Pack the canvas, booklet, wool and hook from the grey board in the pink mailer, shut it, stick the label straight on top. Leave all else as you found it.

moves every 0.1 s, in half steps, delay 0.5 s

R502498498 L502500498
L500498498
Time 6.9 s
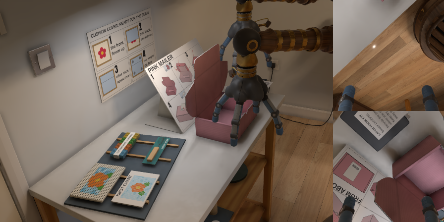C528 R569631590500600500448500414195t500390679i609500679m500609679r391500679e672569610 L550648488500600500552500586196t500610679i610500679m500390679r390500679e654583502

hold
R500498496 L496496496
L492494496502500502500
L486490497502502504500
L484488497
L480486495502502504500
L478484495502502506500
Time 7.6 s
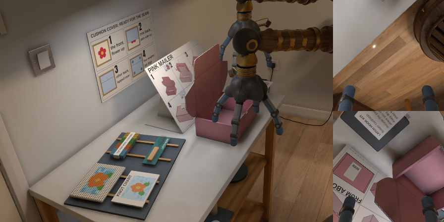C528 R570631590500600500448500414195t500390679i609500679m500609679r391500679e672569610 L550648488500600500552500586196t500610679i610500679m500390679r390500679e654583502

L474482496502502506500
L470478494502502506500e474504496
L467476492502502506500e474506494
L465476492502504508500e472504496
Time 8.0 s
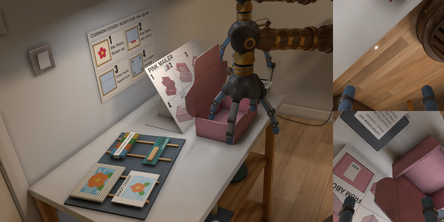C528 R569631590500600500448500414195t500390679i609500679m500609679r391500679e672569610 L547646488498600501553500585196t500610679i610500679m500390679r390500679e651583502

L463474492502504508500e472502496
L459470488501504510500e470502494
L457466489501504510500e468502494
L457466487503504510500e466502494
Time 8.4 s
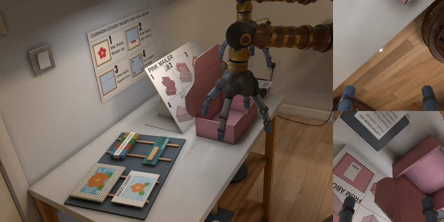C528 R569631590500600500448500414195t500390679i609500679m500609679r391500679e672569610 L540641488494600502554501584196t500610679i610500679m500390679r390500679e647583502

L455464485503506512500e463502492
L453462485501506512500e463504490
L453460483501506512500e461504488
L453458479501506512500e459504486
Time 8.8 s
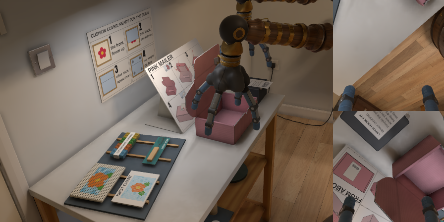C528 R569631590500600500448500414195t500390679i609500679m500609679r391500679e672569610 L531635486488599503556504582196t500610679i610500679m500390679r390500679e642584501

L453456479499506512500e459504484
L453456479499508512500e461504482
L453456477499508514500e461502480
L454454473499508514500e461504480
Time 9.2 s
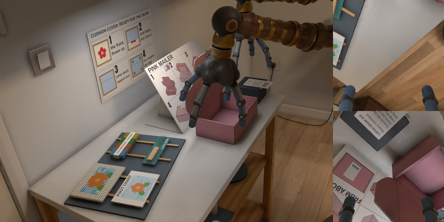C528 R569632590500600500448500414195t500390679i609500679m500609679r391500679e672570610 L520627484481598505560508580196t500610679i610500679m500390679r390500679e634584499

L456452473497508514500e459504478
L456454471497510514500e460504474
L458454470497510512500e460504472
L460454470495510512500e460506472
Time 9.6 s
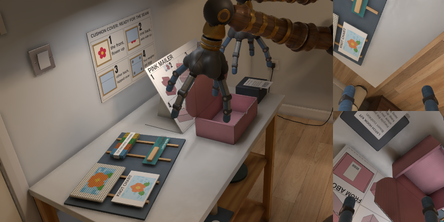C528 R569631590500600500448500414195t500390679i609500679m500609679r391500679e672570610 L509617480473596505563514576196t500610679i610500679m500390679r390500679e625585496

L462454468493510512500e462506470
L464456468493510512500e464506468
L466456468493512512500e466506466
L470458468493512512500e468506464
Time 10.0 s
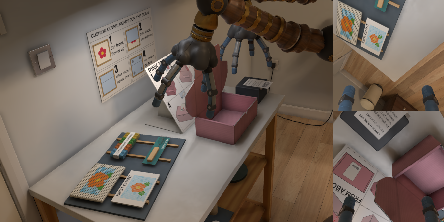C528 R569631590500600500448500414195t500390679i609500679m500609679r391500679e672569610 L499607474464593505567522571196t500610679i610500679m500390679r390500679e617586491

L472460468491512511500e470506462
L474464467491512511500e470506462
L478466467491512511500e472508462
L480468467489512509500e474508460
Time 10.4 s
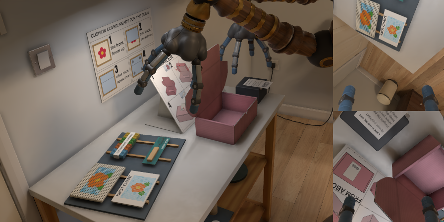C528 R569631590500600500448500414195t500390679i609500679m500609679r391500679e672570610 L491598468458591503569530565196t500610679i610500679m500390679r390500679e608587485

L482470469488514507500e475506457
L486474469488514507500e479506457
L488478471488514507500e481508457
L490480471488514505500e483508457
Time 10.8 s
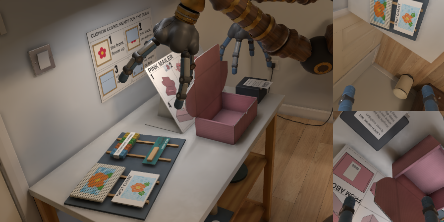C528 R569632590500600500448500414195t500390679i609500679m500609679r391500679e672569610 L483588461451587501573541555196t500610679i610500679m500390679r390500679e601589476

L492484470488514505500e485506457
L494488472486514505500e487506457
L496490474486514503500e487506457
L498492474488514501500e489506457
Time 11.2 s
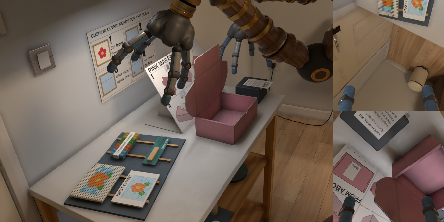C528 R569631590500600500448500414195t500390679i609500679m500609679r391500679e672569610 L479582454447584498576549543196t500610679i610500679m500390679r390500679e595590467

L500496474488514501500e491506458
L500498474488514501500e494506460
L502498474488514501500e496504460
L504498474488514499500e498504460
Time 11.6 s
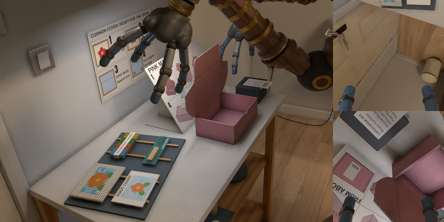C528 R569631590500600500448500414195t500390679i609500679m500609679r391500679e672569610 L476579448444583495578555528196t500610679i610500679m500390679r390500679e592592457

L507502476488516499500e498504460
L507502476488516499500e500506462
L507504478488514499500e500504464
L509504477490514499500e502504466
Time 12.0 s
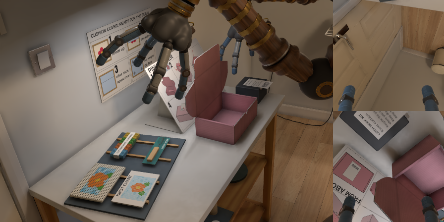C528 R569631590500600500448500414195t500390679i609500679m500609679r391500679e672570610 L476579442443582493581557514196t500610679i610500679m500390679r390500679e591594448

L509506479490516499500e502504466
L511508479490514497500e504504468
L513510481490514497500e504502470
L513512481490514497500e506504470
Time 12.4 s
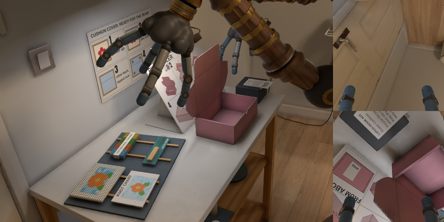C528 R569631590500600500448500414195t500390679i609500679m500609679r391500679e672570610 L477579437443582491582557499196t500610679i610500679m500390679r390500679e591595438

L513512483492514496500e506504472
L513512485492512494500e506502474
L515514487492512494500e506502474
L515516487492512494500e509504475
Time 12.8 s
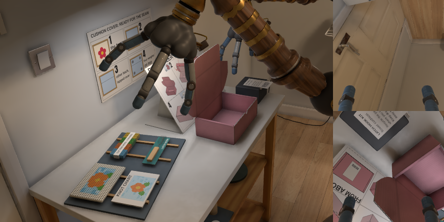C528 R569631590500600500448500414195t500390679i609500679m500609679r391500679e672570610 L478581432444582490582555485196t500610679i610500679m500390679r390500679e592596431

L515514487494512496500e509504477
L515512487494512496500e509502479
L517514489494512494500e507502480
L517514491496510494500e507502482
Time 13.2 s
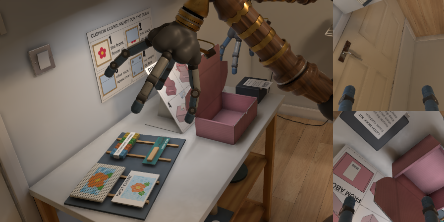C528 R569631590500600500448500414195t500390679i609500679m500609679r391500679e672569610 L481585429445583490582551472196t500610679i610500679m500390679r390500679e594597424

L515514491496510496500e507502484
L516514493496510496500e507502484
L516514493496510494500e507500486
L514512493496508496500e505500488
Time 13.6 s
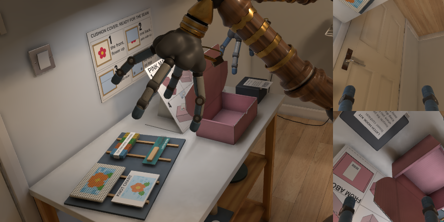C528 R569631590500600500448500414195t500390679i609500679m500609679r391500679e672569610 L484588426447584490580546462196t500610679i610500679m500390679r390500679e597598419

L514512495498508496500e505500488
L514512495498508496500e505500488
L512508495496506496500e503500490
L512508497498506496500e504500492
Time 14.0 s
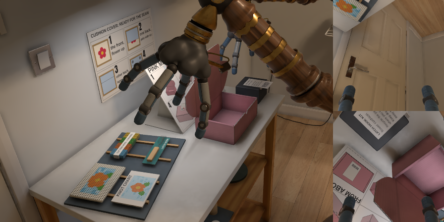C528 R569631590500600500448500414195t500390679i609500679m500609679r391500679e672570610 L487592424449586491578542454196t500610679i610500679m500390679r390500679e600600415

L512508497498506498500e504500492
L510506497498504498500e504500492
L510504497500504498500e500500494
L510504499500504498500e500500496
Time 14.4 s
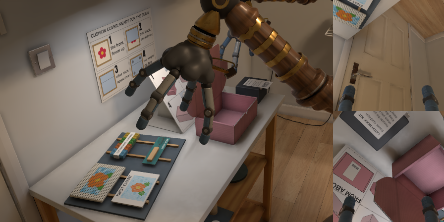C528 R569631590500600500448500414195t500390679i609500679m500609679r391500679e672569610 L489595423451587492577538448196t500610679i610500679m500390679r390500679e602600412

L508504500e500500496
L506502500498502498500
hold
L504498500
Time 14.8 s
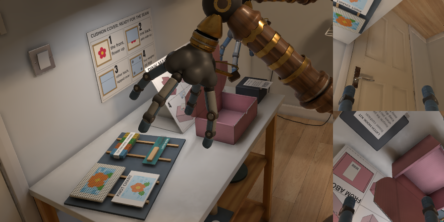C528 R569631590500600500448500414195t500390679i609500679m500609679r391500679e672569610 L491597423453588492575535444196t500610679i610500679m500390679r390500679e604600410

hold
hold
hold
hold
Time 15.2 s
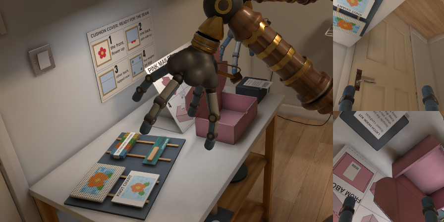C528 R569631590500600500448500414195t500390679i609500679m500609679r391500679e672570610 L492598422454588492574534442196t500610679i610500679m500390679r390500679e604601409

L504498500
L506496500
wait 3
B499502498
B497509491
B494519480
B491530468
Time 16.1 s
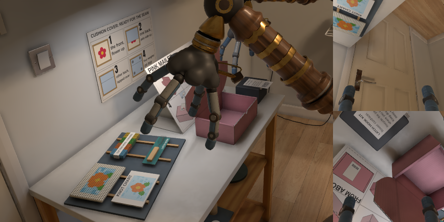C528 R569631590500600500448500414195t500390679i609500679m500609679r391500679e672570610 L493598422454588492574534442196t500610679i610500679m500390679r390500679e605601410

B489540459
B487547451
B486553445
B485557440
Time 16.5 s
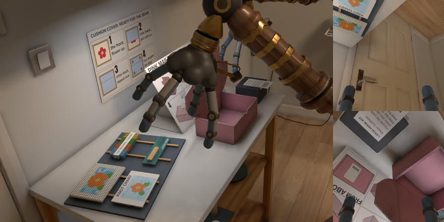C528 R571632590500600499447500415195t500390679i609500679m500609679r391500679e673570608 L491598425454588493573534441196t500610679i610500679m500390679r390500679e604601409

B485559438
B485559438
B485556441
B486552445
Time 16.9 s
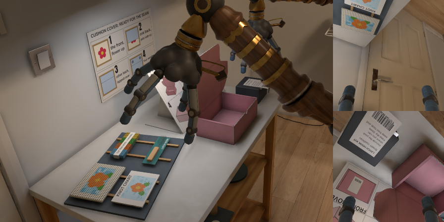C528 R583631587500600500436500423195t500390679i609500679m500609679r391500679e685570594 L482598433453588500565534432196t500610679i610500679m500390679r390500679e592601404

B487546452
B489538460
B492528469
B495518480
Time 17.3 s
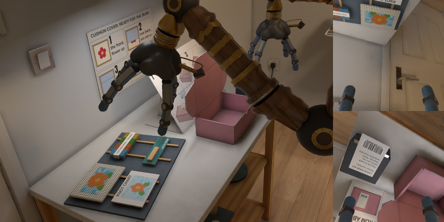C528 R597631582500600500424500435195t500390679i609500679m500609679r391500679e700570568 L471598447454588507552534422196t500610679i610500679m500390679r390500679e573601400

B497508491
hold
hold
hold
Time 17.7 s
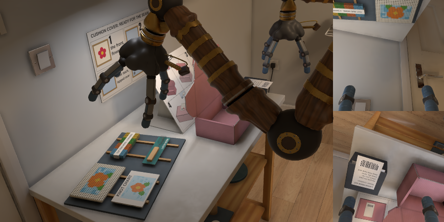C528 R609631574500600500414500448195t500390679i609500679m500609679r391500679e708570546 L463598461456588515539534414196t500610679i610500679m500390679r390500679e558601398

hold
hold
hold
hold
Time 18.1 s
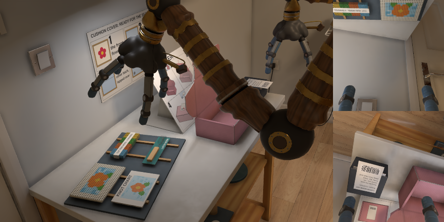C528 R611632574500600500413500451195t500390679i609500679m500609679r391500679e710570540 L463598465456588516537534413196t500610679i610500679m500390679r390500679e554601399

hold
hold
L504500498
L502504498
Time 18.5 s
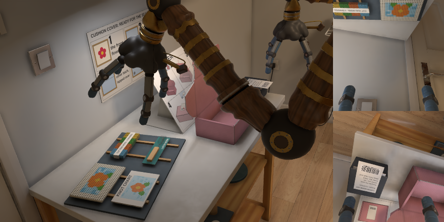C528 R611631573500600500413500450195t500390679i609500679m500609679r391500679e710570541 L462598464456588516537534413196t500610679i610500679m500390679r390500679e554601399

R502496498e496506504 L502508498e494508502
Re496510506 L502512500e492516502
Re494512508 L502514500e494518502
Re494512508 L502518500e496520502
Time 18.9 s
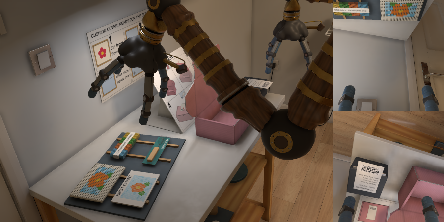C528 R611631573500600500413500450195t500390679i609500679m500609679r391500679e710570541 L463598464456588516537534413196t500610679i610500679m500390679r390500679e554601398

Re494516508 L504524498e496524502
Re495518510 L504526498e496528500
Re495518510 L502528498e496530502
Re495520510 L502532498e496532502
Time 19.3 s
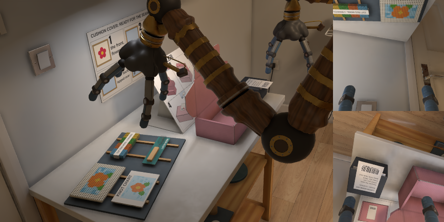C528 R611631573500600500413500451195t500390679i609500679m500609679r391500679e710571541 L462601464456588516537534413196t500610679i610500679m500390679r390500679e554603398

Re493522512 L502536500e496536502
Re493522512 L502536500e496538502
Re493522512 L502538498e496538502
Re493522512 L502540498e498540500
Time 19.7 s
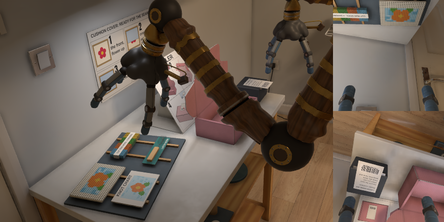C528 R611631573500600500413500450195t500390679i609500679m500609679r391500679e710575543 L463607464456588516537534413196t500610679i610500679m500390679r390500679e554609398

Re493522512 L504542498e498540500
Re491522513 L504542498e500540502
Re491522513 L502542500e500540502
Re491522513 L502540500e498540502
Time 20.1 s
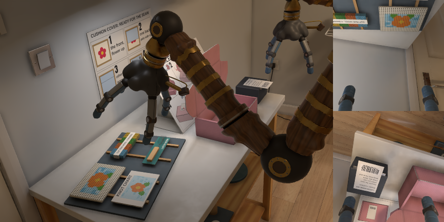C528 R611631573500600500413500450195t500390679i609500679m500609679r391500679e710580545 L462614464456588516537534413196t500610679i610500679m500390679r390500679e554617399

Re491522513 L502540498e498540502
Re491522513 L502540498e498540502
Re491522513 L502538500e496540502
Re491522511 L502536500e494538502
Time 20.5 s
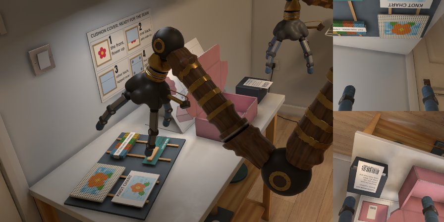C528 R611631573500600500413500451195t500390679i609500679m500609679r391500679e709585547 L463625464456588516537534413196t500610679i610500679m500390679r390500679e555626398

Re491520511 L502534498e494538500
Re491520511 L502532498e492536500
Re491520511 L502528500e492534502
R502500498e490516509 L502526500e494530502
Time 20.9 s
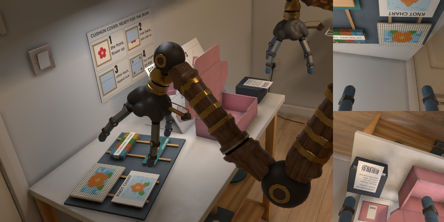C528 R611631573500600500413500450195t500390679i609500679m500609679r391500679e708591550 L462635464456588516537534413196t500610679i610500679m500390679r390500679e555635398

Re492512508 L502522498e496524500
Re492508506 L502518498e498518500
Re494508504 L504514498e498514502
L504512500e498512502
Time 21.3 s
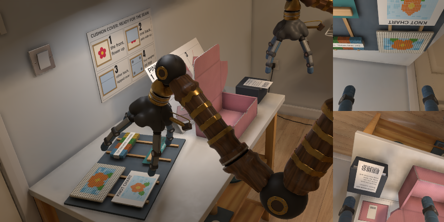C528 R611631573500600500413500450195t500390679i609500679m500609679r391500679e707596552 L462643464456588516537534413196t500610679i610500679m500390679r390500679e554644398

L502508500e496508502
R502500500
hold
hold
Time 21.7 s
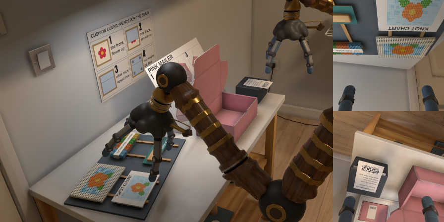C528 R611631573500600500413500450195t500390679i609500679m500609679r391500679e706599554 L462648464456588516537534413196t500610679i610500679m500390679r390500679e554650398

hold
Rt500504500i496500500m500496500r504500500 L497506484507506480500t500496500i496500500m500504500r504500500
Rt500509500i491500500m500491500r509500500 L490510473514510459500t500490500i490500500m500510500r510500500
Rt500512500i488500500m500488500r512500500 L490506473508508461500t500488500i488500500m500512500r512500500e428460464
Rt500510500i489500500m500489500r511500500 L495502480496506474500t500490500i489500500m500511500r511500500e418450433
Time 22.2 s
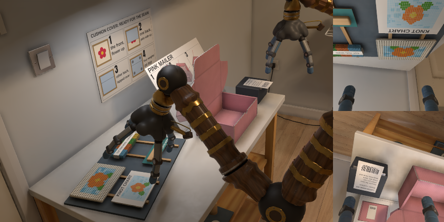C528 R611631573500600500413500450195t500390679i609500679m500609679r391500679e706600554 L462649464456588516537534413196t500610679i610500679m500390679r390500679e554652399

Rt500507500i489500500m500489500r511500500 L497502478489504481500t500493500i496500500m500504500r504500500e415440413
Rt500505500i489500500m500489500r511500500 L500506474489502479500t500495500i496500500m500504500r504500500e421436423
Rt500505500i489500500m500489500r511500500 L502508472487502479500t500505500i496500500m500504500r504500500e428434438
Rt500506500i489500500m500489500r511500500 L504506474481500479500t500497502i483500502m500517502r517500502e422420443
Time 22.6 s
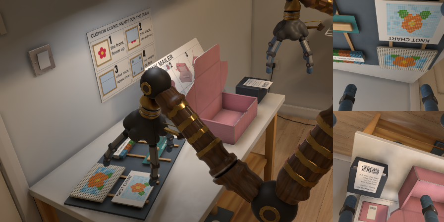C528 R611631573500600500413500450186t500397679i603500679m500603679r397500679e706600554 L462651461473594522539532414186t500603679i603500679m500397679r397500679e549649397

Rt500507500i489500500m500489500r511500500 L504506472475498481500t500500499i498500500m500502500r502500500e419408449
Rt500508500i489500500m500489500r511500500 L503504478481498487500t500495500i495500500m500505500r505500500e444434471
Rt500509500i489500500m500489500r511500500 Lt500499499i507500499m500493499r493500499e478472493
Rt500509500i489500500m500489500r511500500 L504496498
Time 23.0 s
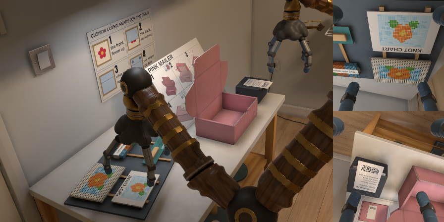C528 R611631573500600500413500450162t500407679i589500679m500589679r411500679e706600554 L462653457489598515541518411169t500593679i595500679m500405679r405500679e532638381

Rt500509500i488500500m500488500r512500500
Rt500509500i488500500m500488500r512500500
Rt500509500i488500500m500488500r512500500
Rt500511500i488500500m500487500r512500500
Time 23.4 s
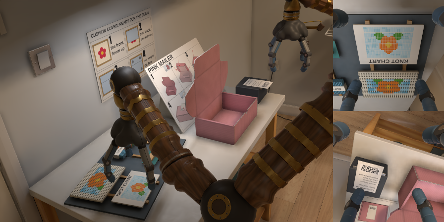C528 R611631573500600500413500450141t500416679i576500679m500576679r424500679e706600554 L462655451499600500543500410160t500593679i587500680m500413680r413500680e518622371

R504498498t500512500i487500500m500487500r513500500
R506498498t500512500i487500500m500487500r513500500
Rt500513500i487500500m500487500r513500500
Rt500513500i487500500m500487500r513500500
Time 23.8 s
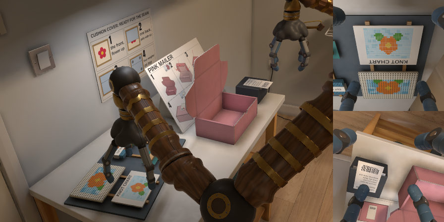C528 R611631573500600500413500450116t500427679i562500679m500562679r438500679e706600554 L462654451500600500543500410165t500592679i592500679m500408679r408500679e517621370

Rt500513499i487500499m500487499r513500499
Rt500513499i488500499m500488499r512500499
Rt500513500i494500500m500494500r506500500
Rt500512500i495500500m500495500r505500500
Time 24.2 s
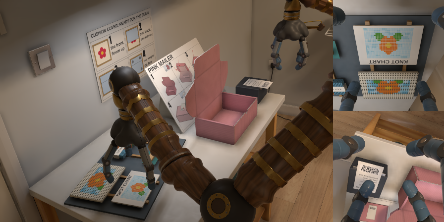C528 R611631573500600500413500450087t500441679i548500679m500547679r452500679e706600554 L462654451500600500543500410165t500592679i592500679m500408679r408500679e517621370

Ri499500500m500499500r501500500
Rt500505497i488500495m500488495r512500495
Rt500502500i499500500m500499500r501500500 L500504500
Rt500504499i495500498m500495498r505500498 L492524502e487482491
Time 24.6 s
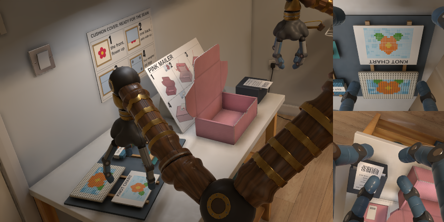C528 R611631573500600500413500450055t500458679i533500679m500533679r467500679e706600554 L462654451500600500543500410165t500592679i592500679m500408679r408500679e517621371

Rt500510496i488500494m500488494r512500494 L482544505e477466481
Rt500500501i503500502m500503502r497500502 L478554505e475462481
Rt500501500i499500500m500499500r501500500 L482554505e479468487
Rt500496503i510500504m500510504r490500504 L488546503e490484497
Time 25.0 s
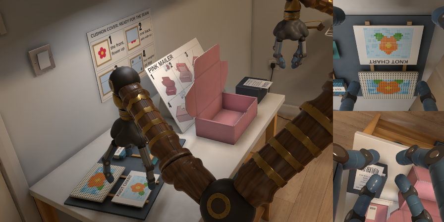C528 R611631573500600500413500450038t500468677i526500677m500526677r474500677e706600554 L462654451500600500543500410165t500592679i592500679m500408679r408500679e517621371

Ri506500502m500506502r494500502 L496538500
Ri505500502r495500502 L500534500
L502530500
L502516500
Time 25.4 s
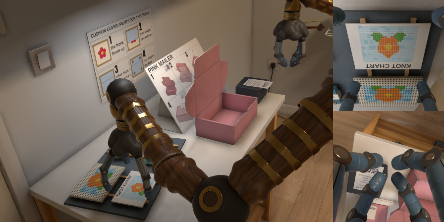C528 R611631573500600500413500450025t500475676i520500674m500520674r480500674e706600554 L459663453500600499543500410165t500592679i592500679m500408679r408500679e514616367

hold
L504498498500500500500
Lt500494500i498500500m500502500r502500500
L502498500t500493500i496500500m500504500r504500500
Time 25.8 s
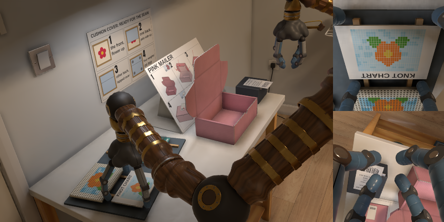C528 R611631573500600500413500450039t500471678i529500679m500529679r471500679e706600554 L456674453500600500543500410165t500592679i592500679m500408679r408500679e514615366

hold
Lt500498500i496500500m500504500r504500500
Li496500500m500504500r504500500
Li495500500m500504500r504500500
Lt500499500r504500500
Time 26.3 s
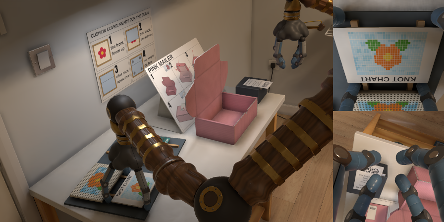C528 R611631573500600500413500450039t500471679i529500679m500529679r471500679e706600554 L457675453500600500543500410162t500589679i592500679m500408679r408500679e514616366

Lt500501500m500503500
Lt500497500i492500501m500508501r509500501
Lt500493500i487500501m500513501r513500501
hold
Lr510501501
Lt500500501i497499500m501503500r502502500
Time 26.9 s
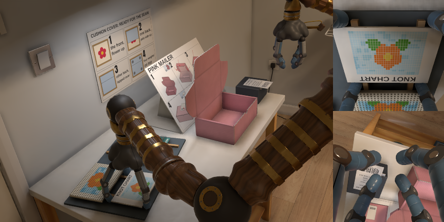C528 R611631573500600500413500450039t500471679i529500679m500529679r471500679e706600554 L456675453500600500543500410153t500586679i587500679m500413679r412500679e514616367

Lt500501500i498499500m501501500r501502500
Lt500502500i500499500m501500500r499501500
L504496498t500499500i499499500m501501500r501501500
L502480498t500495500i493499500m501507500r507501500
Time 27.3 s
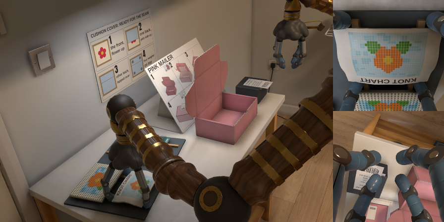C528 R611631573500600500413500450039t500471679i529500679m500529679r471500679e706600554 L456675453500600500543500410146t500583679i583501679m500417680r417499679e514616367

L504462500t500493500i490499500m501510500r510502500
L512442505i490499501r509502501e482478501
L527434510t500490500i487499500m502513500r513502500e474462494
L554444525502500498500t500490500i488499500e469448486
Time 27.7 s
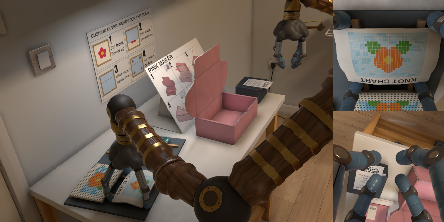C528 R611631573500600500413500450039t500471679i529500679m500529679r471500679e706600554 L456675453500600500543500410149t500585679i584501679m500417679r416500679e514616367

L578460537504498498500m502510499r511501499e473452488
L591468541504498496500m501506499r506501499e478460495
L593472543504498496500t500499500i499499500m501501500r501501500e482472505
L593474547504498496500t500502500i502499500m500498500r497501500e481470511
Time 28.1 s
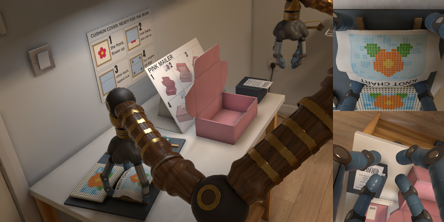C528 R611631573500600500413500450039t500471679i529500679m500529679r471500679e706600554 L458668454500600500543500410141t500581679i580501679m500421679r420500679e513614366

L593478547506498496500i503499499m500496500r496501500e485484519
L591480547506500498500t500502500i503499500r497501500e494506526
L591482551508500498500t500501500m501498500r498501500e500520536
L591482553508500500500i500499500r499500500e496510540
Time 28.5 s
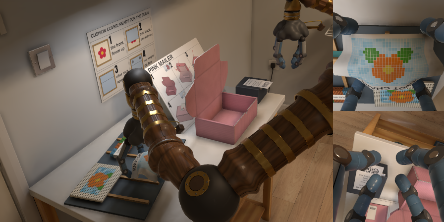C528 R611631573500600500413500450039t500471679i529500679m500529679r471500679e706600554 L472658461500600502544501410125t500574679i572501679m500429679r429501679e508604362

L589486553506500500500i500499500e480482541
L586488559506502500500t500499500m501501500e477480553
L580488563t500499500e484496569
L576488570502504500500t500499500e489504587
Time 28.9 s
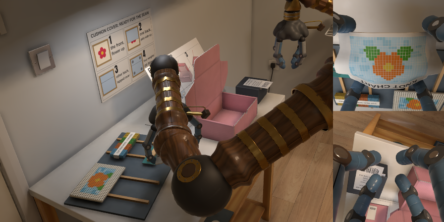C528 R611631573500600500413500450039t500471679i529500679m500529679r471500679e706600554 L492654471501600505546504411135t500578679i577501679m500423679r423501679e505602365

L573490576500506500500i499499500r501501500e490500597
L567492580498506500500t500499500
L561492582496508502500
L555496587496512502500
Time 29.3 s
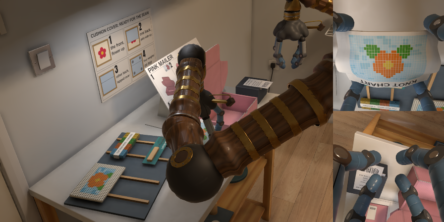C528 R611631573500600500413500450039t500471679i529500679m500529679r471500679e706600554 L511651483501600510546509411140t500580679i579501679m499421679r420499679e502600374

L549498589496512502500e509482618
L544502592496514500500t500498500i498498500r503502500e513476613
L538504594496516500500i497498500
L534508592496516502500t500497500m502503500
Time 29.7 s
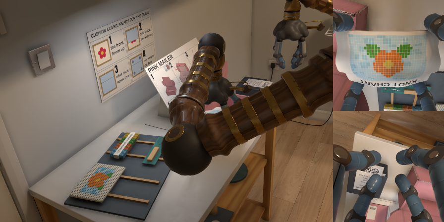C528 R611631573500600500413500450039t500471679i529500679m500529679r471500679e706600554 L527649500501600509543508410141t500581679i580501679m499420679r420499679e500600395

L529508588496516502500
L524506573498514500500i497499500m502504500
L517502551500508500500
L507500524502504502500m502503500
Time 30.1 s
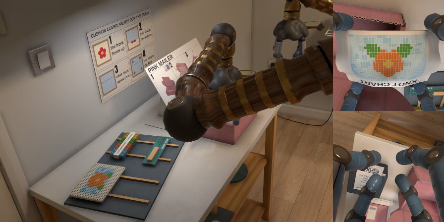C528 R611631573500600500413500450039t500471679i529500679m500529679r471500679e706600554 L538649520500600504534504406141t500581679i580501679m499420679r420499679e502596420

Lt500498500m501503500
Li498499500m501502500r502501500
Lt500499500
hold
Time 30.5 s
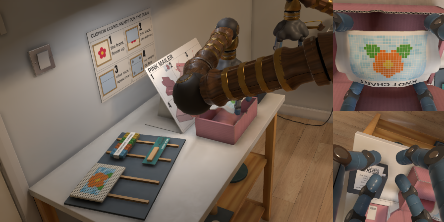C528 R612631573500600500413500450039t500471679i529500679m500529679r471500679e706600554 L545651539500600499522499403140t500580679i580501679m500420679r420499679e508592442

hold
L498498498i499499500r501501500
hold
Lm501501500
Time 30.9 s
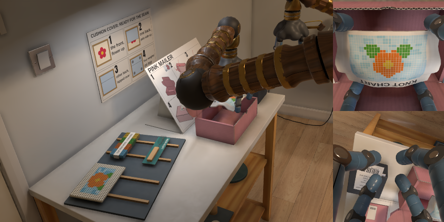C528 R612631573500600500413500450039t500471679i529500679m500529679r471500679e706600554 L546651542500600500521500402140t500580679i579501679m500421679r420499679e510591445

hold
Li498499500m501502500
Lt500497500i497498500m501504500r503502500
L498516500i496498500e502500504
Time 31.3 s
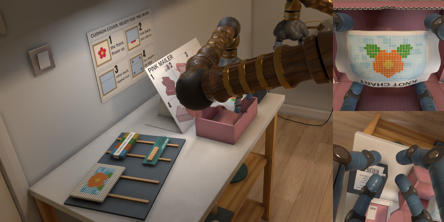C528 R612631573500600500413500450039t500471679i529500679m500529679r471500679e706600554 L545651542500600500521500402141t500581679i580501679m500420679r420499679e510591444

L490544505r504502500e506510504
L490562507
L496570502
L500564498t500498500i498499500r502501500
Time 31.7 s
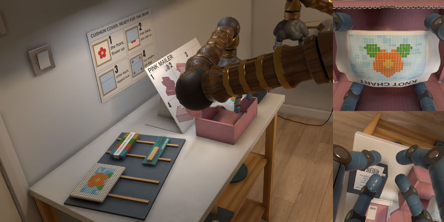C528 R612631573500600500413500450039t500471679i529500679m500529679r471500679e706600554 L545651542500600500521500402142t500581679i580501679m499420679r419499678e510591444

L502550498t500499500m501502500
L502540498e510516501
L502534498i499499500r501501500e508510504
L500522498t500499500i499500500m501501500
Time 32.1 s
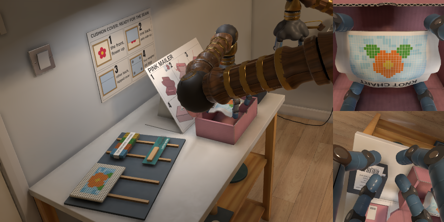C528 R612631573500600500413500450039t500471679i529500679m500529679r471500679e706600554 L544660543500600500521500402140t500580679i579500679m499420678r420499678e511594444

L502508498t500499500i500499500m501500500r501500500
L502500498t500501500i501500500m500499500r499500500
Lt500502500i501499500m500498500r498500500
Lt500502500i502499500m500498500r498501500
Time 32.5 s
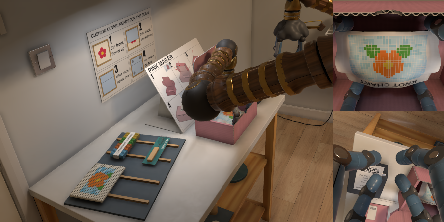C528 R612631573500600500413500450039t500471679i529500679m500529679r471500679e706600554 L543672544500600500521500402140t500580679i579500679m499421678r420499678e513600443

Lt500503500i503499500m501498500r497501500
Lt500509500i509499500m501492500r491501500
Lt500509500i510498500m502491500r491502500
Lt500508500i510498500m502491500r491502500
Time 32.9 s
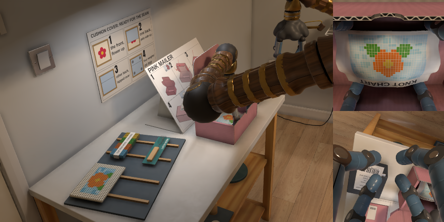C528 R612631573500600500413500450039t500471679i529500679m500529679r471500679e706600554 L543676543500600500521500402143t500581679i581501679m499419678r419499678e514601443

Lt500504499m501493499
Li506501499r495500500
Lt500500499m498495499
Lr497499499
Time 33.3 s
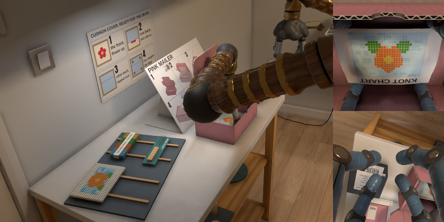C528 R612631573500600500413500450039t500471679i529500679m500529679r471500679e706600554 L543676543500600500521500402151t500586679i584501679m499416679r415499679e514601443

Lt500498500i502502499m498498500r499499499
Lt500495501i499502500m498503500r502499500
Lt500492501i493502501m498509501r507499501
Lt500489501i488502501m498514501r512499502
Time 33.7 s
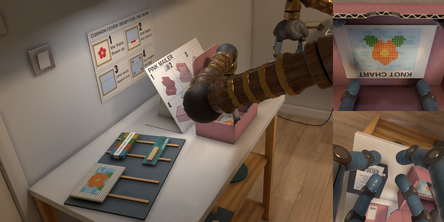C528 R612631573500600500413500450039t500471679i529500679m500529679r471500679e706600554 L543676543500600500521500402164t500593679i590498680m502410679r409501679e514601443

Lm499512500r512499501
L500494498t500493500i491500500m500509500r510499500
L500492498t500494500i492500500m500507500r508500500
L502494498t500493499i492500499m500508499r507500499
hold
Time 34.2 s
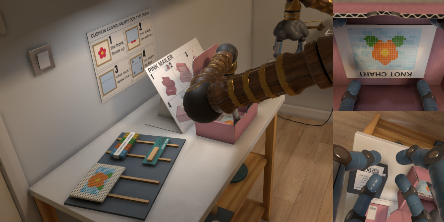C528 R612631573500600500413500450039t500471679i529500679m500529679r471500679e706600554 L543676544500600500521500402156t500588679i589499680m501413679r410501679e514601443

Lt500503500i502498499m502496500r496500499
Lt500505500m503494499
L500488498i503496499
L500468498
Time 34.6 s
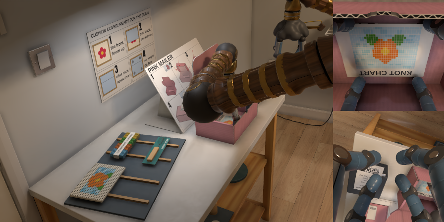C528 R612631573500600500413500450039t500471679i529500679m500529679r471500679e706600554 L543675544500600500521500402135t500578679i578501680m499424680r423500680e513600443

L502442498i501500500m500500501
L506418498i500501500m500501501e487464509
L503408486500498500500t500505500i504501500m500496500r495500500e482462503
L502416464502494502500t500510500i510500500m500491500r489500500e477472481
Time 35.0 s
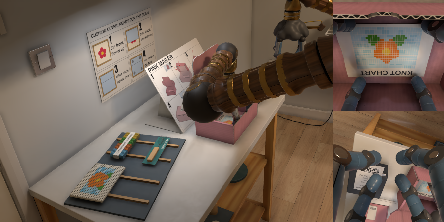C528 R612631573500600500413500450039t500471679i529500679m500529679r471500679e706600554 L543675543500600500521500402135t500577679i578501679m500423679r423500679e513600443

L492436438504492504500t500516500i515500500m500485500r485500500
L481464413506490506500t500515500i518500500m500483500r483500500
L472482399508486506500t500512500m500487500r487500500
L470488398508484506500t500507500e474516399
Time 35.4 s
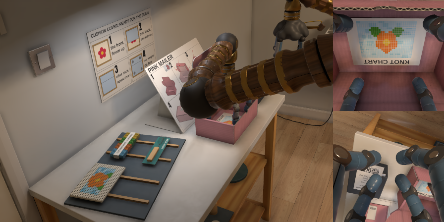C528 R612631573500600500413500450039t500471679i529500679m500529679r471500679e706600554 L544663543499600501521501402139t500579679i579500679m500420679r421500679e511596444

L466490398506484508500e478512397
L462492400506484506500e486512395
L456494404506482504500e493514390
L448498407506480504500e501518388
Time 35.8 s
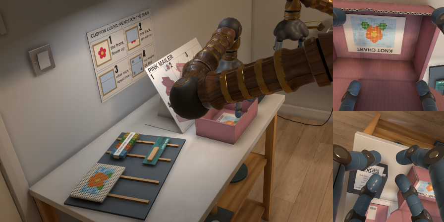C528 R612631573500600500413500450039t500471679i529500679m500529679r471500679e706600554 L542649531496600505526505404168t500594679i594500679m500407679r407500679e504593432

L441502413506480502500e505514389
L433504420506478500500e512510395
L426504428506478500500e516508405
L420504437504478498500e517506419
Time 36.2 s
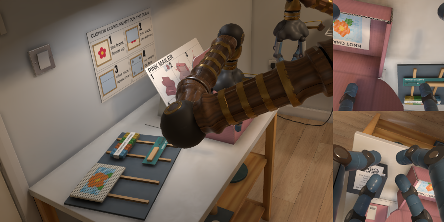C528 R612631573500600500413500450039t500471679i529500679m500529679r471500679e706600554 L534647509490599511537514408182t500601679i600500679m500399679r399500679e499597407

L415504445500478496500e514502437
L407504455500478494500e509496455
L406504464498478494500e504492472
L404506470496478494500e497488490
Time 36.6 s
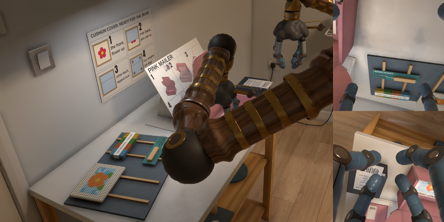C528 R611631573500600500413500450039t500471679i529500679m500529679r471500679e706600554 L520647491487598516551520416182t500601679i600500679m500399679r399500679e501600381

L402504476496478492500e492486502
L400504476496478492500e489484509
L399504478496478494500e485480517
L401504480496478496500e483480523
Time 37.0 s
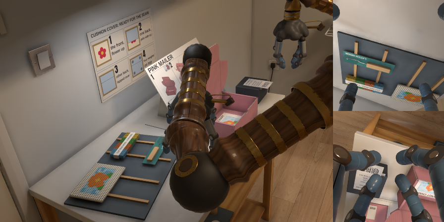C528 R611631573500600500413500450039t500471679i529500679m500529679r471500679e706600554 L503648479487598516563520425182t500601679i600500679m500399679r399500679e505600365

L401504482494478496500e482480531
L401504482494478494500e480478537
L401502482494478496500e479474543
L401502484494478496500e479472549
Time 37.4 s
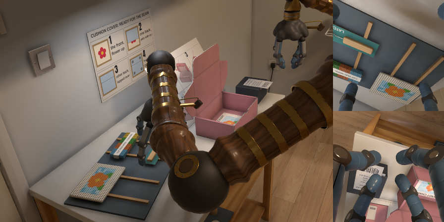C528 R611631573500600500413500450039t500471679i529500679m500529679r471500679e706600554 L478650472492599511577513438182t500601679i600500679m500399679r399500679e504598364

L413502485494480498500e481474549
L433502488496484500500e485478543
L457500493498490502500
L482498497
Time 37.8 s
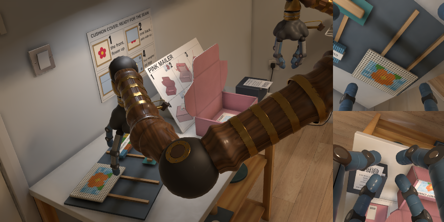C528 R611631573500600500413500450039t500471679i529500679m500529679r471500679e706600554 L455652468497600505587505452182t500601679i600500679m500399679r399500679e500593369

hold
hold
hold
hold
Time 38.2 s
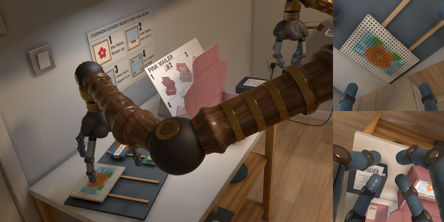C528 R611631573500600500413500450039t500471679i529500679m500529679r471500679e706600554 L436653465501600501594499465182t500601679i600500679m500399679r399500679e496587379

hold
L504496500
hold
L504496500
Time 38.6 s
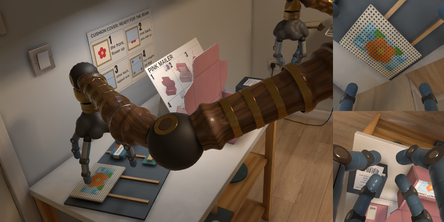C528 R611631573500600500413500450039t500471679i529500679m500529679r471500679e706600554 L433653465500600500594500467182t500601679i600500679m500399679r399500679e495586380

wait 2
L496522496
L490546493
L488558493
L490556493500500500500
L494548494e503514518
L498538496
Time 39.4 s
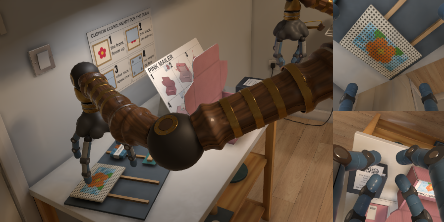C528 R611631573500600500413500450039t500471679i529500679m500529679r471500679e706600554 L433653465499600500594501467182t500601679i600500679m500399679r399500679e496586380

L500534498
L504530500
L502516500
hold
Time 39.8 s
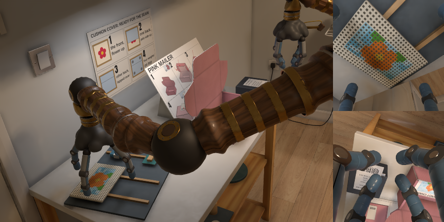C528 R611631573500600500413500450039t500471679i529500679m500529679r471500679e706600554 L430665463500600500594500467182t500601679i600500679m500399679r399500679e497591382

hold
L504498498t500495500i498500500m500502500r501500500
Lt500489500i492500500m500507500r507500500
Lt500488500i488500500m500511500r511500500
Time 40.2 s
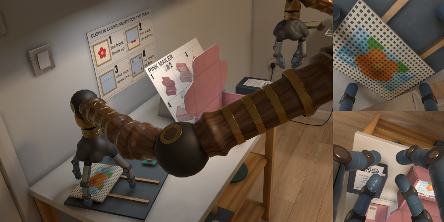C528 R611631573500600500413500450039t500471679i529500679m500529679r471500679e706600554 L429673463500600500594500467182t500601679i600500679m500399679r399500679e498594384

Lm500510500r510500500
Lt500496500i500501500m500504500r499500500
Lt500507500i498500500r501500500
Lt500504501i492499501m500506501r507499501
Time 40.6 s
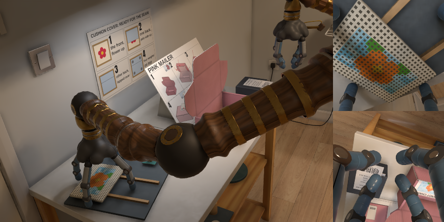C528 R611631573500600500413500450039t500471679i529500679m500529679r471500679e706600554 L429674463500600500594500467181t500600679i600500679m500400679r399500679e498595384

Lt500498501i485499501m500513501r515500501
Lt500492502i482499502m500516502r518500502
Lt500493501m500514501r517499502
hold
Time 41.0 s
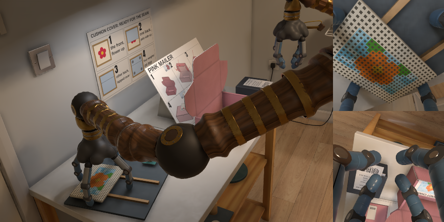C528 R611631573500600500413500450039t500471679i529500679m500529679r471500679e706600554 L429675463500600500594500467160t500588679i593501679m500409679r406501679e498595384

hold
hold
hold
hold
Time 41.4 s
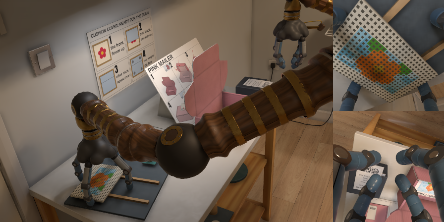C528 R611631573500600500413500450039t500471679i529500679m500529679r471500679e706600554 L429675463500600500594500467156t500589680i591502679m500413680r408502679e498595384

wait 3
L502478500
L506458500
L518440501500502500500e491476490
L536432504500504500500e493476482
L569444512500508500500e501494476
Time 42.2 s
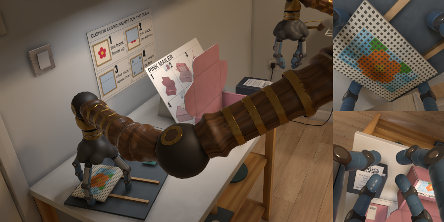C528 R611631573500600500413500450039t500471679i529500679m500529679r471500679e706600554 L429675463500600500594500467152t500585681i587503680m500414680r411503680e498595384

L597464514500512500500e508512471
L607474518500514500500r511497501e510516473
L609476517500512500500t500501500e511516481
L611478519500512498500i489497501m500510501e509516489
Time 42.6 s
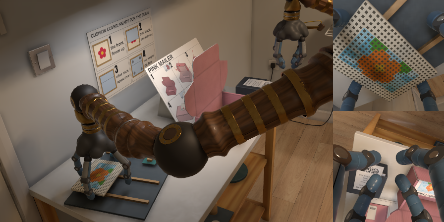C528 R611631573500600500413500450039t500471679i529500679m500529679r471500679e706600554 L431667463500600500594500466152t500585681i586503680m500414680r412503680e497592381

L611478521500512498500i490497501r510497501e508514498
L609480521500512498500t500501500i491497501m500508501r509497501e506514504
L609482521500514498500t500502500r508497501e500506508
L610484523500512498500e489480509
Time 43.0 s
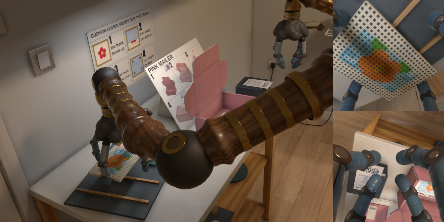C528 R611631573500600500413500450039t500471679i529500679m500529679r471500679e706600554 L449658466498600501591502459152t500585681i586503680m500414680r412503680e499593373

L610484525500512498500t500500499m500509501r510497501e485476519
L608484532500512498500t500498500i489497501m500511501r511497501e488490531
L608486538500510498500i488497500r512497501e481474543
L603486544500506498500e479472555
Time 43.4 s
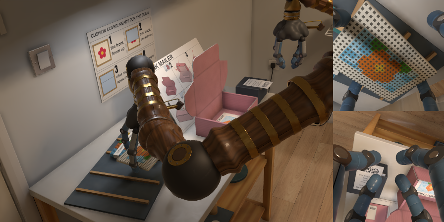C528 R611631573500600500413500450039t500471679i529500679m500529679r471500679e706600554 L473653470497600501587503451153t500586681i586503680m500414680r412503680e502596369

L599486550500504500500e486492569
L596488558r511497501e493510583
L590488567502502500500t500501500i490497501e487486591
L585490573502500500500i491497501m500509501r510497501e484464599
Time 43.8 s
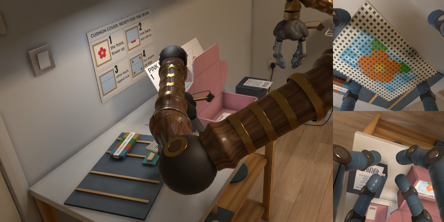C528 R611631573500600500413500450039t500471679i529500679m500529679r471500679e706600554 L496650476497600501582503443153t500586680i586503680m500414680r412503680e500593372

L579492577502498500500t500502500i492497501m500508501r509497501e494476607
L571498584502498500500r508497501e509500610
L565502588502496500500m500508500e519508609
L558508593504496500500t500499500i490497501m500510501r510497501e524506607
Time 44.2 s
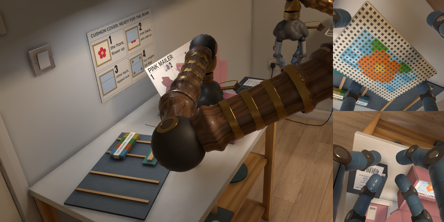C528 R611631573500600500413500450039t500471679i529500679m500529679r471500679e706600554 L518648487496600501580504440152t500585681i585503680m500414680r412503680e496591385

L550510595504496502500t500498500i489497501m500511501r511497501
L546512595504496502500r512497501
L542512594504496502500
L533510576m500511500e533498576
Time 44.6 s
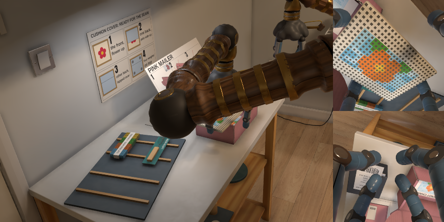C528 R611631573500600500413500450039t500471679i529500679m500529679r471500679e706600554 L533646502495600502581505441153t500586681i585503680m500414680r412503680e495586408

L523508555504498502500i488497500e525496555
L512504527
Li489497501r511497501
L498498498t500501500i491497501m500509501r510497501
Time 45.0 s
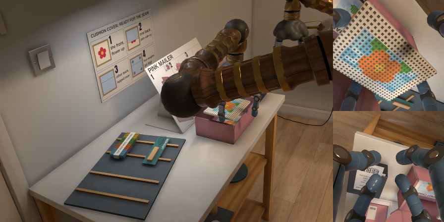C528 R612631573500600500413500450039t500471679i529500679m500529679r471500679e706600554 L546649526495600502583506444152t500586681i585503680m500414680r412503680e502587432

L500498498t500503498i503496499m500497499r500496498
Li504496498
L498508500i504495498m500497498r500496498
L492534506500502500500r501497499
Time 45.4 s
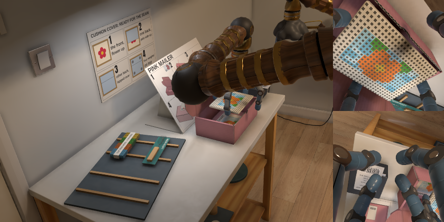C528 R612631573500600500413500450039t500471679i529500679m500529679r471500679e706600554 L552651539494600503584507446151t500585681i585503680m500414680r412503680e507587444

L490558509m500500499
L492570504i499501500m500501500r501500500e512528501
L498568500i498502501m500501501r500502501e512526501
L500554498
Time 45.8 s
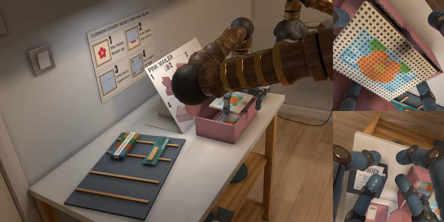C528 R612631573500600500413500450039t500471679i529500679m500529679r471500679e706600554 L552651539494600504584507446156t500587679i588501679m500412679r412501679e507587444

L502540498
L500534498
L500528498t500505500i505500500m500496500r495500500
L500514498m500495500r494500500
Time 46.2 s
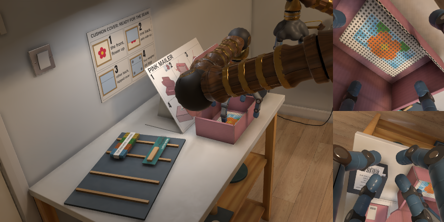C528 R612631573500600500413500450039t500471679i529500679m500529679r471500679e706600554 L550663540494600503583507445157t500588679i589498678m500411678r413498678e509592444

Li505500500r494500500
Lm500496500r494501500
Li501500500
Lm500496499
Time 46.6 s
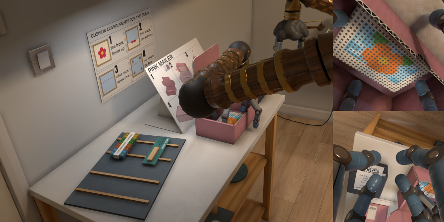C528 R612631573500600500413500450039t500471679i529500679m500529679r471500679e706600554 L550674540494600503583507445157t500588679i588500679m500412679r412500679e511597443

hold
hold
Lm501497499
L502496498t500497500i498500500m500501500r503501501
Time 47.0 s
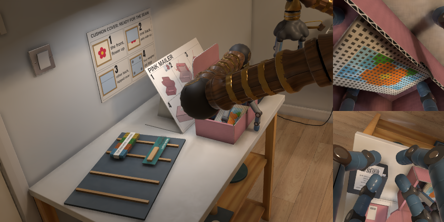C528 R612631573500600500413500450039t500471679i529500679m500529679r471500679e706600554 L550675541493600503583507445165t500593679i593500679m500409679r406500679e512598443

L502482498t500498500i497500500m500502500r504500501
L502464496t500494501i492500501m500508501r510500502e492482502
L504440496t500491501i486500502m500514502r515500502e488470507
L506420496i489500501m500512501r512500501e489466509
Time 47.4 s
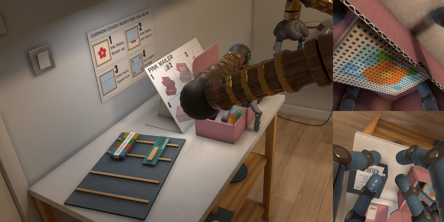C528 R612631573500600500413500450039t500471679i529500679m500529679r471500679e706600554 L550675540494600503583507445166t500593679i594500679m500407679r405500678e512598443

L508406492502500502500t500504499i501500499m500498499r497500499e486462507
L507400488506500506500t500501499i501500498m500499498r498500498e482454503
L501406482513498513500t500495500i496500499m500504499r503500499
L493418476521498519500t500488500i489500500m500511500r509500499
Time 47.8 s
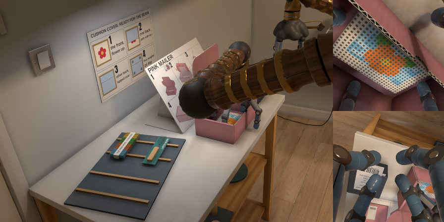C528 R612631573500600500413500450039t500471679i529500679m500529679r471500679e706600554 L550673540494600504583507445163t500591679i592500679m500408679r407500679e511596443

L486426475525498523500t500487500i488500500m500512500r511500500
L484428475526498525500t500491500i488500500m500512500r511500500e476466471
L484428475526498525500t500495500i488500500m500512500r512500500e478462475
L482430475528498524500t500497500i489500500m500511500r512500500e480468471
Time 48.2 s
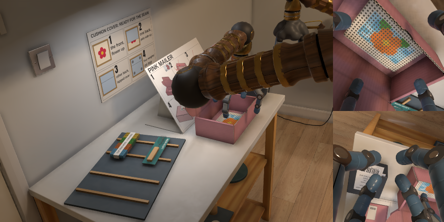C528 R612631573500600500413500450039t500471679i529500679m500529679r471500679e706600554 L551655539492600506583510445150t500586679i583500680m500417680r416500680e507587442

L476426475527498522500t500493500i495500500m500505500r510500500e480466467
L467422476527496520500t500489500i496500500m500504500r505500500e478466459
L451422477527496516500t500498499i496500499m500504499r503500499e476476441
L437426480527498508500t500495499i489500498m500511498r510500498e475480419
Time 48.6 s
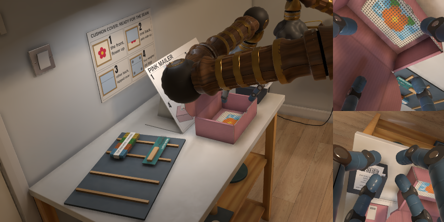C528 R612631573500600500413500450039t500471679i529500679m500529679r471500679e706600554 L548635534475594525580534451125t500573679i571500679m500429679r426500679e501580436

L423436485522498499500t500499500i499500500m500501500r501500500e478490407
L411448489515498489500t500493500i496500500m500504500r505500500e484502403
L403460494509500483500t500498500i505500501m500495501r496500501e491506408
L399474494503502480500e495506418
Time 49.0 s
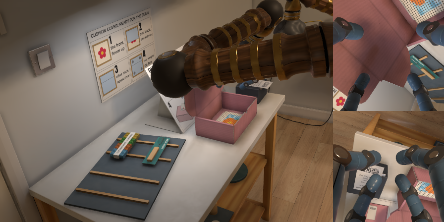C528 R612631573500600500413500450039t500471679i529500679m500529679r471500679e706600554 L542620530462583541574554460111t500568679i563500679m500438679r437500679e496572427

L397492492495506480500e498502434
L397508490489510485500e499498452
L403526486483514489500e500498472
L411542483480516493500e499492486
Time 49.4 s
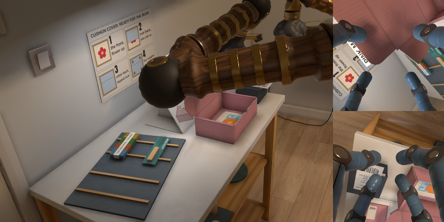C528 R612631573500600500413500450039t500471679i529500679m500529679r471500679e706600554 L524603527459573554574561473099t500561679i557500678m500443678r442500678e491569407

L419556483476520495500
L425562480474522498500
L431566480472522500500
L435568480472524500500e498492532
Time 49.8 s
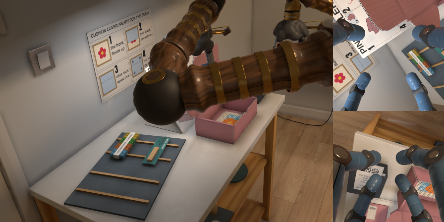C528 R611631573500600500413500450039t500471679i529500679m500529679r471500679e706600554 L502602526472580553581549468101t500560679i560500679m500440679r440500679e490569392

L439570480474524498500e498492540
L439570480476524497500
L443574479476526497500
L445576479474526498500
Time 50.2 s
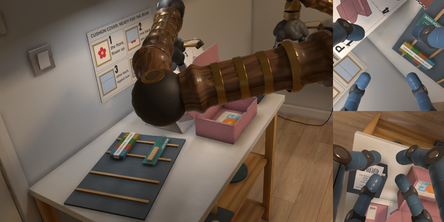C528 R611631573500600500413500450039t500471679i529500679m500529679r471500679e706600554 L483614522484590541577538448101t500560679i560500679m500440679r440500679e490568390

L449574479476524497500
L451570481478524497500e508506568
L459560482480520497500
L469542488486514499500
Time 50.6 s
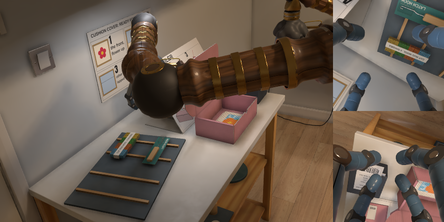C528 R611631573500600500413500450039t500471679i529500679m500529679r471500679e706600554 L468631517492597524565523428101t500560679i560500679m500440679r440500679e490567396

L488520493494508500500
L500502496
hold
hold
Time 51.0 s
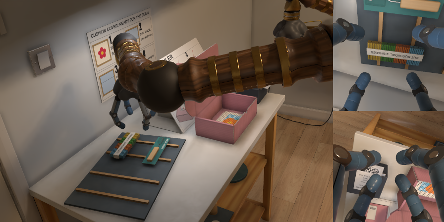C528 R611631573500600500413500450039t500471679i529500679m500529679r471500679e706600554 L457646513498600509552508415101t500560679i560500679m500440679r440500679e491570408

L484516507
L467536514
L461546518
L461544516500500502500
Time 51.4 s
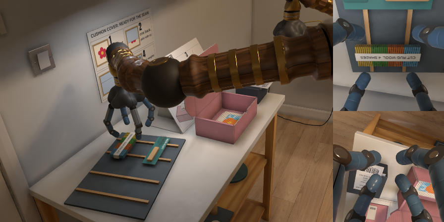C528 R611631573500600500413500450039t500471679i529500679m500529679r471500679e706600554 L451655510501600500543500410101t500560679i560500679m500440679r440500679e492571414

L473540510
L486536505
L496532502
L502530500
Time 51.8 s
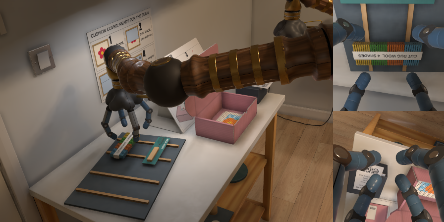C528 R612631573500600500413500450039t500471679i529500679m500529679r471500679e706600554 L448658512501600500543500410101t500560679i560500679m500440679r440500679e494573418

L504518500
hold
L502498498
Lt500498500i497500500m500503500r502500500
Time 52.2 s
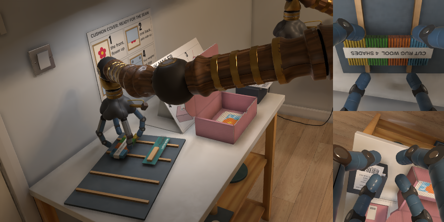C528 R611631573500600500413500450039t500471679i529500679m500529679r471500679e706600554 L441668514501600500543500410101t500560679i560500679m500440679r440500679e497577428

Lt500492500i492500500m500508500r508500500
Lt500489500i488500500m500512500r512500500
Lt500489500i489500500m500511500r512500500
Lt500498499i496500499m500504499r503500499
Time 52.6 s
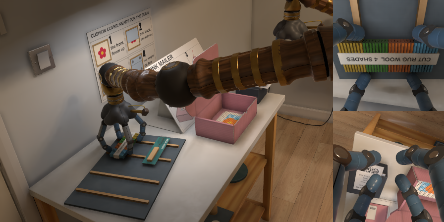C528 R611631573500600500413500450039t500471679i529500679m500529679r471500679e706600554 L441673515500600500543500410101t500560679i560500679m500440679r440500679e499580429

Lt500496499i493500498m500507498r507500498
Lt500494497i488500496m500511496r511500496
Lt500493498i489500497r510500497
Lr509500498
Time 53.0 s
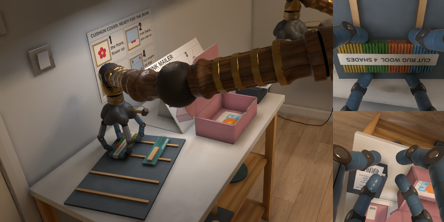C528 R611631573500600500413500450039t500471679i529500679m500529679r471500679e706600554 L440673515500600500543500410085t500552679i553500679m500448679r447500679e499580429

Li492499498r507501499
hold
Lm501507499
hold
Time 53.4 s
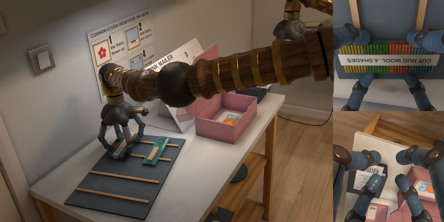C528 R611631573500600500413500450039t500471679i529500679m500529679r471500679e706600554 L440673515500600500543500410079t500550678i549500678m499451678r450500678e499580429

hold
Lm501506498
hold
L506494498
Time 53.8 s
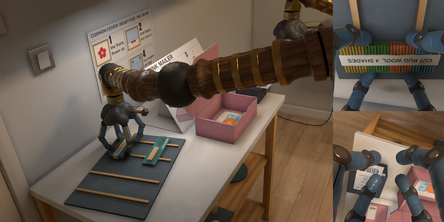C528 R611631573500600500413500450039t500471679i529500679m500529679r471500679e706600554 L440673515500600500543500410077t500549678i548500678m499453677r452500678e499580429

Le503496514
hold
hold
Li493500498
L502488498
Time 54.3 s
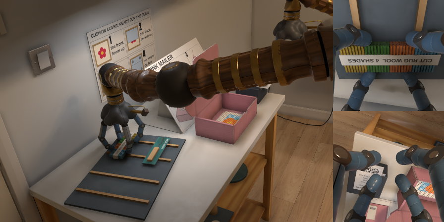C528 R611631573500600500413500450039t500471679i529500679m500529679r471500679e706600554 L440673515500600500543500410076t500549677i548500678m500453678r452500678e499580429

L502472498
L510450495500502502500m501506498
L521434491502502502500e482470469
L535438480504504502500
L552456467508508502500r506501498
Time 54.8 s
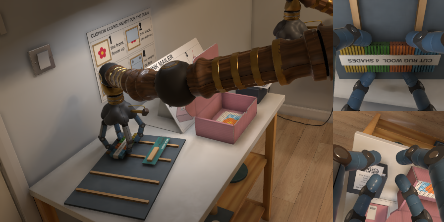C528 R611631573500600500413500450039t500471679i529500679m500529679r471500679e706600554 L441673515500600500543500410076t500548677i548500678m500453678r452500678e498579429

L564470460510508501500
L573474456510508501500e491504408
L581474453510510503500e494502408
L587472453512512503500e500506408
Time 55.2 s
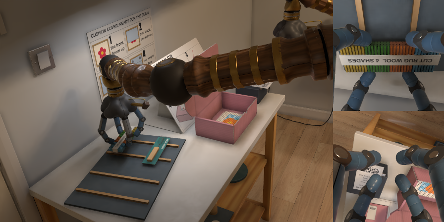C528 R611631573500600500413500450039t500471679i529500679m500529679r471500679e706600554 L442664514499600501542501409076t500548677i548501678m500453677r452500678e495574423

L593472454512512503500m502505499e505506414
L600476456510512503500
L602480462510512503500
L602480472510512505500m501505499
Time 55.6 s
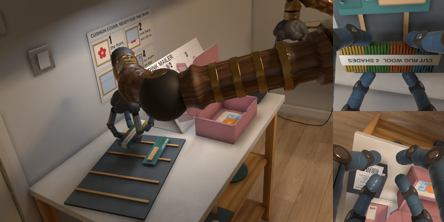C528 R611631573500600500413500450039t500471679i529500679m500529679r471500679e706600554 L455656506496600508537509407075t500548677i548501678m500454677r453501677e491573401

L607482478508510506500e510510461
L608486492506508504500e503504490
L607486510502508504500e495500522
L602488530496506502500
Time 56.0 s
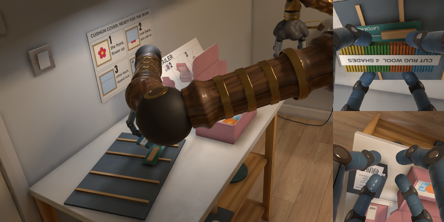C528 R612631573500600500413500450039t500471679i529500679m500529679r471500679e706600554 L475650496492598517528519406076t500548677i548501678m500453678r453501677e492574380

L595490548490504501500
L586494565488502499500e487498625
L579496575486500497500e492492637
L571500580486500495500e502494640
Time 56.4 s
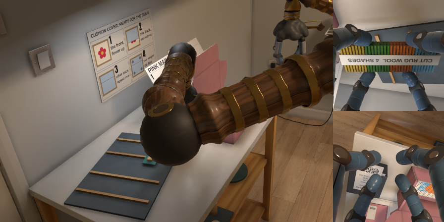C528 R611631573500600500413500450039t500471679i529500679m500529679r471500679e706600554 L497646491489596525520527406076t500548677i548501678m500453678r453501677e494576370

L567504584486500495500e512500638
L561508586488500493500e522504629
L557512589490498493500e531508624
L551516589492498492500e537512614
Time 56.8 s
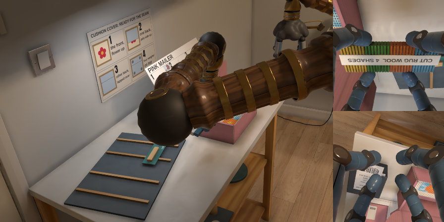C528 R611631573500600500413500450039t500471679i529500679m500529679r471500679e706600554 L518645501488597520517522404075t500548677i548501678m500453678r453501677e492576388

L549518587492498492500e543512608
L541516576494498492500e542510592
L532512558496500494500e534506568
L518506535500500496500
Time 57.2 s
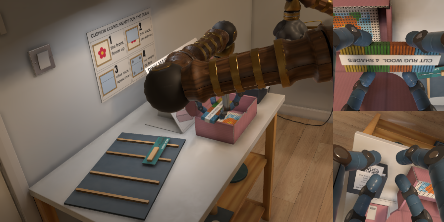C528 R611631573500600500413500450039t500471679i529500679m500529679r471500679e706600554 L532646520492599509518510402075t500548677i548501678m500453678r453501677e494575418

L507500512
hold
hold
L502498498
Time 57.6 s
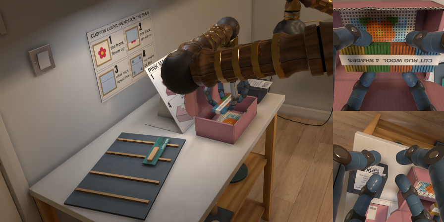C528 R612631573500600500413500450039t500471679i529500679m500529679r471500679e706600554 L543650538498600501520501402075t500548677i548501678m500453678r453501677e503577442

Lm500506498
hold
L498500498
L498500498m501505499
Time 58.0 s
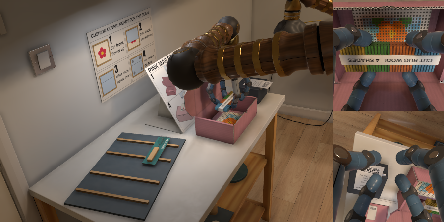C528 R612631573500600500413500450039t500471679i529500679m500529679r471500679e706600554 L546651543500600500520500402075t500548677i548501678m500453678r453501677e505577446

hold
hold
L494522504
L489548509500498500500
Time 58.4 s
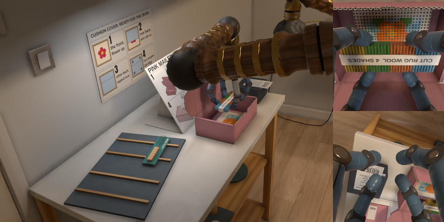C528 R612631573500600500413500450039t500471679i529500679m500529679r471500679e706600554 L546651543500600500520500402075t500548677i548501678m500454678r453501677e505577446

L490560505i493500498
L496558500e512526507
L502548498500500502500
L500536498
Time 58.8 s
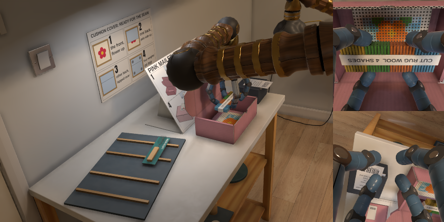C528 R612631573500600500413500450039t500471679i529500679m500529679r471500679e706600554 L545652543500600501520501402075t500548677i548501678m500453678r453501677e505577446

L502532498
L502528498t500497499i495500499m501504499r504501499
L500516498t500499500i498500500m500501500r501500500
Lt500501500i501500500m500499500r499500500
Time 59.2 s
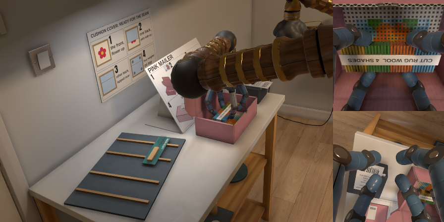C528 R612631573500600500413500450039t500471679i529500679m500529679r471500679e706600554 L543665545500600500521500402075t500548677i548501678m500453678r453501677e507583446

Lt500501500i501500500m500499500r499500500
Lt500502500i502500500m500498500r498500500
Lt500502500i502500500m500498500r498500500
Lt500506500i507499500m501492500r494501500
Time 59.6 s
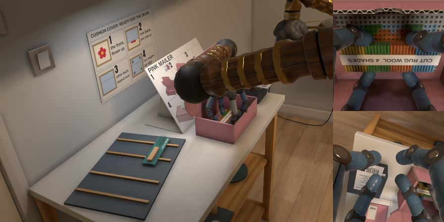C528 R612631573500600500413500450039t500471679i529500679m500529679r471500679e706600554 L543672545500600500521500402076t500548677i548501678m500453678r452501677e509587447

Lt500509500i509499500m501490500r491500500
Lt500507501r493500501
Lt500503501i504499501m500496501
hold
hold
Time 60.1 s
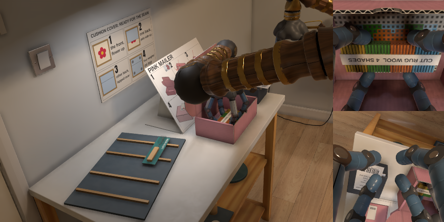C528 R612631573500600500413500450039t500471679i529500679m500529679r471500679e706600554 L543672545500600500521500402081t500551678i551501678m499451678r449500678e509588446

L502474498
L502446498e492472504
L504422496e488460507
L503410490502500500500t500497500i497500500m500503500r503500500e486460499
L492416466506496504500t500492500i491500500m500509500r508500500e472466466
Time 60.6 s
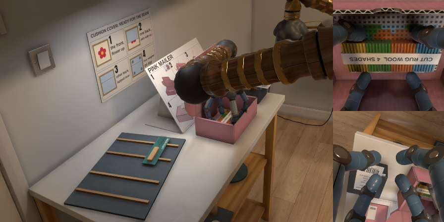C528 R612631573500600500413500450039t500471679i529500679m500529679r471500679e706600554 L543672545500600500521500402098t500559679i559500679m500442679r442500679e509588446

L476430439512494505500t500488500i487500500m500513500r512500500e460476430
L463446420518492507500t500488500i487500500m500513500r512500500e454486401
L456456408521490509500t500488500i487500500m500513500r512500500
L454464407521490509500t500498499i496500499m500504499r503500499
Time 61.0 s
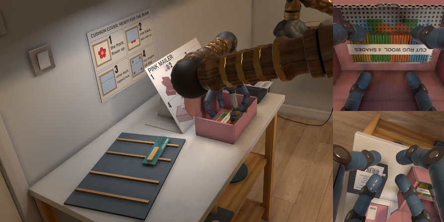C528 R612631573500600500413500450039t500471679i529500679m500529679r471500679e706600554 L543662544500600500521500402098t500559679i559500679m500442679r441500679e507582446

L454470407520490507500t500495498i492500497m500508497r508500497
L454476407518488505500t500497500i497500500m500503500r504500500e484508365
L452478407518488503500t500498500i497500499m500503499r502500500e494504362
L446484409514490501500t500497500i494500499m500505499r504500500
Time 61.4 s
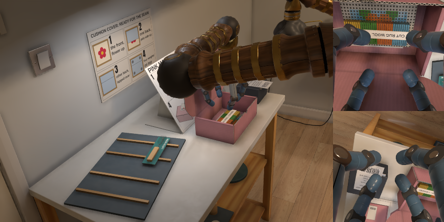C528 R612631573500600500413500450039t500471679i529500679m500529679r471500679e706600554 L539646533495599510525511404075t500547679i548500679m500453679r452500679e498576431

L439494418510490499500t500499501i500500501m500500501r501500501
L424508438500492496500t500499500i498500500m500502500r502500500
L413522459488494493500t500500501i503500501m500497501r499500501e504488462
L407534484479496489500e493478510
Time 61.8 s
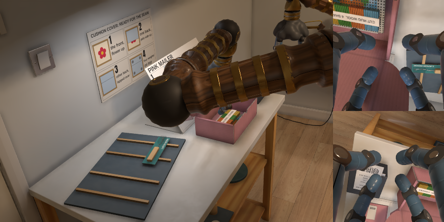C528 R611631573500600500413500450039t500471679i529500679m500529679r471500679e706600554 L528639513488596526532528410059t500540678i539500678m500462677r460500677e492577400

L408544500473496490500i502500501m500498501e485476547
L411548511471496490500
L417544517471496490500
L433538516475498491500
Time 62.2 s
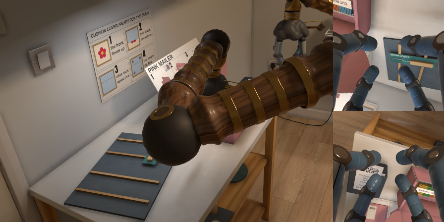C528 R612631573500600500413500450039t500471679i529500679m500529679r471500679e706600554 L513638496487594532538535414056t500539679i537500678m500463678r462500678e494580373

L453528513484498493500
L476514505492500498500
L494502500496500502500
hold
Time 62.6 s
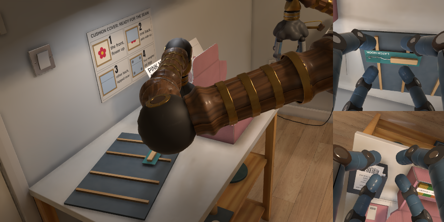C528 R611631573500600500413500450039t500471679i529500679m500529679r471500679e706600554 L492648494495599514543515411058t500539679i539500679m500461679r461500679e492575380

hold
L484514497
L462530496500502500500
L454540495e503512516
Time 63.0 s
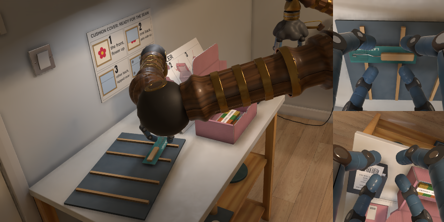C528 R611631573500600500413500450039t500471679i529500679m500529679r471500679e706600554 L481655497501600500544500410058t500539679i539500679m500461679r461500679e491575392

L456540495
L470536496502502502500
L486534497
L496534498
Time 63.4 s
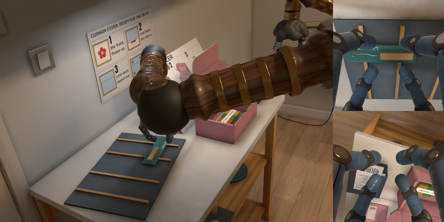C528 R612631573500600500413500450039t500471679i529500679m500529679r471500679e706600554 L479656496500600500544500410058t500539679i539500679m500461679r461500679e491575393

L500530500
L502518500
hold
hold
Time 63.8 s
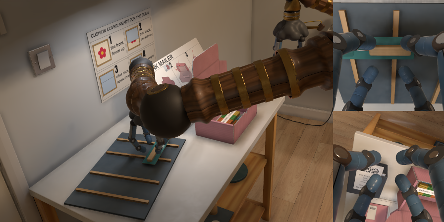C528 R611631573500600500413500450039t500471679i529500679m500529679r471500679e706600554 L470666496501600500543499410058t500539679i539500679m500461679r461500679e492579395

Lt500497500i497500500m500503500r502500500
Lt500492500i491500500m500509500r508500500
Lt500488500i488500500m500512500r512500500
Lt500489500i488500500m500511500r512500500
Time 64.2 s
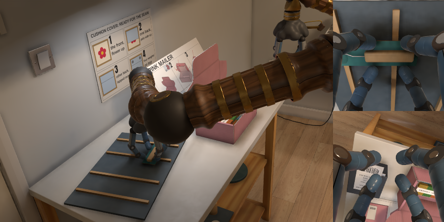C528 R611631573500600500413500450039t500471679i529500679m500529679r471500679e706600554 L469672496500600500543500410058t500539679i539500679m500461679r461500679e493582395

Lt500497499i495500498m500505498r504500498
Lt500494497i491500496m500509496r508500496
Lt500492496i489500494m500511494r510500494
Li490500496m500510496r509500496
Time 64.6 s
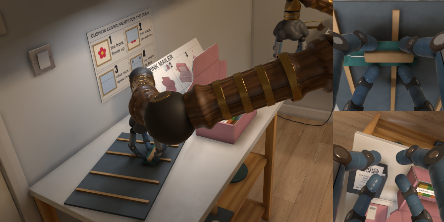C528 R611631573500600500413500450039t500471679i529500679m500529679r471500679e706600554 L469672496500600500543500410048t500534679i535500679m500466679r465500679e493582395

L504496500t500495498
Li493498497m502507497r507502497
Li494497497r507503497
Lm503507497
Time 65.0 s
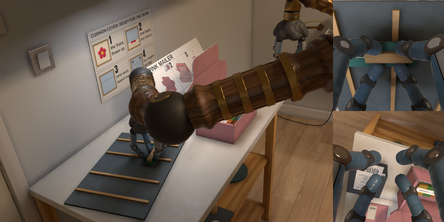C528 R611631573500600500413500450039t500471679i529500679m500529679r471500679e706600554 L469673496500600500543500410032t500526678i526500678m500474678r474500677e493582395

hold
L502488500
L502470500t500495497i494496497r507504497
L506448496502498500500e494474492
L511428491508496500500e492470474
L517422487518492499500i494496497m504507497r507505497e497482448
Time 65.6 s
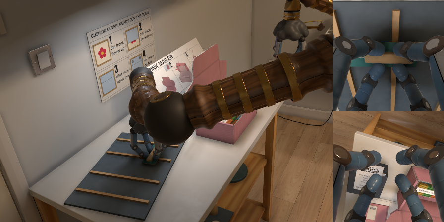C528 R611631573500600500413500450039t500471679i529500679m500529679r471500679e706600554 L469672496500600500543500410028t500524677i523501677m499476677r475499676e493582395

L527432480528488496500
L533442474532486494500
L534448474534486492500
L537448478536486492500
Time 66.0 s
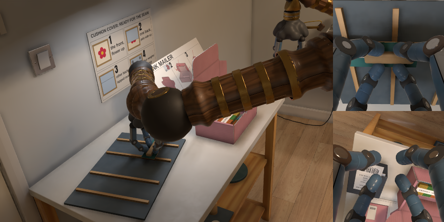C528 R611631573500600500413500450039t500471679i529500679m500529679r471500679e706600554 L469667496500600501544501410028t500524677i524501677m499476677r475499677e492579394

L539448478536486492500i494495497r507506497e539540412
L549446477536488492500
L567442480534492494500
L584446491528498500500
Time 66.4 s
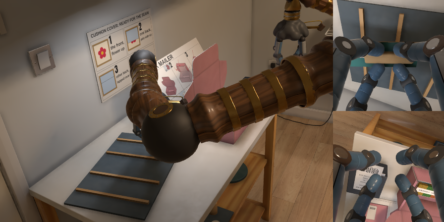C528 R611631573500600500413500450039t500471679i529500679m500529679r471500679e706600554 L475650492501597522552518417028t500524677i524501677m499476677r475499677e494579376

L596460504515506509500e521520475
L602480524501512512500i494494497m505507496r507506497e487494521
L597496546487512511500e456476571
L584512563477512509500e439464616
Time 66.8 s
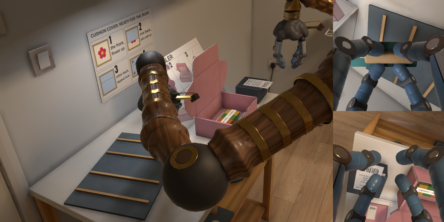C528 R611631573500600500413500450039t500471679i529500679m500529679r471500679e706600554 L484638488503588547561536430028t500524677i524501677m499476677r475500677e502588355

L568522570472510506500e440460642
L558526573470508504500e451462655
L557528575470508502500e466466666
L557530579470510502500t499495498m506507497e480470667
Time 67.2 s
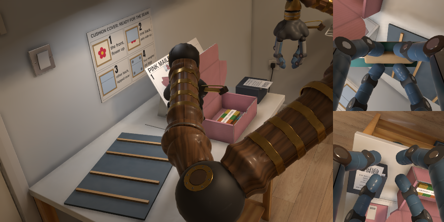C528 R612631573500600500413500450039t500471679i529500679m500529679r471500679e706600554 L505631490499584554555545430028t500524677i524501677m499476677r475500677e507592348

L557532583470516504500e496476671
L557534585472520504500e510476664
L557534585476524503500
L557532581478526501500
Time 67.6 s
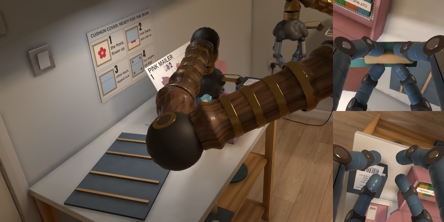C528 R611631573500600500413500450039t500471679i529500679m500529679r471500679e706600554 L519637506499594534548531418029t500524677i524501677m499476677r475500677e495584377

L548528565484522501500
L535520548490516501500t499495497i494494497m507507496
L517508523494510500500
L506500504
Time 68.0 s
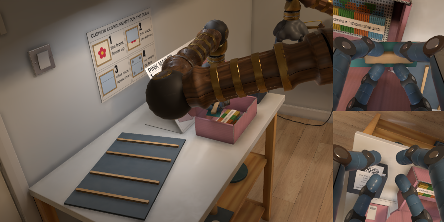C528 R611631573500600500413500450039t500471679i529500679m500529679r471500679e706600554 L531645524499599512536512408029t500524677i524501677m499476677r475500677e494578413

hold
hold
hold
hold
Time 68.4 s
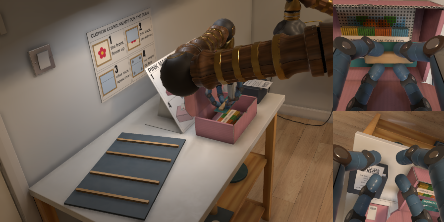C528 R612631573500600500413500450039t500471679i529500679m500529679r471500679e706600554 L541651537500600500522500402029t500524677i524501677m499476677r475500677e501577438

L494528502e504510504
L486556505e508522506
L490560505e510528503
L496550500
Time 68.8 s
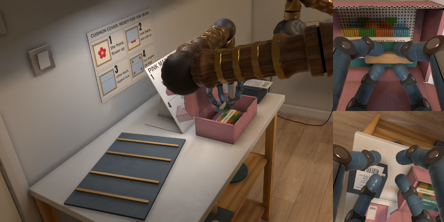C528 R612631573500600500413500450039t500471679i529500679m500529679r471500679e706600554 L541651537500600500521500402029t500524677i524501677m499476677r476500677e502577440

L500540498502500502500
L502534498t499496498i495496498m504506498r505504498
L502518498t500499499i498498499m502502499r502502499
Lt500501500i501500500m500499500r499500500
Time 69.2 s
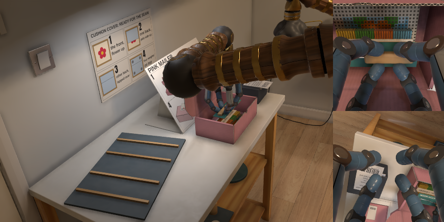C528 R612631573500600500413500450039t500471679i529500679m500529679r471500679e706600554 L539659538500600499521499402029t500524677i524501677m499476677r476500677e503579440

Lt500501500m500499500r499500500
Lt500502500i502499500m501498500r498501500
Lt500503500i503499500m501497500r497501500
Lt500507500i508499500m501493500r493501500
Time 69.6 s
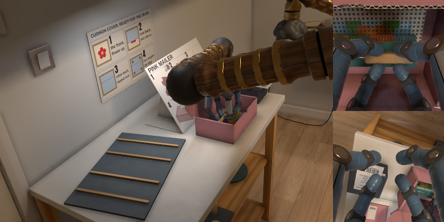C528 R612631573500600500413500450039t500471679i529500679m500529679r471500679e706600554 L539668538500600500521500402029t500524677i524501677m499476677r475500677e504584440

Lt500510501i512499501m501489501r490501501
Li510499501
Lt500505501
Li502500501
Lr499500501
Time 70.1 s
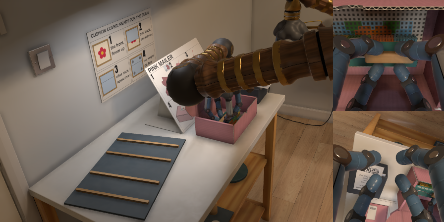C528 R612631573500600500413500450039t500471679i529500679m500529679r471500679e706600554 L539668538500600500521500402034t500527677i526501677m499474677r473499677e504585439

hold
hold
R473496516493482516500i499500500m500499500r501500500e509468515 L502474498
R444492533486464531500t500505497i491500496m500491496r509500496e518444525 L502448498t500498500i497500500m500502500r503500500
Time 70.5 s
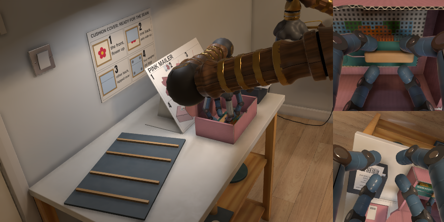C528 R612631573500600500413500450039t500471679i529500679m500529679r471500679e706600554 L539668538500600500521500402055t500537678i537500678m500463678r463500678e504585439

R431488544484456541500t500502500i498500500m500498500r502500500e503466514 L504424492502502500500t500492500i492500500m500507500r509500500
R421488547487452549500t500504498i494500497m500494497r506500497e486502499 L503414482506506502500t500497500i498500499m500501500r502500499
R417488547491452555500t500509496i487500493m500487493r513500493e474518494 L490414459520514507500t500497499i494500498m500506499r506500498
R417490545493454556500t500499501i502500501m500502501r498500501e465522490 L476424435533526512500t500499500i498500500m500501500r503500500
R418490543497456558500t500500501i499500500m500499500r501500500e457522489 L463432424539532516500t500496501i497500501m500504501e455474358
R418490543504460560500t500504499i494500498m500494498r506500498e447518487 L457438424537534516500t500497501i497500501m500503501r503500501e459448352
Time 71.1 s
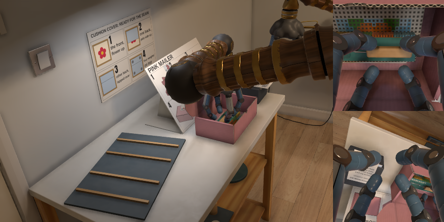C528 R605631577490599494421488439037t500472678i528500678m500528678r472500678e708594557 L539663538500600501521501402055t500537678i537500679m500463678r463500679e503582439

R420494543506464560500t500499501i503500502m500503502r497500502e439516488 L450446429533536514500t500496500i496500500m500504500r503500500e475430351
R424496541507468558500t500496502i507500503m500506503r493500503e429506488 L444454433531536512500t500498499i497500499m500503499r504500499e487412353
R432498538509476554500t500494503 L438460438531538516500t500499500i499500500m500501500r501500500e499398356
R444496529509482546500i505500502m500505502r495500502 L432460440533544520500t500499499i498500499m500503499r502500499e515402357
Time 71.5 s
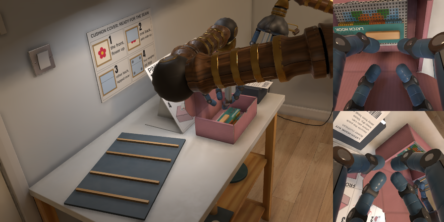C528 R586629587460588475458458419020t500479675i518500673m500518673r482500673e703595556 L536645530495599516509516402045t500532678i531500678m500468678r469500678e495575424

R465498518508490530500 L433466450535548524500t500496498i494500497m500507497r506500497e526444360
R486496505505498514500e478496495 L436476462540548528500t500493497i489500495m500511495r511500495e533484378
R500496500 L441486480538548532500t500493497m500510495
L448498495534548534500m500506497
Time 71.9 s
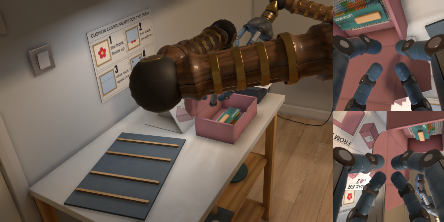C528 R567626596436566461504452412026t500476677i522500676m500522676r478500676e690597554 L525633516492590543480541411037t500528679i528500679m500471679r473500679e489560390

L452502509532548538500t500504502i506500503m500494503r494500503
L455510517530546538500t500506504i509500505m500491505r490500505
L469508514522532529500
L488502505509514513500
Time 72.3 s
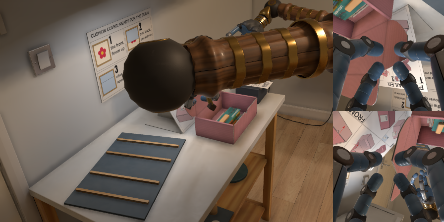C528 R558625600426552457523459412033t500473679i527500678m500526678r473500678e680595553 L510625506496573568444554438027t500524677i523500676m500477676r478500676e494545359

Lt500501500
hold
hold
hold
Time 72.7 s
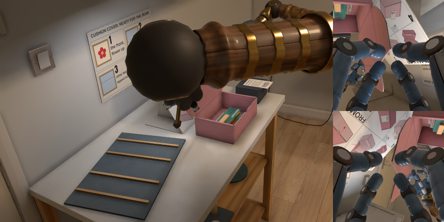C528 R558626601426552458522459411033t500473679i527500678m500526678r473500678e681596553 L500625507507555583414545477027t500524677i522500677m500478676r478500677e496536357

hold
R504498500 L504498502
L504498502
hold
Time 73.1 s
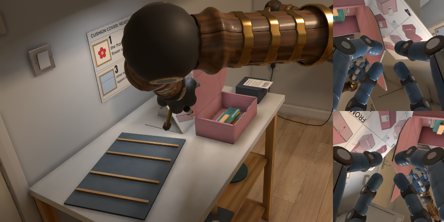C528 R558625600426552458522460411033t500473679i527500678m500526678r473500678e681597553 L498625508509552585410540485033t500527679i526500679m500474678r474500679e495533359

hold
R500500496 L504500502
R487510485496496494500 L509512515498502494500
R476522471493494488500 L516522531493504488500
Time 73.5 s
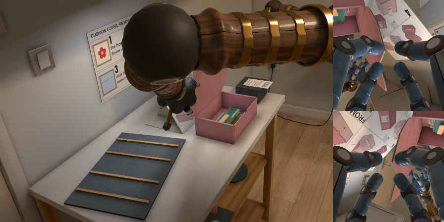C528 R558626601426552458522459411033t500473679i527500678m500526678r473500678e681596553 L498626508509552585410540484033t500527679i526500679m500474678r474500679e495533359

R474526467493496488500 L518526535491502489500
R480526467494500492500 L522522531494500492500
R488520465496502494500 L523518523496500494500
R492516466498502496500 L525516519498500496500
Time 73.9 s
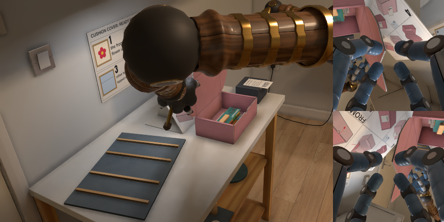C528 R558626600426552457522459412033t500473679i527500678m500526678r473500678e681596553 L499626509509552585410541484033t500527679i526500679m500474678r474500679e495534360

R497508480500500498500 L517510511
hold
R502500500500500500500
Rt500503500i498500500m500498500r502500500 Lt500498500i497500500m500502500r503500500
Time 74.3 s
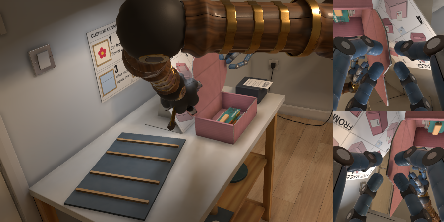C528 R552632593431555453521452415033t500473679i527500678m500526678r473500678e674595551 L502632517515555582413547484033t500527679i526500679m500474678r474500679e492530373

Rt500505500i496500500m500496500r504500500 Lt500495500i495500500m500504500r505500500
R504496498t500505500 Lr505500500
Rt500505500i496500500m500496500r504500500 Lt500495500i495500500m500504500r506500500
Rt500505500i496500500m500496500r504500500 Lt500495500i495500500m500504500r506500500
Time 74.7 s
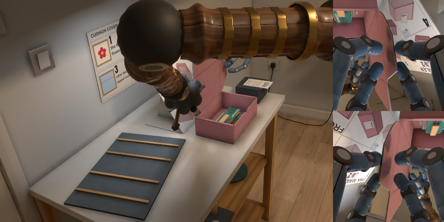C528 R551634590432556453520452415033t500473679i527500678m500526678r473500678e674598550 L505634518515556582414548483033t500527679i526500679m500474678r474500679e491534375

Rt500505500i496500500m500496500r504500500 Lt500495500i495500500m500504500r506500500
Rt500505500i495500500m500496500r505500500 Lt500495500i495500500m500505500r506500500
Rt500506500i495500500m500496500r505500500 Lt500495500i494500500m500505501r506500500
Rt500506499i495500500m500496500r505500500 Lt500495500i494500500m500505500r506500499
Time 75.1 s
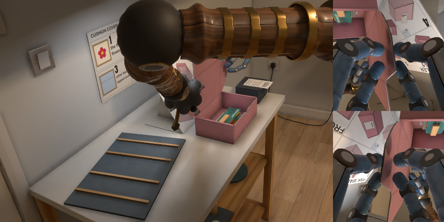C528 R551634590432556453520452415026t500478679i523500679m500523678r476500679e674598550 L505634519515556582414548483026t500523679i522500679m500477679r478500679e491534375

Rt500502499i495500500m500495500r505500500 Lt500499500i494500500m500506500r507500500
Rt500500499i495500500m500500499r505500500 Lt500497499i496500498m500504498r504500498
Ri499500500m500501500r505500500 Lt500492495i490500493m500510494r511500493
Rr506500500 Lt500487493i484500489m500516490r517499488
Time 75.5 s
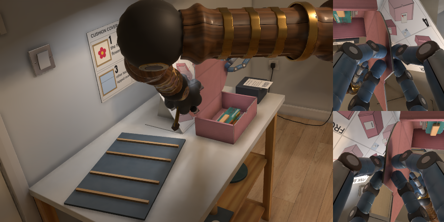C528 R551634590432556453520452415016t500483679i519500679m500519679r481500679e674598550 L505634519515556582414548483016t500517679i517500679m500482679r484500680e491534375

Rt500504498i494500497m500494498r505500497 Lt500487492i482501489m499517489r519499488
Rt500508496i487499493m500487494r510500493 L502496500500498500500r518499489
Rt500512493i480499488m500481489r516500488 Lm498515491
Rr517500489 Li483502490
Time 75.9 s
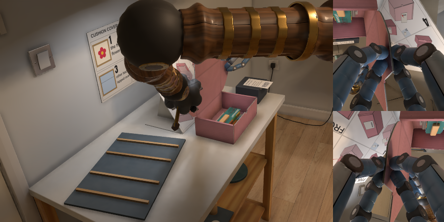C528 R551634590432556453520452415012t500485679i515500680m500517679r486500679e674598550 L505634518515556582414548483011t500516680i514500680m500485680r487501680e491534375

Rt500511494m498486492 L504498498t500490494
L504498498500500500500
Ri482498490
Rt500510494
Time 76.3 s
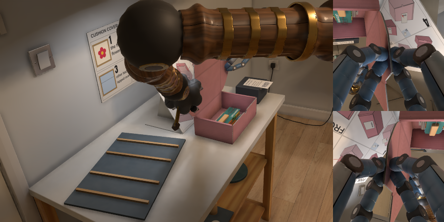C528 R551634590432556453520452415008t500487678i513501679m501514678r488500679e674598550 L505634519515556582414548483006t500513678i512499678m501487678r489501679e491534376

Li484503490m497514492
Ri483497489m497486492
L502496496
hold
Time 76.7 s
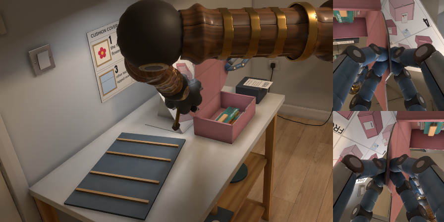C528 R551634590432556452520452415006t500488678i513501678m502513677r489500678e674598550 L505634519515556581414549483006t500513678i512499678m501487678r489500679e491534376

hold
Li484504490m496514492r518499489
Ri483496489
hold
R506500498500504500500 L510500495500496502500
R510500495502512502500i483495489m496487492 L514502495500490502500
R513498491504516504500 L514498493500486504500i484505490m495514492
R513496489504516504500e544534493 L514496493500484506500
R513498491502518504500 L514498493502482506500e523630453
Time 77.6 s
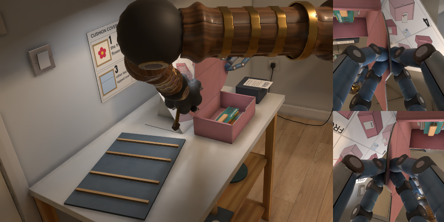C528 R551634590432556452520452415006t500488678i512501678m502513677r489500678e674598550 L505634519516556581414549483006t500513678i512499678m501487678r489500679e491533376

R515500489502522504500 L516500493504478506500e532632460
R517500487504524506500 L518498495504474506500e536632472
R517498483504528508500i483494489m495488493 L520498493504470506500e541628488
R517500481502532508500 L524500493504466506500i484506490m494513493r518497489e540618502
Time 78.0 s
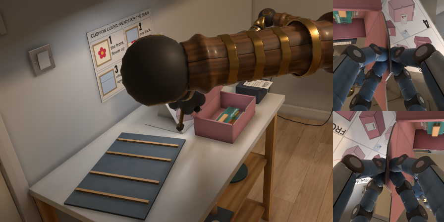C528 R552635589429556458514453413006t500488678i512501678m501513677r489499678e680604549 L507635518510556582415547478006t500513678i512499678m501487678r489501679e492549366

R517500481500534506500 L524498497504464506500e541614518
R515500481500536506500 L524498499504462504500e544616531
R513500479500536506500 L524500499504462502500e549612541
R513500477498534504500 L526500500504464502500m493513492r518497488
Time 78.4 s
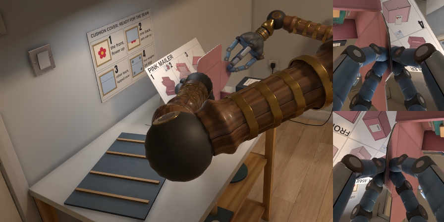C528 R554635587422555471502456410006t500487678i512501678m501513677r489499678e692613545 L509635517495555583417545466007t500513678i512500678m501487678r489501679e498577356

R510500473492534504500 L528500502506464498500
R508502471488532505500t501511494i483493490m495489494r517501489 L530500504508464492500
R506502470484530505500 L530500506511468487500t501488493i484507490m492512493
R506502468478526507500 L533502510515472485500
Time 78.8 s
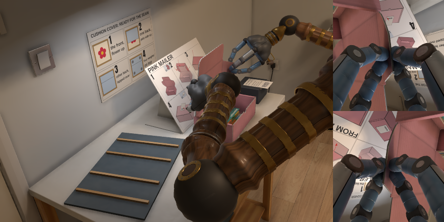C528 R556635583415552493481456412006t500487678i512501678m501513677r489499678e702626536 L513635516473552581427544447007t500514679i512500678m501487678r489501679e508601357

R504506464477520511500 L535504512519478483500
R502508464477518515500 L535506514523482485500
R500512464477514519500 L535510514527486490500
R502516462481510525500 L537514512532488496500
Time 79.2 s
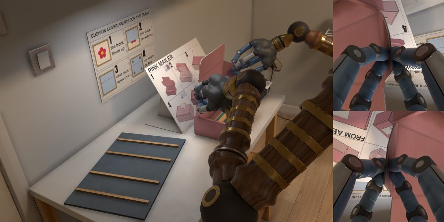C528 R558635579414550512461451422006t500487678i512500678m501512677r489499678e704637524 L518635516454550574445549433007t500514679i512500678m501488678r489501678e519621367

R512528463492506529500 L538526504530494504500e536520474
R526544466502498530500t501510494i483492489m495489493 L542540491527502514500e490484461
R530556470508492526500 L541552482519508519500e458460462
R531564474511490519500t501510494i483495489m496489493r516502490 L539562480513510519500e443450477
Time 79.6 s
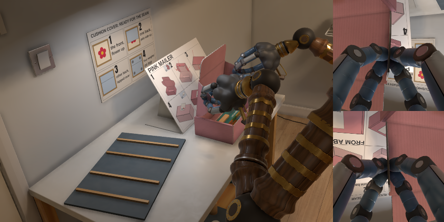C528 R559636573413546519453436440005t500488678i512500678m501512677r489499678e703646511 L524636518448546571465564432006t500513678i511500678m500488678r489501678e532636373

R521552483509492511500t500505497i492496495m497495497r508501495 L527548486507510514500t501489493i483507489m491512492r518495489e451460493
R510526491t500499500i499500500m499500500r499500500 L516524497e474480500
R504512498i501500499m499501500r499500500
R502506500t500498500i501499499m499501500r498500500
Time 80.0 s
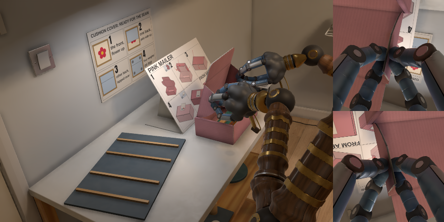C528 R562641567407529521464423447006t500488678i512500679m501513678r489499678e704656490 L530641518442529576467577445006t500513678i512500678m501487678r489502678e540640367

Rt500497500i502499499m499501500r498499500
R502502500t500496500i503499500m499502500r497499500
R502500500t500489501i511498500m499510500r490500501 Lt501489494i482507488m489512493r517495490
Rt500484501i514499500m499513500r487501501
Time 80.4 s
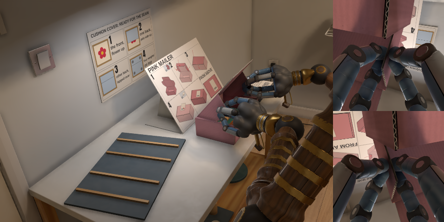C528 R567649564404517520474424441007t500488678i513501679m502514678r488499678e703660475 L535649515442516580457577453006t500513678i513501679m502488678r489502678e532634364

R504496500t500489501i511499501m499510501
Rt500496501i505500501m499505501
Rt500501500
Lt501489494i481507488r517494490
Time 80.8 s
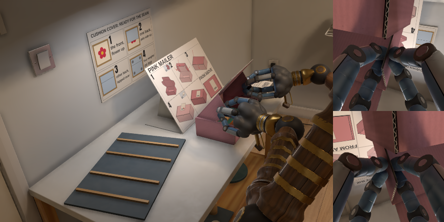C528 R567650564403518519474424441013t500485678i516501678m502517678r486499678e704660476 L535649515442517580457577452006t500513678i513501679m502487678r489502678e532634365

Lt501489494
R504492498 Lt501489494i481507487
R508484496 Lt501489494
R517480491 Lt501490494i481508487
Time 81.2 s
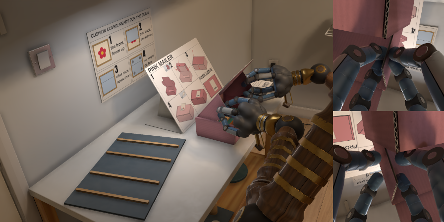C528 R567650564403518518474424441037t500471679i528500679m500528679r474500679e704660476 L535649515442517580457577453006t500513678i513501679m502487678r489502678e532634365

R529482486 Lt502490494
R543482479 Lt502490494m489513492
R557484479498500500500i499500500m500499500 Lt502490494
R551480477486504493500t500501500 Lt502490494
R533470478471510484500 Lt502490494
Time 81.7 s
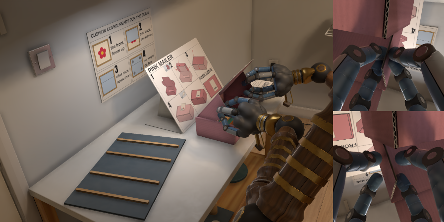C528 R567648563403518518474424441036t500472679i528500679m500528679r473500679e704660476 L535649515442517580457577452006t500512678i513500679m502487678r489501678e532634365

R519466479461514478500 Lt502490494i480508487
R513464477457518479500 Lt502490494r516494490
R509460475455522481500e514492567 Lt502490494
R506454470455526483500e504490566 Lt502490494
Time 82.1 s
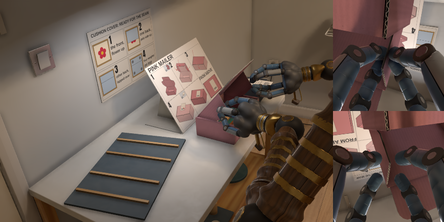C528 R576645560404519519474423441036t500472679i527500679m500528679r473500679e700662464 L535649515442517580457577452006t500513678i513500679m502487678r489501678e532634365

R502446460455530491500e497488556 Lt502490494
R499444454456534497500e495488552 Lt502490494
R493444452456538501500 Lt502490494r516493491
R487446455456540505500 Lt502490494
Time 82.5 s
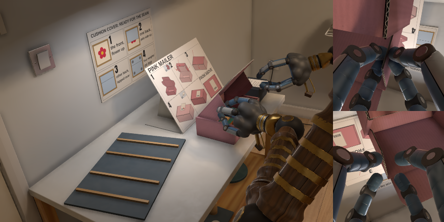C528 R582639555410537521458416467034t500473679i527500679m500527679r473500679e701661467 L535649515442517580457577452006t500512678i513500679m502487678r489501678e532634365

R479450457456542507500 Lt502490494
R472456462456542507500 Lt502490494
R464462466458544505500 Lt502490494i480507486
R456470469458546505500 Lt502490494
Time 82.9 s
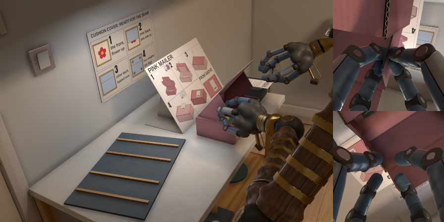C528 R582628547419552526448415508034t500473679i527500679m500527679r473500679e701659479 L535649515442517580457577453006t500512678i513500679m502487678r489501678e532634365

R450476471458548505500e422452569 Lt502490494
R448482475462548502500e420448563 Lt502490494
R457486483470540502500e426456540 Lt502490494
R477492489484522501500 Lt502490494
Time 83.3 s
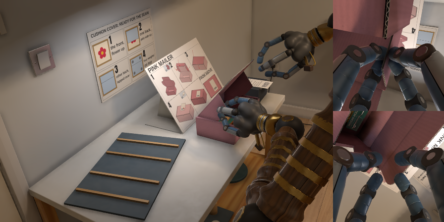C528 R578618538426559532461423551034t500473679i527500679m500527679r473500679e695655492 L535649515442517580457577453006t500512678i513500679m502487678r489501678e532634365

Lt502490494
R504498500 Lt502490494r516493491
Lt502490494
Lt502490494r516492491
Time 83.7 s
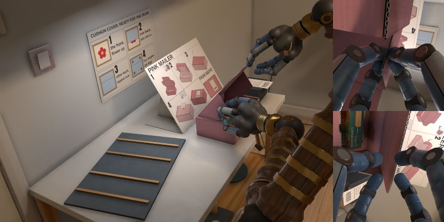C528 R567613532438568538488444582034t500473679i527500679m500527679r473500679e678644508 L535649515442517580457577453006t500512678i513500679m502487678r489501678e532634365

R502500500 Lt502490494
R490510509498502498500 L504504500t502490494
R473524520494506494500 Lt503490494m489514492
R467532524496506494500 Lt503490494
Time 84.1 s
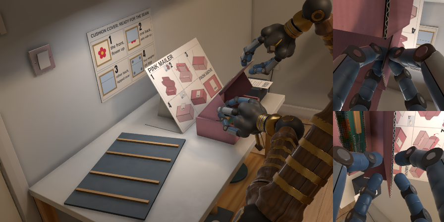C528 R564612531441571539497450586034t500473679i527500679m500527679r473500679e672641510 L535649515442517580457577453006t500512678i513500679m502487678r489501678e532634365

R471536522 Lt503490494
R485526513 Lt503490494
Lt503490494i479507486
Lt503490494
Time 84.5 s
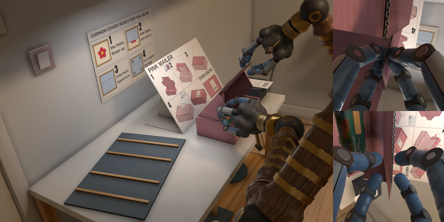C528 R562614532443572539497451587034t500473679i527500679m500527679r473500679e672641510 L535649515442517580457577453006t500512678i513500679m502487678r489501678e532634365

Ri498500500m500499500r501500500 Lt503490494
R502500500t500504500i494500500m500495500r505500500 Lt503490494
Lt503490494
Rt500504501i494500500m500495500r505500500 Lt503490494m489514491r515491490
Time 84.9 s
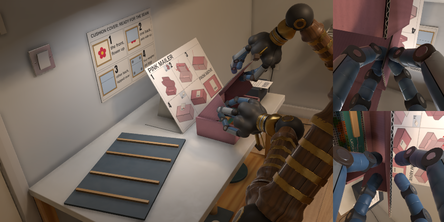C528 R556621536445574539498452588034t500473679i527500679m500527679r473500679e670640510 L535649515442517580457577453006t500512678i513500679m502487678r489501678e532634365

Rt500504501i494500500m500494500r505500500 Lt503490494
Rt500505500i494500500m500494500r505500500 Lt503490494
Rt500506500i494500500m500494500r506500500 Lt503490494r515491491
Rt500506499i493500499m500494499r506500499 Lt503490494
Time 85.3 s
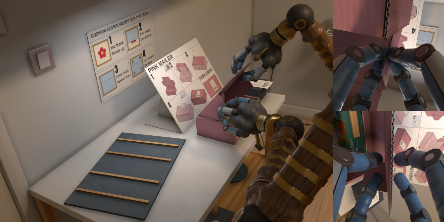C528 R556621536445574539498452588030t500475679i524500679m500525679r475500679e670641510 L535649515442517580457577453006t500512678i513500679m502487678r489501678e532634365

Rt500506500i499500499m500494500r506500500 Lt503490494
Rt500506500m500494500r506500500 Lt503491494
Rt500505500m500499500r505500500 Lt503491494
Rt500502498i496500498m499496497r503500498 Lt503491494
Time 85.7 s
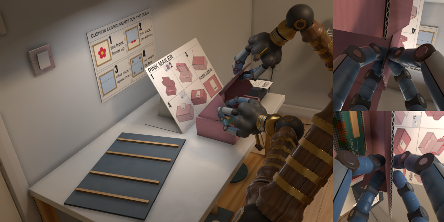C528 R556621536445574539498452588018t500481679i518500680m500519679r481500679e670641509 L535649515442517580457577453006t500512678i512500679m502487678r489501678e532634365

Rt500511493i482500490m499482489r516500490 Lt503490495
Rt500519487i470500481m499470480r527500481 Lt503491495
Rt500523484i467499476m499465475r533501475 Lt503491495
Ri469499478m499467476r532501476 Lt503491494
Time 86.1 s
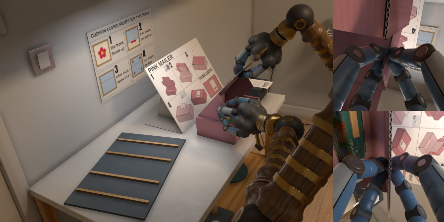C528 R556621536445574539498452588008t500487680i516500679m501514680r486500680e670641509 L535649515442517580457577453006t500512678i512500679m502487678r489501678e532634365

Lt503491495
Rr531501477 Lt503491495
Lt503491495
Lt503491495i479506486
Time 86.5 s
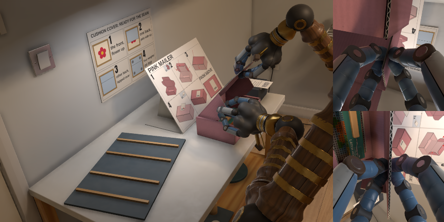C528 R556621536445574539498452588003t500489678i512501678m501511678r489499678e671641509 L535649515442517580457577453006t500512678i512500679m502487678r489501678e532634365

Lt503491495
Lt503491495
R502494498 Lt503491495
Lt503491494
Lt503491495
Lt503491495
Lt503491495
Lt502494497i486504492m496510495r510496495
L502504498t500499499i497501498m498502499r502499499
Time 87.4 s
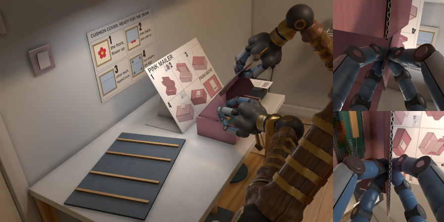C528 R556621536445574539498452588002t500489678i512501677m501511678r489499678e670641510 L535649515442517580457577453006t500512678i512500679m501487678r489500678e532634365

Ri470498479r531502477 L502504496t500501500i501500500m500499500r499500500
L502504494t500502500i501500500m499499500r498500500
L500504496t500502500i501501499m499499499r497501500
Lt500503500i502501499m499499499r497500500
Lt500508500i508502499m499494499r492500500
L502498496t500513501i515502500m498487500r487500501
L502494496i516502500m498485500r488500501
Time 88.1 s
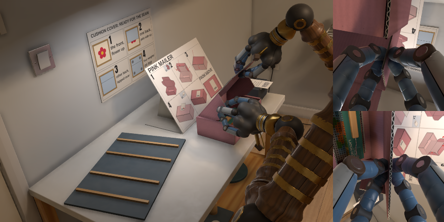C528 R556621536445574539498452588002t500489678i512501677m501511678r489499678e670640510 L535649515443517580457577453007t500512678i513499679m502486678r489500678e531633364

L506486496i509501501
Rt500522485i470497479m498468477 L514480493i502500500m499498500
L523480485m500503501
L531484474i498500500r499500500e496492492
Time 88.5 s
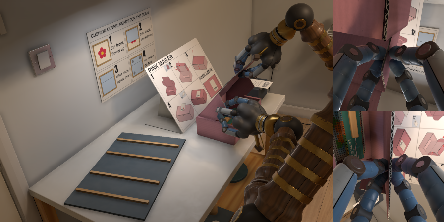C528 R556621536445574539498452588002t500489678i512501678m501511678r489499678e670640510 L535650514443518580457576452016t500517678i517498678m502482678r485500678e531633364

L536484460500500498500e472472496
L527486450498502492500t500497500i497500501m500503500r502500500e461458484
L489486453489508479500t500498499i498500499m500503499r503500499
L455486457482512465500t500499500i499500500m500501500r501500500
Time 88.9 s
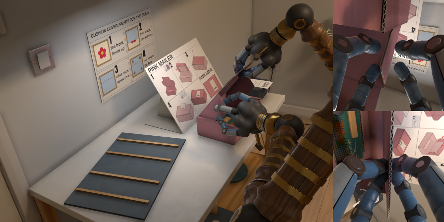C528 R556621536445574539498452588002t500489678i512501678m501511678r489499678e670640510 L536647513444518581457576452040t500528679i530500679m500468678r473500679e530632363

L444486469482512463500t500499500i497500499m500503499r502500499
Rr531503477 L445486489480510465500t500494497i491500496m500508496r508500496
L446486501478510465500t500499500i498500500m500501500r501500500
L445486513478510467500t500497498i496500498m500504498r505500498e423360523
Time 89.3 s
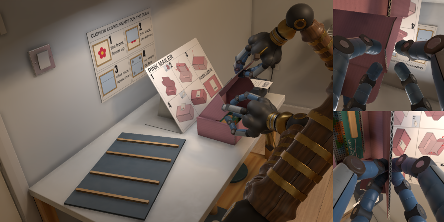C528 R556621536445574539498452588002t500489678i512500678m501511678r489499678e670640510 L542644505445520581458577452035t500527679i528500679m500472679r473500679e526626360

L444486529478508471500t500504502i504500502m500496502r496500502e423354549
L444484539476508473500t500498499i497500499m500503499r503500499e430350568
L449484545474506473500t500495498i493500497m500507497r507500497e441352582
L455486551474504475500t500492497i489500495m500511495r510500495e454358595
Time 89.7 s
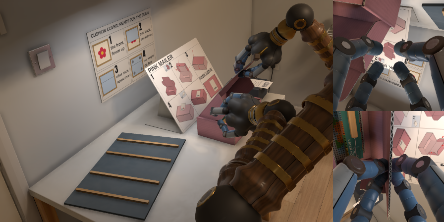C528 R556620536445574539498452588002t500489678i512501678m501511678r489499678e670641510 L531643499460544580475579444029t500524678i524500678m500476678r476500678e512604350

Ri471496479m497468476r531503476e500500500 L461490554477504477500t500503502i505500502m500496502r495500502e468364604
L465492556475504479500m500492504e481372613
L473494558473504482500e493392623
L480496561475502481500i504500502e499438612
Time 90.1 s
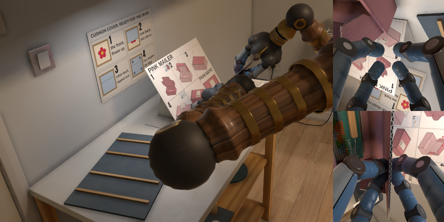C528 R556620536445574539498452588002t500489678i512501678m501511678r489499678e670640510 L519641504477565573488572432027t500524678i523500677m500477677r478500677e497573359

L484500567473500484500e500496604
L493508581467498484500e503554620
Re498498506 L508516594461498484500e510590640
Re502492500 L524522597461496490500e527596655
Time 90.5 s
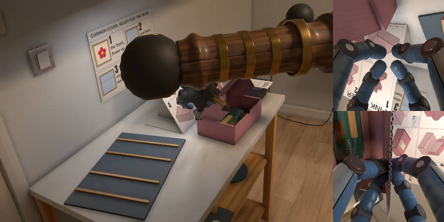C528 R556620536445574539498452588002t500489678i512500678m501511678r489499678e670641510 L510640516492580559498559420024t500522678i521500677m500479677r479500677e489544381

L538530592464492498500e544582658
L547536585468490506500e560570659
L551534581471490512500e573564650
R506504498507502512500 L541528556479494511500e562552606
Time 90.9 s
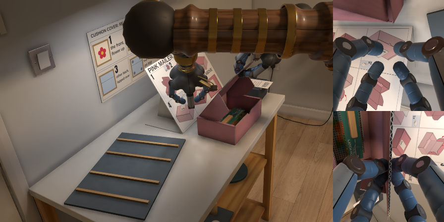C528 R556621536445574539498452588002t500489678i512500678m501511678r489499678e670641510 L506641531503591541504541409030t500525679i525500679m500476679r475500678e489541406

R510510493515504523500e554544459 L528524526489496509500e540538560
R509512489522504529500e568554436 L517516511494496506500
R509512489524502531500e569560408 L515516509494496504500
R509512489524502533500i471495479m496468476e565562386 L515516511494498504500
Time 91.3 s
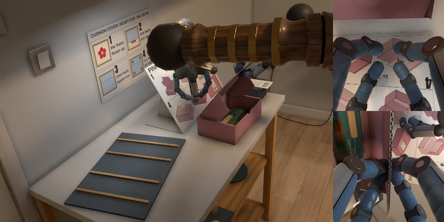C528 R556620536445574539498452588002t500489678i512500678m501511678r489499678e670641510 L513647551507599515510514401030t500525679i525500679m500476679r475500678e498559438

R510512493524502533500e561554374 L513516509
R510512493522502531500 L510514501
R508510494522500531500 L508514496
R506508494524500531500 L510514493
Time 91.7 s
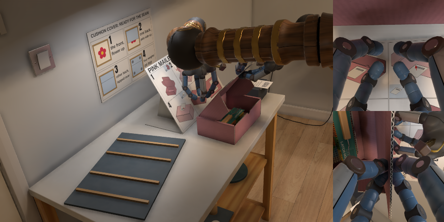C528 R557622536437562547507444583002t500489678i512501678m501511678r489499678e679648501 L520653560502600503513503401030t500525679i525500679m500476679r475500678e508566454

R508508494524502531500 L510514495
R510510495524502531500i470494479m495467475r531505476 L508512496
R508514498526500534500e522496399 L506510496
R506520498528500536500e520494425
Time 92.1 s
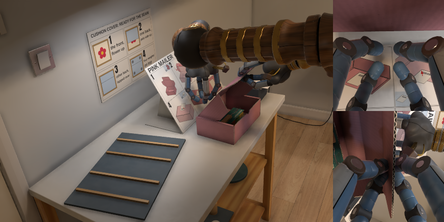C528 R558624535426538555521435573003t500489678i512501678m501511678r489499678e692659476 L522656562500600500514500401030t500525679i525500679m500476679r475500678e511568458

R506524498526502534500
R502524500522502529500
R500524502517500523500 Li502502501
R498524504513500515500
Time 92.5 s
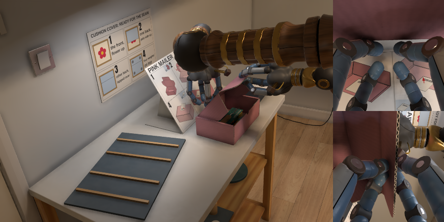C528 R559626534421514560535430562003t500489678i512501678m501512679r489498678e697662447 L523660561500600501514501401030t500525679i524499679m500476679r475500678e511570458

R496522506509500510500t501522485r531501477
R496522506504500506500
R496522508502502504500t501516490i479496486m496476484r523501485 Li503503501
R493522510t500505497i494499497m499493496r507501496
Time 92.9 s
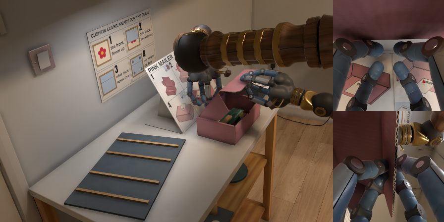C528 R559629534421485560552430550003t500489678i512501678m501512679r489499678e699660434 L523660560500600501514501401030t500525679i524499678m500476679r475500678e511570458

R494522508500500500500t500500499i501500500m500501500r500501500
R502518504t500499499i501500500m500501500r499501499
R506516500t500499499i501499499m499501499r498501499 Li504504501
R504514500t500498500i501498499m498501499r498500499
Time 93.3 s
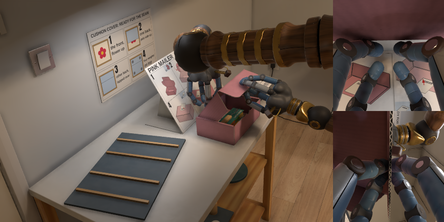C528 R558633534423473558557432545002t500489678i511501678m501511678r490499677e696660431 L523660560500600501514501401030t500525679i524499678m500476679r475500678e511571458

R500512504t500494500i504497499m497506499r494500500 Li504503502
R498510504t500488501i512496500m496513499r488500501
R498512506t500483501i519495499m495520499r483500501
R498510504498500496500t500482501i524494499m495524498r481500501
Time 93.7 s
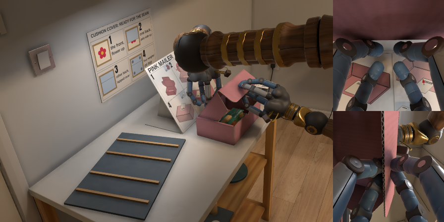C528 R557637535423471558559432544007t500487678i515503679m503514679r488499678e694659430 L523660561501600501514501401030t500525679i524499678m500476679r475500678e511571458

R498508502496500494500i521494499m495521499
R498506502496500494500i515494499m496515499 Li504503501
R500506502494500492500i508495500
R502506502491500489500i502495501m497502501 Li504504501
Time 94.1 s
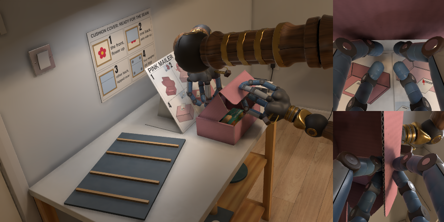C528 R558639535423472558559432544019t500481678i520504678m503520678r482500677e694659430 L523660561500600501514501401030t500525679i524500679m500476679r475500678e511571458

R504506500489500485500i498495501m497497501
R504506500487500481500i495495501m498494501
R504506500483500477500i492495501m498492501
R504504498478500471500i489495500m498490500
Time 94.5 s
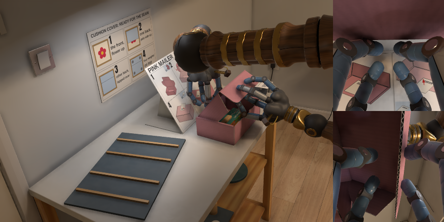C528 R557641535423475558557432546062t500464679i545501677m499545677r465500678e694659431 L523660561501600501514501401030t500525679i524500679m500476679r475500678e511570458

R504504498476502465500i487496499m498489500
R506502498472502462500i486496498m499489499
R506500498470500460500i486496498m501494500
R508498498470500460500i489497498m502499500
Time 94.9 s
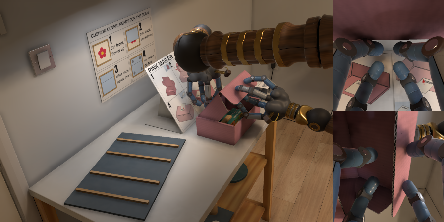C528 R557643535421487560550430551065t500463679i549500678m499548678r464500679e698660433 L523660561500600501514501401030t500525679i524500679m500476679r475500678e511570458

R508498498472500460500i493499499
R508496496474500464500
R508494496478500469500i500501500m501501500
R504496498487500481500i503502500
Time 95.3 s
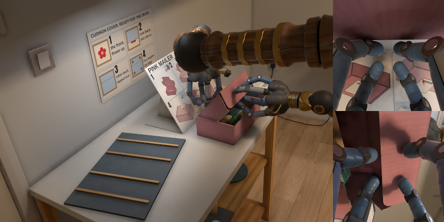C528 R558645535421516560534430563055t500463679i542499680m497537679r464500679e700661441 L523660561500600501514501401030t500525679i524500679m500476679r475500678e511571458

R502498500i505503501m500501501
R502500498496500496500i505503501m499502501
Ri505502501
hold
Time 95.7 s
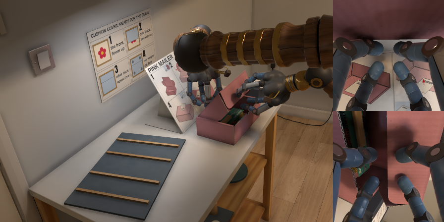C528 R559645534429545554517437576053t500463679i531496678m500536678r464500679e694661463 L523660561500600501514501401030t500525679i525500679m500476679r475500678e511570458

Ri504501501m498501501
R500498498498498496500i504501502 L506492492498500502500
R500498494496496494500 L507484484498498502500
L515474479500498500500
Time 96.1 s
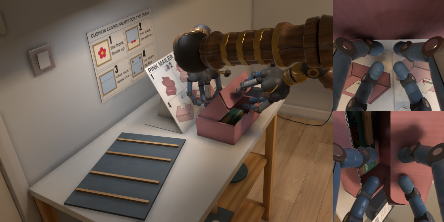C528 R560645533435557550511442580053t500463679i534499678m501536679r464500679e691660472 L523660561500600501514501401030t500525679i525500679m500476679r475500678e511570458

R500500498498500498500i503499501 L525466478
L531462480i504503502e492480492
Ri502498501 L533464478e492478492
Ri502498501 L535464478
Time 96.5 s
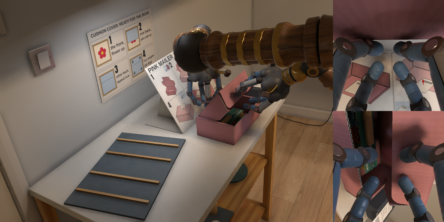C528 R560645533435558549510442581054t500463679i536501678m500537679r464500679e691659474 L523660560500600500514500401030t500525679i525500679m500476679r475500678e511570458

Rm501501500 L535464478
L531468480
R502500500 L529474480
R506510496 L529486480
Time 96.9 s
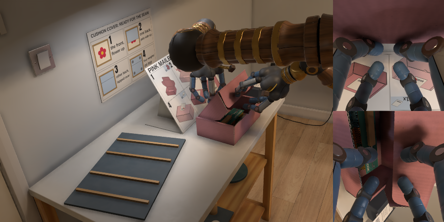C528 R560645532436560548508443582054t500463679i537501679m499537679r464500679e690659475 L527653556500600501516501401030t500525679i525500679m500476679r475500678e507567454

R512524493m502503501 L525498482t500502501
R513532491i500501500m502504501 L523508487i505503501
R513534491 L521512487t500503501e502506502
R513532491m501504502 L521514487e502502504
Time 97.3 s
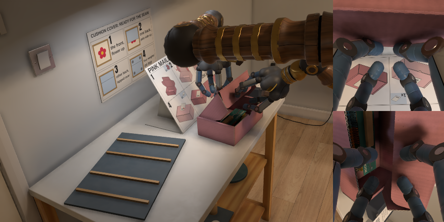C528 R560645532436560548508443582052t500463679i538499679m499535678r464500679e690659476 L533645552500600501516501401028t500524678i525500679m500476679r475500678e505563451

R515532491i499500499 L521516487t500505502e502508502
R517536491 L521518487
R519538491t500495504i497500500m502501502r498496502 L519522489t500507503
R537526484502498496500t500496505i495500500m502497501r500494503 L516526493
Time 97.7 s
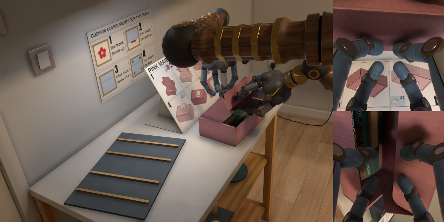C528 R562650531436560548508443582052t500463679i538499679m500535678r464500679e692660469 L538644548500600501515501401028t500523678i525500679m500476679r475500678e504563449

R559510478504496494500t500494506m502497501 L510530497t500508504
R568498504517486487500t500495506i495500500m502497501r496492505 L504528498t500508504
R569496544533474480500t500495504i495500500m503499501 L502524496i503501502
R562496572543468475500t500498501i497500499m502501501r497496502 L502524498t500507503i502500501
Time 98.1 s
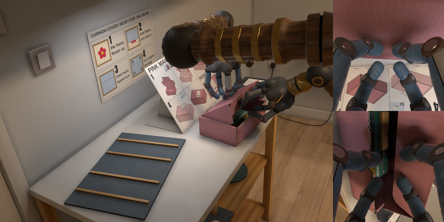C528 R564654528435559548509443582041t500473674i537500679m498534678r468506676e695661459 L541647545500600501515501401026t500521677i525500678m500476679r475500678e504563449

R555500589544466473500t500508496i486500494m502490496r511497495 L500526500i502500502
R550502595546466473500t500512494i483501491m502484492r518498490 L500524498t500504502i502500502
R544502596546466473500t500508497i490501496m501489495r512499494 L500522498
R541504590546466473500t500500501i501501501m500499500r501500500 L502516498t500499500
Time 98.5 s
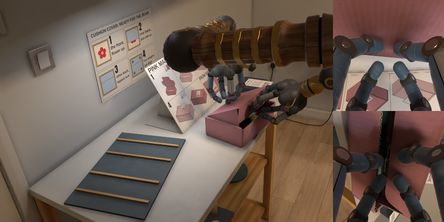C528 R575656526435559547501438579032t500474677i533500679m498526677r477504676e699662443 L543651545501600500515500401029t500524678i527502679m500476679r475500678e504566449

R541504586547466475500t500489505i514500508m500515507r484500507 L502510498t500496499i503500502m500501500r501500500
R541506584549466477500i516500509 L500486498500498502500t500492498i498500501m500504500r504500500e498488500
R536504574543470481500i516500508 L498464498500496502500t500492498e496476500
R522500539523486491500 L500468498m500504500r504500500
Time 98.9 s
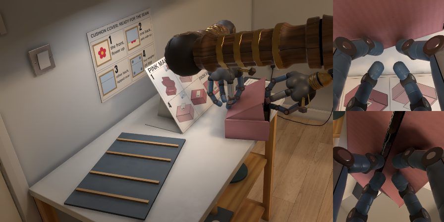C528 R587656543432556548470419551018t500480675i518499673m500518674r483500674e701662443 L543655545501600500515500401035t500530681i524500678m500476679r475500678e505569449

Ri501500500 Lt500495498i493500497m500506497r506500497
Ri496500498 Lt500499500i499500500m500501500r501500500
R500498498500500500500 Lt500498499i496500498m500504498r504500498
Lt500495497i492500496m500508496r508500496
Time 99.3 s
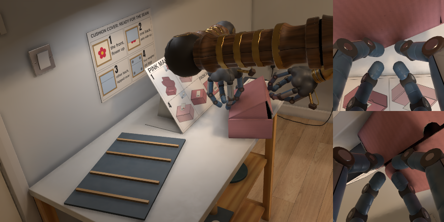C528 R595657563430551549446417509029t500475678i524500677m500523677r477500677e701662451 L542654545501600500516500401030t500525680i523500679m500476679r476500678e505568449

R502500500 Lt500501500i499500500m499500500r499500500
Lt500498499i497500499m500503499r502500499
R502498500 L502496498t500496499i495500498m500505498r504500498
R513502523516490495500 L488476495500486500500t500494497i493500496m500507496r507500496
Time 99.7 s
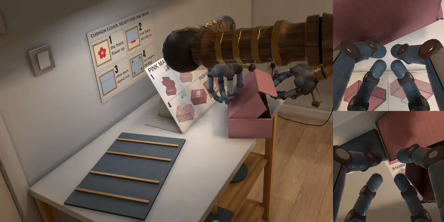C528 R598657568428549550442419497036t500472679i532500681m500527678r472500678e701662452 L542651544500600500517500401018t500519678i518500678m500482678r481500677e504566448

R529510556537478490500 L469450492500466500500t500504502i506500503m500494503r495500503
R536514572547474489500 L457436487500454500500t500506503
R534512568543478489500 L443436479500448500500e480468467
R527508550534484492500 L428442474500444500500e480470465
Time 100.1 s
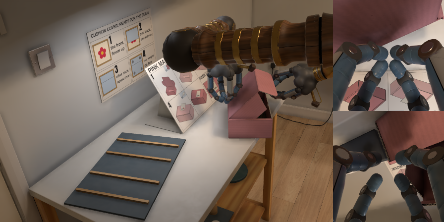C528 R598657568428549549442419497036t500472679i528500679m500527679r472500678e701662452 L542651545500600500517500401014t500518677i515500676m500485676r484500676e504566448

R516504525518492497500 L422450473500444500500e482476465
L424456472500450500500e484482465
L439464478500460500500e488486473
L459476484498472500500e495492488
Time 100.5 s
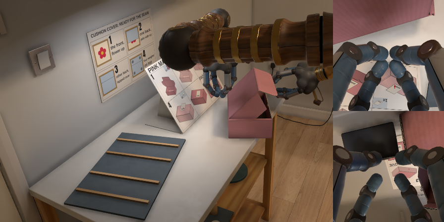C528 R602659578425543550439426471036t500472679i528500679m500528679r472500678e701662455 L536642543500600500538500407015t500518677i516500677m500483677r483500677e501562445

L482488493498486502500e500496500
L496496498e502498506
Re498504504 Le502500506
hold
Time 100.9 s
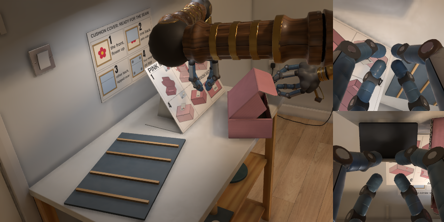C528 R605660585422538550439434455036t500472679i528500679m500528679r472500678e702662458 L519630538500600500572500431019t500520679i519500679m500481679r480500678e497556435

hold
hold
hold
hold
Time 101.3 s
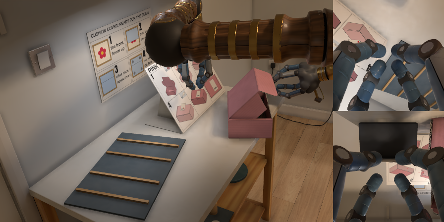C528 R605660585422538550439434455036t500472679i528500679m500528679r472500678e702661458 L513628536500600500581500441020t500520679i519500679m500481679r480500678e496554433

R500500500 L504498500
hold
R502500498
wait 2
R502500470476504503500t500498500i501500499m500502500r498500500 Lt500502500i502500500m500498500r498500500
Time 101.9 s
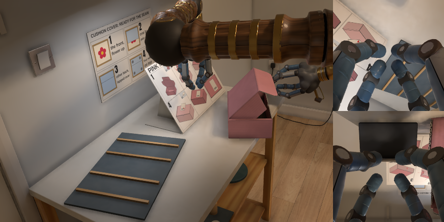C528 R605660585422538551439434455036t500472679i528500679m500528679r472500678e701662458 L513628535500600500581500441020t500520679i519500679m500481679r480500678e495554433

R500502440452508507500t500496500i504500499m500504500r496500500 Lt500505500i506500500m500495500r495500500
R500504428444512509500i504500500
R502508426443512511500
R499512424441512516500
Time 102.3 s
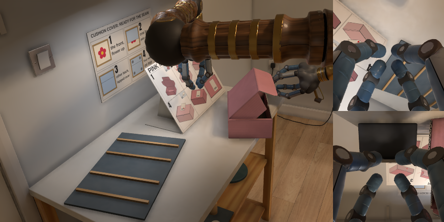C528 R605660585422538550439434455036t500472679i528500679m500528679r472500678e701662458 L513628536500600500581500441020t500520679i519500679m500481679r480500678e496554433

R500514426441514520500
R498516428441514520500
R494516430443514517500
R488516437443514515500
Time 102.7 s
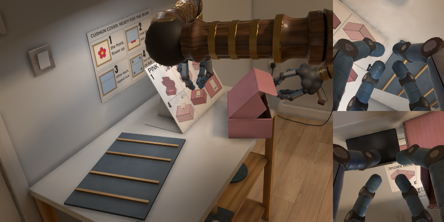C528 R605661574423547543441422479042t500469679i531500678m500530678r469500678e701662455 L513628536500600500581500441027t500524679i523500679m500477678r477500678e496554433

R485516447441514514500
R479516457441514512500
R474512467449514511500
R469508484466508506500
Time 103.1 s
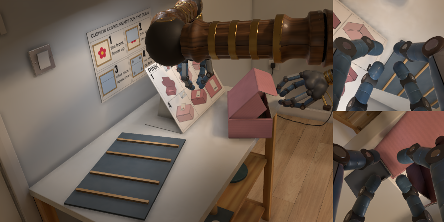C528 R604664558420552529453415522044t500468679i532500679m500531679r468500678e702662447 L513628536500600500581500441029t500524679i525500679m500476679r476500678e496554433

R466504494484502503500
R466502496496502500500
R470502494500506500500
R471498488500508502500
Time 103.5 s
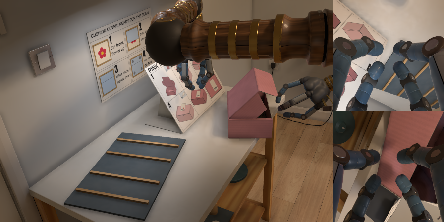C528 R600668545417553516467430563044t500468679i532500679m500531679r468500678e702662444 L513628536500600500581500441029t500524679i525500679m500476679r476500678e496554433

R473498484500510500500
R473498482502512500500
R473498484502512502500
R471498486500512502500
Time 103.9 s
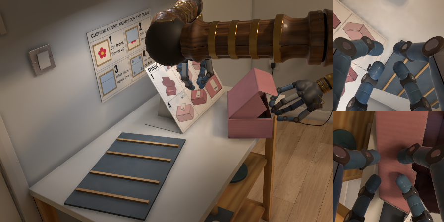C528 R592670543416553511472440575044t500468679i532500679m500531679r468500678e701662448 L513628536500600500581500441029t500524679i525500679m500476679r476500678e496554433

R471498486500512500500
R473500486500512500500
R473500488500512500500
R471498488500512500500
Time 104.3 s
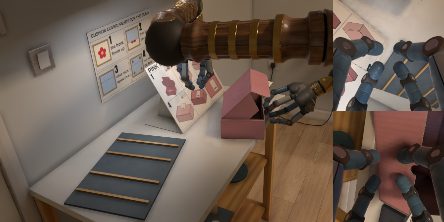C528 R585670540417553517477440577043t500468679i532500679m500531678r468500678e701662446 L513628536500600500581500441029t500524679i525500679m500476679r476500678e496554433

R477496487502510502500
R505488484502506502500
R537476480t500502500i498500500m500498500r502500500 L504502502500502500500
R551466479502502508500t500505500i496500500m500496500r504500500 L507520520500514500500
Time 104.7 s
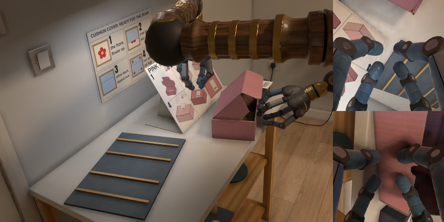C528 R578670537419553524484440579043t500468679i531500679m500531678r468500678e701662444 L513628536500600500581500441029t500524679i525500679m500476679r476500678e496554433

R545458483505500518500i495500500 L508540538500528500500
R525448490512498535500t500501500i499500500m500499500r500501500e531490448 L509552550500534500500
R506440498519500549500t500505498i492500497m500492497r508500497e538490458 L509554550502536500500
R500444500519500549500t500501500i499500500m500499500r501500500 L509546544502532502500
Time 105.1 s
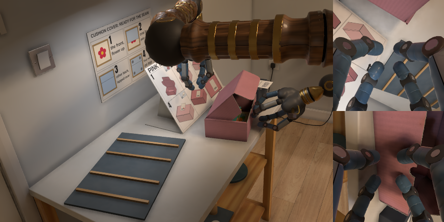C528 R575669535421553530490440579043t500468679i532500679m500531678r468500678e701661442 L513628536500600500581500441029t500524679i525500679m500476679r476500678e496554433

R500452500517500545500t500503498i495500498m500496498r504500498 L508536536502526502500
R498456502516500541500t500507497i490500496m500491496r509500496 L508534532502522502500
R498460502514502537500t500499501i502500501m500502501r499500501 L506532528502522502500e520514535
R498466502512502533500t500497502e500502506 L508528528500520500500e520510531
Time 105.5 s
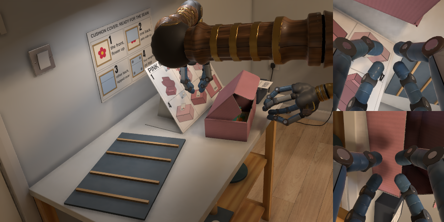C528 R582659531414539533499435576036t500473679i528500679m500528678r471500678e706659430 L514636543500600499569499428029t500525679i525500679m500476679r476500678e499559440

R500470502512500529500r494500504e488502503 L505524524500516500500e520512529
R502480502507500520500m500503502e488502503 L505514514502510502500
L502502504502504502500
R502498500
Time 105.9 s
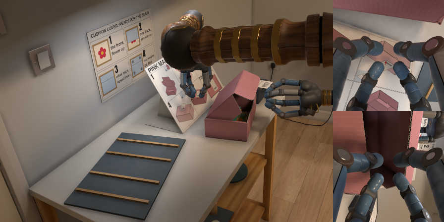C528 R581647531407505535522429567027t500477677i522500677m500523676r476500676e712658426 L515645552500600500552500415029t500525679i525500679m500476679r476500678e504564448

R502498500
hold
hold
hold
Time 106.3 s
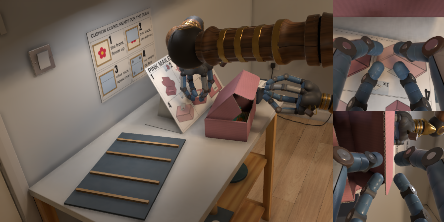C528 R581640532408484535536430562033t500474678i526500678m500526678r473500679e711658425 L516651557500600500541499409029t500525679i525500679m500476679r476500678e507566454

hold
R504498500 L504498498
hold
R502498500
hold
R492502508502500504500 L506508500
R475508522502500508500 L516524501
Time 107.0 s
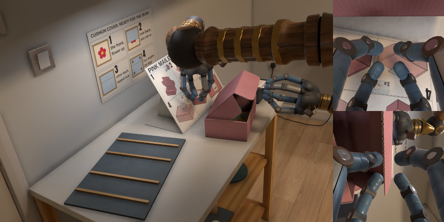C528 R581640532408483535537430562034t500474679i527500679m500527679r473500679e711658426 L516651557500600500540500409029t500525679i525500679m500476679r476500678e507566454

R462506528502498508500 L520534501500498500500
R459496522502498506500 L520532499
R465486516 L518526497
R467482510 L516518495
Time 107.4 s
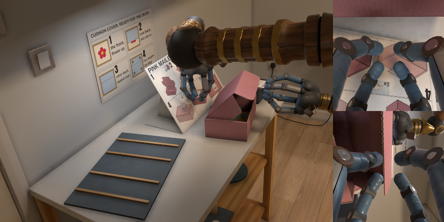C528 R580640532408483535537430562034t500474679i527500679m500527679r473500679e711658426 L516651557500600500541500409029t500525679i525500679m500476679r476500678e507566453

R474486508 L514512493
hold
R500498500
hold
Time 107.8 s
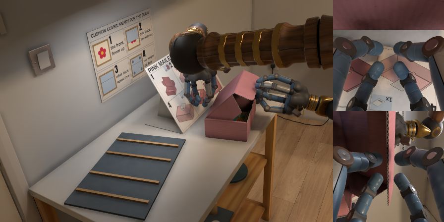C528 R573640537409477534540431561034t500474679i527500679m500527679r473500679e707661435 L519658557500600500541500409029t500525679i525500679m500476679r476500678e508570454

Rt500504501i496500501m500494500r506500500
hold
Rt500505500i495500500m500494500r506500500
Rt500506499i493500499m500494499r506500499
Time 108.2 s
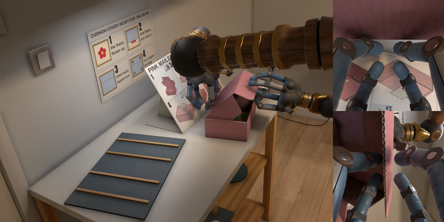C528 R567638539409477534540431561034t500474679i527500679m500527679r473500679e705661441 L521661556500600500541500409029t500525679i525500679m500476679r476500678e509572454

Rt500506499i494500499m500494499r506500499
Rt500505500i494500500m500494500r506500500
Rt500504500i495500500m500495500r505500500
Rt500504500i495500500m500495500r505500500
Rt500505500i494500500m500494500r506500500
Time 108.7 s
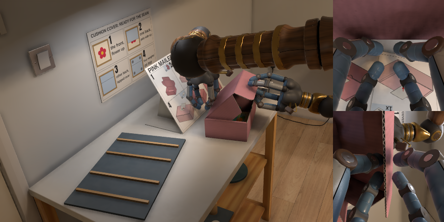C528 R567638539409477534540431561025t500478679i523500680m500522679r478500679e705661441 L521661556500600500541500409029t500525679i525500679m500476679r476500678e509572454

Rt500501500i498500499m500498499r502500499
Rt500508494i486500491m500486491r514500491
Rt500517488i474500481m500474481r526500481
Rt500523484i467500476m499467475r533501475
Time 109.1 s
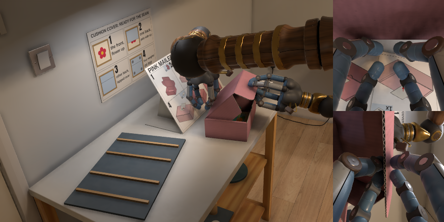C528 R567638539409477534540431561012t500484679i517500679m500516679r484500679e705661441 L521661556500600500541500409029t500525679i525500679m500476679r476500678e509572454

Rt500521486i470499478m499469477r531501477
hold
L502498500
Rm498469477
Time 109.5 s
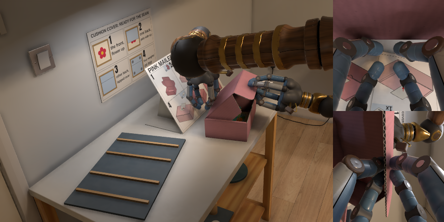C528 R567638539409477534540431561008t500486679i514500679m500513679r487500679e705661441 L521661556500600500541500409029t500525679i525500679m500476679r476500678e509572454

Ri470498478r530502478
hold
R494492502500500500500
R478476507502500504500
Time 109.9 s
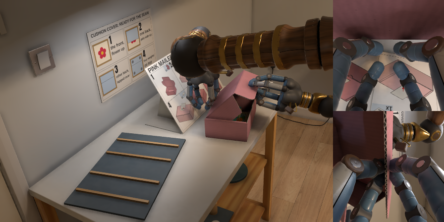C528 R567638539409477534540431560003t500488677i512501677m501511678r489499677e705661441 L521661556500600500541500409029t500525679i525500679m500476679r476500678e509572454

R473478510502500506500
R482498507500500506500
R492512502500500504500t500510494i484498490m499483490r516501490
R492518502t500501500i499500500m499500500r501500500
R494520502t500499500i501500500m499501500r499500500
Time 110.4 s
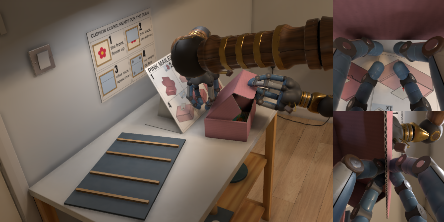C528 R566636540409476534540431560003t500489677i511501677m501511678r489499677e705661442 L521661556500600500541500409029t500525679i525500679m500476679r476500678e509572454

R502516500t500499499m499501499r499500499 Li501502501
R504512498t500499499i501498499m498501499r499500499
R502510500t500498499i501498499m498501499r498501499
R498512500t500491500i509497500m497508500r489501500
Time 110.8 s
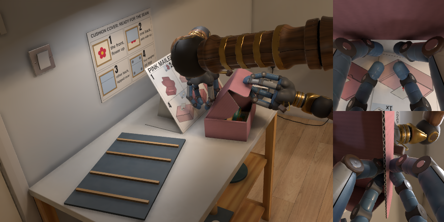C528 R562636541410472534544432559004t500488677i512501678m502512678r489499678e702662446 L521661556500600500541500409029t500525679i524499678m500476679r476500678e509572454

R498512500t500483500i516496500m496516500r481501500
R498510502t500477501i524496500m496524500r477501501 Li501502500
R498506502500500496500t500485501i524497499m496524499r484500501
R500504500498500494500t500494501i519498499m497519499r492500501
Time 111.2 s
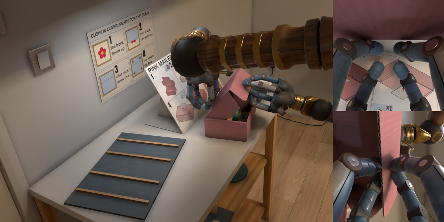C528 R562639541410472534543432559011t500485678i515503678m503516678r486499678e702662447 L521661556500600500541500409029t500525679i524500679m500476679r476500678e509572454

R500504500498500494500i512498500m498512500
R500504498497500490500i500500501m498505500
R502504498495500486500i493501502m499500501
R504504498493500482500i489500502m499496501 Li502501501
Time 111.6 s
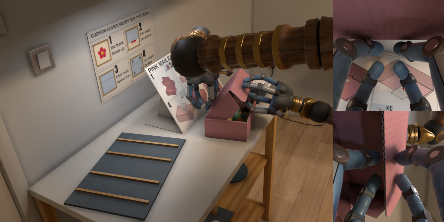C528 R561641542410473534543432560048t500465678i533500678m500533678r468500678e702662447 L521661556500600500541500409029t500525679i524500679m500476679r476500678e509572454

R504504500493500480500i488500501m501492501
R504502500493500480500i488499499m501491501
R506502500493500478500i488499498m502492501
R506502500491500477500i489498497m501495500
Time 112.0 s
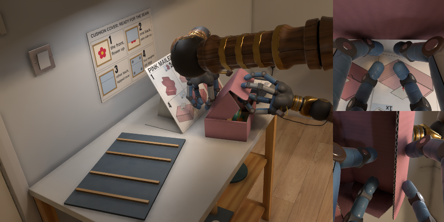C528 R560642541408479534538431561066t500463679i547500678m499548677r463500679e702662447 L521661556500600500541500409029t500525679i524500679m500476679r476500678e509572454

R506502500490500475500
R506502498488500467500i494497497m500498499
R506500498486500459500
R508498500483500455500i499498499
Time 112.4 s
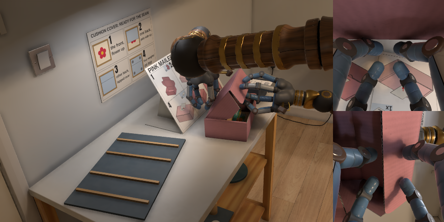C528 R561643541406494535528429565058t500463679i540501681m499541679r463500679e703662446 L521661556500600500541500409029t500525679i525500679m500476679r476500678e509572454

R508498500483500451500i504500501
R508496498483500455500i506501501m498499500
R508494498486500463500m498499501
R506496498490500475500i503501501
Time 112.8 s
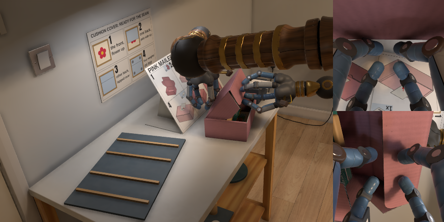C528 R562645541408518534513430571055t500463679i531500678m501538679r463500679e702662448 L521661556500600500541500409029t500525679i525500679m500476679r476500678e509572454

Rm498500501
Rm498501501
hold
Ri502500501m499502501
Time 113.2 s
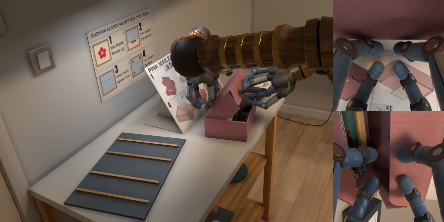C528 R564645540419550531492439579054t500463679i534499678m501536678r463500679e696661463 L521661556500600500541500409029t500525679i525500679m500476679r476500678e509572454

R502500498498500496500t500494500i508500500m499509500r494500500 L506494498e502492506
R504500498498500492500t500492500i510500500m499512500r492500500 L510486495
R504500498497498490500i511500500m500513500 L518476493
R504500498495498490500i509500501m500511501 L525468490
R504498498495500490500m501508501 L531462488
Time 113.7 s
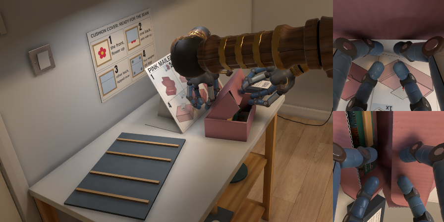C528 R565645540423557530488442580053t500463679i536500679m499535679r463500679e693660470 L521661556500600500541500409029t500525679i525500679m500476679r476500678e509572454

R504496498495500488500 L535462488
R504498498495500488500 L537464486
R504498500497500490500m501502501e490490537 L537466486i503503500e498482502
R502496500498500494500i501499500m501501501 L535466488
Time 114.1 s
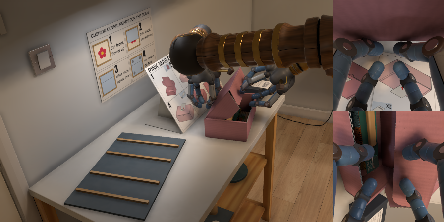C528 R565646540426560528485443581068t500456679i543500678m499543678r457500679e692660473 L523658555500600500541500409029t500525679i525500679m500476679r476500678e508570453

Ri500499500 L535470488t500502501i504503501
R502498500i499500500m501500501 L529480490
L516490495i505504502
Ri498501501m502501502 Lt500503501
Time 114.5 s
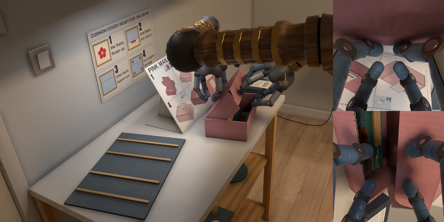C528 R566646540431567526481447583074t500455679i548500679m499548678r455500679e689658478 L530650553500600501542501409028t500524678i524499679m500476679r476500678e506566452

Lt500503502
Ri498501500
Rm503501501 Li504503502
Rt500498500i500501500m503503501r498500500 Lt500503501
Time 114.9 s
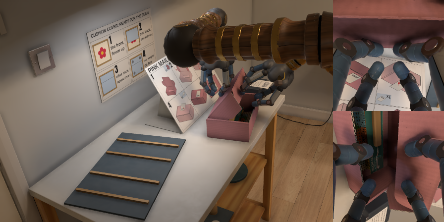C528 R566646540433569526480449583072t500455679i547499679m499546678r455500679e689657481 L536644551500600500542501409028t500523678i524499678m500476679r476500678e505563451

R506502496500500500500i502500500m504504501 L508502498500502500500i504502502
R511508489500504500500i501500500 L514502497500506500500
R517514487500504498500t500497500i503500500m504507500r497500500 L520504495t500503501
R521520489500500496500t500498500m503507500 L522504493
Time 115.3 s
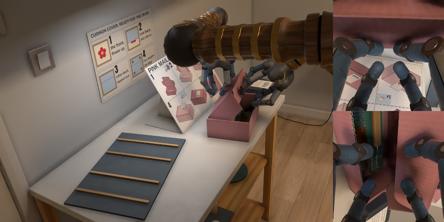C528 R566646540433569526480449584070t500455679i545500679m499545679r455500679e689657481 L536644551500600500542500409029t500524679i525501678m500476679r476500678e505563451

R521522491498500496500i503500500 L522506493
R520520493498500496500m502505500 L522508493
R514514495m501504500 L516506495
Li504501501
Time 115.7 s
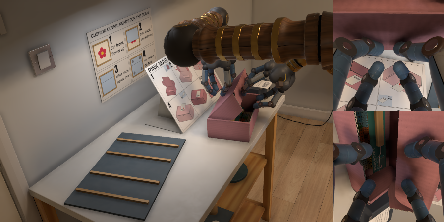C528 R568647538433569527481449584073t500453679i546500679m500546680r453500679e689658479 L537644550500600500539500408030t500525679i525501679m500476679r476500678e505563451

Rm500503501 L506502498
hold
R502500500m499502501 Li503501502
R506508500500498500500 L508508498500498500500
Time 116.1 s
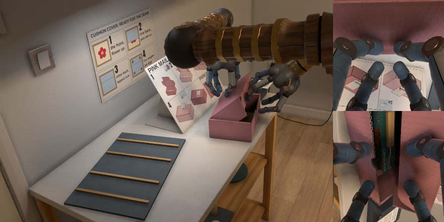C528 R572652536435572527480451585079t500451679i548500679m502550679r451500679e692659474 L541645549500600500539500408030t500525679i525501679m500476679r476500678e505564451

R512520499500494500500m499502501 L510514493500496500500t500503502
R516526497i502500500 L510518493e504508506
R516528497i501500500m500502501 L510520495i502500501e504506506
R512526497 L508520496
R512524497t500502500i499500500m500501501r501500500 L506522498
R531508490t500507500i493501500m501494500r507500500 L504522498t500504502
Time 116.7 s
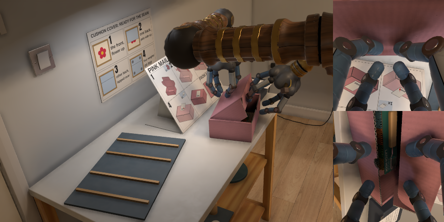C528 R573653536435572526479451584079t500452679i548500679m501550679r451500679e692660472 L541645549500600500540500408029t500525679i525501679m500476679r476500678e505564451

R555488485504498500500t500512500i488501500m501489500r512500500 L504524498
R564478498518486497500t500512500i488501500m501488500r512500500 L506522498t500504501
R564482524534474496500t500512500i488500500m500488500r512500500 L504520498i501499500
R555488545544470495500t500505500i489500500m500488500r512500500 L504520498i500499500
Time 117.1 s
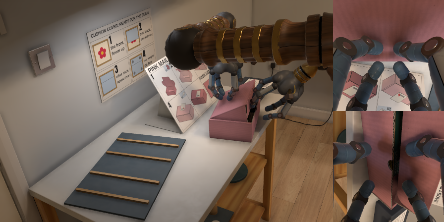C528 R576659535435572525478451584077t500452679i549499679m499548679r451500679e695661466 L543648548500600500541500409029t500524679i526500679m500476679r476500678e505565451

R544494557548470495500t500505500i495500500m500495500r505500500 L502520498t500502501
R534498566550470493500t500504500i495500500m500494500r505500500 L500518498
R530502572550470491500t500506498i494500497m500494497r506500497 L498518500
R529502576550472491500t500501500i498500500m500499500r501500500 L498518500i500499500
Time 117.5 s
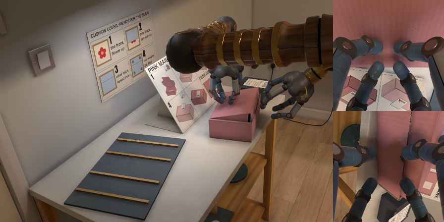C528 R584659534434571526476448582062t500460679i541500679m500542679r459500679e699662456 L544652548500600500541500409030t500525679i526501680m500476679r476500678e506568451

R525506579552474491500t500504499i494500498m500494498r506500498 L498514500500498502500t500499501i498499500m500501501
R523506579552474491500t500499501i502500501m500502501r498500501 L496488498500496502500t500495500i494500500m500504500r504500501e498488500
R523506579552476491500t500502499i497500499m500497499r503500499 L494458496500492502500e494472498
R523506577554480491500t500498500i502500501m500502501r498500501 L483432487502476502500t500495499r504500500e485466485
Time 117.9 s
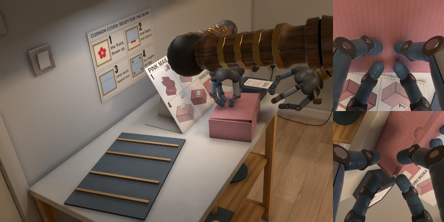C528 R595657546430563534455424548041t500470679i531500679m500530679r470500679e701662451 L544655547501600500541500409031t500526679i526500679m500476679r476500678e506570451

R522508571556482491500t500499500 L470424472500458502500t500492496i489500494m500511495r510500494e478466471
R518508561550484493500 L454430461500446500500t500499500i499500500m500501500r501500500e473472458
R515508553542488493500 L445440455500444500500e473478452
R510504533528494496500 L439448452500444500500e473476446
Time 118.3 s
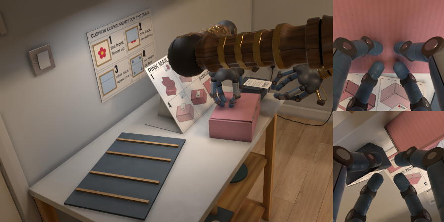C528 R600658564426554540443418505032t500474678i526500678m500526678r474500678e701662454 L544655547501600500542499409029t500524680i524500679m500476679r476500679e506569451

L439454450498446498500i502500501
L447460455498454498500
R500500498500502500500 L460470464498466500500
L479482479498482502500
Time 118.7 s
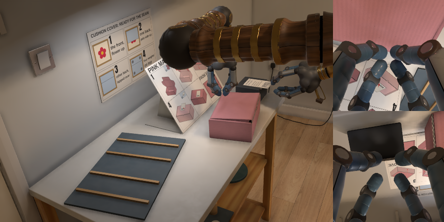C528 R604659581423542548440428465035t500472678i527500678m500527678r473500678e702662457 L537640542500600500566501425013t500517677i515500676m500484676r484500676e501562444

L494494494500494500500
R504498500
hold
L504498498
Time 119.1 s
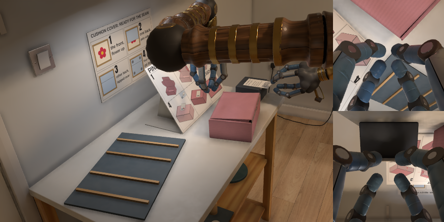C528 R605660585422537550440434455035t500472678i527500679m500527678r473500678e702662458 L524630532500600500590500457020t500520679i519500679m500481678r480500679e495557431

L504498498
R502498498
R500500496 L504498498
hold
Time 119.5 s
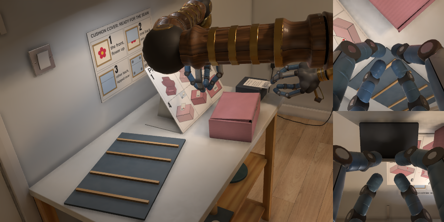C528 R605660585422537551439434455035t500472678i527500679m500527678r473500678e702662458 L521628530500600500594500465020t500520679i520500679m500480679r480500679e494557428

hold
R504498500
hold
R496500504 L510502501500504502500t500504500i504500500m500496500r496500500
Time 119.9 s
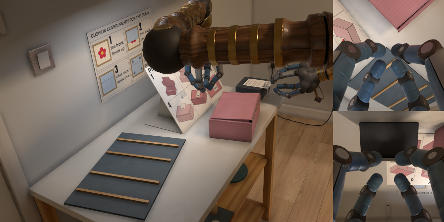C528 R605660585422537551439434455035t500472678i527500679m500527678r473500678e702662458 L521628529500600500594500465020t500520679i520500679m500480679r480500679e494557428

R481508513 L535514508500518502500t500505500i505500500m500495500r495500500e507502522
R471512520 L555524515500528500500
R471508520 L563530520500534500500
R477500515t500503500i496500500m500496500r504500500 L567532518500536500500
R488498507t500504500 L569530516500536500500e519514543
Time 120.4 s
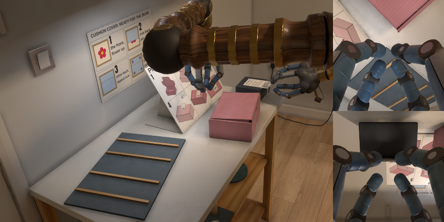C528 R605660585422537551439434455035t500472678i527500679m500527678r473500678e702662458 L521628529500600500593500464020t500520679i520500679m500480679r480500679e494557428

Ri495500500m500496500r504500500 L567530516500536500500e521512545
Rt500504500i495500500m500495500r505500500 L567530518500536500500e523518545
Rt500504500i495500500 L567530518500536500500e525522545
Rt500504500i495500500m500495500r505500500 L565530518502536500500e525518543
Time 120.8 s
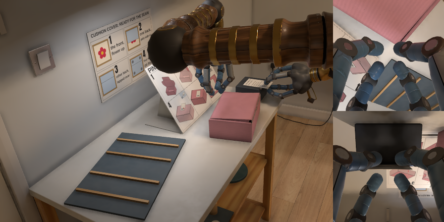C528 R599662589422537551439434455035t500472678i527500679m500527678r473500678e700661463 L532634533500600500583500445029t500524679i524500679m500476679r475500679e496559434

Rt500504500i495500500m500495500r505500500 L563532518502534500500e524516541
Rt500504500i495500500m500495500r505500500 L557538515500530500500e526522540
Rt500504501i495500500m500495500r505500500 L545542511500524500500e522526529
R502498498t500504501i494500500m500495500r505500500 L524538505e513524513
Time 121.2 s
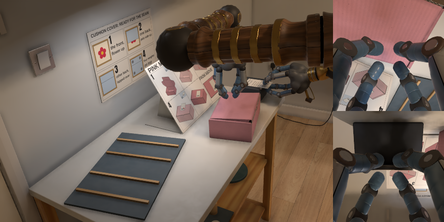C528 R598662590422537551439434455025t500477678i522500679m500522679r478500679e700661465 L547641537500600499565500424029t500525679i524500679m500476679r475500679e500562443

Rt500505500i494500500m500495500r505500500 L506534500e506520504
Rt500506500i494500500m500494500r506500500 L502528498
Rt500506499i499500499m500499499r501500499 L500520498
Rt500506499m500499499 L500514498
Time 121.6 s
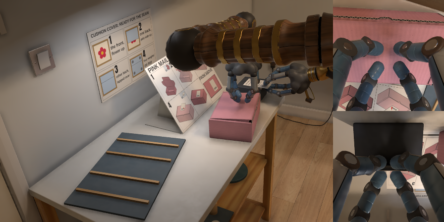C528 R598662590422537551439434455015t500482678i516500679m500517679r483500679e700661465 L560649541500600499544500410029t500525679i524500679m500476679r475500679e506566451

Rt500504498i494500497m500495497r505500497 L496514500500500500500i501500501
Rt500507495i487500494m501487494r512499494 L486512507t500502501i502500501
Rt500512493i481500490m501481490r519499491 L477510513i502500501
Rt500513492i480500489m501480489r519499490 L475504514r500499500
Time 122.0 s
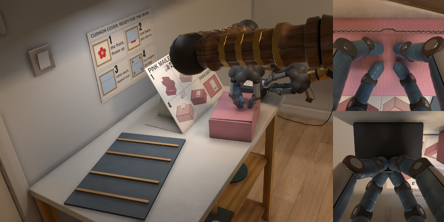C528 R598662590422537551439434455007t500487680i512500681m500513680r487500680e700661465 L562655541500600500541500409029t500524678i524500678m500476679r475500679e508570453

Rt500514492i479500487m501479488r520499488 L477492509t500496500i496499500m500504500r504499500
L482466503502496502500t500495500r505500500
L482446493502488502500t500497500i498500500m500502500r502500500e487468489
L467448482502478502500t500495498i493500497m500506497r507500497e481468477
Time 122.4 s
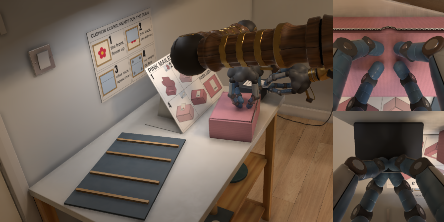C528 R598662590422537551439434455005t500488680i512500680m499512680r488501679e700661465 L560656542501600499541499409030t500525679i524501678m500476679r475501679e508570453

L453456477500470502500t500499500i499500500m500501500r501500500e478480467
L446462475500466500500t500497498i496500498m500503498r504500498e478486463
L445466477500464500500t500494497i492500496m500508496r509500496e480486465
L445468477500464500500t500490495i486500492m500514492r515500492e482488467
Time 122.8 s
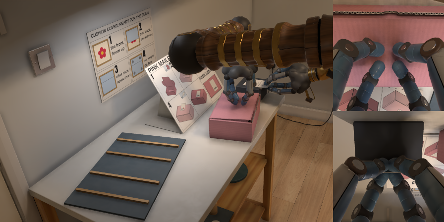C528 R598661590422537551440434455003t500489679i510500679m499511680r489501679e700662465 L556651544501600500543499410024t500522679i521500679m500478679r479500679e507569453

L449466477500466500500e482484465
L448466475498466500500t500496498i493500497m500507497r507500496
L446466475498466500500t500507504i509500505m500492505r491500505
L447466477500466500500
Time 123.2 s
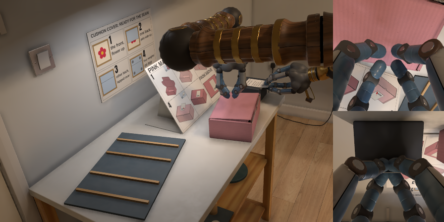C528 R598661590422537551440434455002t500489679i510500679m500511679r489500679e700661464 L545642539500600500563500422018t500519678i518500677m500481677r482500678e502563445

L451468477500468500500e488482473
L457472479498472500500
L467478486500478500500
Ri480501488r519500489
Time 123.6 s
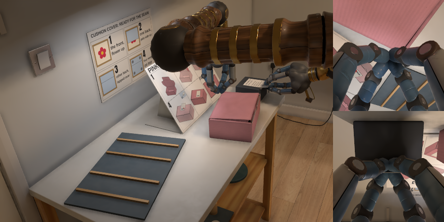C528 R598661590422537551440434455002t500489679i510500679m500511679r489500679e700661465 L533635534500600500581500442005t500513675i511500674m500488674r490500674e498560437

L500498498
hold
hold
hold
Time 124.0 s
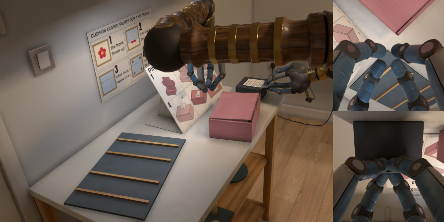C528 R598661590422537551439434455002t500489679i510500679m500511679r489500679e700661465 L522628529500600500593500462019t500520679i519500678m500481678r481501679e494556429

L502498500
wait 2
L502498500
Rm500481488 Lt500509503i513500505m500490504r486499505
Lt500533509i546500510m500465509r456499510
Lt500565507i594500499m500442508r412500500
Lt500575498i602500482m500426499r399500483
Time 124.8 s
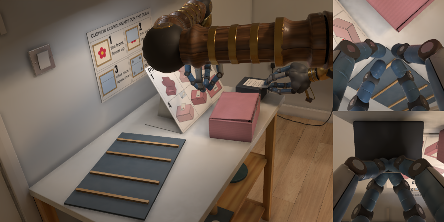C528 R598661590422537551439434455002t500489679i510500679m500511680r489500679e700661464 L521628529500600500594500465020t500520679i519500678m500481678r481501679e494556428

Lt500549495i575500477r422500476
Lt500528492i537500481m500465492r457500479
Ri479501487 Lt500512495i516500489m500483494
Rt500512492i480501487m501481488 Li511500491r487500490
Li510500492m500495498
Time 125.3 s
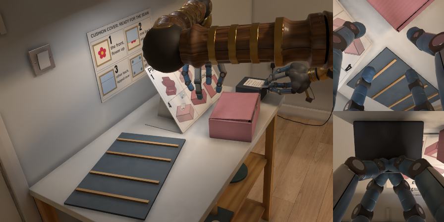C528 R598661590422537551439434455002t500489679i510500679m499511679r489500679e700661464 L521628529500600500594500465107t500567688i582500688m500440688r423500688e494556428

Lr493500494
L508502502t500493500m500503500
Rt500513492m500481488 L527516512498500500500m500505500
L550530525498500498500
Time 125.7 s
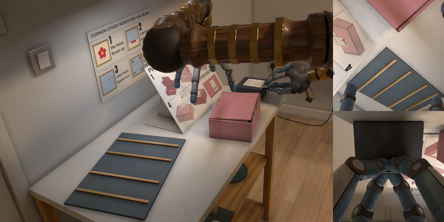C528 R598661590422537551439434455002t500489679i510500679m499511679r489500679e700661464 L521628529500600500594500465195t500608680i637500665m500393680r363500664e494556428

Rt500513493 L568540534t500501500m500501500e521524551
L576546537500500496500t500498501i498500501m500505502r503500502e525526557
L578550539498500496500t500500499i500499500m500502500r499500500
L575550540498500496500t500499501m500504501r500500501
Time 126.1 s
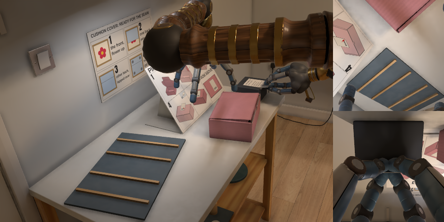C528 R598661590422537551439434455002t500489679i510500679m500511679r489500679e700661464 L522628530500600500594500465194t500606679i646500658m500393679r354500658e494556428

L568546534500500496500t500496501i496500504m500508501r504500503
L556548525t500501500i500501500m500499499r499500500e529530542
L535548516t500501499e522526529
L516548507502502498500i503500497r495500496e515528515
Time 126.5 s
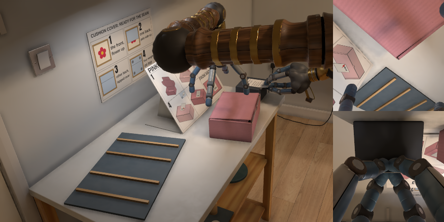C528 R598661590422537551439434455002t500489679i510500679m499511679r489500679e700661464 L536638537503600498594496465186t500603679i644500659m500397680r356500659e498561439

L508546502m500497499r496500496e510528507
L502542498r498500498
L500524498r499500499
hold
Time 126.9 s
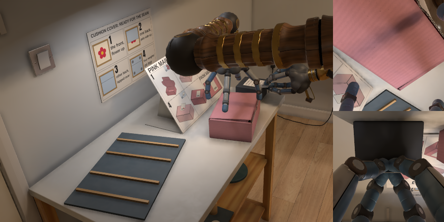C528 R598661590422537551439434455002t500489679i510500679m499511679r489500679e700661464 L550650544505600497593494465180t500601680i644500660m500401680r359500662e505569450

hold
Ri479500487 Lt500496500m500504500
Lt500490500m500509500
Lt500488500m500512500
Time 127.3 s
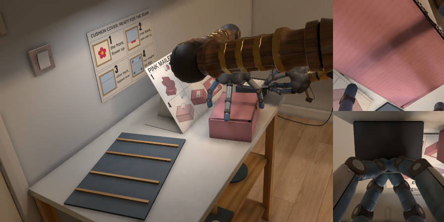C528 R598661590422537551439434455002t500489679i510500679m499511679r489500679e700661464 L551659545506600497593493464186t500603679i646500657m500398679r354500658e508574451

Lt500491500m500512500
Lt500494500m500512500
Lt500496500m500505500
Lt500495500m500505500
Lt500504500i499500501
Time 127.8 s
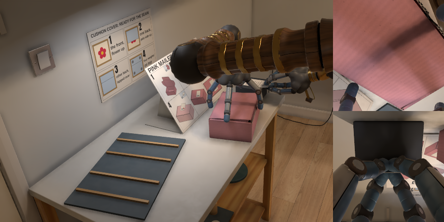C528 R598661590422537551439434455002t500489679i510500679m499511679r489500679e700661464 L551660545506600497593493464173t500596679i646500657m500404679r354500657e508575451

Lt500501501i496500504m500509501r504500503
Lt500497502i493500506m500514501r507500506
Ri479501487 Lt500494501i493500506r508500506
Lt500489500i492500506m500515499r508500506
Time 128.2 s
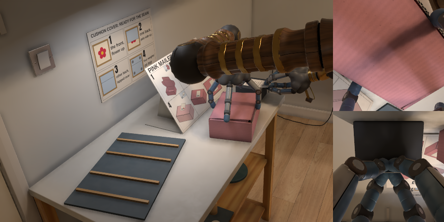C528 R598661590422537551439434455002t500489679i510500679m499511679r489500679e700661464 L551660545506600497593493464156t500589679i646500657m500414679r354500657e508575451

Li492500506r508500506
Li492500506r508500505
Li492500505m500515500r508500505
Li492500505r508500505
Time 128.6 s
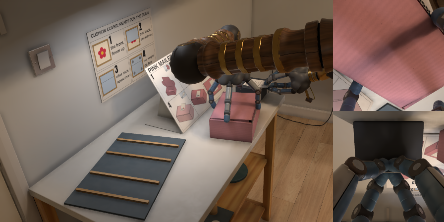C528 R598661590422537551439434455002t500489679i510500679m499511679r489500679e700661464 L551660545506600497593493464154t500591680i642500661m500418679r358500661e508575451

L500496500498500498500i492500505r508500505
L500494500498500496500i492500505r508500505
L500494500498500494500i492500505r509500505
L500494498498500494500
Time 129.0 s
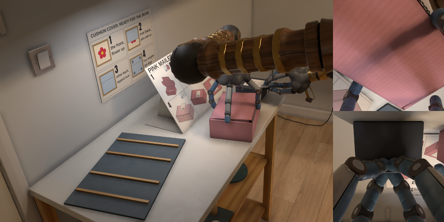C528 R598661590422537551440434455002t500489679i510500679m499511679r489500679e700661464 L551660545506600497593493464153t500590679i634500667m500418679r367500667e508575451

L500494498498498496500r508500504
L500496500498498496500
L500496500500500498500i496500502r508500504
hold
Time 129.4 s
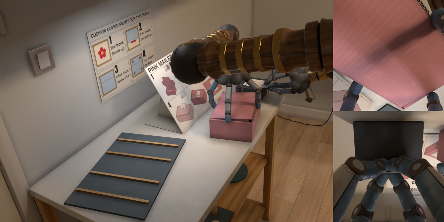C528 R598661590422537551440434455002t500489679i510500679m499511679r489500679e700661464 L551659545508600496593491464153t500590679i628500671m500417679r374500672e508575451

hold
Lt500493501m500511500r504500502
Lt500498500i499500501m500503500r501500501
Lt500501500i500500501m500499500r499500500
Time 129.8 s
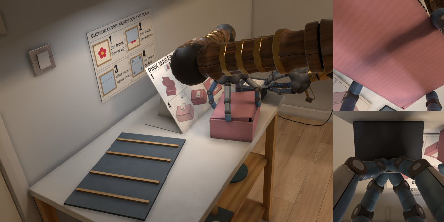C528 R598661590422537551439434455002t500489679i510500679m499511679r489500679e700661464 L551658545512599495593487465153t500590679i626500673m500417679r378500674e508576451

Lt500501500m500498500r501500500
Li499500500m500498500r501500500
Lt500501500i501500499m500498500
Lt500506500m500492500r495500497
Lt500511499i512500491m500487500r489500493
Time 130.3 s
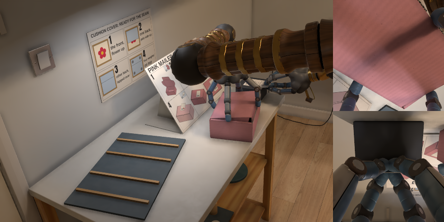C528 R598661590422537551440434455002t500489679i510500679m499511679r489500679e700661464 L551658545512599495593487465154t500590679i626500673m500417679r378500674e508576451

Lt500509500i513500491m500487500r481500488
Lt500503500i514500490r483500488
L502498496502500502500t500500501i510500492m500495500r489500491
L503500490514494507500t500503500i506500494m500493500r495500496
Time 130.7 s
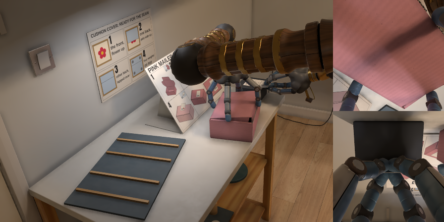C528 R598661590422537551440434455002t500489679i510500679m499511679r489500679e700661464 L551658545512599495593487465158t500592679i626500672m500415679r377500673e508576451

L505500482525490515500
L502504472531488516500i505500496r495500496e470506440
L500510466531486514500i505500496r495500496e472512434
L493518454531484512500e473526419
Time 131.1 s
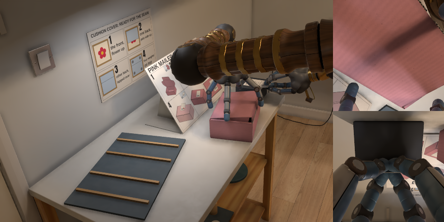C528 R598661590422537551440434455002t500489679i510500679m499511679r489500679e700661464 L551658545512599495593487465181t500602679i641500662m500401679r358500661e508576451

L489526449531482510500i504500496e479540411
L487526447528484506500i502500498e485544409
L489522455522488505500e491540422
L494512474512494503500e497524458
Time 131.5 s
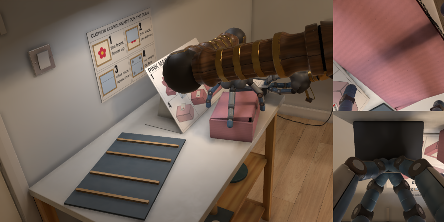C528 R598661590422537551440434455002t500489679i510500679m499511679r489500679e700661464 L551659541501599515596503472191t500605679i641500662m500394679r356500660e503577441

L500502492504498502500e501508490
Le502502502
L502500500t500496500m500503500
Lt500491500m500509500
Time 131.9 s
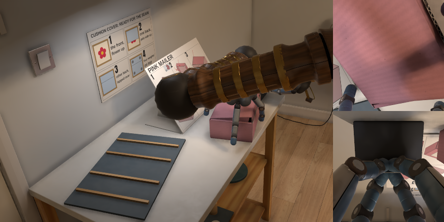C528 R598661590422537551439434455002t500489679i510500679m499511679r489500679e700661465 L548664531491593535598514486191t500605679i646500658m500394679r356500659e498584422

Lt500488500m500512500
Lt500491500m500511500
Lt500494500m500511500
Rr519500489 Lt500504501i499500501m500502501r499500499
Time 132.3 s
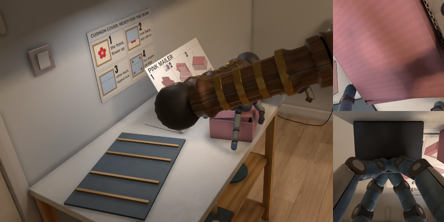C528 R598661590422537551439434455002t500489679i510500679m499511679r489500679e700661465 L547665530490592539598516488191t500605679i646500657m500395679r356500659e497587416

Lt500498502i494500505m500510502r502500501
Lt500491503i493500506m500518503r506500505
Lt500488502i492500506m500521502r508500506
Lt500484501i492500506m500524500r507500505
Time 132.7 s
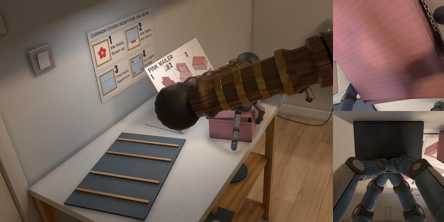C528 R598661590422537551439434455002t500489679i510500679m499511679r489500679e700661465 L547665529490592539598516488168t500594679i646500657m500407679r356500659e497587416

Rm500481489 L504500500t500484500i492500506r505500503
Li492500505r501500501
Li492500505r499500499
L502498500i492500505
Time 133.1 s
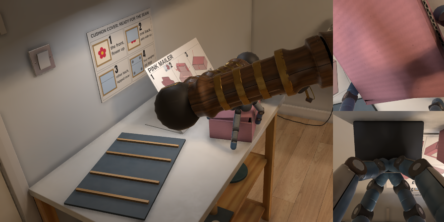C528 R598661590422537551439434455002t500489679i510500679m499511679r489500679e700661465 L547665529490592539598516488163t500594680i641500662m500411680r362500665e497587416

L498494500498500494500i492500505
L492490502495500488500i491500505m501523500
L486484505493500480500i492500504
L482480507490500475500e494486492
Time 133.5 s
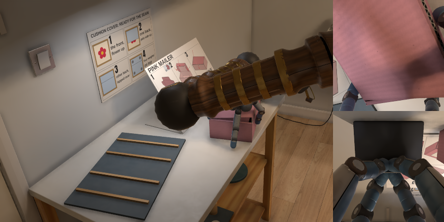C528 R598661590422537551439434455002t500489679i510500679m499511680r489500679e700661465 L547665530490592539598516488161t500593679i631500669m500412680r373500672e497587416

L480480507490500473500t500484501i495500502m500521500e494486494
L478480507490500471500e496490496
L475478510488500467500
L471480512488500467500
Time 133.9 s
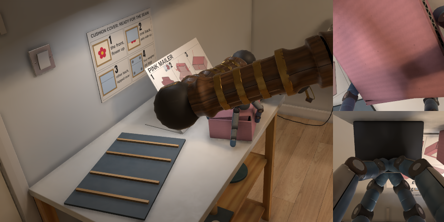C528 R598661590422537551439434455002t500489679i510500679m499511680r489500679e700661465 L546664530495593536599510488161t500593679i621500675m500413680r376500674e497587416

L471482512488500467500
L471484512488498467500
L473488512488498467500
L473492510488500471500
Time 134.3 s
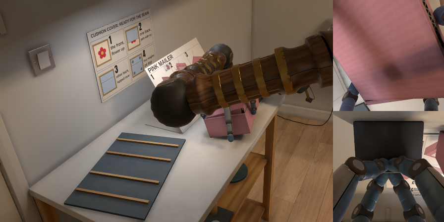C528 R598661590422537551439434455002t500489679i510500679m499511680r489501679e700662465 L542660531516595528598487488162t500593679i616500677m500412679r376500674e496584414

L475492510490500473500
L479494509490500475500
L482498507491500481500
L486498507493500484500
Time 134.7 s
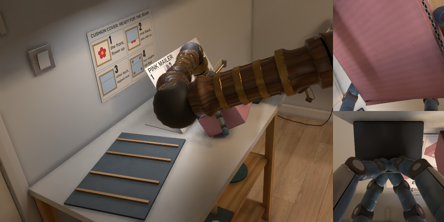C528 R598661590422537551439434455002t500489679i510500679m499511680r489501679e700661465 L536657534540590519592461491162t500593679i616500677m499412679r376500674e497586416

L490498505495498488500e508500526
L494498502498498492500e505498518
L498496500
hold
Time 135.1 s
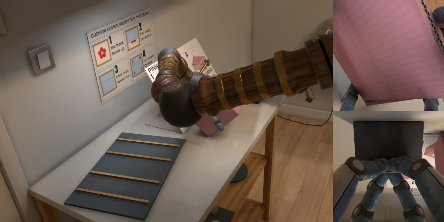C528 R598661590422537551439434455002t500489679i510500679m499511680r489501679e700661465 L530656536558581512582442494162t500593679i616500677m499412679r376500674e500589422

hold
L504498498
L508498496502500508500
L516498493505500516500
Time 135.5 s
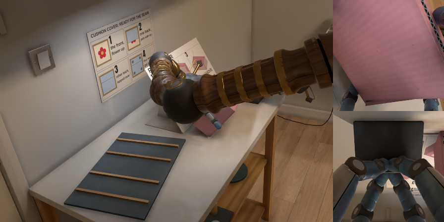C528 R598661590422537551439434455002t500489679i510500679m499511680r489500679e700661464 L528655537564576510576436497162t500593679i616500677m500412679r376500674e501590427

L523498491507500522500
L529498488510500527500
L531500488512500531500
L533504488514502531500e486478475
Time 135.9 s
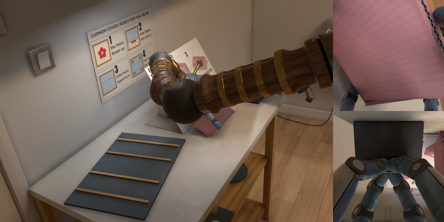C528 R598661590422537551439434455002t500489679i510500679m499511680r489501679e700661464 L529656537564576510577436497162t500593679i616500677m500412679r376500674e501590427

L529506490514504531500
L526506492512504531500
L524510493512506531500
L520512493514508529500m502523500r495500497
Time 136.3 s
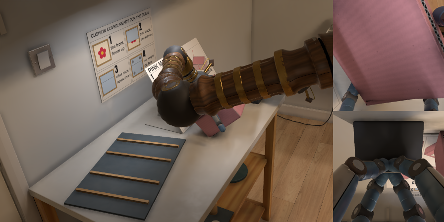C528 R598661590422537551439434455002t500489679i510500679m499511680r489500679e700661464 L533656535548586516588452493162t500593679i616500677m500412679r376500674e499588420

L518512493514508527500
L516512495512508525500e498492504
L512512497509508523500e498492506
L510512495509508521500e500500504
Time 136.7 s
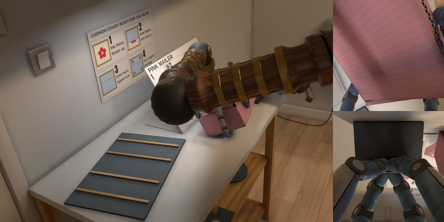C528 R598661590422537551439434455002t500489679i510500679m499511680r489500679e700661464 L538659533526594524596476487162t500593679i616500677m499412679r376500674e496583415

L510510495509506517500e502506502
L510508495509502513500m500522500e502506502
L508506496507500512500
L508504496504502508500t500488501m500516501
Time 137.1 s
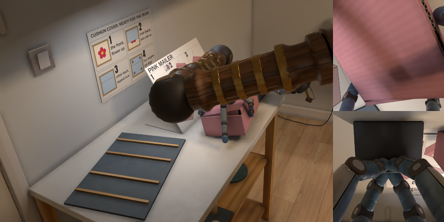C528 R598661590422537551439434455002t500489679i510500679m499511680r489500679e700661465 L541662532508594532598499480161t500593679i616500677m500412679r372500672e495581414

L506502498502502504500t500496501m500505501
Lt500501500m501500500
L502498500t500501500m501499500
Lt500501500m501498500
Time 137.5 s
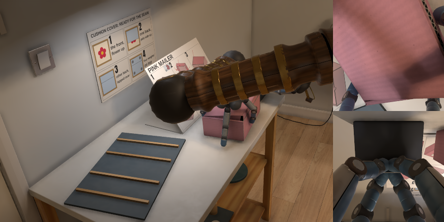C528 R598661590422537551439434455002t500489679i510500679m499511680r489501679e700661465 L542665532498593538597512477161t500593679i616500677m500412679r372500671e495582415

Lt500502500m501498500
Lt500506501i506500497m500493500r497500498
Ri478501486 Lt500510500i516500491m500488500r492500494
Lt500507500i517500491r489500492
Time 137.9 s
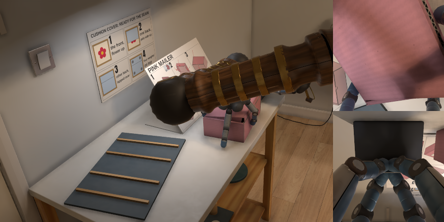C528 R598661590422537551439434455002t500489679i510500679m499511680r489501679e700661465 L542665532495592540596516476165t500596679i616500677m500411679r372500671e495582414

Li517500490r492500494
Lt500499500i514500491
Lt500497500i512500490r491500492
Li508500493r493500494
Li504500496r493500494
hold
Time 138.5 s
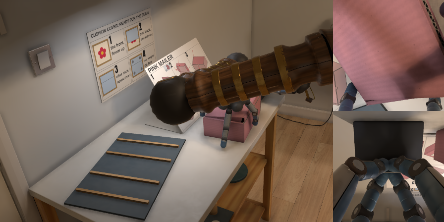C528 R598661590422537551439434455002t500489679i510500679m499511680r489501679e700661465 L542665532495592540596516476186t500605679i628500670m500400679r367500668e495582414

L502492500498500502500i505500496
L504466502492500504500
L508434508487502509500i505500496e495444548
L511412511483504511500e498418568
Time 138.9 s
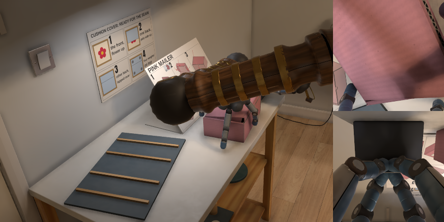C528 R598661590422537551439434455002t500489679i510500679m499511680r489501679e700661465 L542665532495592540596516476185t500603679i641500662m500398679r357500661e495582414

L507404516479504513500e505412578
L488426531477506517500e517420589
L471460546475510520500
L474492542481510517500
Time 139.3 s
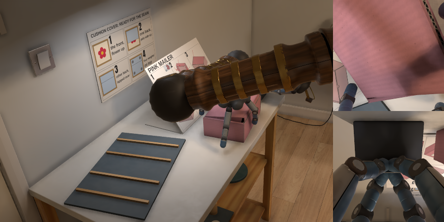C528 R598661590422537551439434455002t500489679i510500679m499511680r489500679e700661465 L542662532493592538596517476185t500602679i643500661m500398679r354500657e495580417

L490514527489506513500
L499524510494502508500
L502524502
L502524498
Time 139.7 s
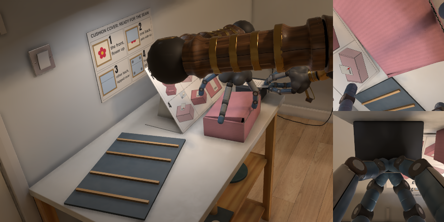C528 R598661590422537551439434455002t500489679i510500679m499511680r489501679e700661465 L542645535485596524592523469185t500602679i646500658m500398679r354500657e496562432

L502522498
L502514498
L500500498500502500500e500498500
L496474498498502498500e498480500
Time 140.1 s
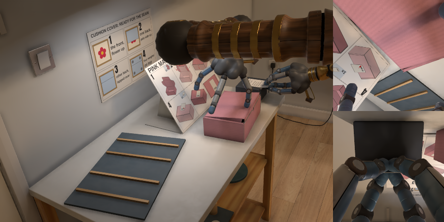C528 R598661590422537551439434455002t500489679i510500679m499511680r489501679e700661464 L538646542477596515588527462185t500603679i646500658m500398679r354500657e501559444

L488448499494504494500e496468498
L473436490489506485500e489468483
L461440482485506479500
L461450482485506481500
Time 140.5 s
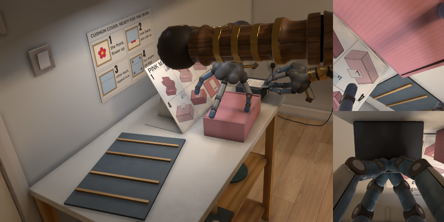C528 R598661590422537551439434455002t500489679i510500679m499511680r489501679e700661465 L538650542477596515588527462185t500603679i646500658m500398679r354500657e501562444

L469462486489504485500
L483478491493502490500
hold
hold
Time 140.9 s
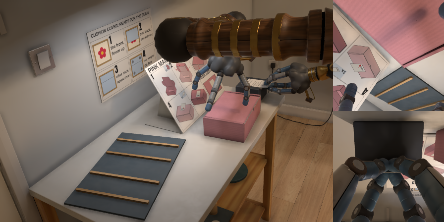C528 R598661590422537551440434455002t500489679i510500679m499511680r489501679e700662465 L535642541483598511589520458185t500602679i646500658m500398679r354500657e499556442

hold
Lt500501500i498500502m500499500r502500502
Lt500503500i490500508m500497500r510500508
Lt500505500i477500516m500495500r522500516
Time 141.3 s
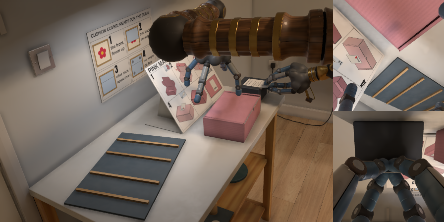C528 R598661590422537551439434455002t500489679i510500679m499511680r489501679e700662465 L528634537495600503588506454185t500602679i646500658m500398679r354500657e497554437

Lt500506500i471500518m500494500r528500517
Li473500514r527500514
hold
hold
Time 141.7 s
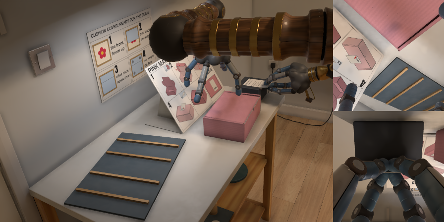C528 R598661590422537551439434455002t500489679i510500679m499511680r489501679e700662465 L528634537495600502589505454186t500603679i645500658m500397679r355500658e497554437

Ri479501486m500482488
Rt500512492i479502486r518499488
R500498500 L492494496t500494500i494500500m500505500r506500500
R500490500i478501487m500481489r518500489 L472482494498500496500t500489500i489500500m500511500r512500500
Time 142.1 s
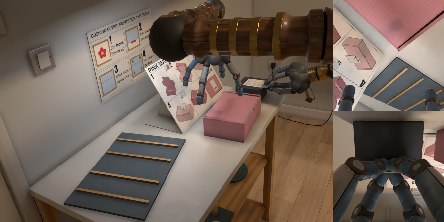C528 R598661590422537551439434455002t500489679i510500679m499511680r489501679e700662465 L528634537495600502589505454196t500610679i615500677m500391679r385500677e497554438

R500482498t500512493 L461476492496500494500t500489500i489500500m500511500r511500500
R500478498 L461476490496500494500t500492499i490500499m500510499r511500499
R500476498t500511494i481501488m499484491r515501491 L476482493498500496500t500494499i490500499m500510499r511500499e498490494
R500470500t500509495i484501490m499487493r513501493 L490490497t500495500i489500500m500511500r511500500
R500464502 Lt500494500i488500500m500512500r512500500
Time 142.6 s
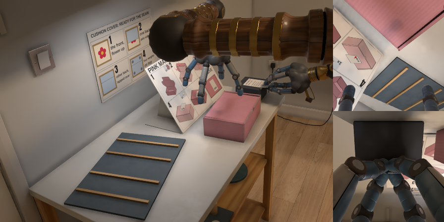C528 R598661590422537551439434455002t500490679i510500679m500511679r489501679e700662465 L528633537495600502588505454196t500608679i609500679m500392679r391500679e497554437

R500462502 Lt500493500i488500500m500512500r513500500
R500462502m500486492 Lt500492500i488500500m500512500r512500500
R500458500 Lt500492500i488500500m500512500r512500500
R498454498 Lt500491500i488500500m500512500r512500500
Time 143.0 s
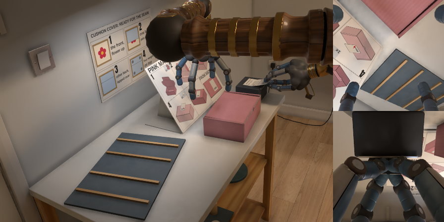C528 R597658590422537551439434455002t500489679i510500679m499511679r489500679e700662466 L520629536499600500589500454173t500596679i596500679m500404679r405500679e496552434

R494450494500498500500i484500490 Lt500491500i488500500m500512500r512500500
R481450479 Lt500491500i488500500m500512500r512500500
R463458458500496498500 Lt500491500i488500500m500512500r512500500
R448466439500496498500r513502493 Lt500490500i488500500m500512500r512500500
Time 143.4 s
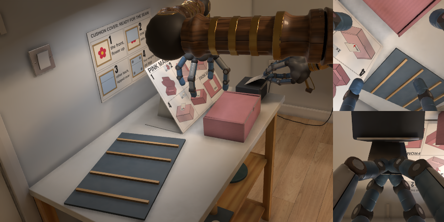C528 R597649590422537551439434455003t500489679i510500679m499511680r489500679e699661470 L520629536499600500589500454147t500587679i580500679m500420679r421500679e496551434

R439476423500496500500 Lt500489500i488500500m500512500r512500500
R435490416498494500500 Lt500488500i488500500m500512500r512500500
R433500416498494498500r514500492 Lt500488500i488500500m500512500r512500500
R437506420500496498500 Lt500488500i488500500m500512500r512500500
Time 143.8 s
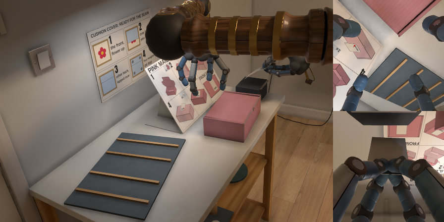C528 R594639588422538550439434455002t500489679i510500679m499511680r489500679e698660474 L520629536499600500589500454123t500576679i566500679m500434679r435500679e496551434

R444508427500496500500 Lt500488500i488500500m500512500r512500500
R452508437500496500500 Lt500488500i488500500m500512500r512500500
R458508442500496500500 Lt500488500i487500500m500512500r512500500
R463508448500496500500 Lt500488500i487500500m500513500r512500500
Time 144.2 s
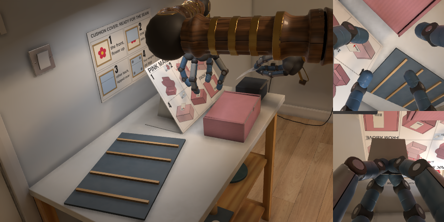C528 R581634573421539547440435453003t500489679i510500679m499511680r489500679e695661472 L519629536499600500589500454095t500563679i552500679m500448679r449500679e496551434

R465506454500496500500 Lt500488500i487500500m500513500r513500500
R476504467 Lt500488500i487500500m500513500r512500500
R491502483498498500500 Lt500488500i493500499m500507499r506500499
Lt500488500i495500499m500506499r505500499
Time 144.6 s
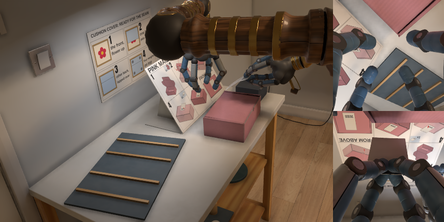C528 R567636557420540545441435452003t500489679i510500679m499511680r489500679e694661469 L519629536499600500589500454066t500548679i538500679m500462679r463500679e496551434

Lt500493500i497500499
Lt500497498i492500497m500508497r508500497
Lt500498500i499500500m500501500r501500500
R502498500 Lt500498499i498500499m500502499r502500499
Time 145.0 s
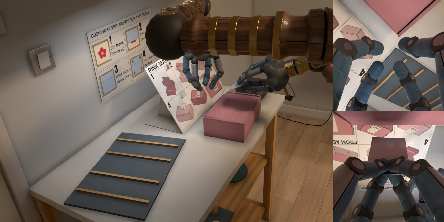C528 R559638547419540543442436451003t500489679i510500679m499511680r489500679e693661467 L519629536499600500589500454037t500533679i523500680m500477680r477500680e496551434

R502498502r515501491 Lt500493497i493500496m500507496r507500496
Lt500499500i502500501m500498501r498500501
R504498500 Lt500499500i499500500m499500500r500499500
Lt500496498i494499497m500506497r506500497
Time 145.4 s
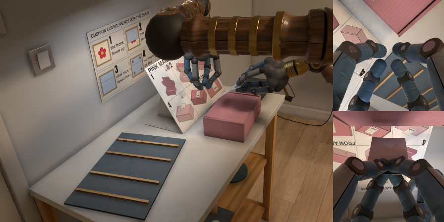C528 R559638546419541542442435451003t500489679i510500679m499511680r489500679e693661467 L520629536499600500589500454020t500522679i517500678m500483678r482500678e496551434

Lt500490494i485499491m500515491r516500491
R502502500 L506502502t500500502i505500502m500496502r496500502
R502518500 L523516517t500503502i502499501m500499501r498499501
R504536500 L542532534i503499502m500498501r497499502
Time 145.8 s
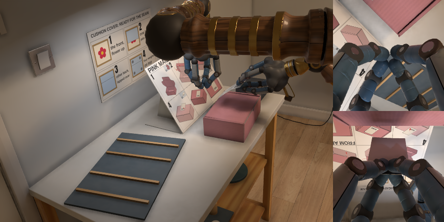C528 R559638547419541542442435451003t500489679i510500679m499511680r489500679e692661468 L519629536499600500589500454011t500518677i512501676m500488676r487500676e496551434

R508544498500500496500 L555542547t500501501i504499502m500496502r496500502
R510544495495500490500 L563548554e534530564
R514540493491500485500 L563550554r496500502e538526568
R515532491491500483500i483500490 L561548550i502500501e540530564
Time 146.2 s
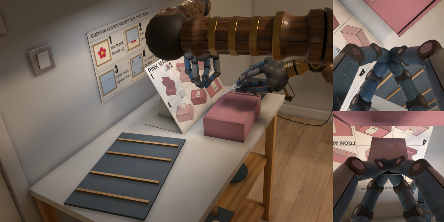C528 R559638547419541542442435451003t500489679i510500679m499511680r489500679e693661468 L520629536499600500589500454006t500515676i510501675m500489676r490501675e496552435

R512518493493500488500t500511494i481500489m500484491r517501490 L551540541e535528552
R506504498t500512493i480500487m500482489r519501488 L538526530e526518536
Rt500511494i481500488m500484490r517501490 L521512515
R502498498t500509495i484500490m500486492r514501492 L508502504
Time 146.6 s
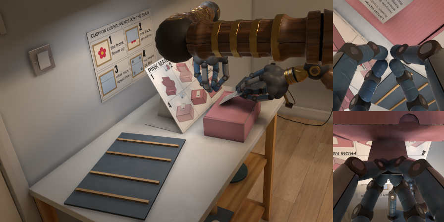C528 R560647546421545541439437452003t500489679i510500679m499511680r489500679e694661464 L530638546500600499589500454014t500518678i516500678m500484678r484500678e502557446

L502498498
hold
L502502498
R502498498 L508516498
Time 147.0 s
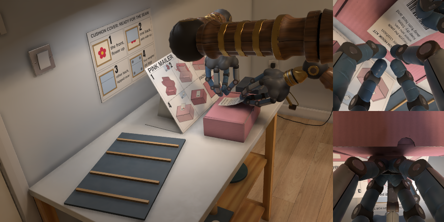C528 R562653545425553539434440455002t500489679i510501679m499511680r489500679e694661465 L541647555499600499589500454015t500518679i517500679m500483679r482500679e509562457

R502498496500498500500 L514530493
L512532493
L508526496
L506520498
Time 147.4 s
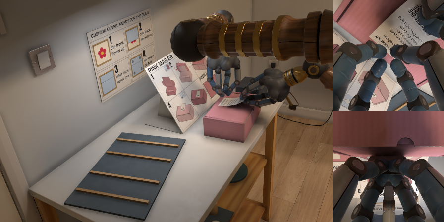C528 R562653545425553539434440455002t500489679i510500679m499511680r489500679e694661466 L542648555499600500589500454015t500518679i517500679m500483679r482500679e509563458

Rt500507496i488500493m500490494r511501494 L504516498
R504496500t500502499i496500498m500496498r504500498 L504510498e504502506
R504494500t500499500i500501500m500501500r499500500
R502492500t500499500i501500500m500501500r499500500
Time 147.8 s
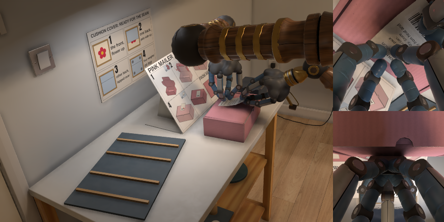C528 R562653545424553538435440454002t500489679i510500679m499511680r489500679e694661466 L544654555499600500589500454015t500518679i517500679m500483679r482500679e510566458

R502492500t500498500i502501500m500502500r498500500 Lm500498500r499499500
R504494500t500497499i503501499m500502499r498500499 Lm500498501
Rt500494499i507501499m500505499r495500499
R504494500t500487500i514501499m500510499r490500499 Li502501501r499499501
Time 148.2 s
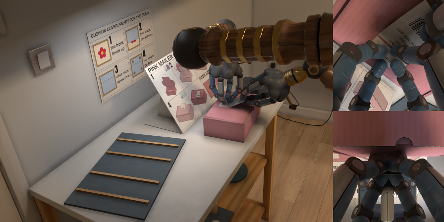C528 R562652545424553538435440454003t500489679i510500680m500512680r489500679e694661466 L544656555499600500589501454015t500518679i517500679m500483678r483500679e510567458

Rt500485500i518502499m500511500r489500500
Rt500484502i520504501 Lm501496502
R506494500t500485503i520506503
Rt500489503i509503503 Lt500501501i503499502
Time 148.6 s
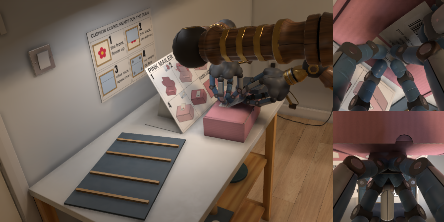C528 R562652545424553538435440454007t500487679i512499679m500514680r486500679e693661466 L544656555499600500589501454015t500518679i517500678m500483678r483500678e510567458

Rt500496500i502500501m500498499r502500499 Lm501495503r497499502
R502498500t500507498i492499498m500491496r509500496
R504498494t500514495i485499493m500484492r515500492 Li504499502m501495503
R505496486t500515494i483499492m500484491r516500492 L500510498m501494503
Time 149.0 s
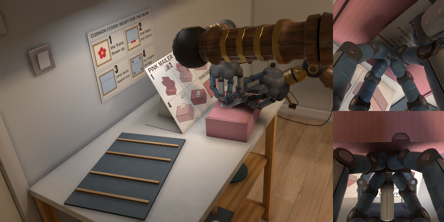C528 R562651545424553538435440454028t500476677i523498676m500524679r477500678e693661466 L544656555499600500589500454014t500517678i517501678m500484678r483500678e510567458

R511494479i488500495m500489494r510500495 Lr496499502
R521494481t500507497i496500499m500496499r504500499
R533490480t500504498i499499500m499500501r499501501 Li504498502m500495502
R541486480i498499499r500501500 Lt500501500m500495502
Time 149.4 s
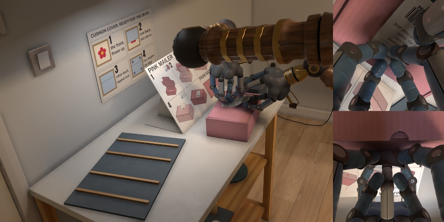C528 R562651545424553538435440454035t500468678i531501678m500523678r477500678e693661466 L544656555500600500589500454014t500517679i517500678m500484678r484500678e510567458

R549484477t500503498i499499499r500501500
R557482477500500498500t500502500i501499501m499502502r498501502
R567478478500498496500t500499502i502498502m499503503r497501503
R579474477498496496500t500499501i501498501m499502502r498501502 Lt500499500m499495502
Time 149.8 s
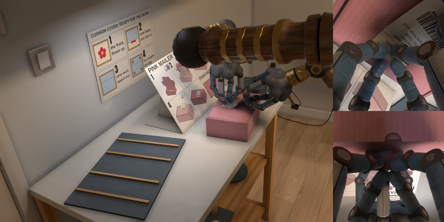C528 R564651542424553538435440454014t500477676i519501673m501510672r490499672e695661464 L545656555500600500589500454016t500518679i517501679m501483679r483500679e510567458

R585472475498496496500t500500501i500500501
R583472475498498494500i501501501m500501501r499500501 Li502498501
R567476480498498494500t500499501i502501502m500502502r498500502e506498470
R547484487498498496500t500498501m500503502r497500502 Lm499496502
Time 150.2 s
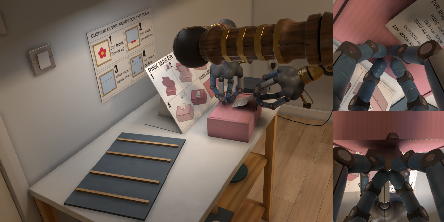C528 R574648537424553538435440454013t500479676i519501674m501512673r488499673e699662455 L545656555500600500589500454017t500519679i518500679m501482679r482500679e510567458

R526492492i503501501
Rt500498501i503501501r498500501
Rt500499501i504500502m500501501
Rm500501501
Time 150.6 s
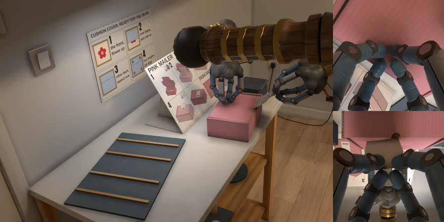C528 R592642532425556536434441453015t500479677i520500675m500514675r486500675e704662445 L545656555499600500589501454016t500518679i518500679m500482679r482500679e510567458

Rm500501501r499500501 Lr498499501
hold
Li501498501
R500500498
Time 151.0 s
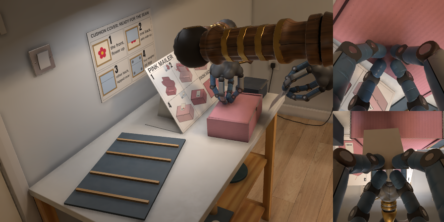C528 R598639530426557535433442453019t500478678i521500676m500516677r484500677e705661442 L545656555499600500589501454016t500518679i518500679m500482679r482500679e510567458

hold
hold
Rt500497501i501500501m500508501r493500501 Lm499497503
Rt500496501 Lr499500501
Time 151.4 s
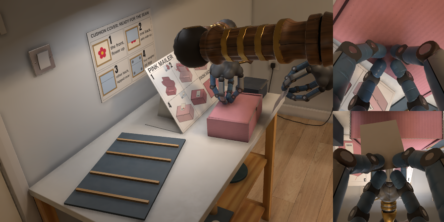C528 R598639530426557535433442453020t500478678i523499677m500518678r482500678e705661442 L545656555499600500589501454016t500518679i518500679m500482679r482500679e510567458

Rm500507500r494500500
Rt500498500m500503500r497500500
L502498500500500500500
Li501499501m498495502r499498500
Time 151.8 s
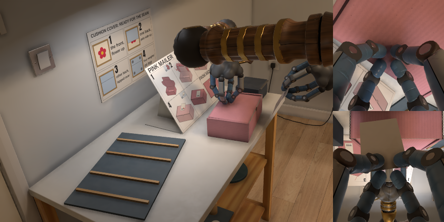C528 R598640530426557535433442453021t500477678i525500678m500518678r482500678e705661442 L545656555499600500589501454016t500518679i518500679m500482679r482500679e510567458

L500500498i500501500m499495502r500499500
Rt500501500 Lm499495501r501500499
Li499502499
Lm499496501
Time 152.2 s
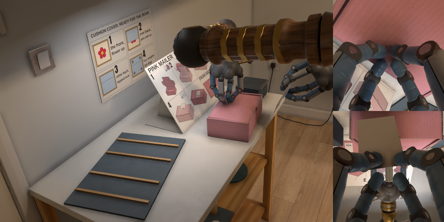C528 R598640530426557535433442453032t500474679i526500679m500525679r475500679e705661442 L544656555499600500589501454015t500518679i518500679m500484679r482501679e510567458

hold
L500506498m500497501
R502500498 L500510496
Rt500501500 L502498498m500497502
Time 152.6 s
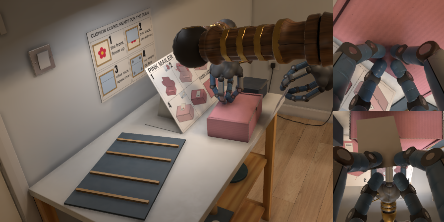C528 R598640530426557535433442453032t500473679i526500679m500525679r475500679e705661442 L544656555499600500589501454016t500518679i519499680m500482680r481499679e510567458

R502498500
hold
Rt500500499 L502500500
Lm500498501
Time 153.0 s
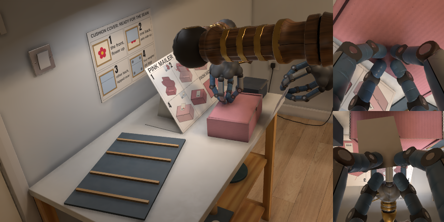C528 R598640530426557535433442453031t500474679i526500679m500525679r475500679e705661442 L544656555499600500589501454016t500518679i518500679m499482679r482500679e510567458

hold
Lm500499501
R502500498 L504506498
R502502498t500500501 L504510496500500498500
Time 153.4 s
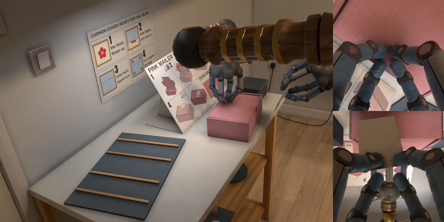C528 R598640530426557535433442453030t500475679i526500679m500525679r475500679e705661442 L544656555499600500589501454017t500518679i518500679m500481679r482500679e510567458

L504512496
L506512496
hold
hold
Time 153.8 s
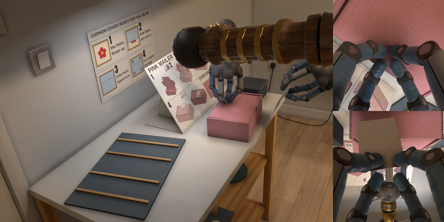C528 R598639530426557535433442453031t500475678i526500679m500525679r475500679e705661442 L544656555499600500589501454017t500518679i518500679m500481679r482500679e510567458

hold
R498492500t500505500i495500500m500495500r505500500 L506488496i500499500
R496484502 L506464496t500497500i498500500m500502501r502500500
R498478502t500506500i495500500m500495500r505500500 L496446496500500496500t500497498i496500498m500505497r504500498e492472494
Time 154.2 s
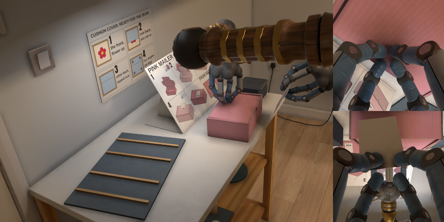C528 R598640529426557535433442453031t500475679i526500679m500525679r475500679e705661441 L544656555499600501589501454016t500518679i518500679m500482679r482500679e510568457

R498478500t500506500i494500500m500495500r506500500 L486444493498500496500t500491495i488500493m500514492r512500493
R498480498t500506500i494500500m500495500r505500500 L473448488496498494500t500499500i499500500m500503499r501500500
R496482502t500506500i494500500m500495500r506500500 L461454486495496490500t500496499i495500498m500507497r505500498
R496482502t500506500i494500500m500494500r506500500 L453460485495496490500t500492496i489500494m500513493r511500494
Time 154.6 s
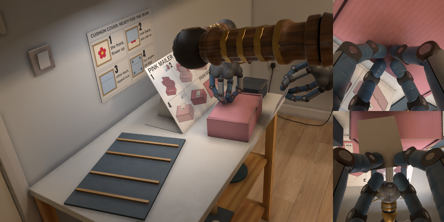C528 R598639530426557535433442453029t500476679i525500679m500525679r475500679e705661442 L544656554499600500589501454017t500518679i518500679m500481680r482500679e510567457

R494482502t500506500i494500500m500494500r506500500 L455462485495498490500t500502501i502500502m500498502r498500502
R492482504500500502500t500506499i494500499m500494499r506500499 L457464485493498490500t500501500i500500501m500500501r500500501e493488490
R488484507502500504500t500500499i493500499m500494499r502500499 L465468486495496490500m500501500e494486492
R477486511504500508500t500504497i495500497m500495497r505500497 L479482491t500501501i502500501m500498501r499500501
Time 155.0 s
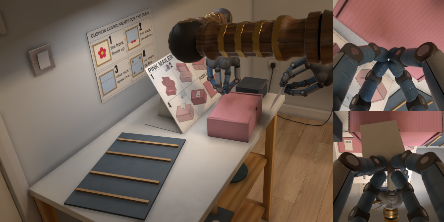C528 R597635530426557535433442453015t500484679i518500679m500518679r482500679e703662447 L541644553502600499589497454005t500512677i512500676m500488676r488500676e507562455

R463490516505500510500t500509495i488500493m500489493r512500493 L494494496498500500500i502500501r498500501
R457494519505500512500t500515492i482500488m501483489r518500489
R455498521505500512500t500515492i480500487m500481488r520500488
R455504521505500510500
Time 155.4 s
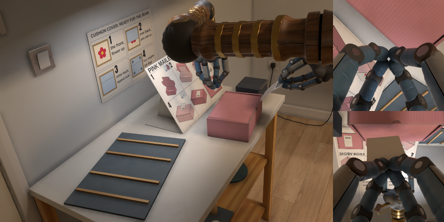C528 R595632531426557535433442453005t500489680i513500680m500513680r487500680e701662452 L532637550509599496589490456005t500513678i513500677m500488677r487500677e504559450

R455508521505500510500r519498489
R455510521504500508500
R457514521502500506500m500482489
R457516521502500506500
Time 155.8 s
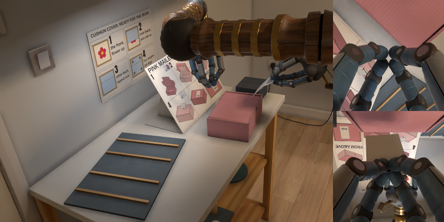C528 R587629535422551537437439452003t500490679i512501680m500512679r488501679e699663456 L528634549513599494589486457009t500515679i514500679m500486679r486500679e504558450

R457516521502500506500
R459516518502500506500
R465512516502500506500
R481506509
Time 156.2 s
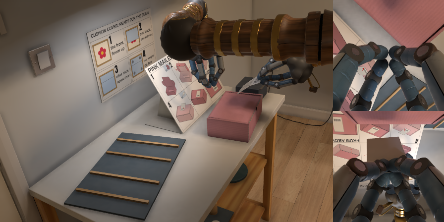C528 R576630540419545538441437450001t500491679i511501679m500511679r489501679e697662461 L528634549512599494589486457009t500515679i515500679m500486679r485500679e504558450

hold
hold
hold
hold
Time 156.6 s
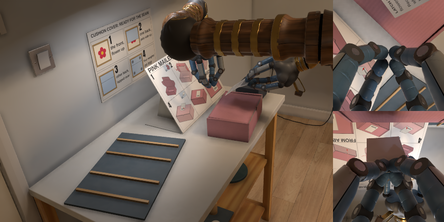C528 R566634545418542539443436449001t500491679i511501679m500511679r489501679e694661466 L528634549512599494589486457009t500515679i515500679m500486679r485500679e504558450

R502500500
hold
R504500500
hold
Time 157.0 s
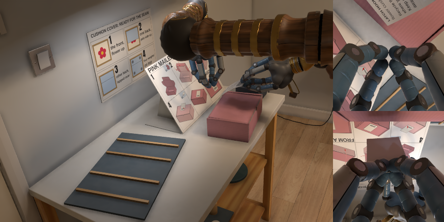C528 R563635546417541539444435448001t500491679i511501679m500511679r489501679e694661467 L528634549512599494589486457009t500515679i515500679m500486679r485500679e504558449

Rt500514492i481500488m499483490r518497489
hold
hold
R502512502498492500500 L514504507500486502500
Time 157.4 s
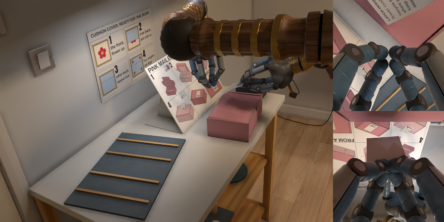C528 R563635546417541539444435448001t500491679i511501679m500511679r489501679e694661467 L528634549512599494589486457009t500515679i515500679m500486679r485500679e504558449

R502526506496482502500 L525512513498470506500
R504532508496482502500 L531516516498466508500
R504530506496486502500 L531516516500466508500
R504532502 L529514514500466508500e513502519
R504532498498498498500 L527514512500466508500e513498519
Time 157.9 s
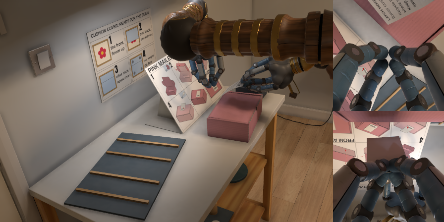C528 R563635546417541539444435448001t500491679i511501679m500511679r489501679e694661467 L528634549512599494589486457009t500515679i515500679m500486679r485500679e504558449

R508530494496498492500 L529514514500468506500
R512526493493500488500 L531516514500468506500
R514526495493500484500 L529516516502466506500
R514524493493500484500 L529516514502466506500
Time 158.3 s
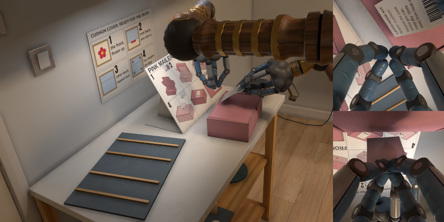C528 R563642547413541528451433444001t500491679i511501679m500511679r489501679e695661467 L533638552509600496598491480009t500515679i515500679m500486679r485500679e506560453

R510512495495500490500 L529514512502468506500
R506502498 L527512512502470506500e517504523
L516508507502482504500
L506502502502494502500
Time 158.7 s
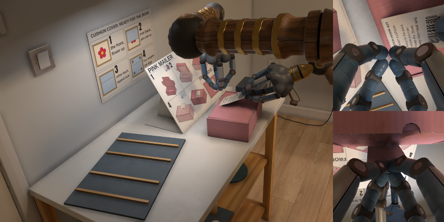C528 R564649546415545525449434446001t500491679i511501679m500511679r489501679e695661466 L539641556504600497600496506009t500515679i515500679m500486679r485500679e509560457

hold
Rt500515491m499484491r517496490
hold
hold
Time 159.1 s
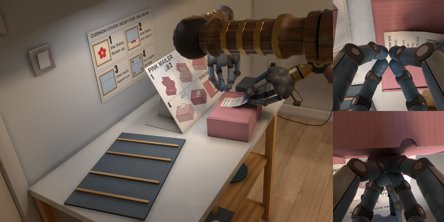C528 R566653545418552524444436448001t500491679i511501679m500511679r489501679e695661467 L544645559501600499595500531009t500515679i515500679m500486679r485500679e512561461

R502498498
hold
hold
R502498498
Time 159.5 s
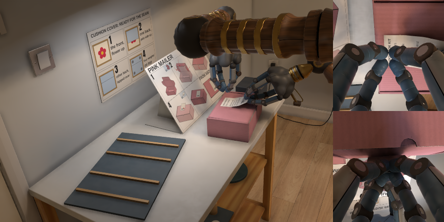C528 R566653545418553524444436448001t500491679i511501679m500512679r489501679e695661467 L545646559500600500594500534009t500515679i515500679m500486679r485500679e512561461

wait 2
R502498496500504500500 L508520496
R502498494500506500500 L514542493
L514544493
L510532495
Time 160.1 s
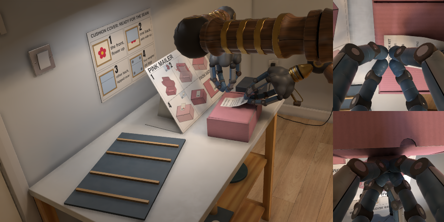C528 R566653545418553524444436448001t500491679i511501679m500512679r489501679e695661467 L545646559500600500594500534009t500515679i515500679m500486679r485500679e512561461

L506526496e506508508
L504520498e506506508
L504510498
R504498498t500512493i486499492m499488494r513497493
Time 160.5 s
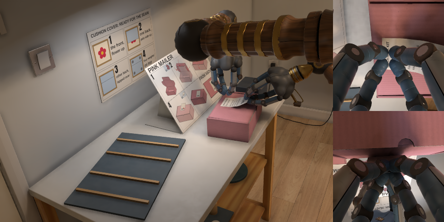C528 R566653545419553525442436449001t500491679i511501679m500512679r489501679e695661466 L546650559500600500594500534009t500515679i515500679m500486679r485500679e512565461

R502498498t500504498i495500498m500496498r505499498
R498496496t500499500i501500500m500501500r499500500 Lm501498501
R498494496t500499500m500501500
R496496494t500501499i500500499m500499499r501500499
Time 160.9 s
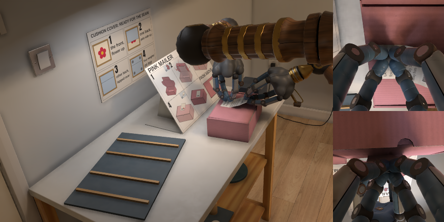C528 R566653545419553526442436449001t500491679i511501679m500512679r489500679e695661466 L547656558500600500594500534009t500514679i514500678m500486678r485500679e513567461

R496496494t500500499i500501499m500500499r500500499 Lt500501500i501500501m501498501
R496496494t500498500i502501500m500502500r498500500 Lt500501501r500500501
R496496494t500490500i508500500m501508499r493500499 Li502499502m501497502
R496496494t500494500i503500500m501504500r498500500 Lt500501501
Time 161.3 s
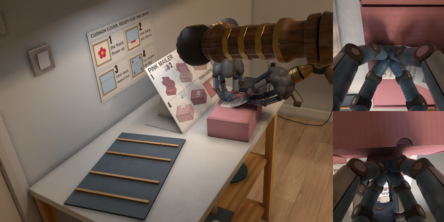C528 R566652544419553526442436449003t500490680i511501679m500512679r488500680e695661466 L547656558499600501594500534008t500514679i514500678m500486678r485500678e513567461

R496496496t500489500i508501501m500507500r494500500 Lr499501501
R498494496i507503501m500503500r497500500
R498494494t500486500i514504502m500508500r492500500 Lt500502500
Rt500489501m500503500r496500500 Li503500501
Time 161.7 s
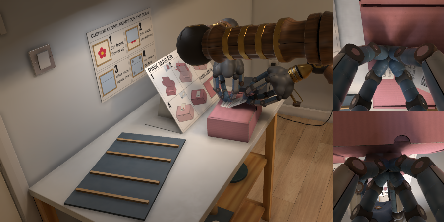C528 R565652544419553526442436449005t500489679i512500679m499514679r487500679e695661467 L547656558499600501594500534009t500514678i514500678m500486678r485500679e513567461

R500494496t500484501i520506503m500508500r492500500 Lm501497501
R500492496t500486503i522507505m500505500 Lt500499500
R500492496t500483502i518505502m500509500r491500500 Lm501496502
R498494498t500488501i505501500r492500500 Li503500502r498501501
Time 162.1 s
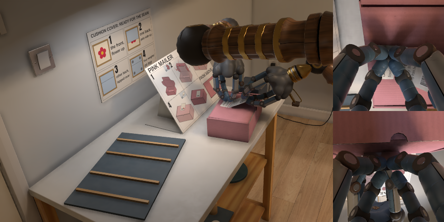C528 R564651543419553526442436449019t500482677i514495677m500520679r481500679e694661467 L547656558500600501594500534009t500515679i514500679m500486679r486499679e513567461

R498496498t500490500m500506500r493500500 Lr497501501
R500496498t500493500i500499500m500506500r494500500
R500496498t500500499i497499499m500496499r505500499
R500496498t500508498i491499496m500488496r512500496 Lm501496502r497500501
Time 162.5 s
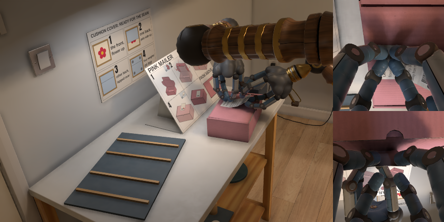C528 R563650542419553526442436449040t500467678i530500679m500527678r474500679e694660468 L547656558500600500594500534011t500516679i514500679m500486678r486500679e513567461

Rt500514497i484500493m500482493r519500493
R500498496t500514496i485500493m500484493r516500493 Li504501502
R500498496t500509497i491500496 Lm501495502
Rt500504499i498500500m500498500r502500500
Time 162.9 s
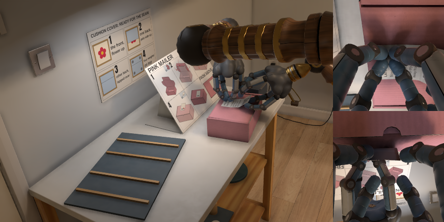C528 R562649541419553526442436449059t500456678i536501679m500534678r466500679e693660468 L548656558500600501594500534009t500515679i514499679m500486678r486501679e513567461

Rt500502501i503500503m500503503r497500503 Lm501495503
R502496496t500496502i510500505m500511505r489500505
R500496496t500488502i521500505m500524506r475500506 Li505501502
R498496496t500483502i527500504m500531505r468500505
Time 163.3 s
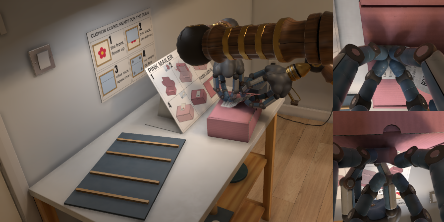C528 R562649542419553526442436449034t500465676i523500673m500519673r482500673e693660469 L548656558500600500594500534009t500514679i514500678m500486678r485500679e513567461

R498496496t500484502i523500503m500526503r473500503
R498496498t500487501
R498496498t500491501 Li505500503m500494503
R500496498i502500500 Lr499499501
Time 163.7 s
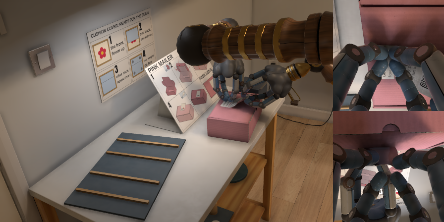C528 R562649541419553526442436449033t500466677i523500674m500519674r482500674e693660469 L548656558500600500594500534009t500514679i514500678m500486678r485500679e513567461

R500494498 Lt500501500
R500494498
R500494498t500499500 Lm500494503r499499501
R500494496t500501500 Lr499498501
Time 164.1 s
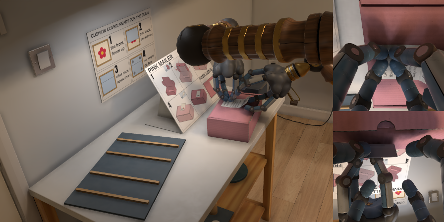C528 R561648540419553526442436449080t500449679i550500679m500549679r451500679e693660469 L547656558500600500594500534009t500514679i515500678m500486678r485501679e513567461

R498494496t500502500 Lt500499500m500493503
R498494496t500504500
R498496496t500504500 Li505501503
hold
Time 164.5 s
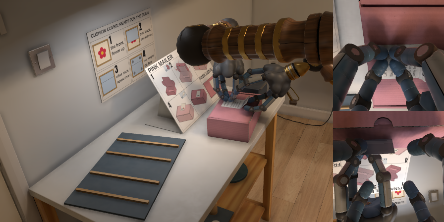C528 R560647540419553526442436449088t500444679i552500679m500551679r448500679e692660470 L548656558500600501594500534010t500515679i514500679m500486679r485501679e513567461

Li505502503
L500508498m500494503
hold
R502498498
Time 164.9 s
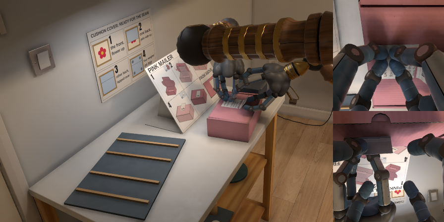C528 R559646539419553526442436449087t500445679i552500679m500551679r448500679e692660470 L548656558500600500594500534010t500515679i515499679m500485679r485500679e513567461

R510498495
R518498493 Li506503502
R521496491
R523496489 Lr499499500
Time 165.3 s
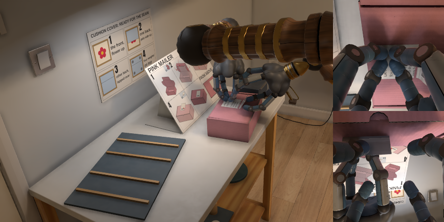C528 R559646539419553526442436449084t500448679i552500679m500551679r448500679e692660470 L548656558500600501594500534010t500514679i514499679m500485679r485500679e513567461

R531494484
R543490481
R551488481 Li505501503
R559486482
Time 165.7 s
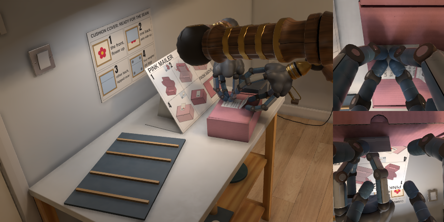C528 R562646538419553526442436449084t500448679i552500679m500551679r448500679e693660469 L548656558500600500594500534010t500514679i514500679m500485679r485500679e513567461

R573484484 Lm499494504
R585482483
R589480483
R585480485 Li505500503r500501500
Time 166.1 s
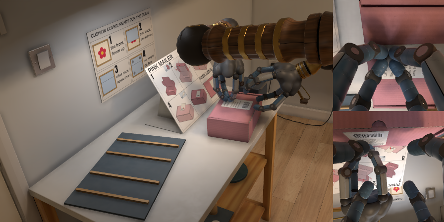C528 R569644534419552526442436449084t500448679i552500679m500551679r448500679e696661462 L548656558500600500594500534009t500514679i515501679m500485679r485500679e513567461

R570484490 Lr501501500
R550488493
R526494496500500500500 Lm499493503
Li505500502
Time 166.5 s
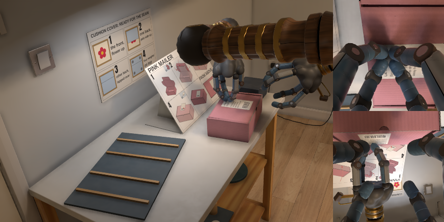C528 R586640531419552526442436449084t500448679i552500679m500551679r448500679e701662451 L547656558500600501594500534009t500514679i515501679m500486679r485499679e513567461

hold
R500498498 Li505499502
hold
hold
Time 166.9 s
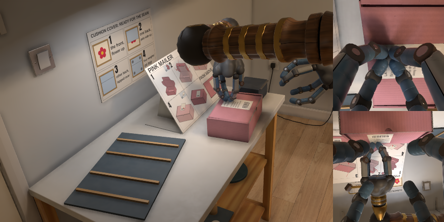C528 R599637528419552526443436449084t500448679i552500679m500551679r448500679e705661441 L548656558499600501594500534009t500514679i515501679m500486679r485500679e513567461

L504498494500510500500t500503500i509499502m500489503r497500500
L507488490500520500500
L513488483500536500500t500503500i507499502m499490502
L519492479500552500500i499500499m500499499
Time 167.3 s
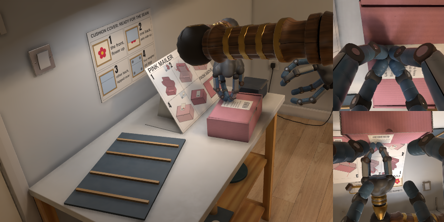C528 R600637528419552526442436449084t500448679i552500679m500551679r448500679e706661441 L547656558499600501594500534009t500514679i515501679m500486679r485500679e513567461

L519496477498560500500i495500498m500505498e496496494
L519498479498560500500m500507498e498490500
L521500481500558498500e496492496
R502500500 L519502479500554498500m500503499
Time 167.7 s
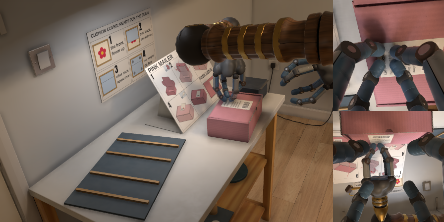C528 R599637528419552526442436449084t500448679i552500679m500551679r448500679e706661441 L548655557499600501597501523021t500517679i522500681m500477681r483500679e512567461

L513510485500534500500
L508516494498514500500
L506512498
L504506498500500500500
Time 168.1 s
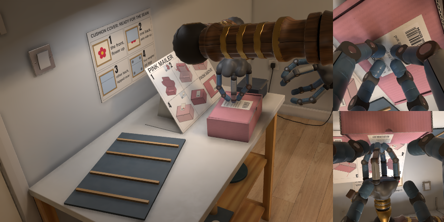C528 R600637528419552526442436449084t500448679i552500679m500551679r448500679e706661441 L552655552499600501598501478018t500518679i519500679m500480680r483500679e511565459

hold
Li500501500
Lt500503500i503501500m501496500r496500500
Lt500509500i510501500m501489500r489500500
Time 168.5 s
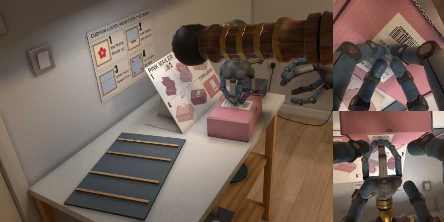C528 R600637528419552526442436449084t500448679i552500679m500551679r448500679e706662441 L554657550500600500590500457015t500518679i518500679m500483679r483500679e510565458

L502506498t500514500i517501500m501481500r481500500
L502506498t500520500i525501500m501474500r474500500
Lt500525500i530500499m500469500r470500499
Lt500527499i532500498m500467499r468500498
Lt500527498i531500498m500467499r469500498
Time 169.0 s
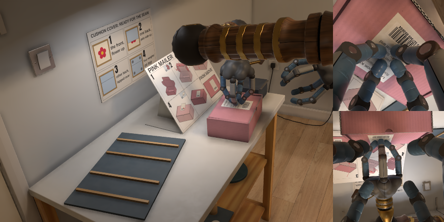C528 R600637528419552526442436449084t500448679i552500679m500551679r448500679e705661441 L554657550499600501590501457016t500518679i518500679m500483678r483500678e510565458

L500506498t500521499i508500502m500473500r491500502
Lt500502501i496500503r505500503
Lt500491502i489500503m500492503r511500503
Li488499501m500510503r513500502
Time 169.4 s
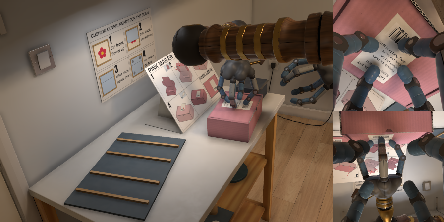C528 R600637528419552526442436449084t500448679i552500679m500551679r448500679e706662441 L555657550500600500590500457056t500538678i539500677m501462676r461500677e510566458

L502510500t500494501i489499501m500517503r513500501
Li490499500m500517501r512500500
L504510500m499515501r511499500
L504508498m500514500r508499499
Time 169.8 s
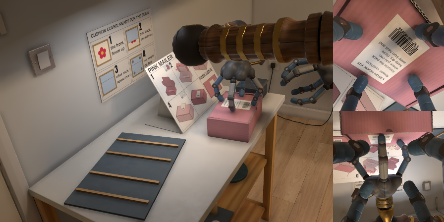C528 R600637528419552526442436449084t500448679i552500679m500551679r448500679e706661441 L555657550499600501590501457114t500564677i563501678m500431675r436500677e510566458

Lm500511500
L504508496i501500500m500510500r502500500
Li504500500m500509500r496500500
Lm500509500r494500500
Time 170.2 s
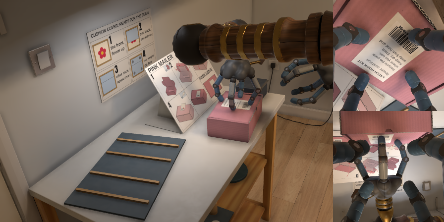C528 R600637528419552526442436449084t500448679i552500679m500551679r448500679e705661441 L554656550499600500590501457096t500553679i551500679m500438679r446500680e510565458

Lr494500500
Lm500509499
hold
Lm500509499
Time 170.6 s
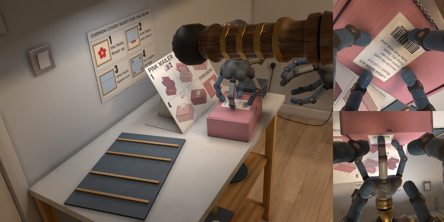C528 R599637528419552526442436449084t500448679i552500679m500551679r448500679e705662441 L554657550498600501590502457088t500553679i548500679m500446679r454500679e510565458

hold
Lm500510499
Lm500510498
hold
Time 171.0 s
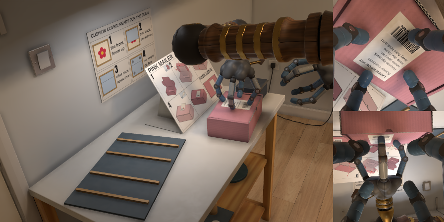C528 R600637528419552526442436449084t500448679i552500679m500551679r448500679e705662441 L554656550498600502590503457087t500553679i552500679m500446679r448500679e510565458

Li501500500
Lm499506499
Lm499505499
L506506496
Lm499504499
Lm499504499r499500500
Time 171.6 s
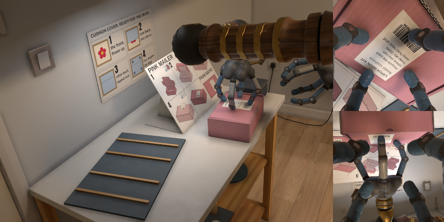C528 R600637528419552526442436449084t500448679i552500679m500551679r448500679e705662441 L554657550498600501590502457084t500553679i552500679m500450679r448500679e510565458

Lm499503499
L506508496500498502500i501501500
L506508496504498508500m499503500
L506508496505500510500m499502500
L504508498505500510500t500501501m500498501
Lm501496501
L498504498t500503502
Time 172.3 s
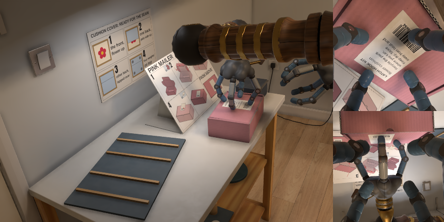C528 R600637528419552526442436449084t500448679i552500679m500551679r448500679e706662441 L554657550499600501590502457084t500553679i552499679m500449678r448500679e510565458

L496482498498498498500t500504502
L496452494496498492500t500504502e494482494
L489428481495498490500t500501500m500499500e483464481
L480420465498500494500t500499499
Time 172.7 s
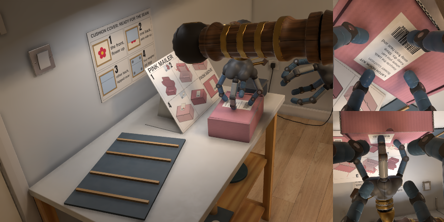C528 R600637528419552526442436449084t500448679i552500679m500551679r448500679e706661441 L555656550494600504590507457080t500550678i553500679m499451678r447500679e510564458

L473426454498500496500
L471434452
L476448461e480468467
Re492502502 L484462473
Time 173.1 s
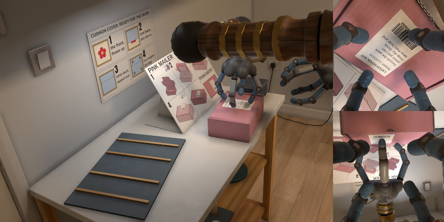C528 R599638528419553526442436449084t500448679i552500679m500551679r448500679e705661441 L555652550497600502590504457086t500554680i553500679m500448679r447500679e509562457

L493480484
hold
hold
hold
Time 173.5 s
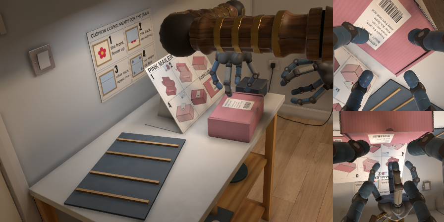C528 R600637528419552526442436449084t500448679i552500679m500551679r448500679e706661440 L549636541500600501590500457086t500553679i553500679m500447679r447500679e502554447

hold
hold
hold
hold
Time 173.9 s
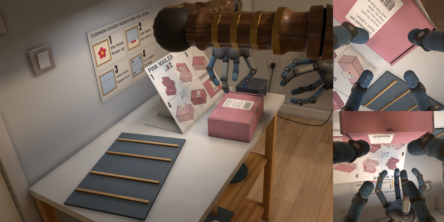C528 R600637528419552526442436449084t500448679i552500679m500551679r448500679e705661440 L546631537500600500590500457086t500553679i553500679m500447679r447500679e500550444

hold
hold
hold
hold
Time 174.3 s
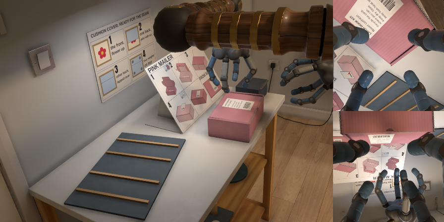C528 R599637528419552526442436449084t500448679i552500679m500551679r448500679e705661440 L546631537500600500590500457086t500553679i553500679m500447679r447500679e500550444

hold
hold
hold
hold
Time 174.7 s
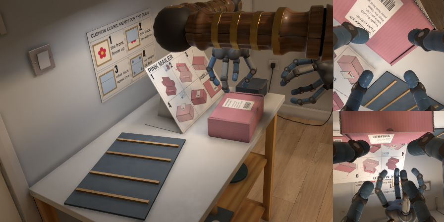C528 R599637528419552526442436449084t500448679i552500679m500551679r448500679e705661440 L546631537500600500590500457086t500553679i553500679m500447679r447500679e500550444

done
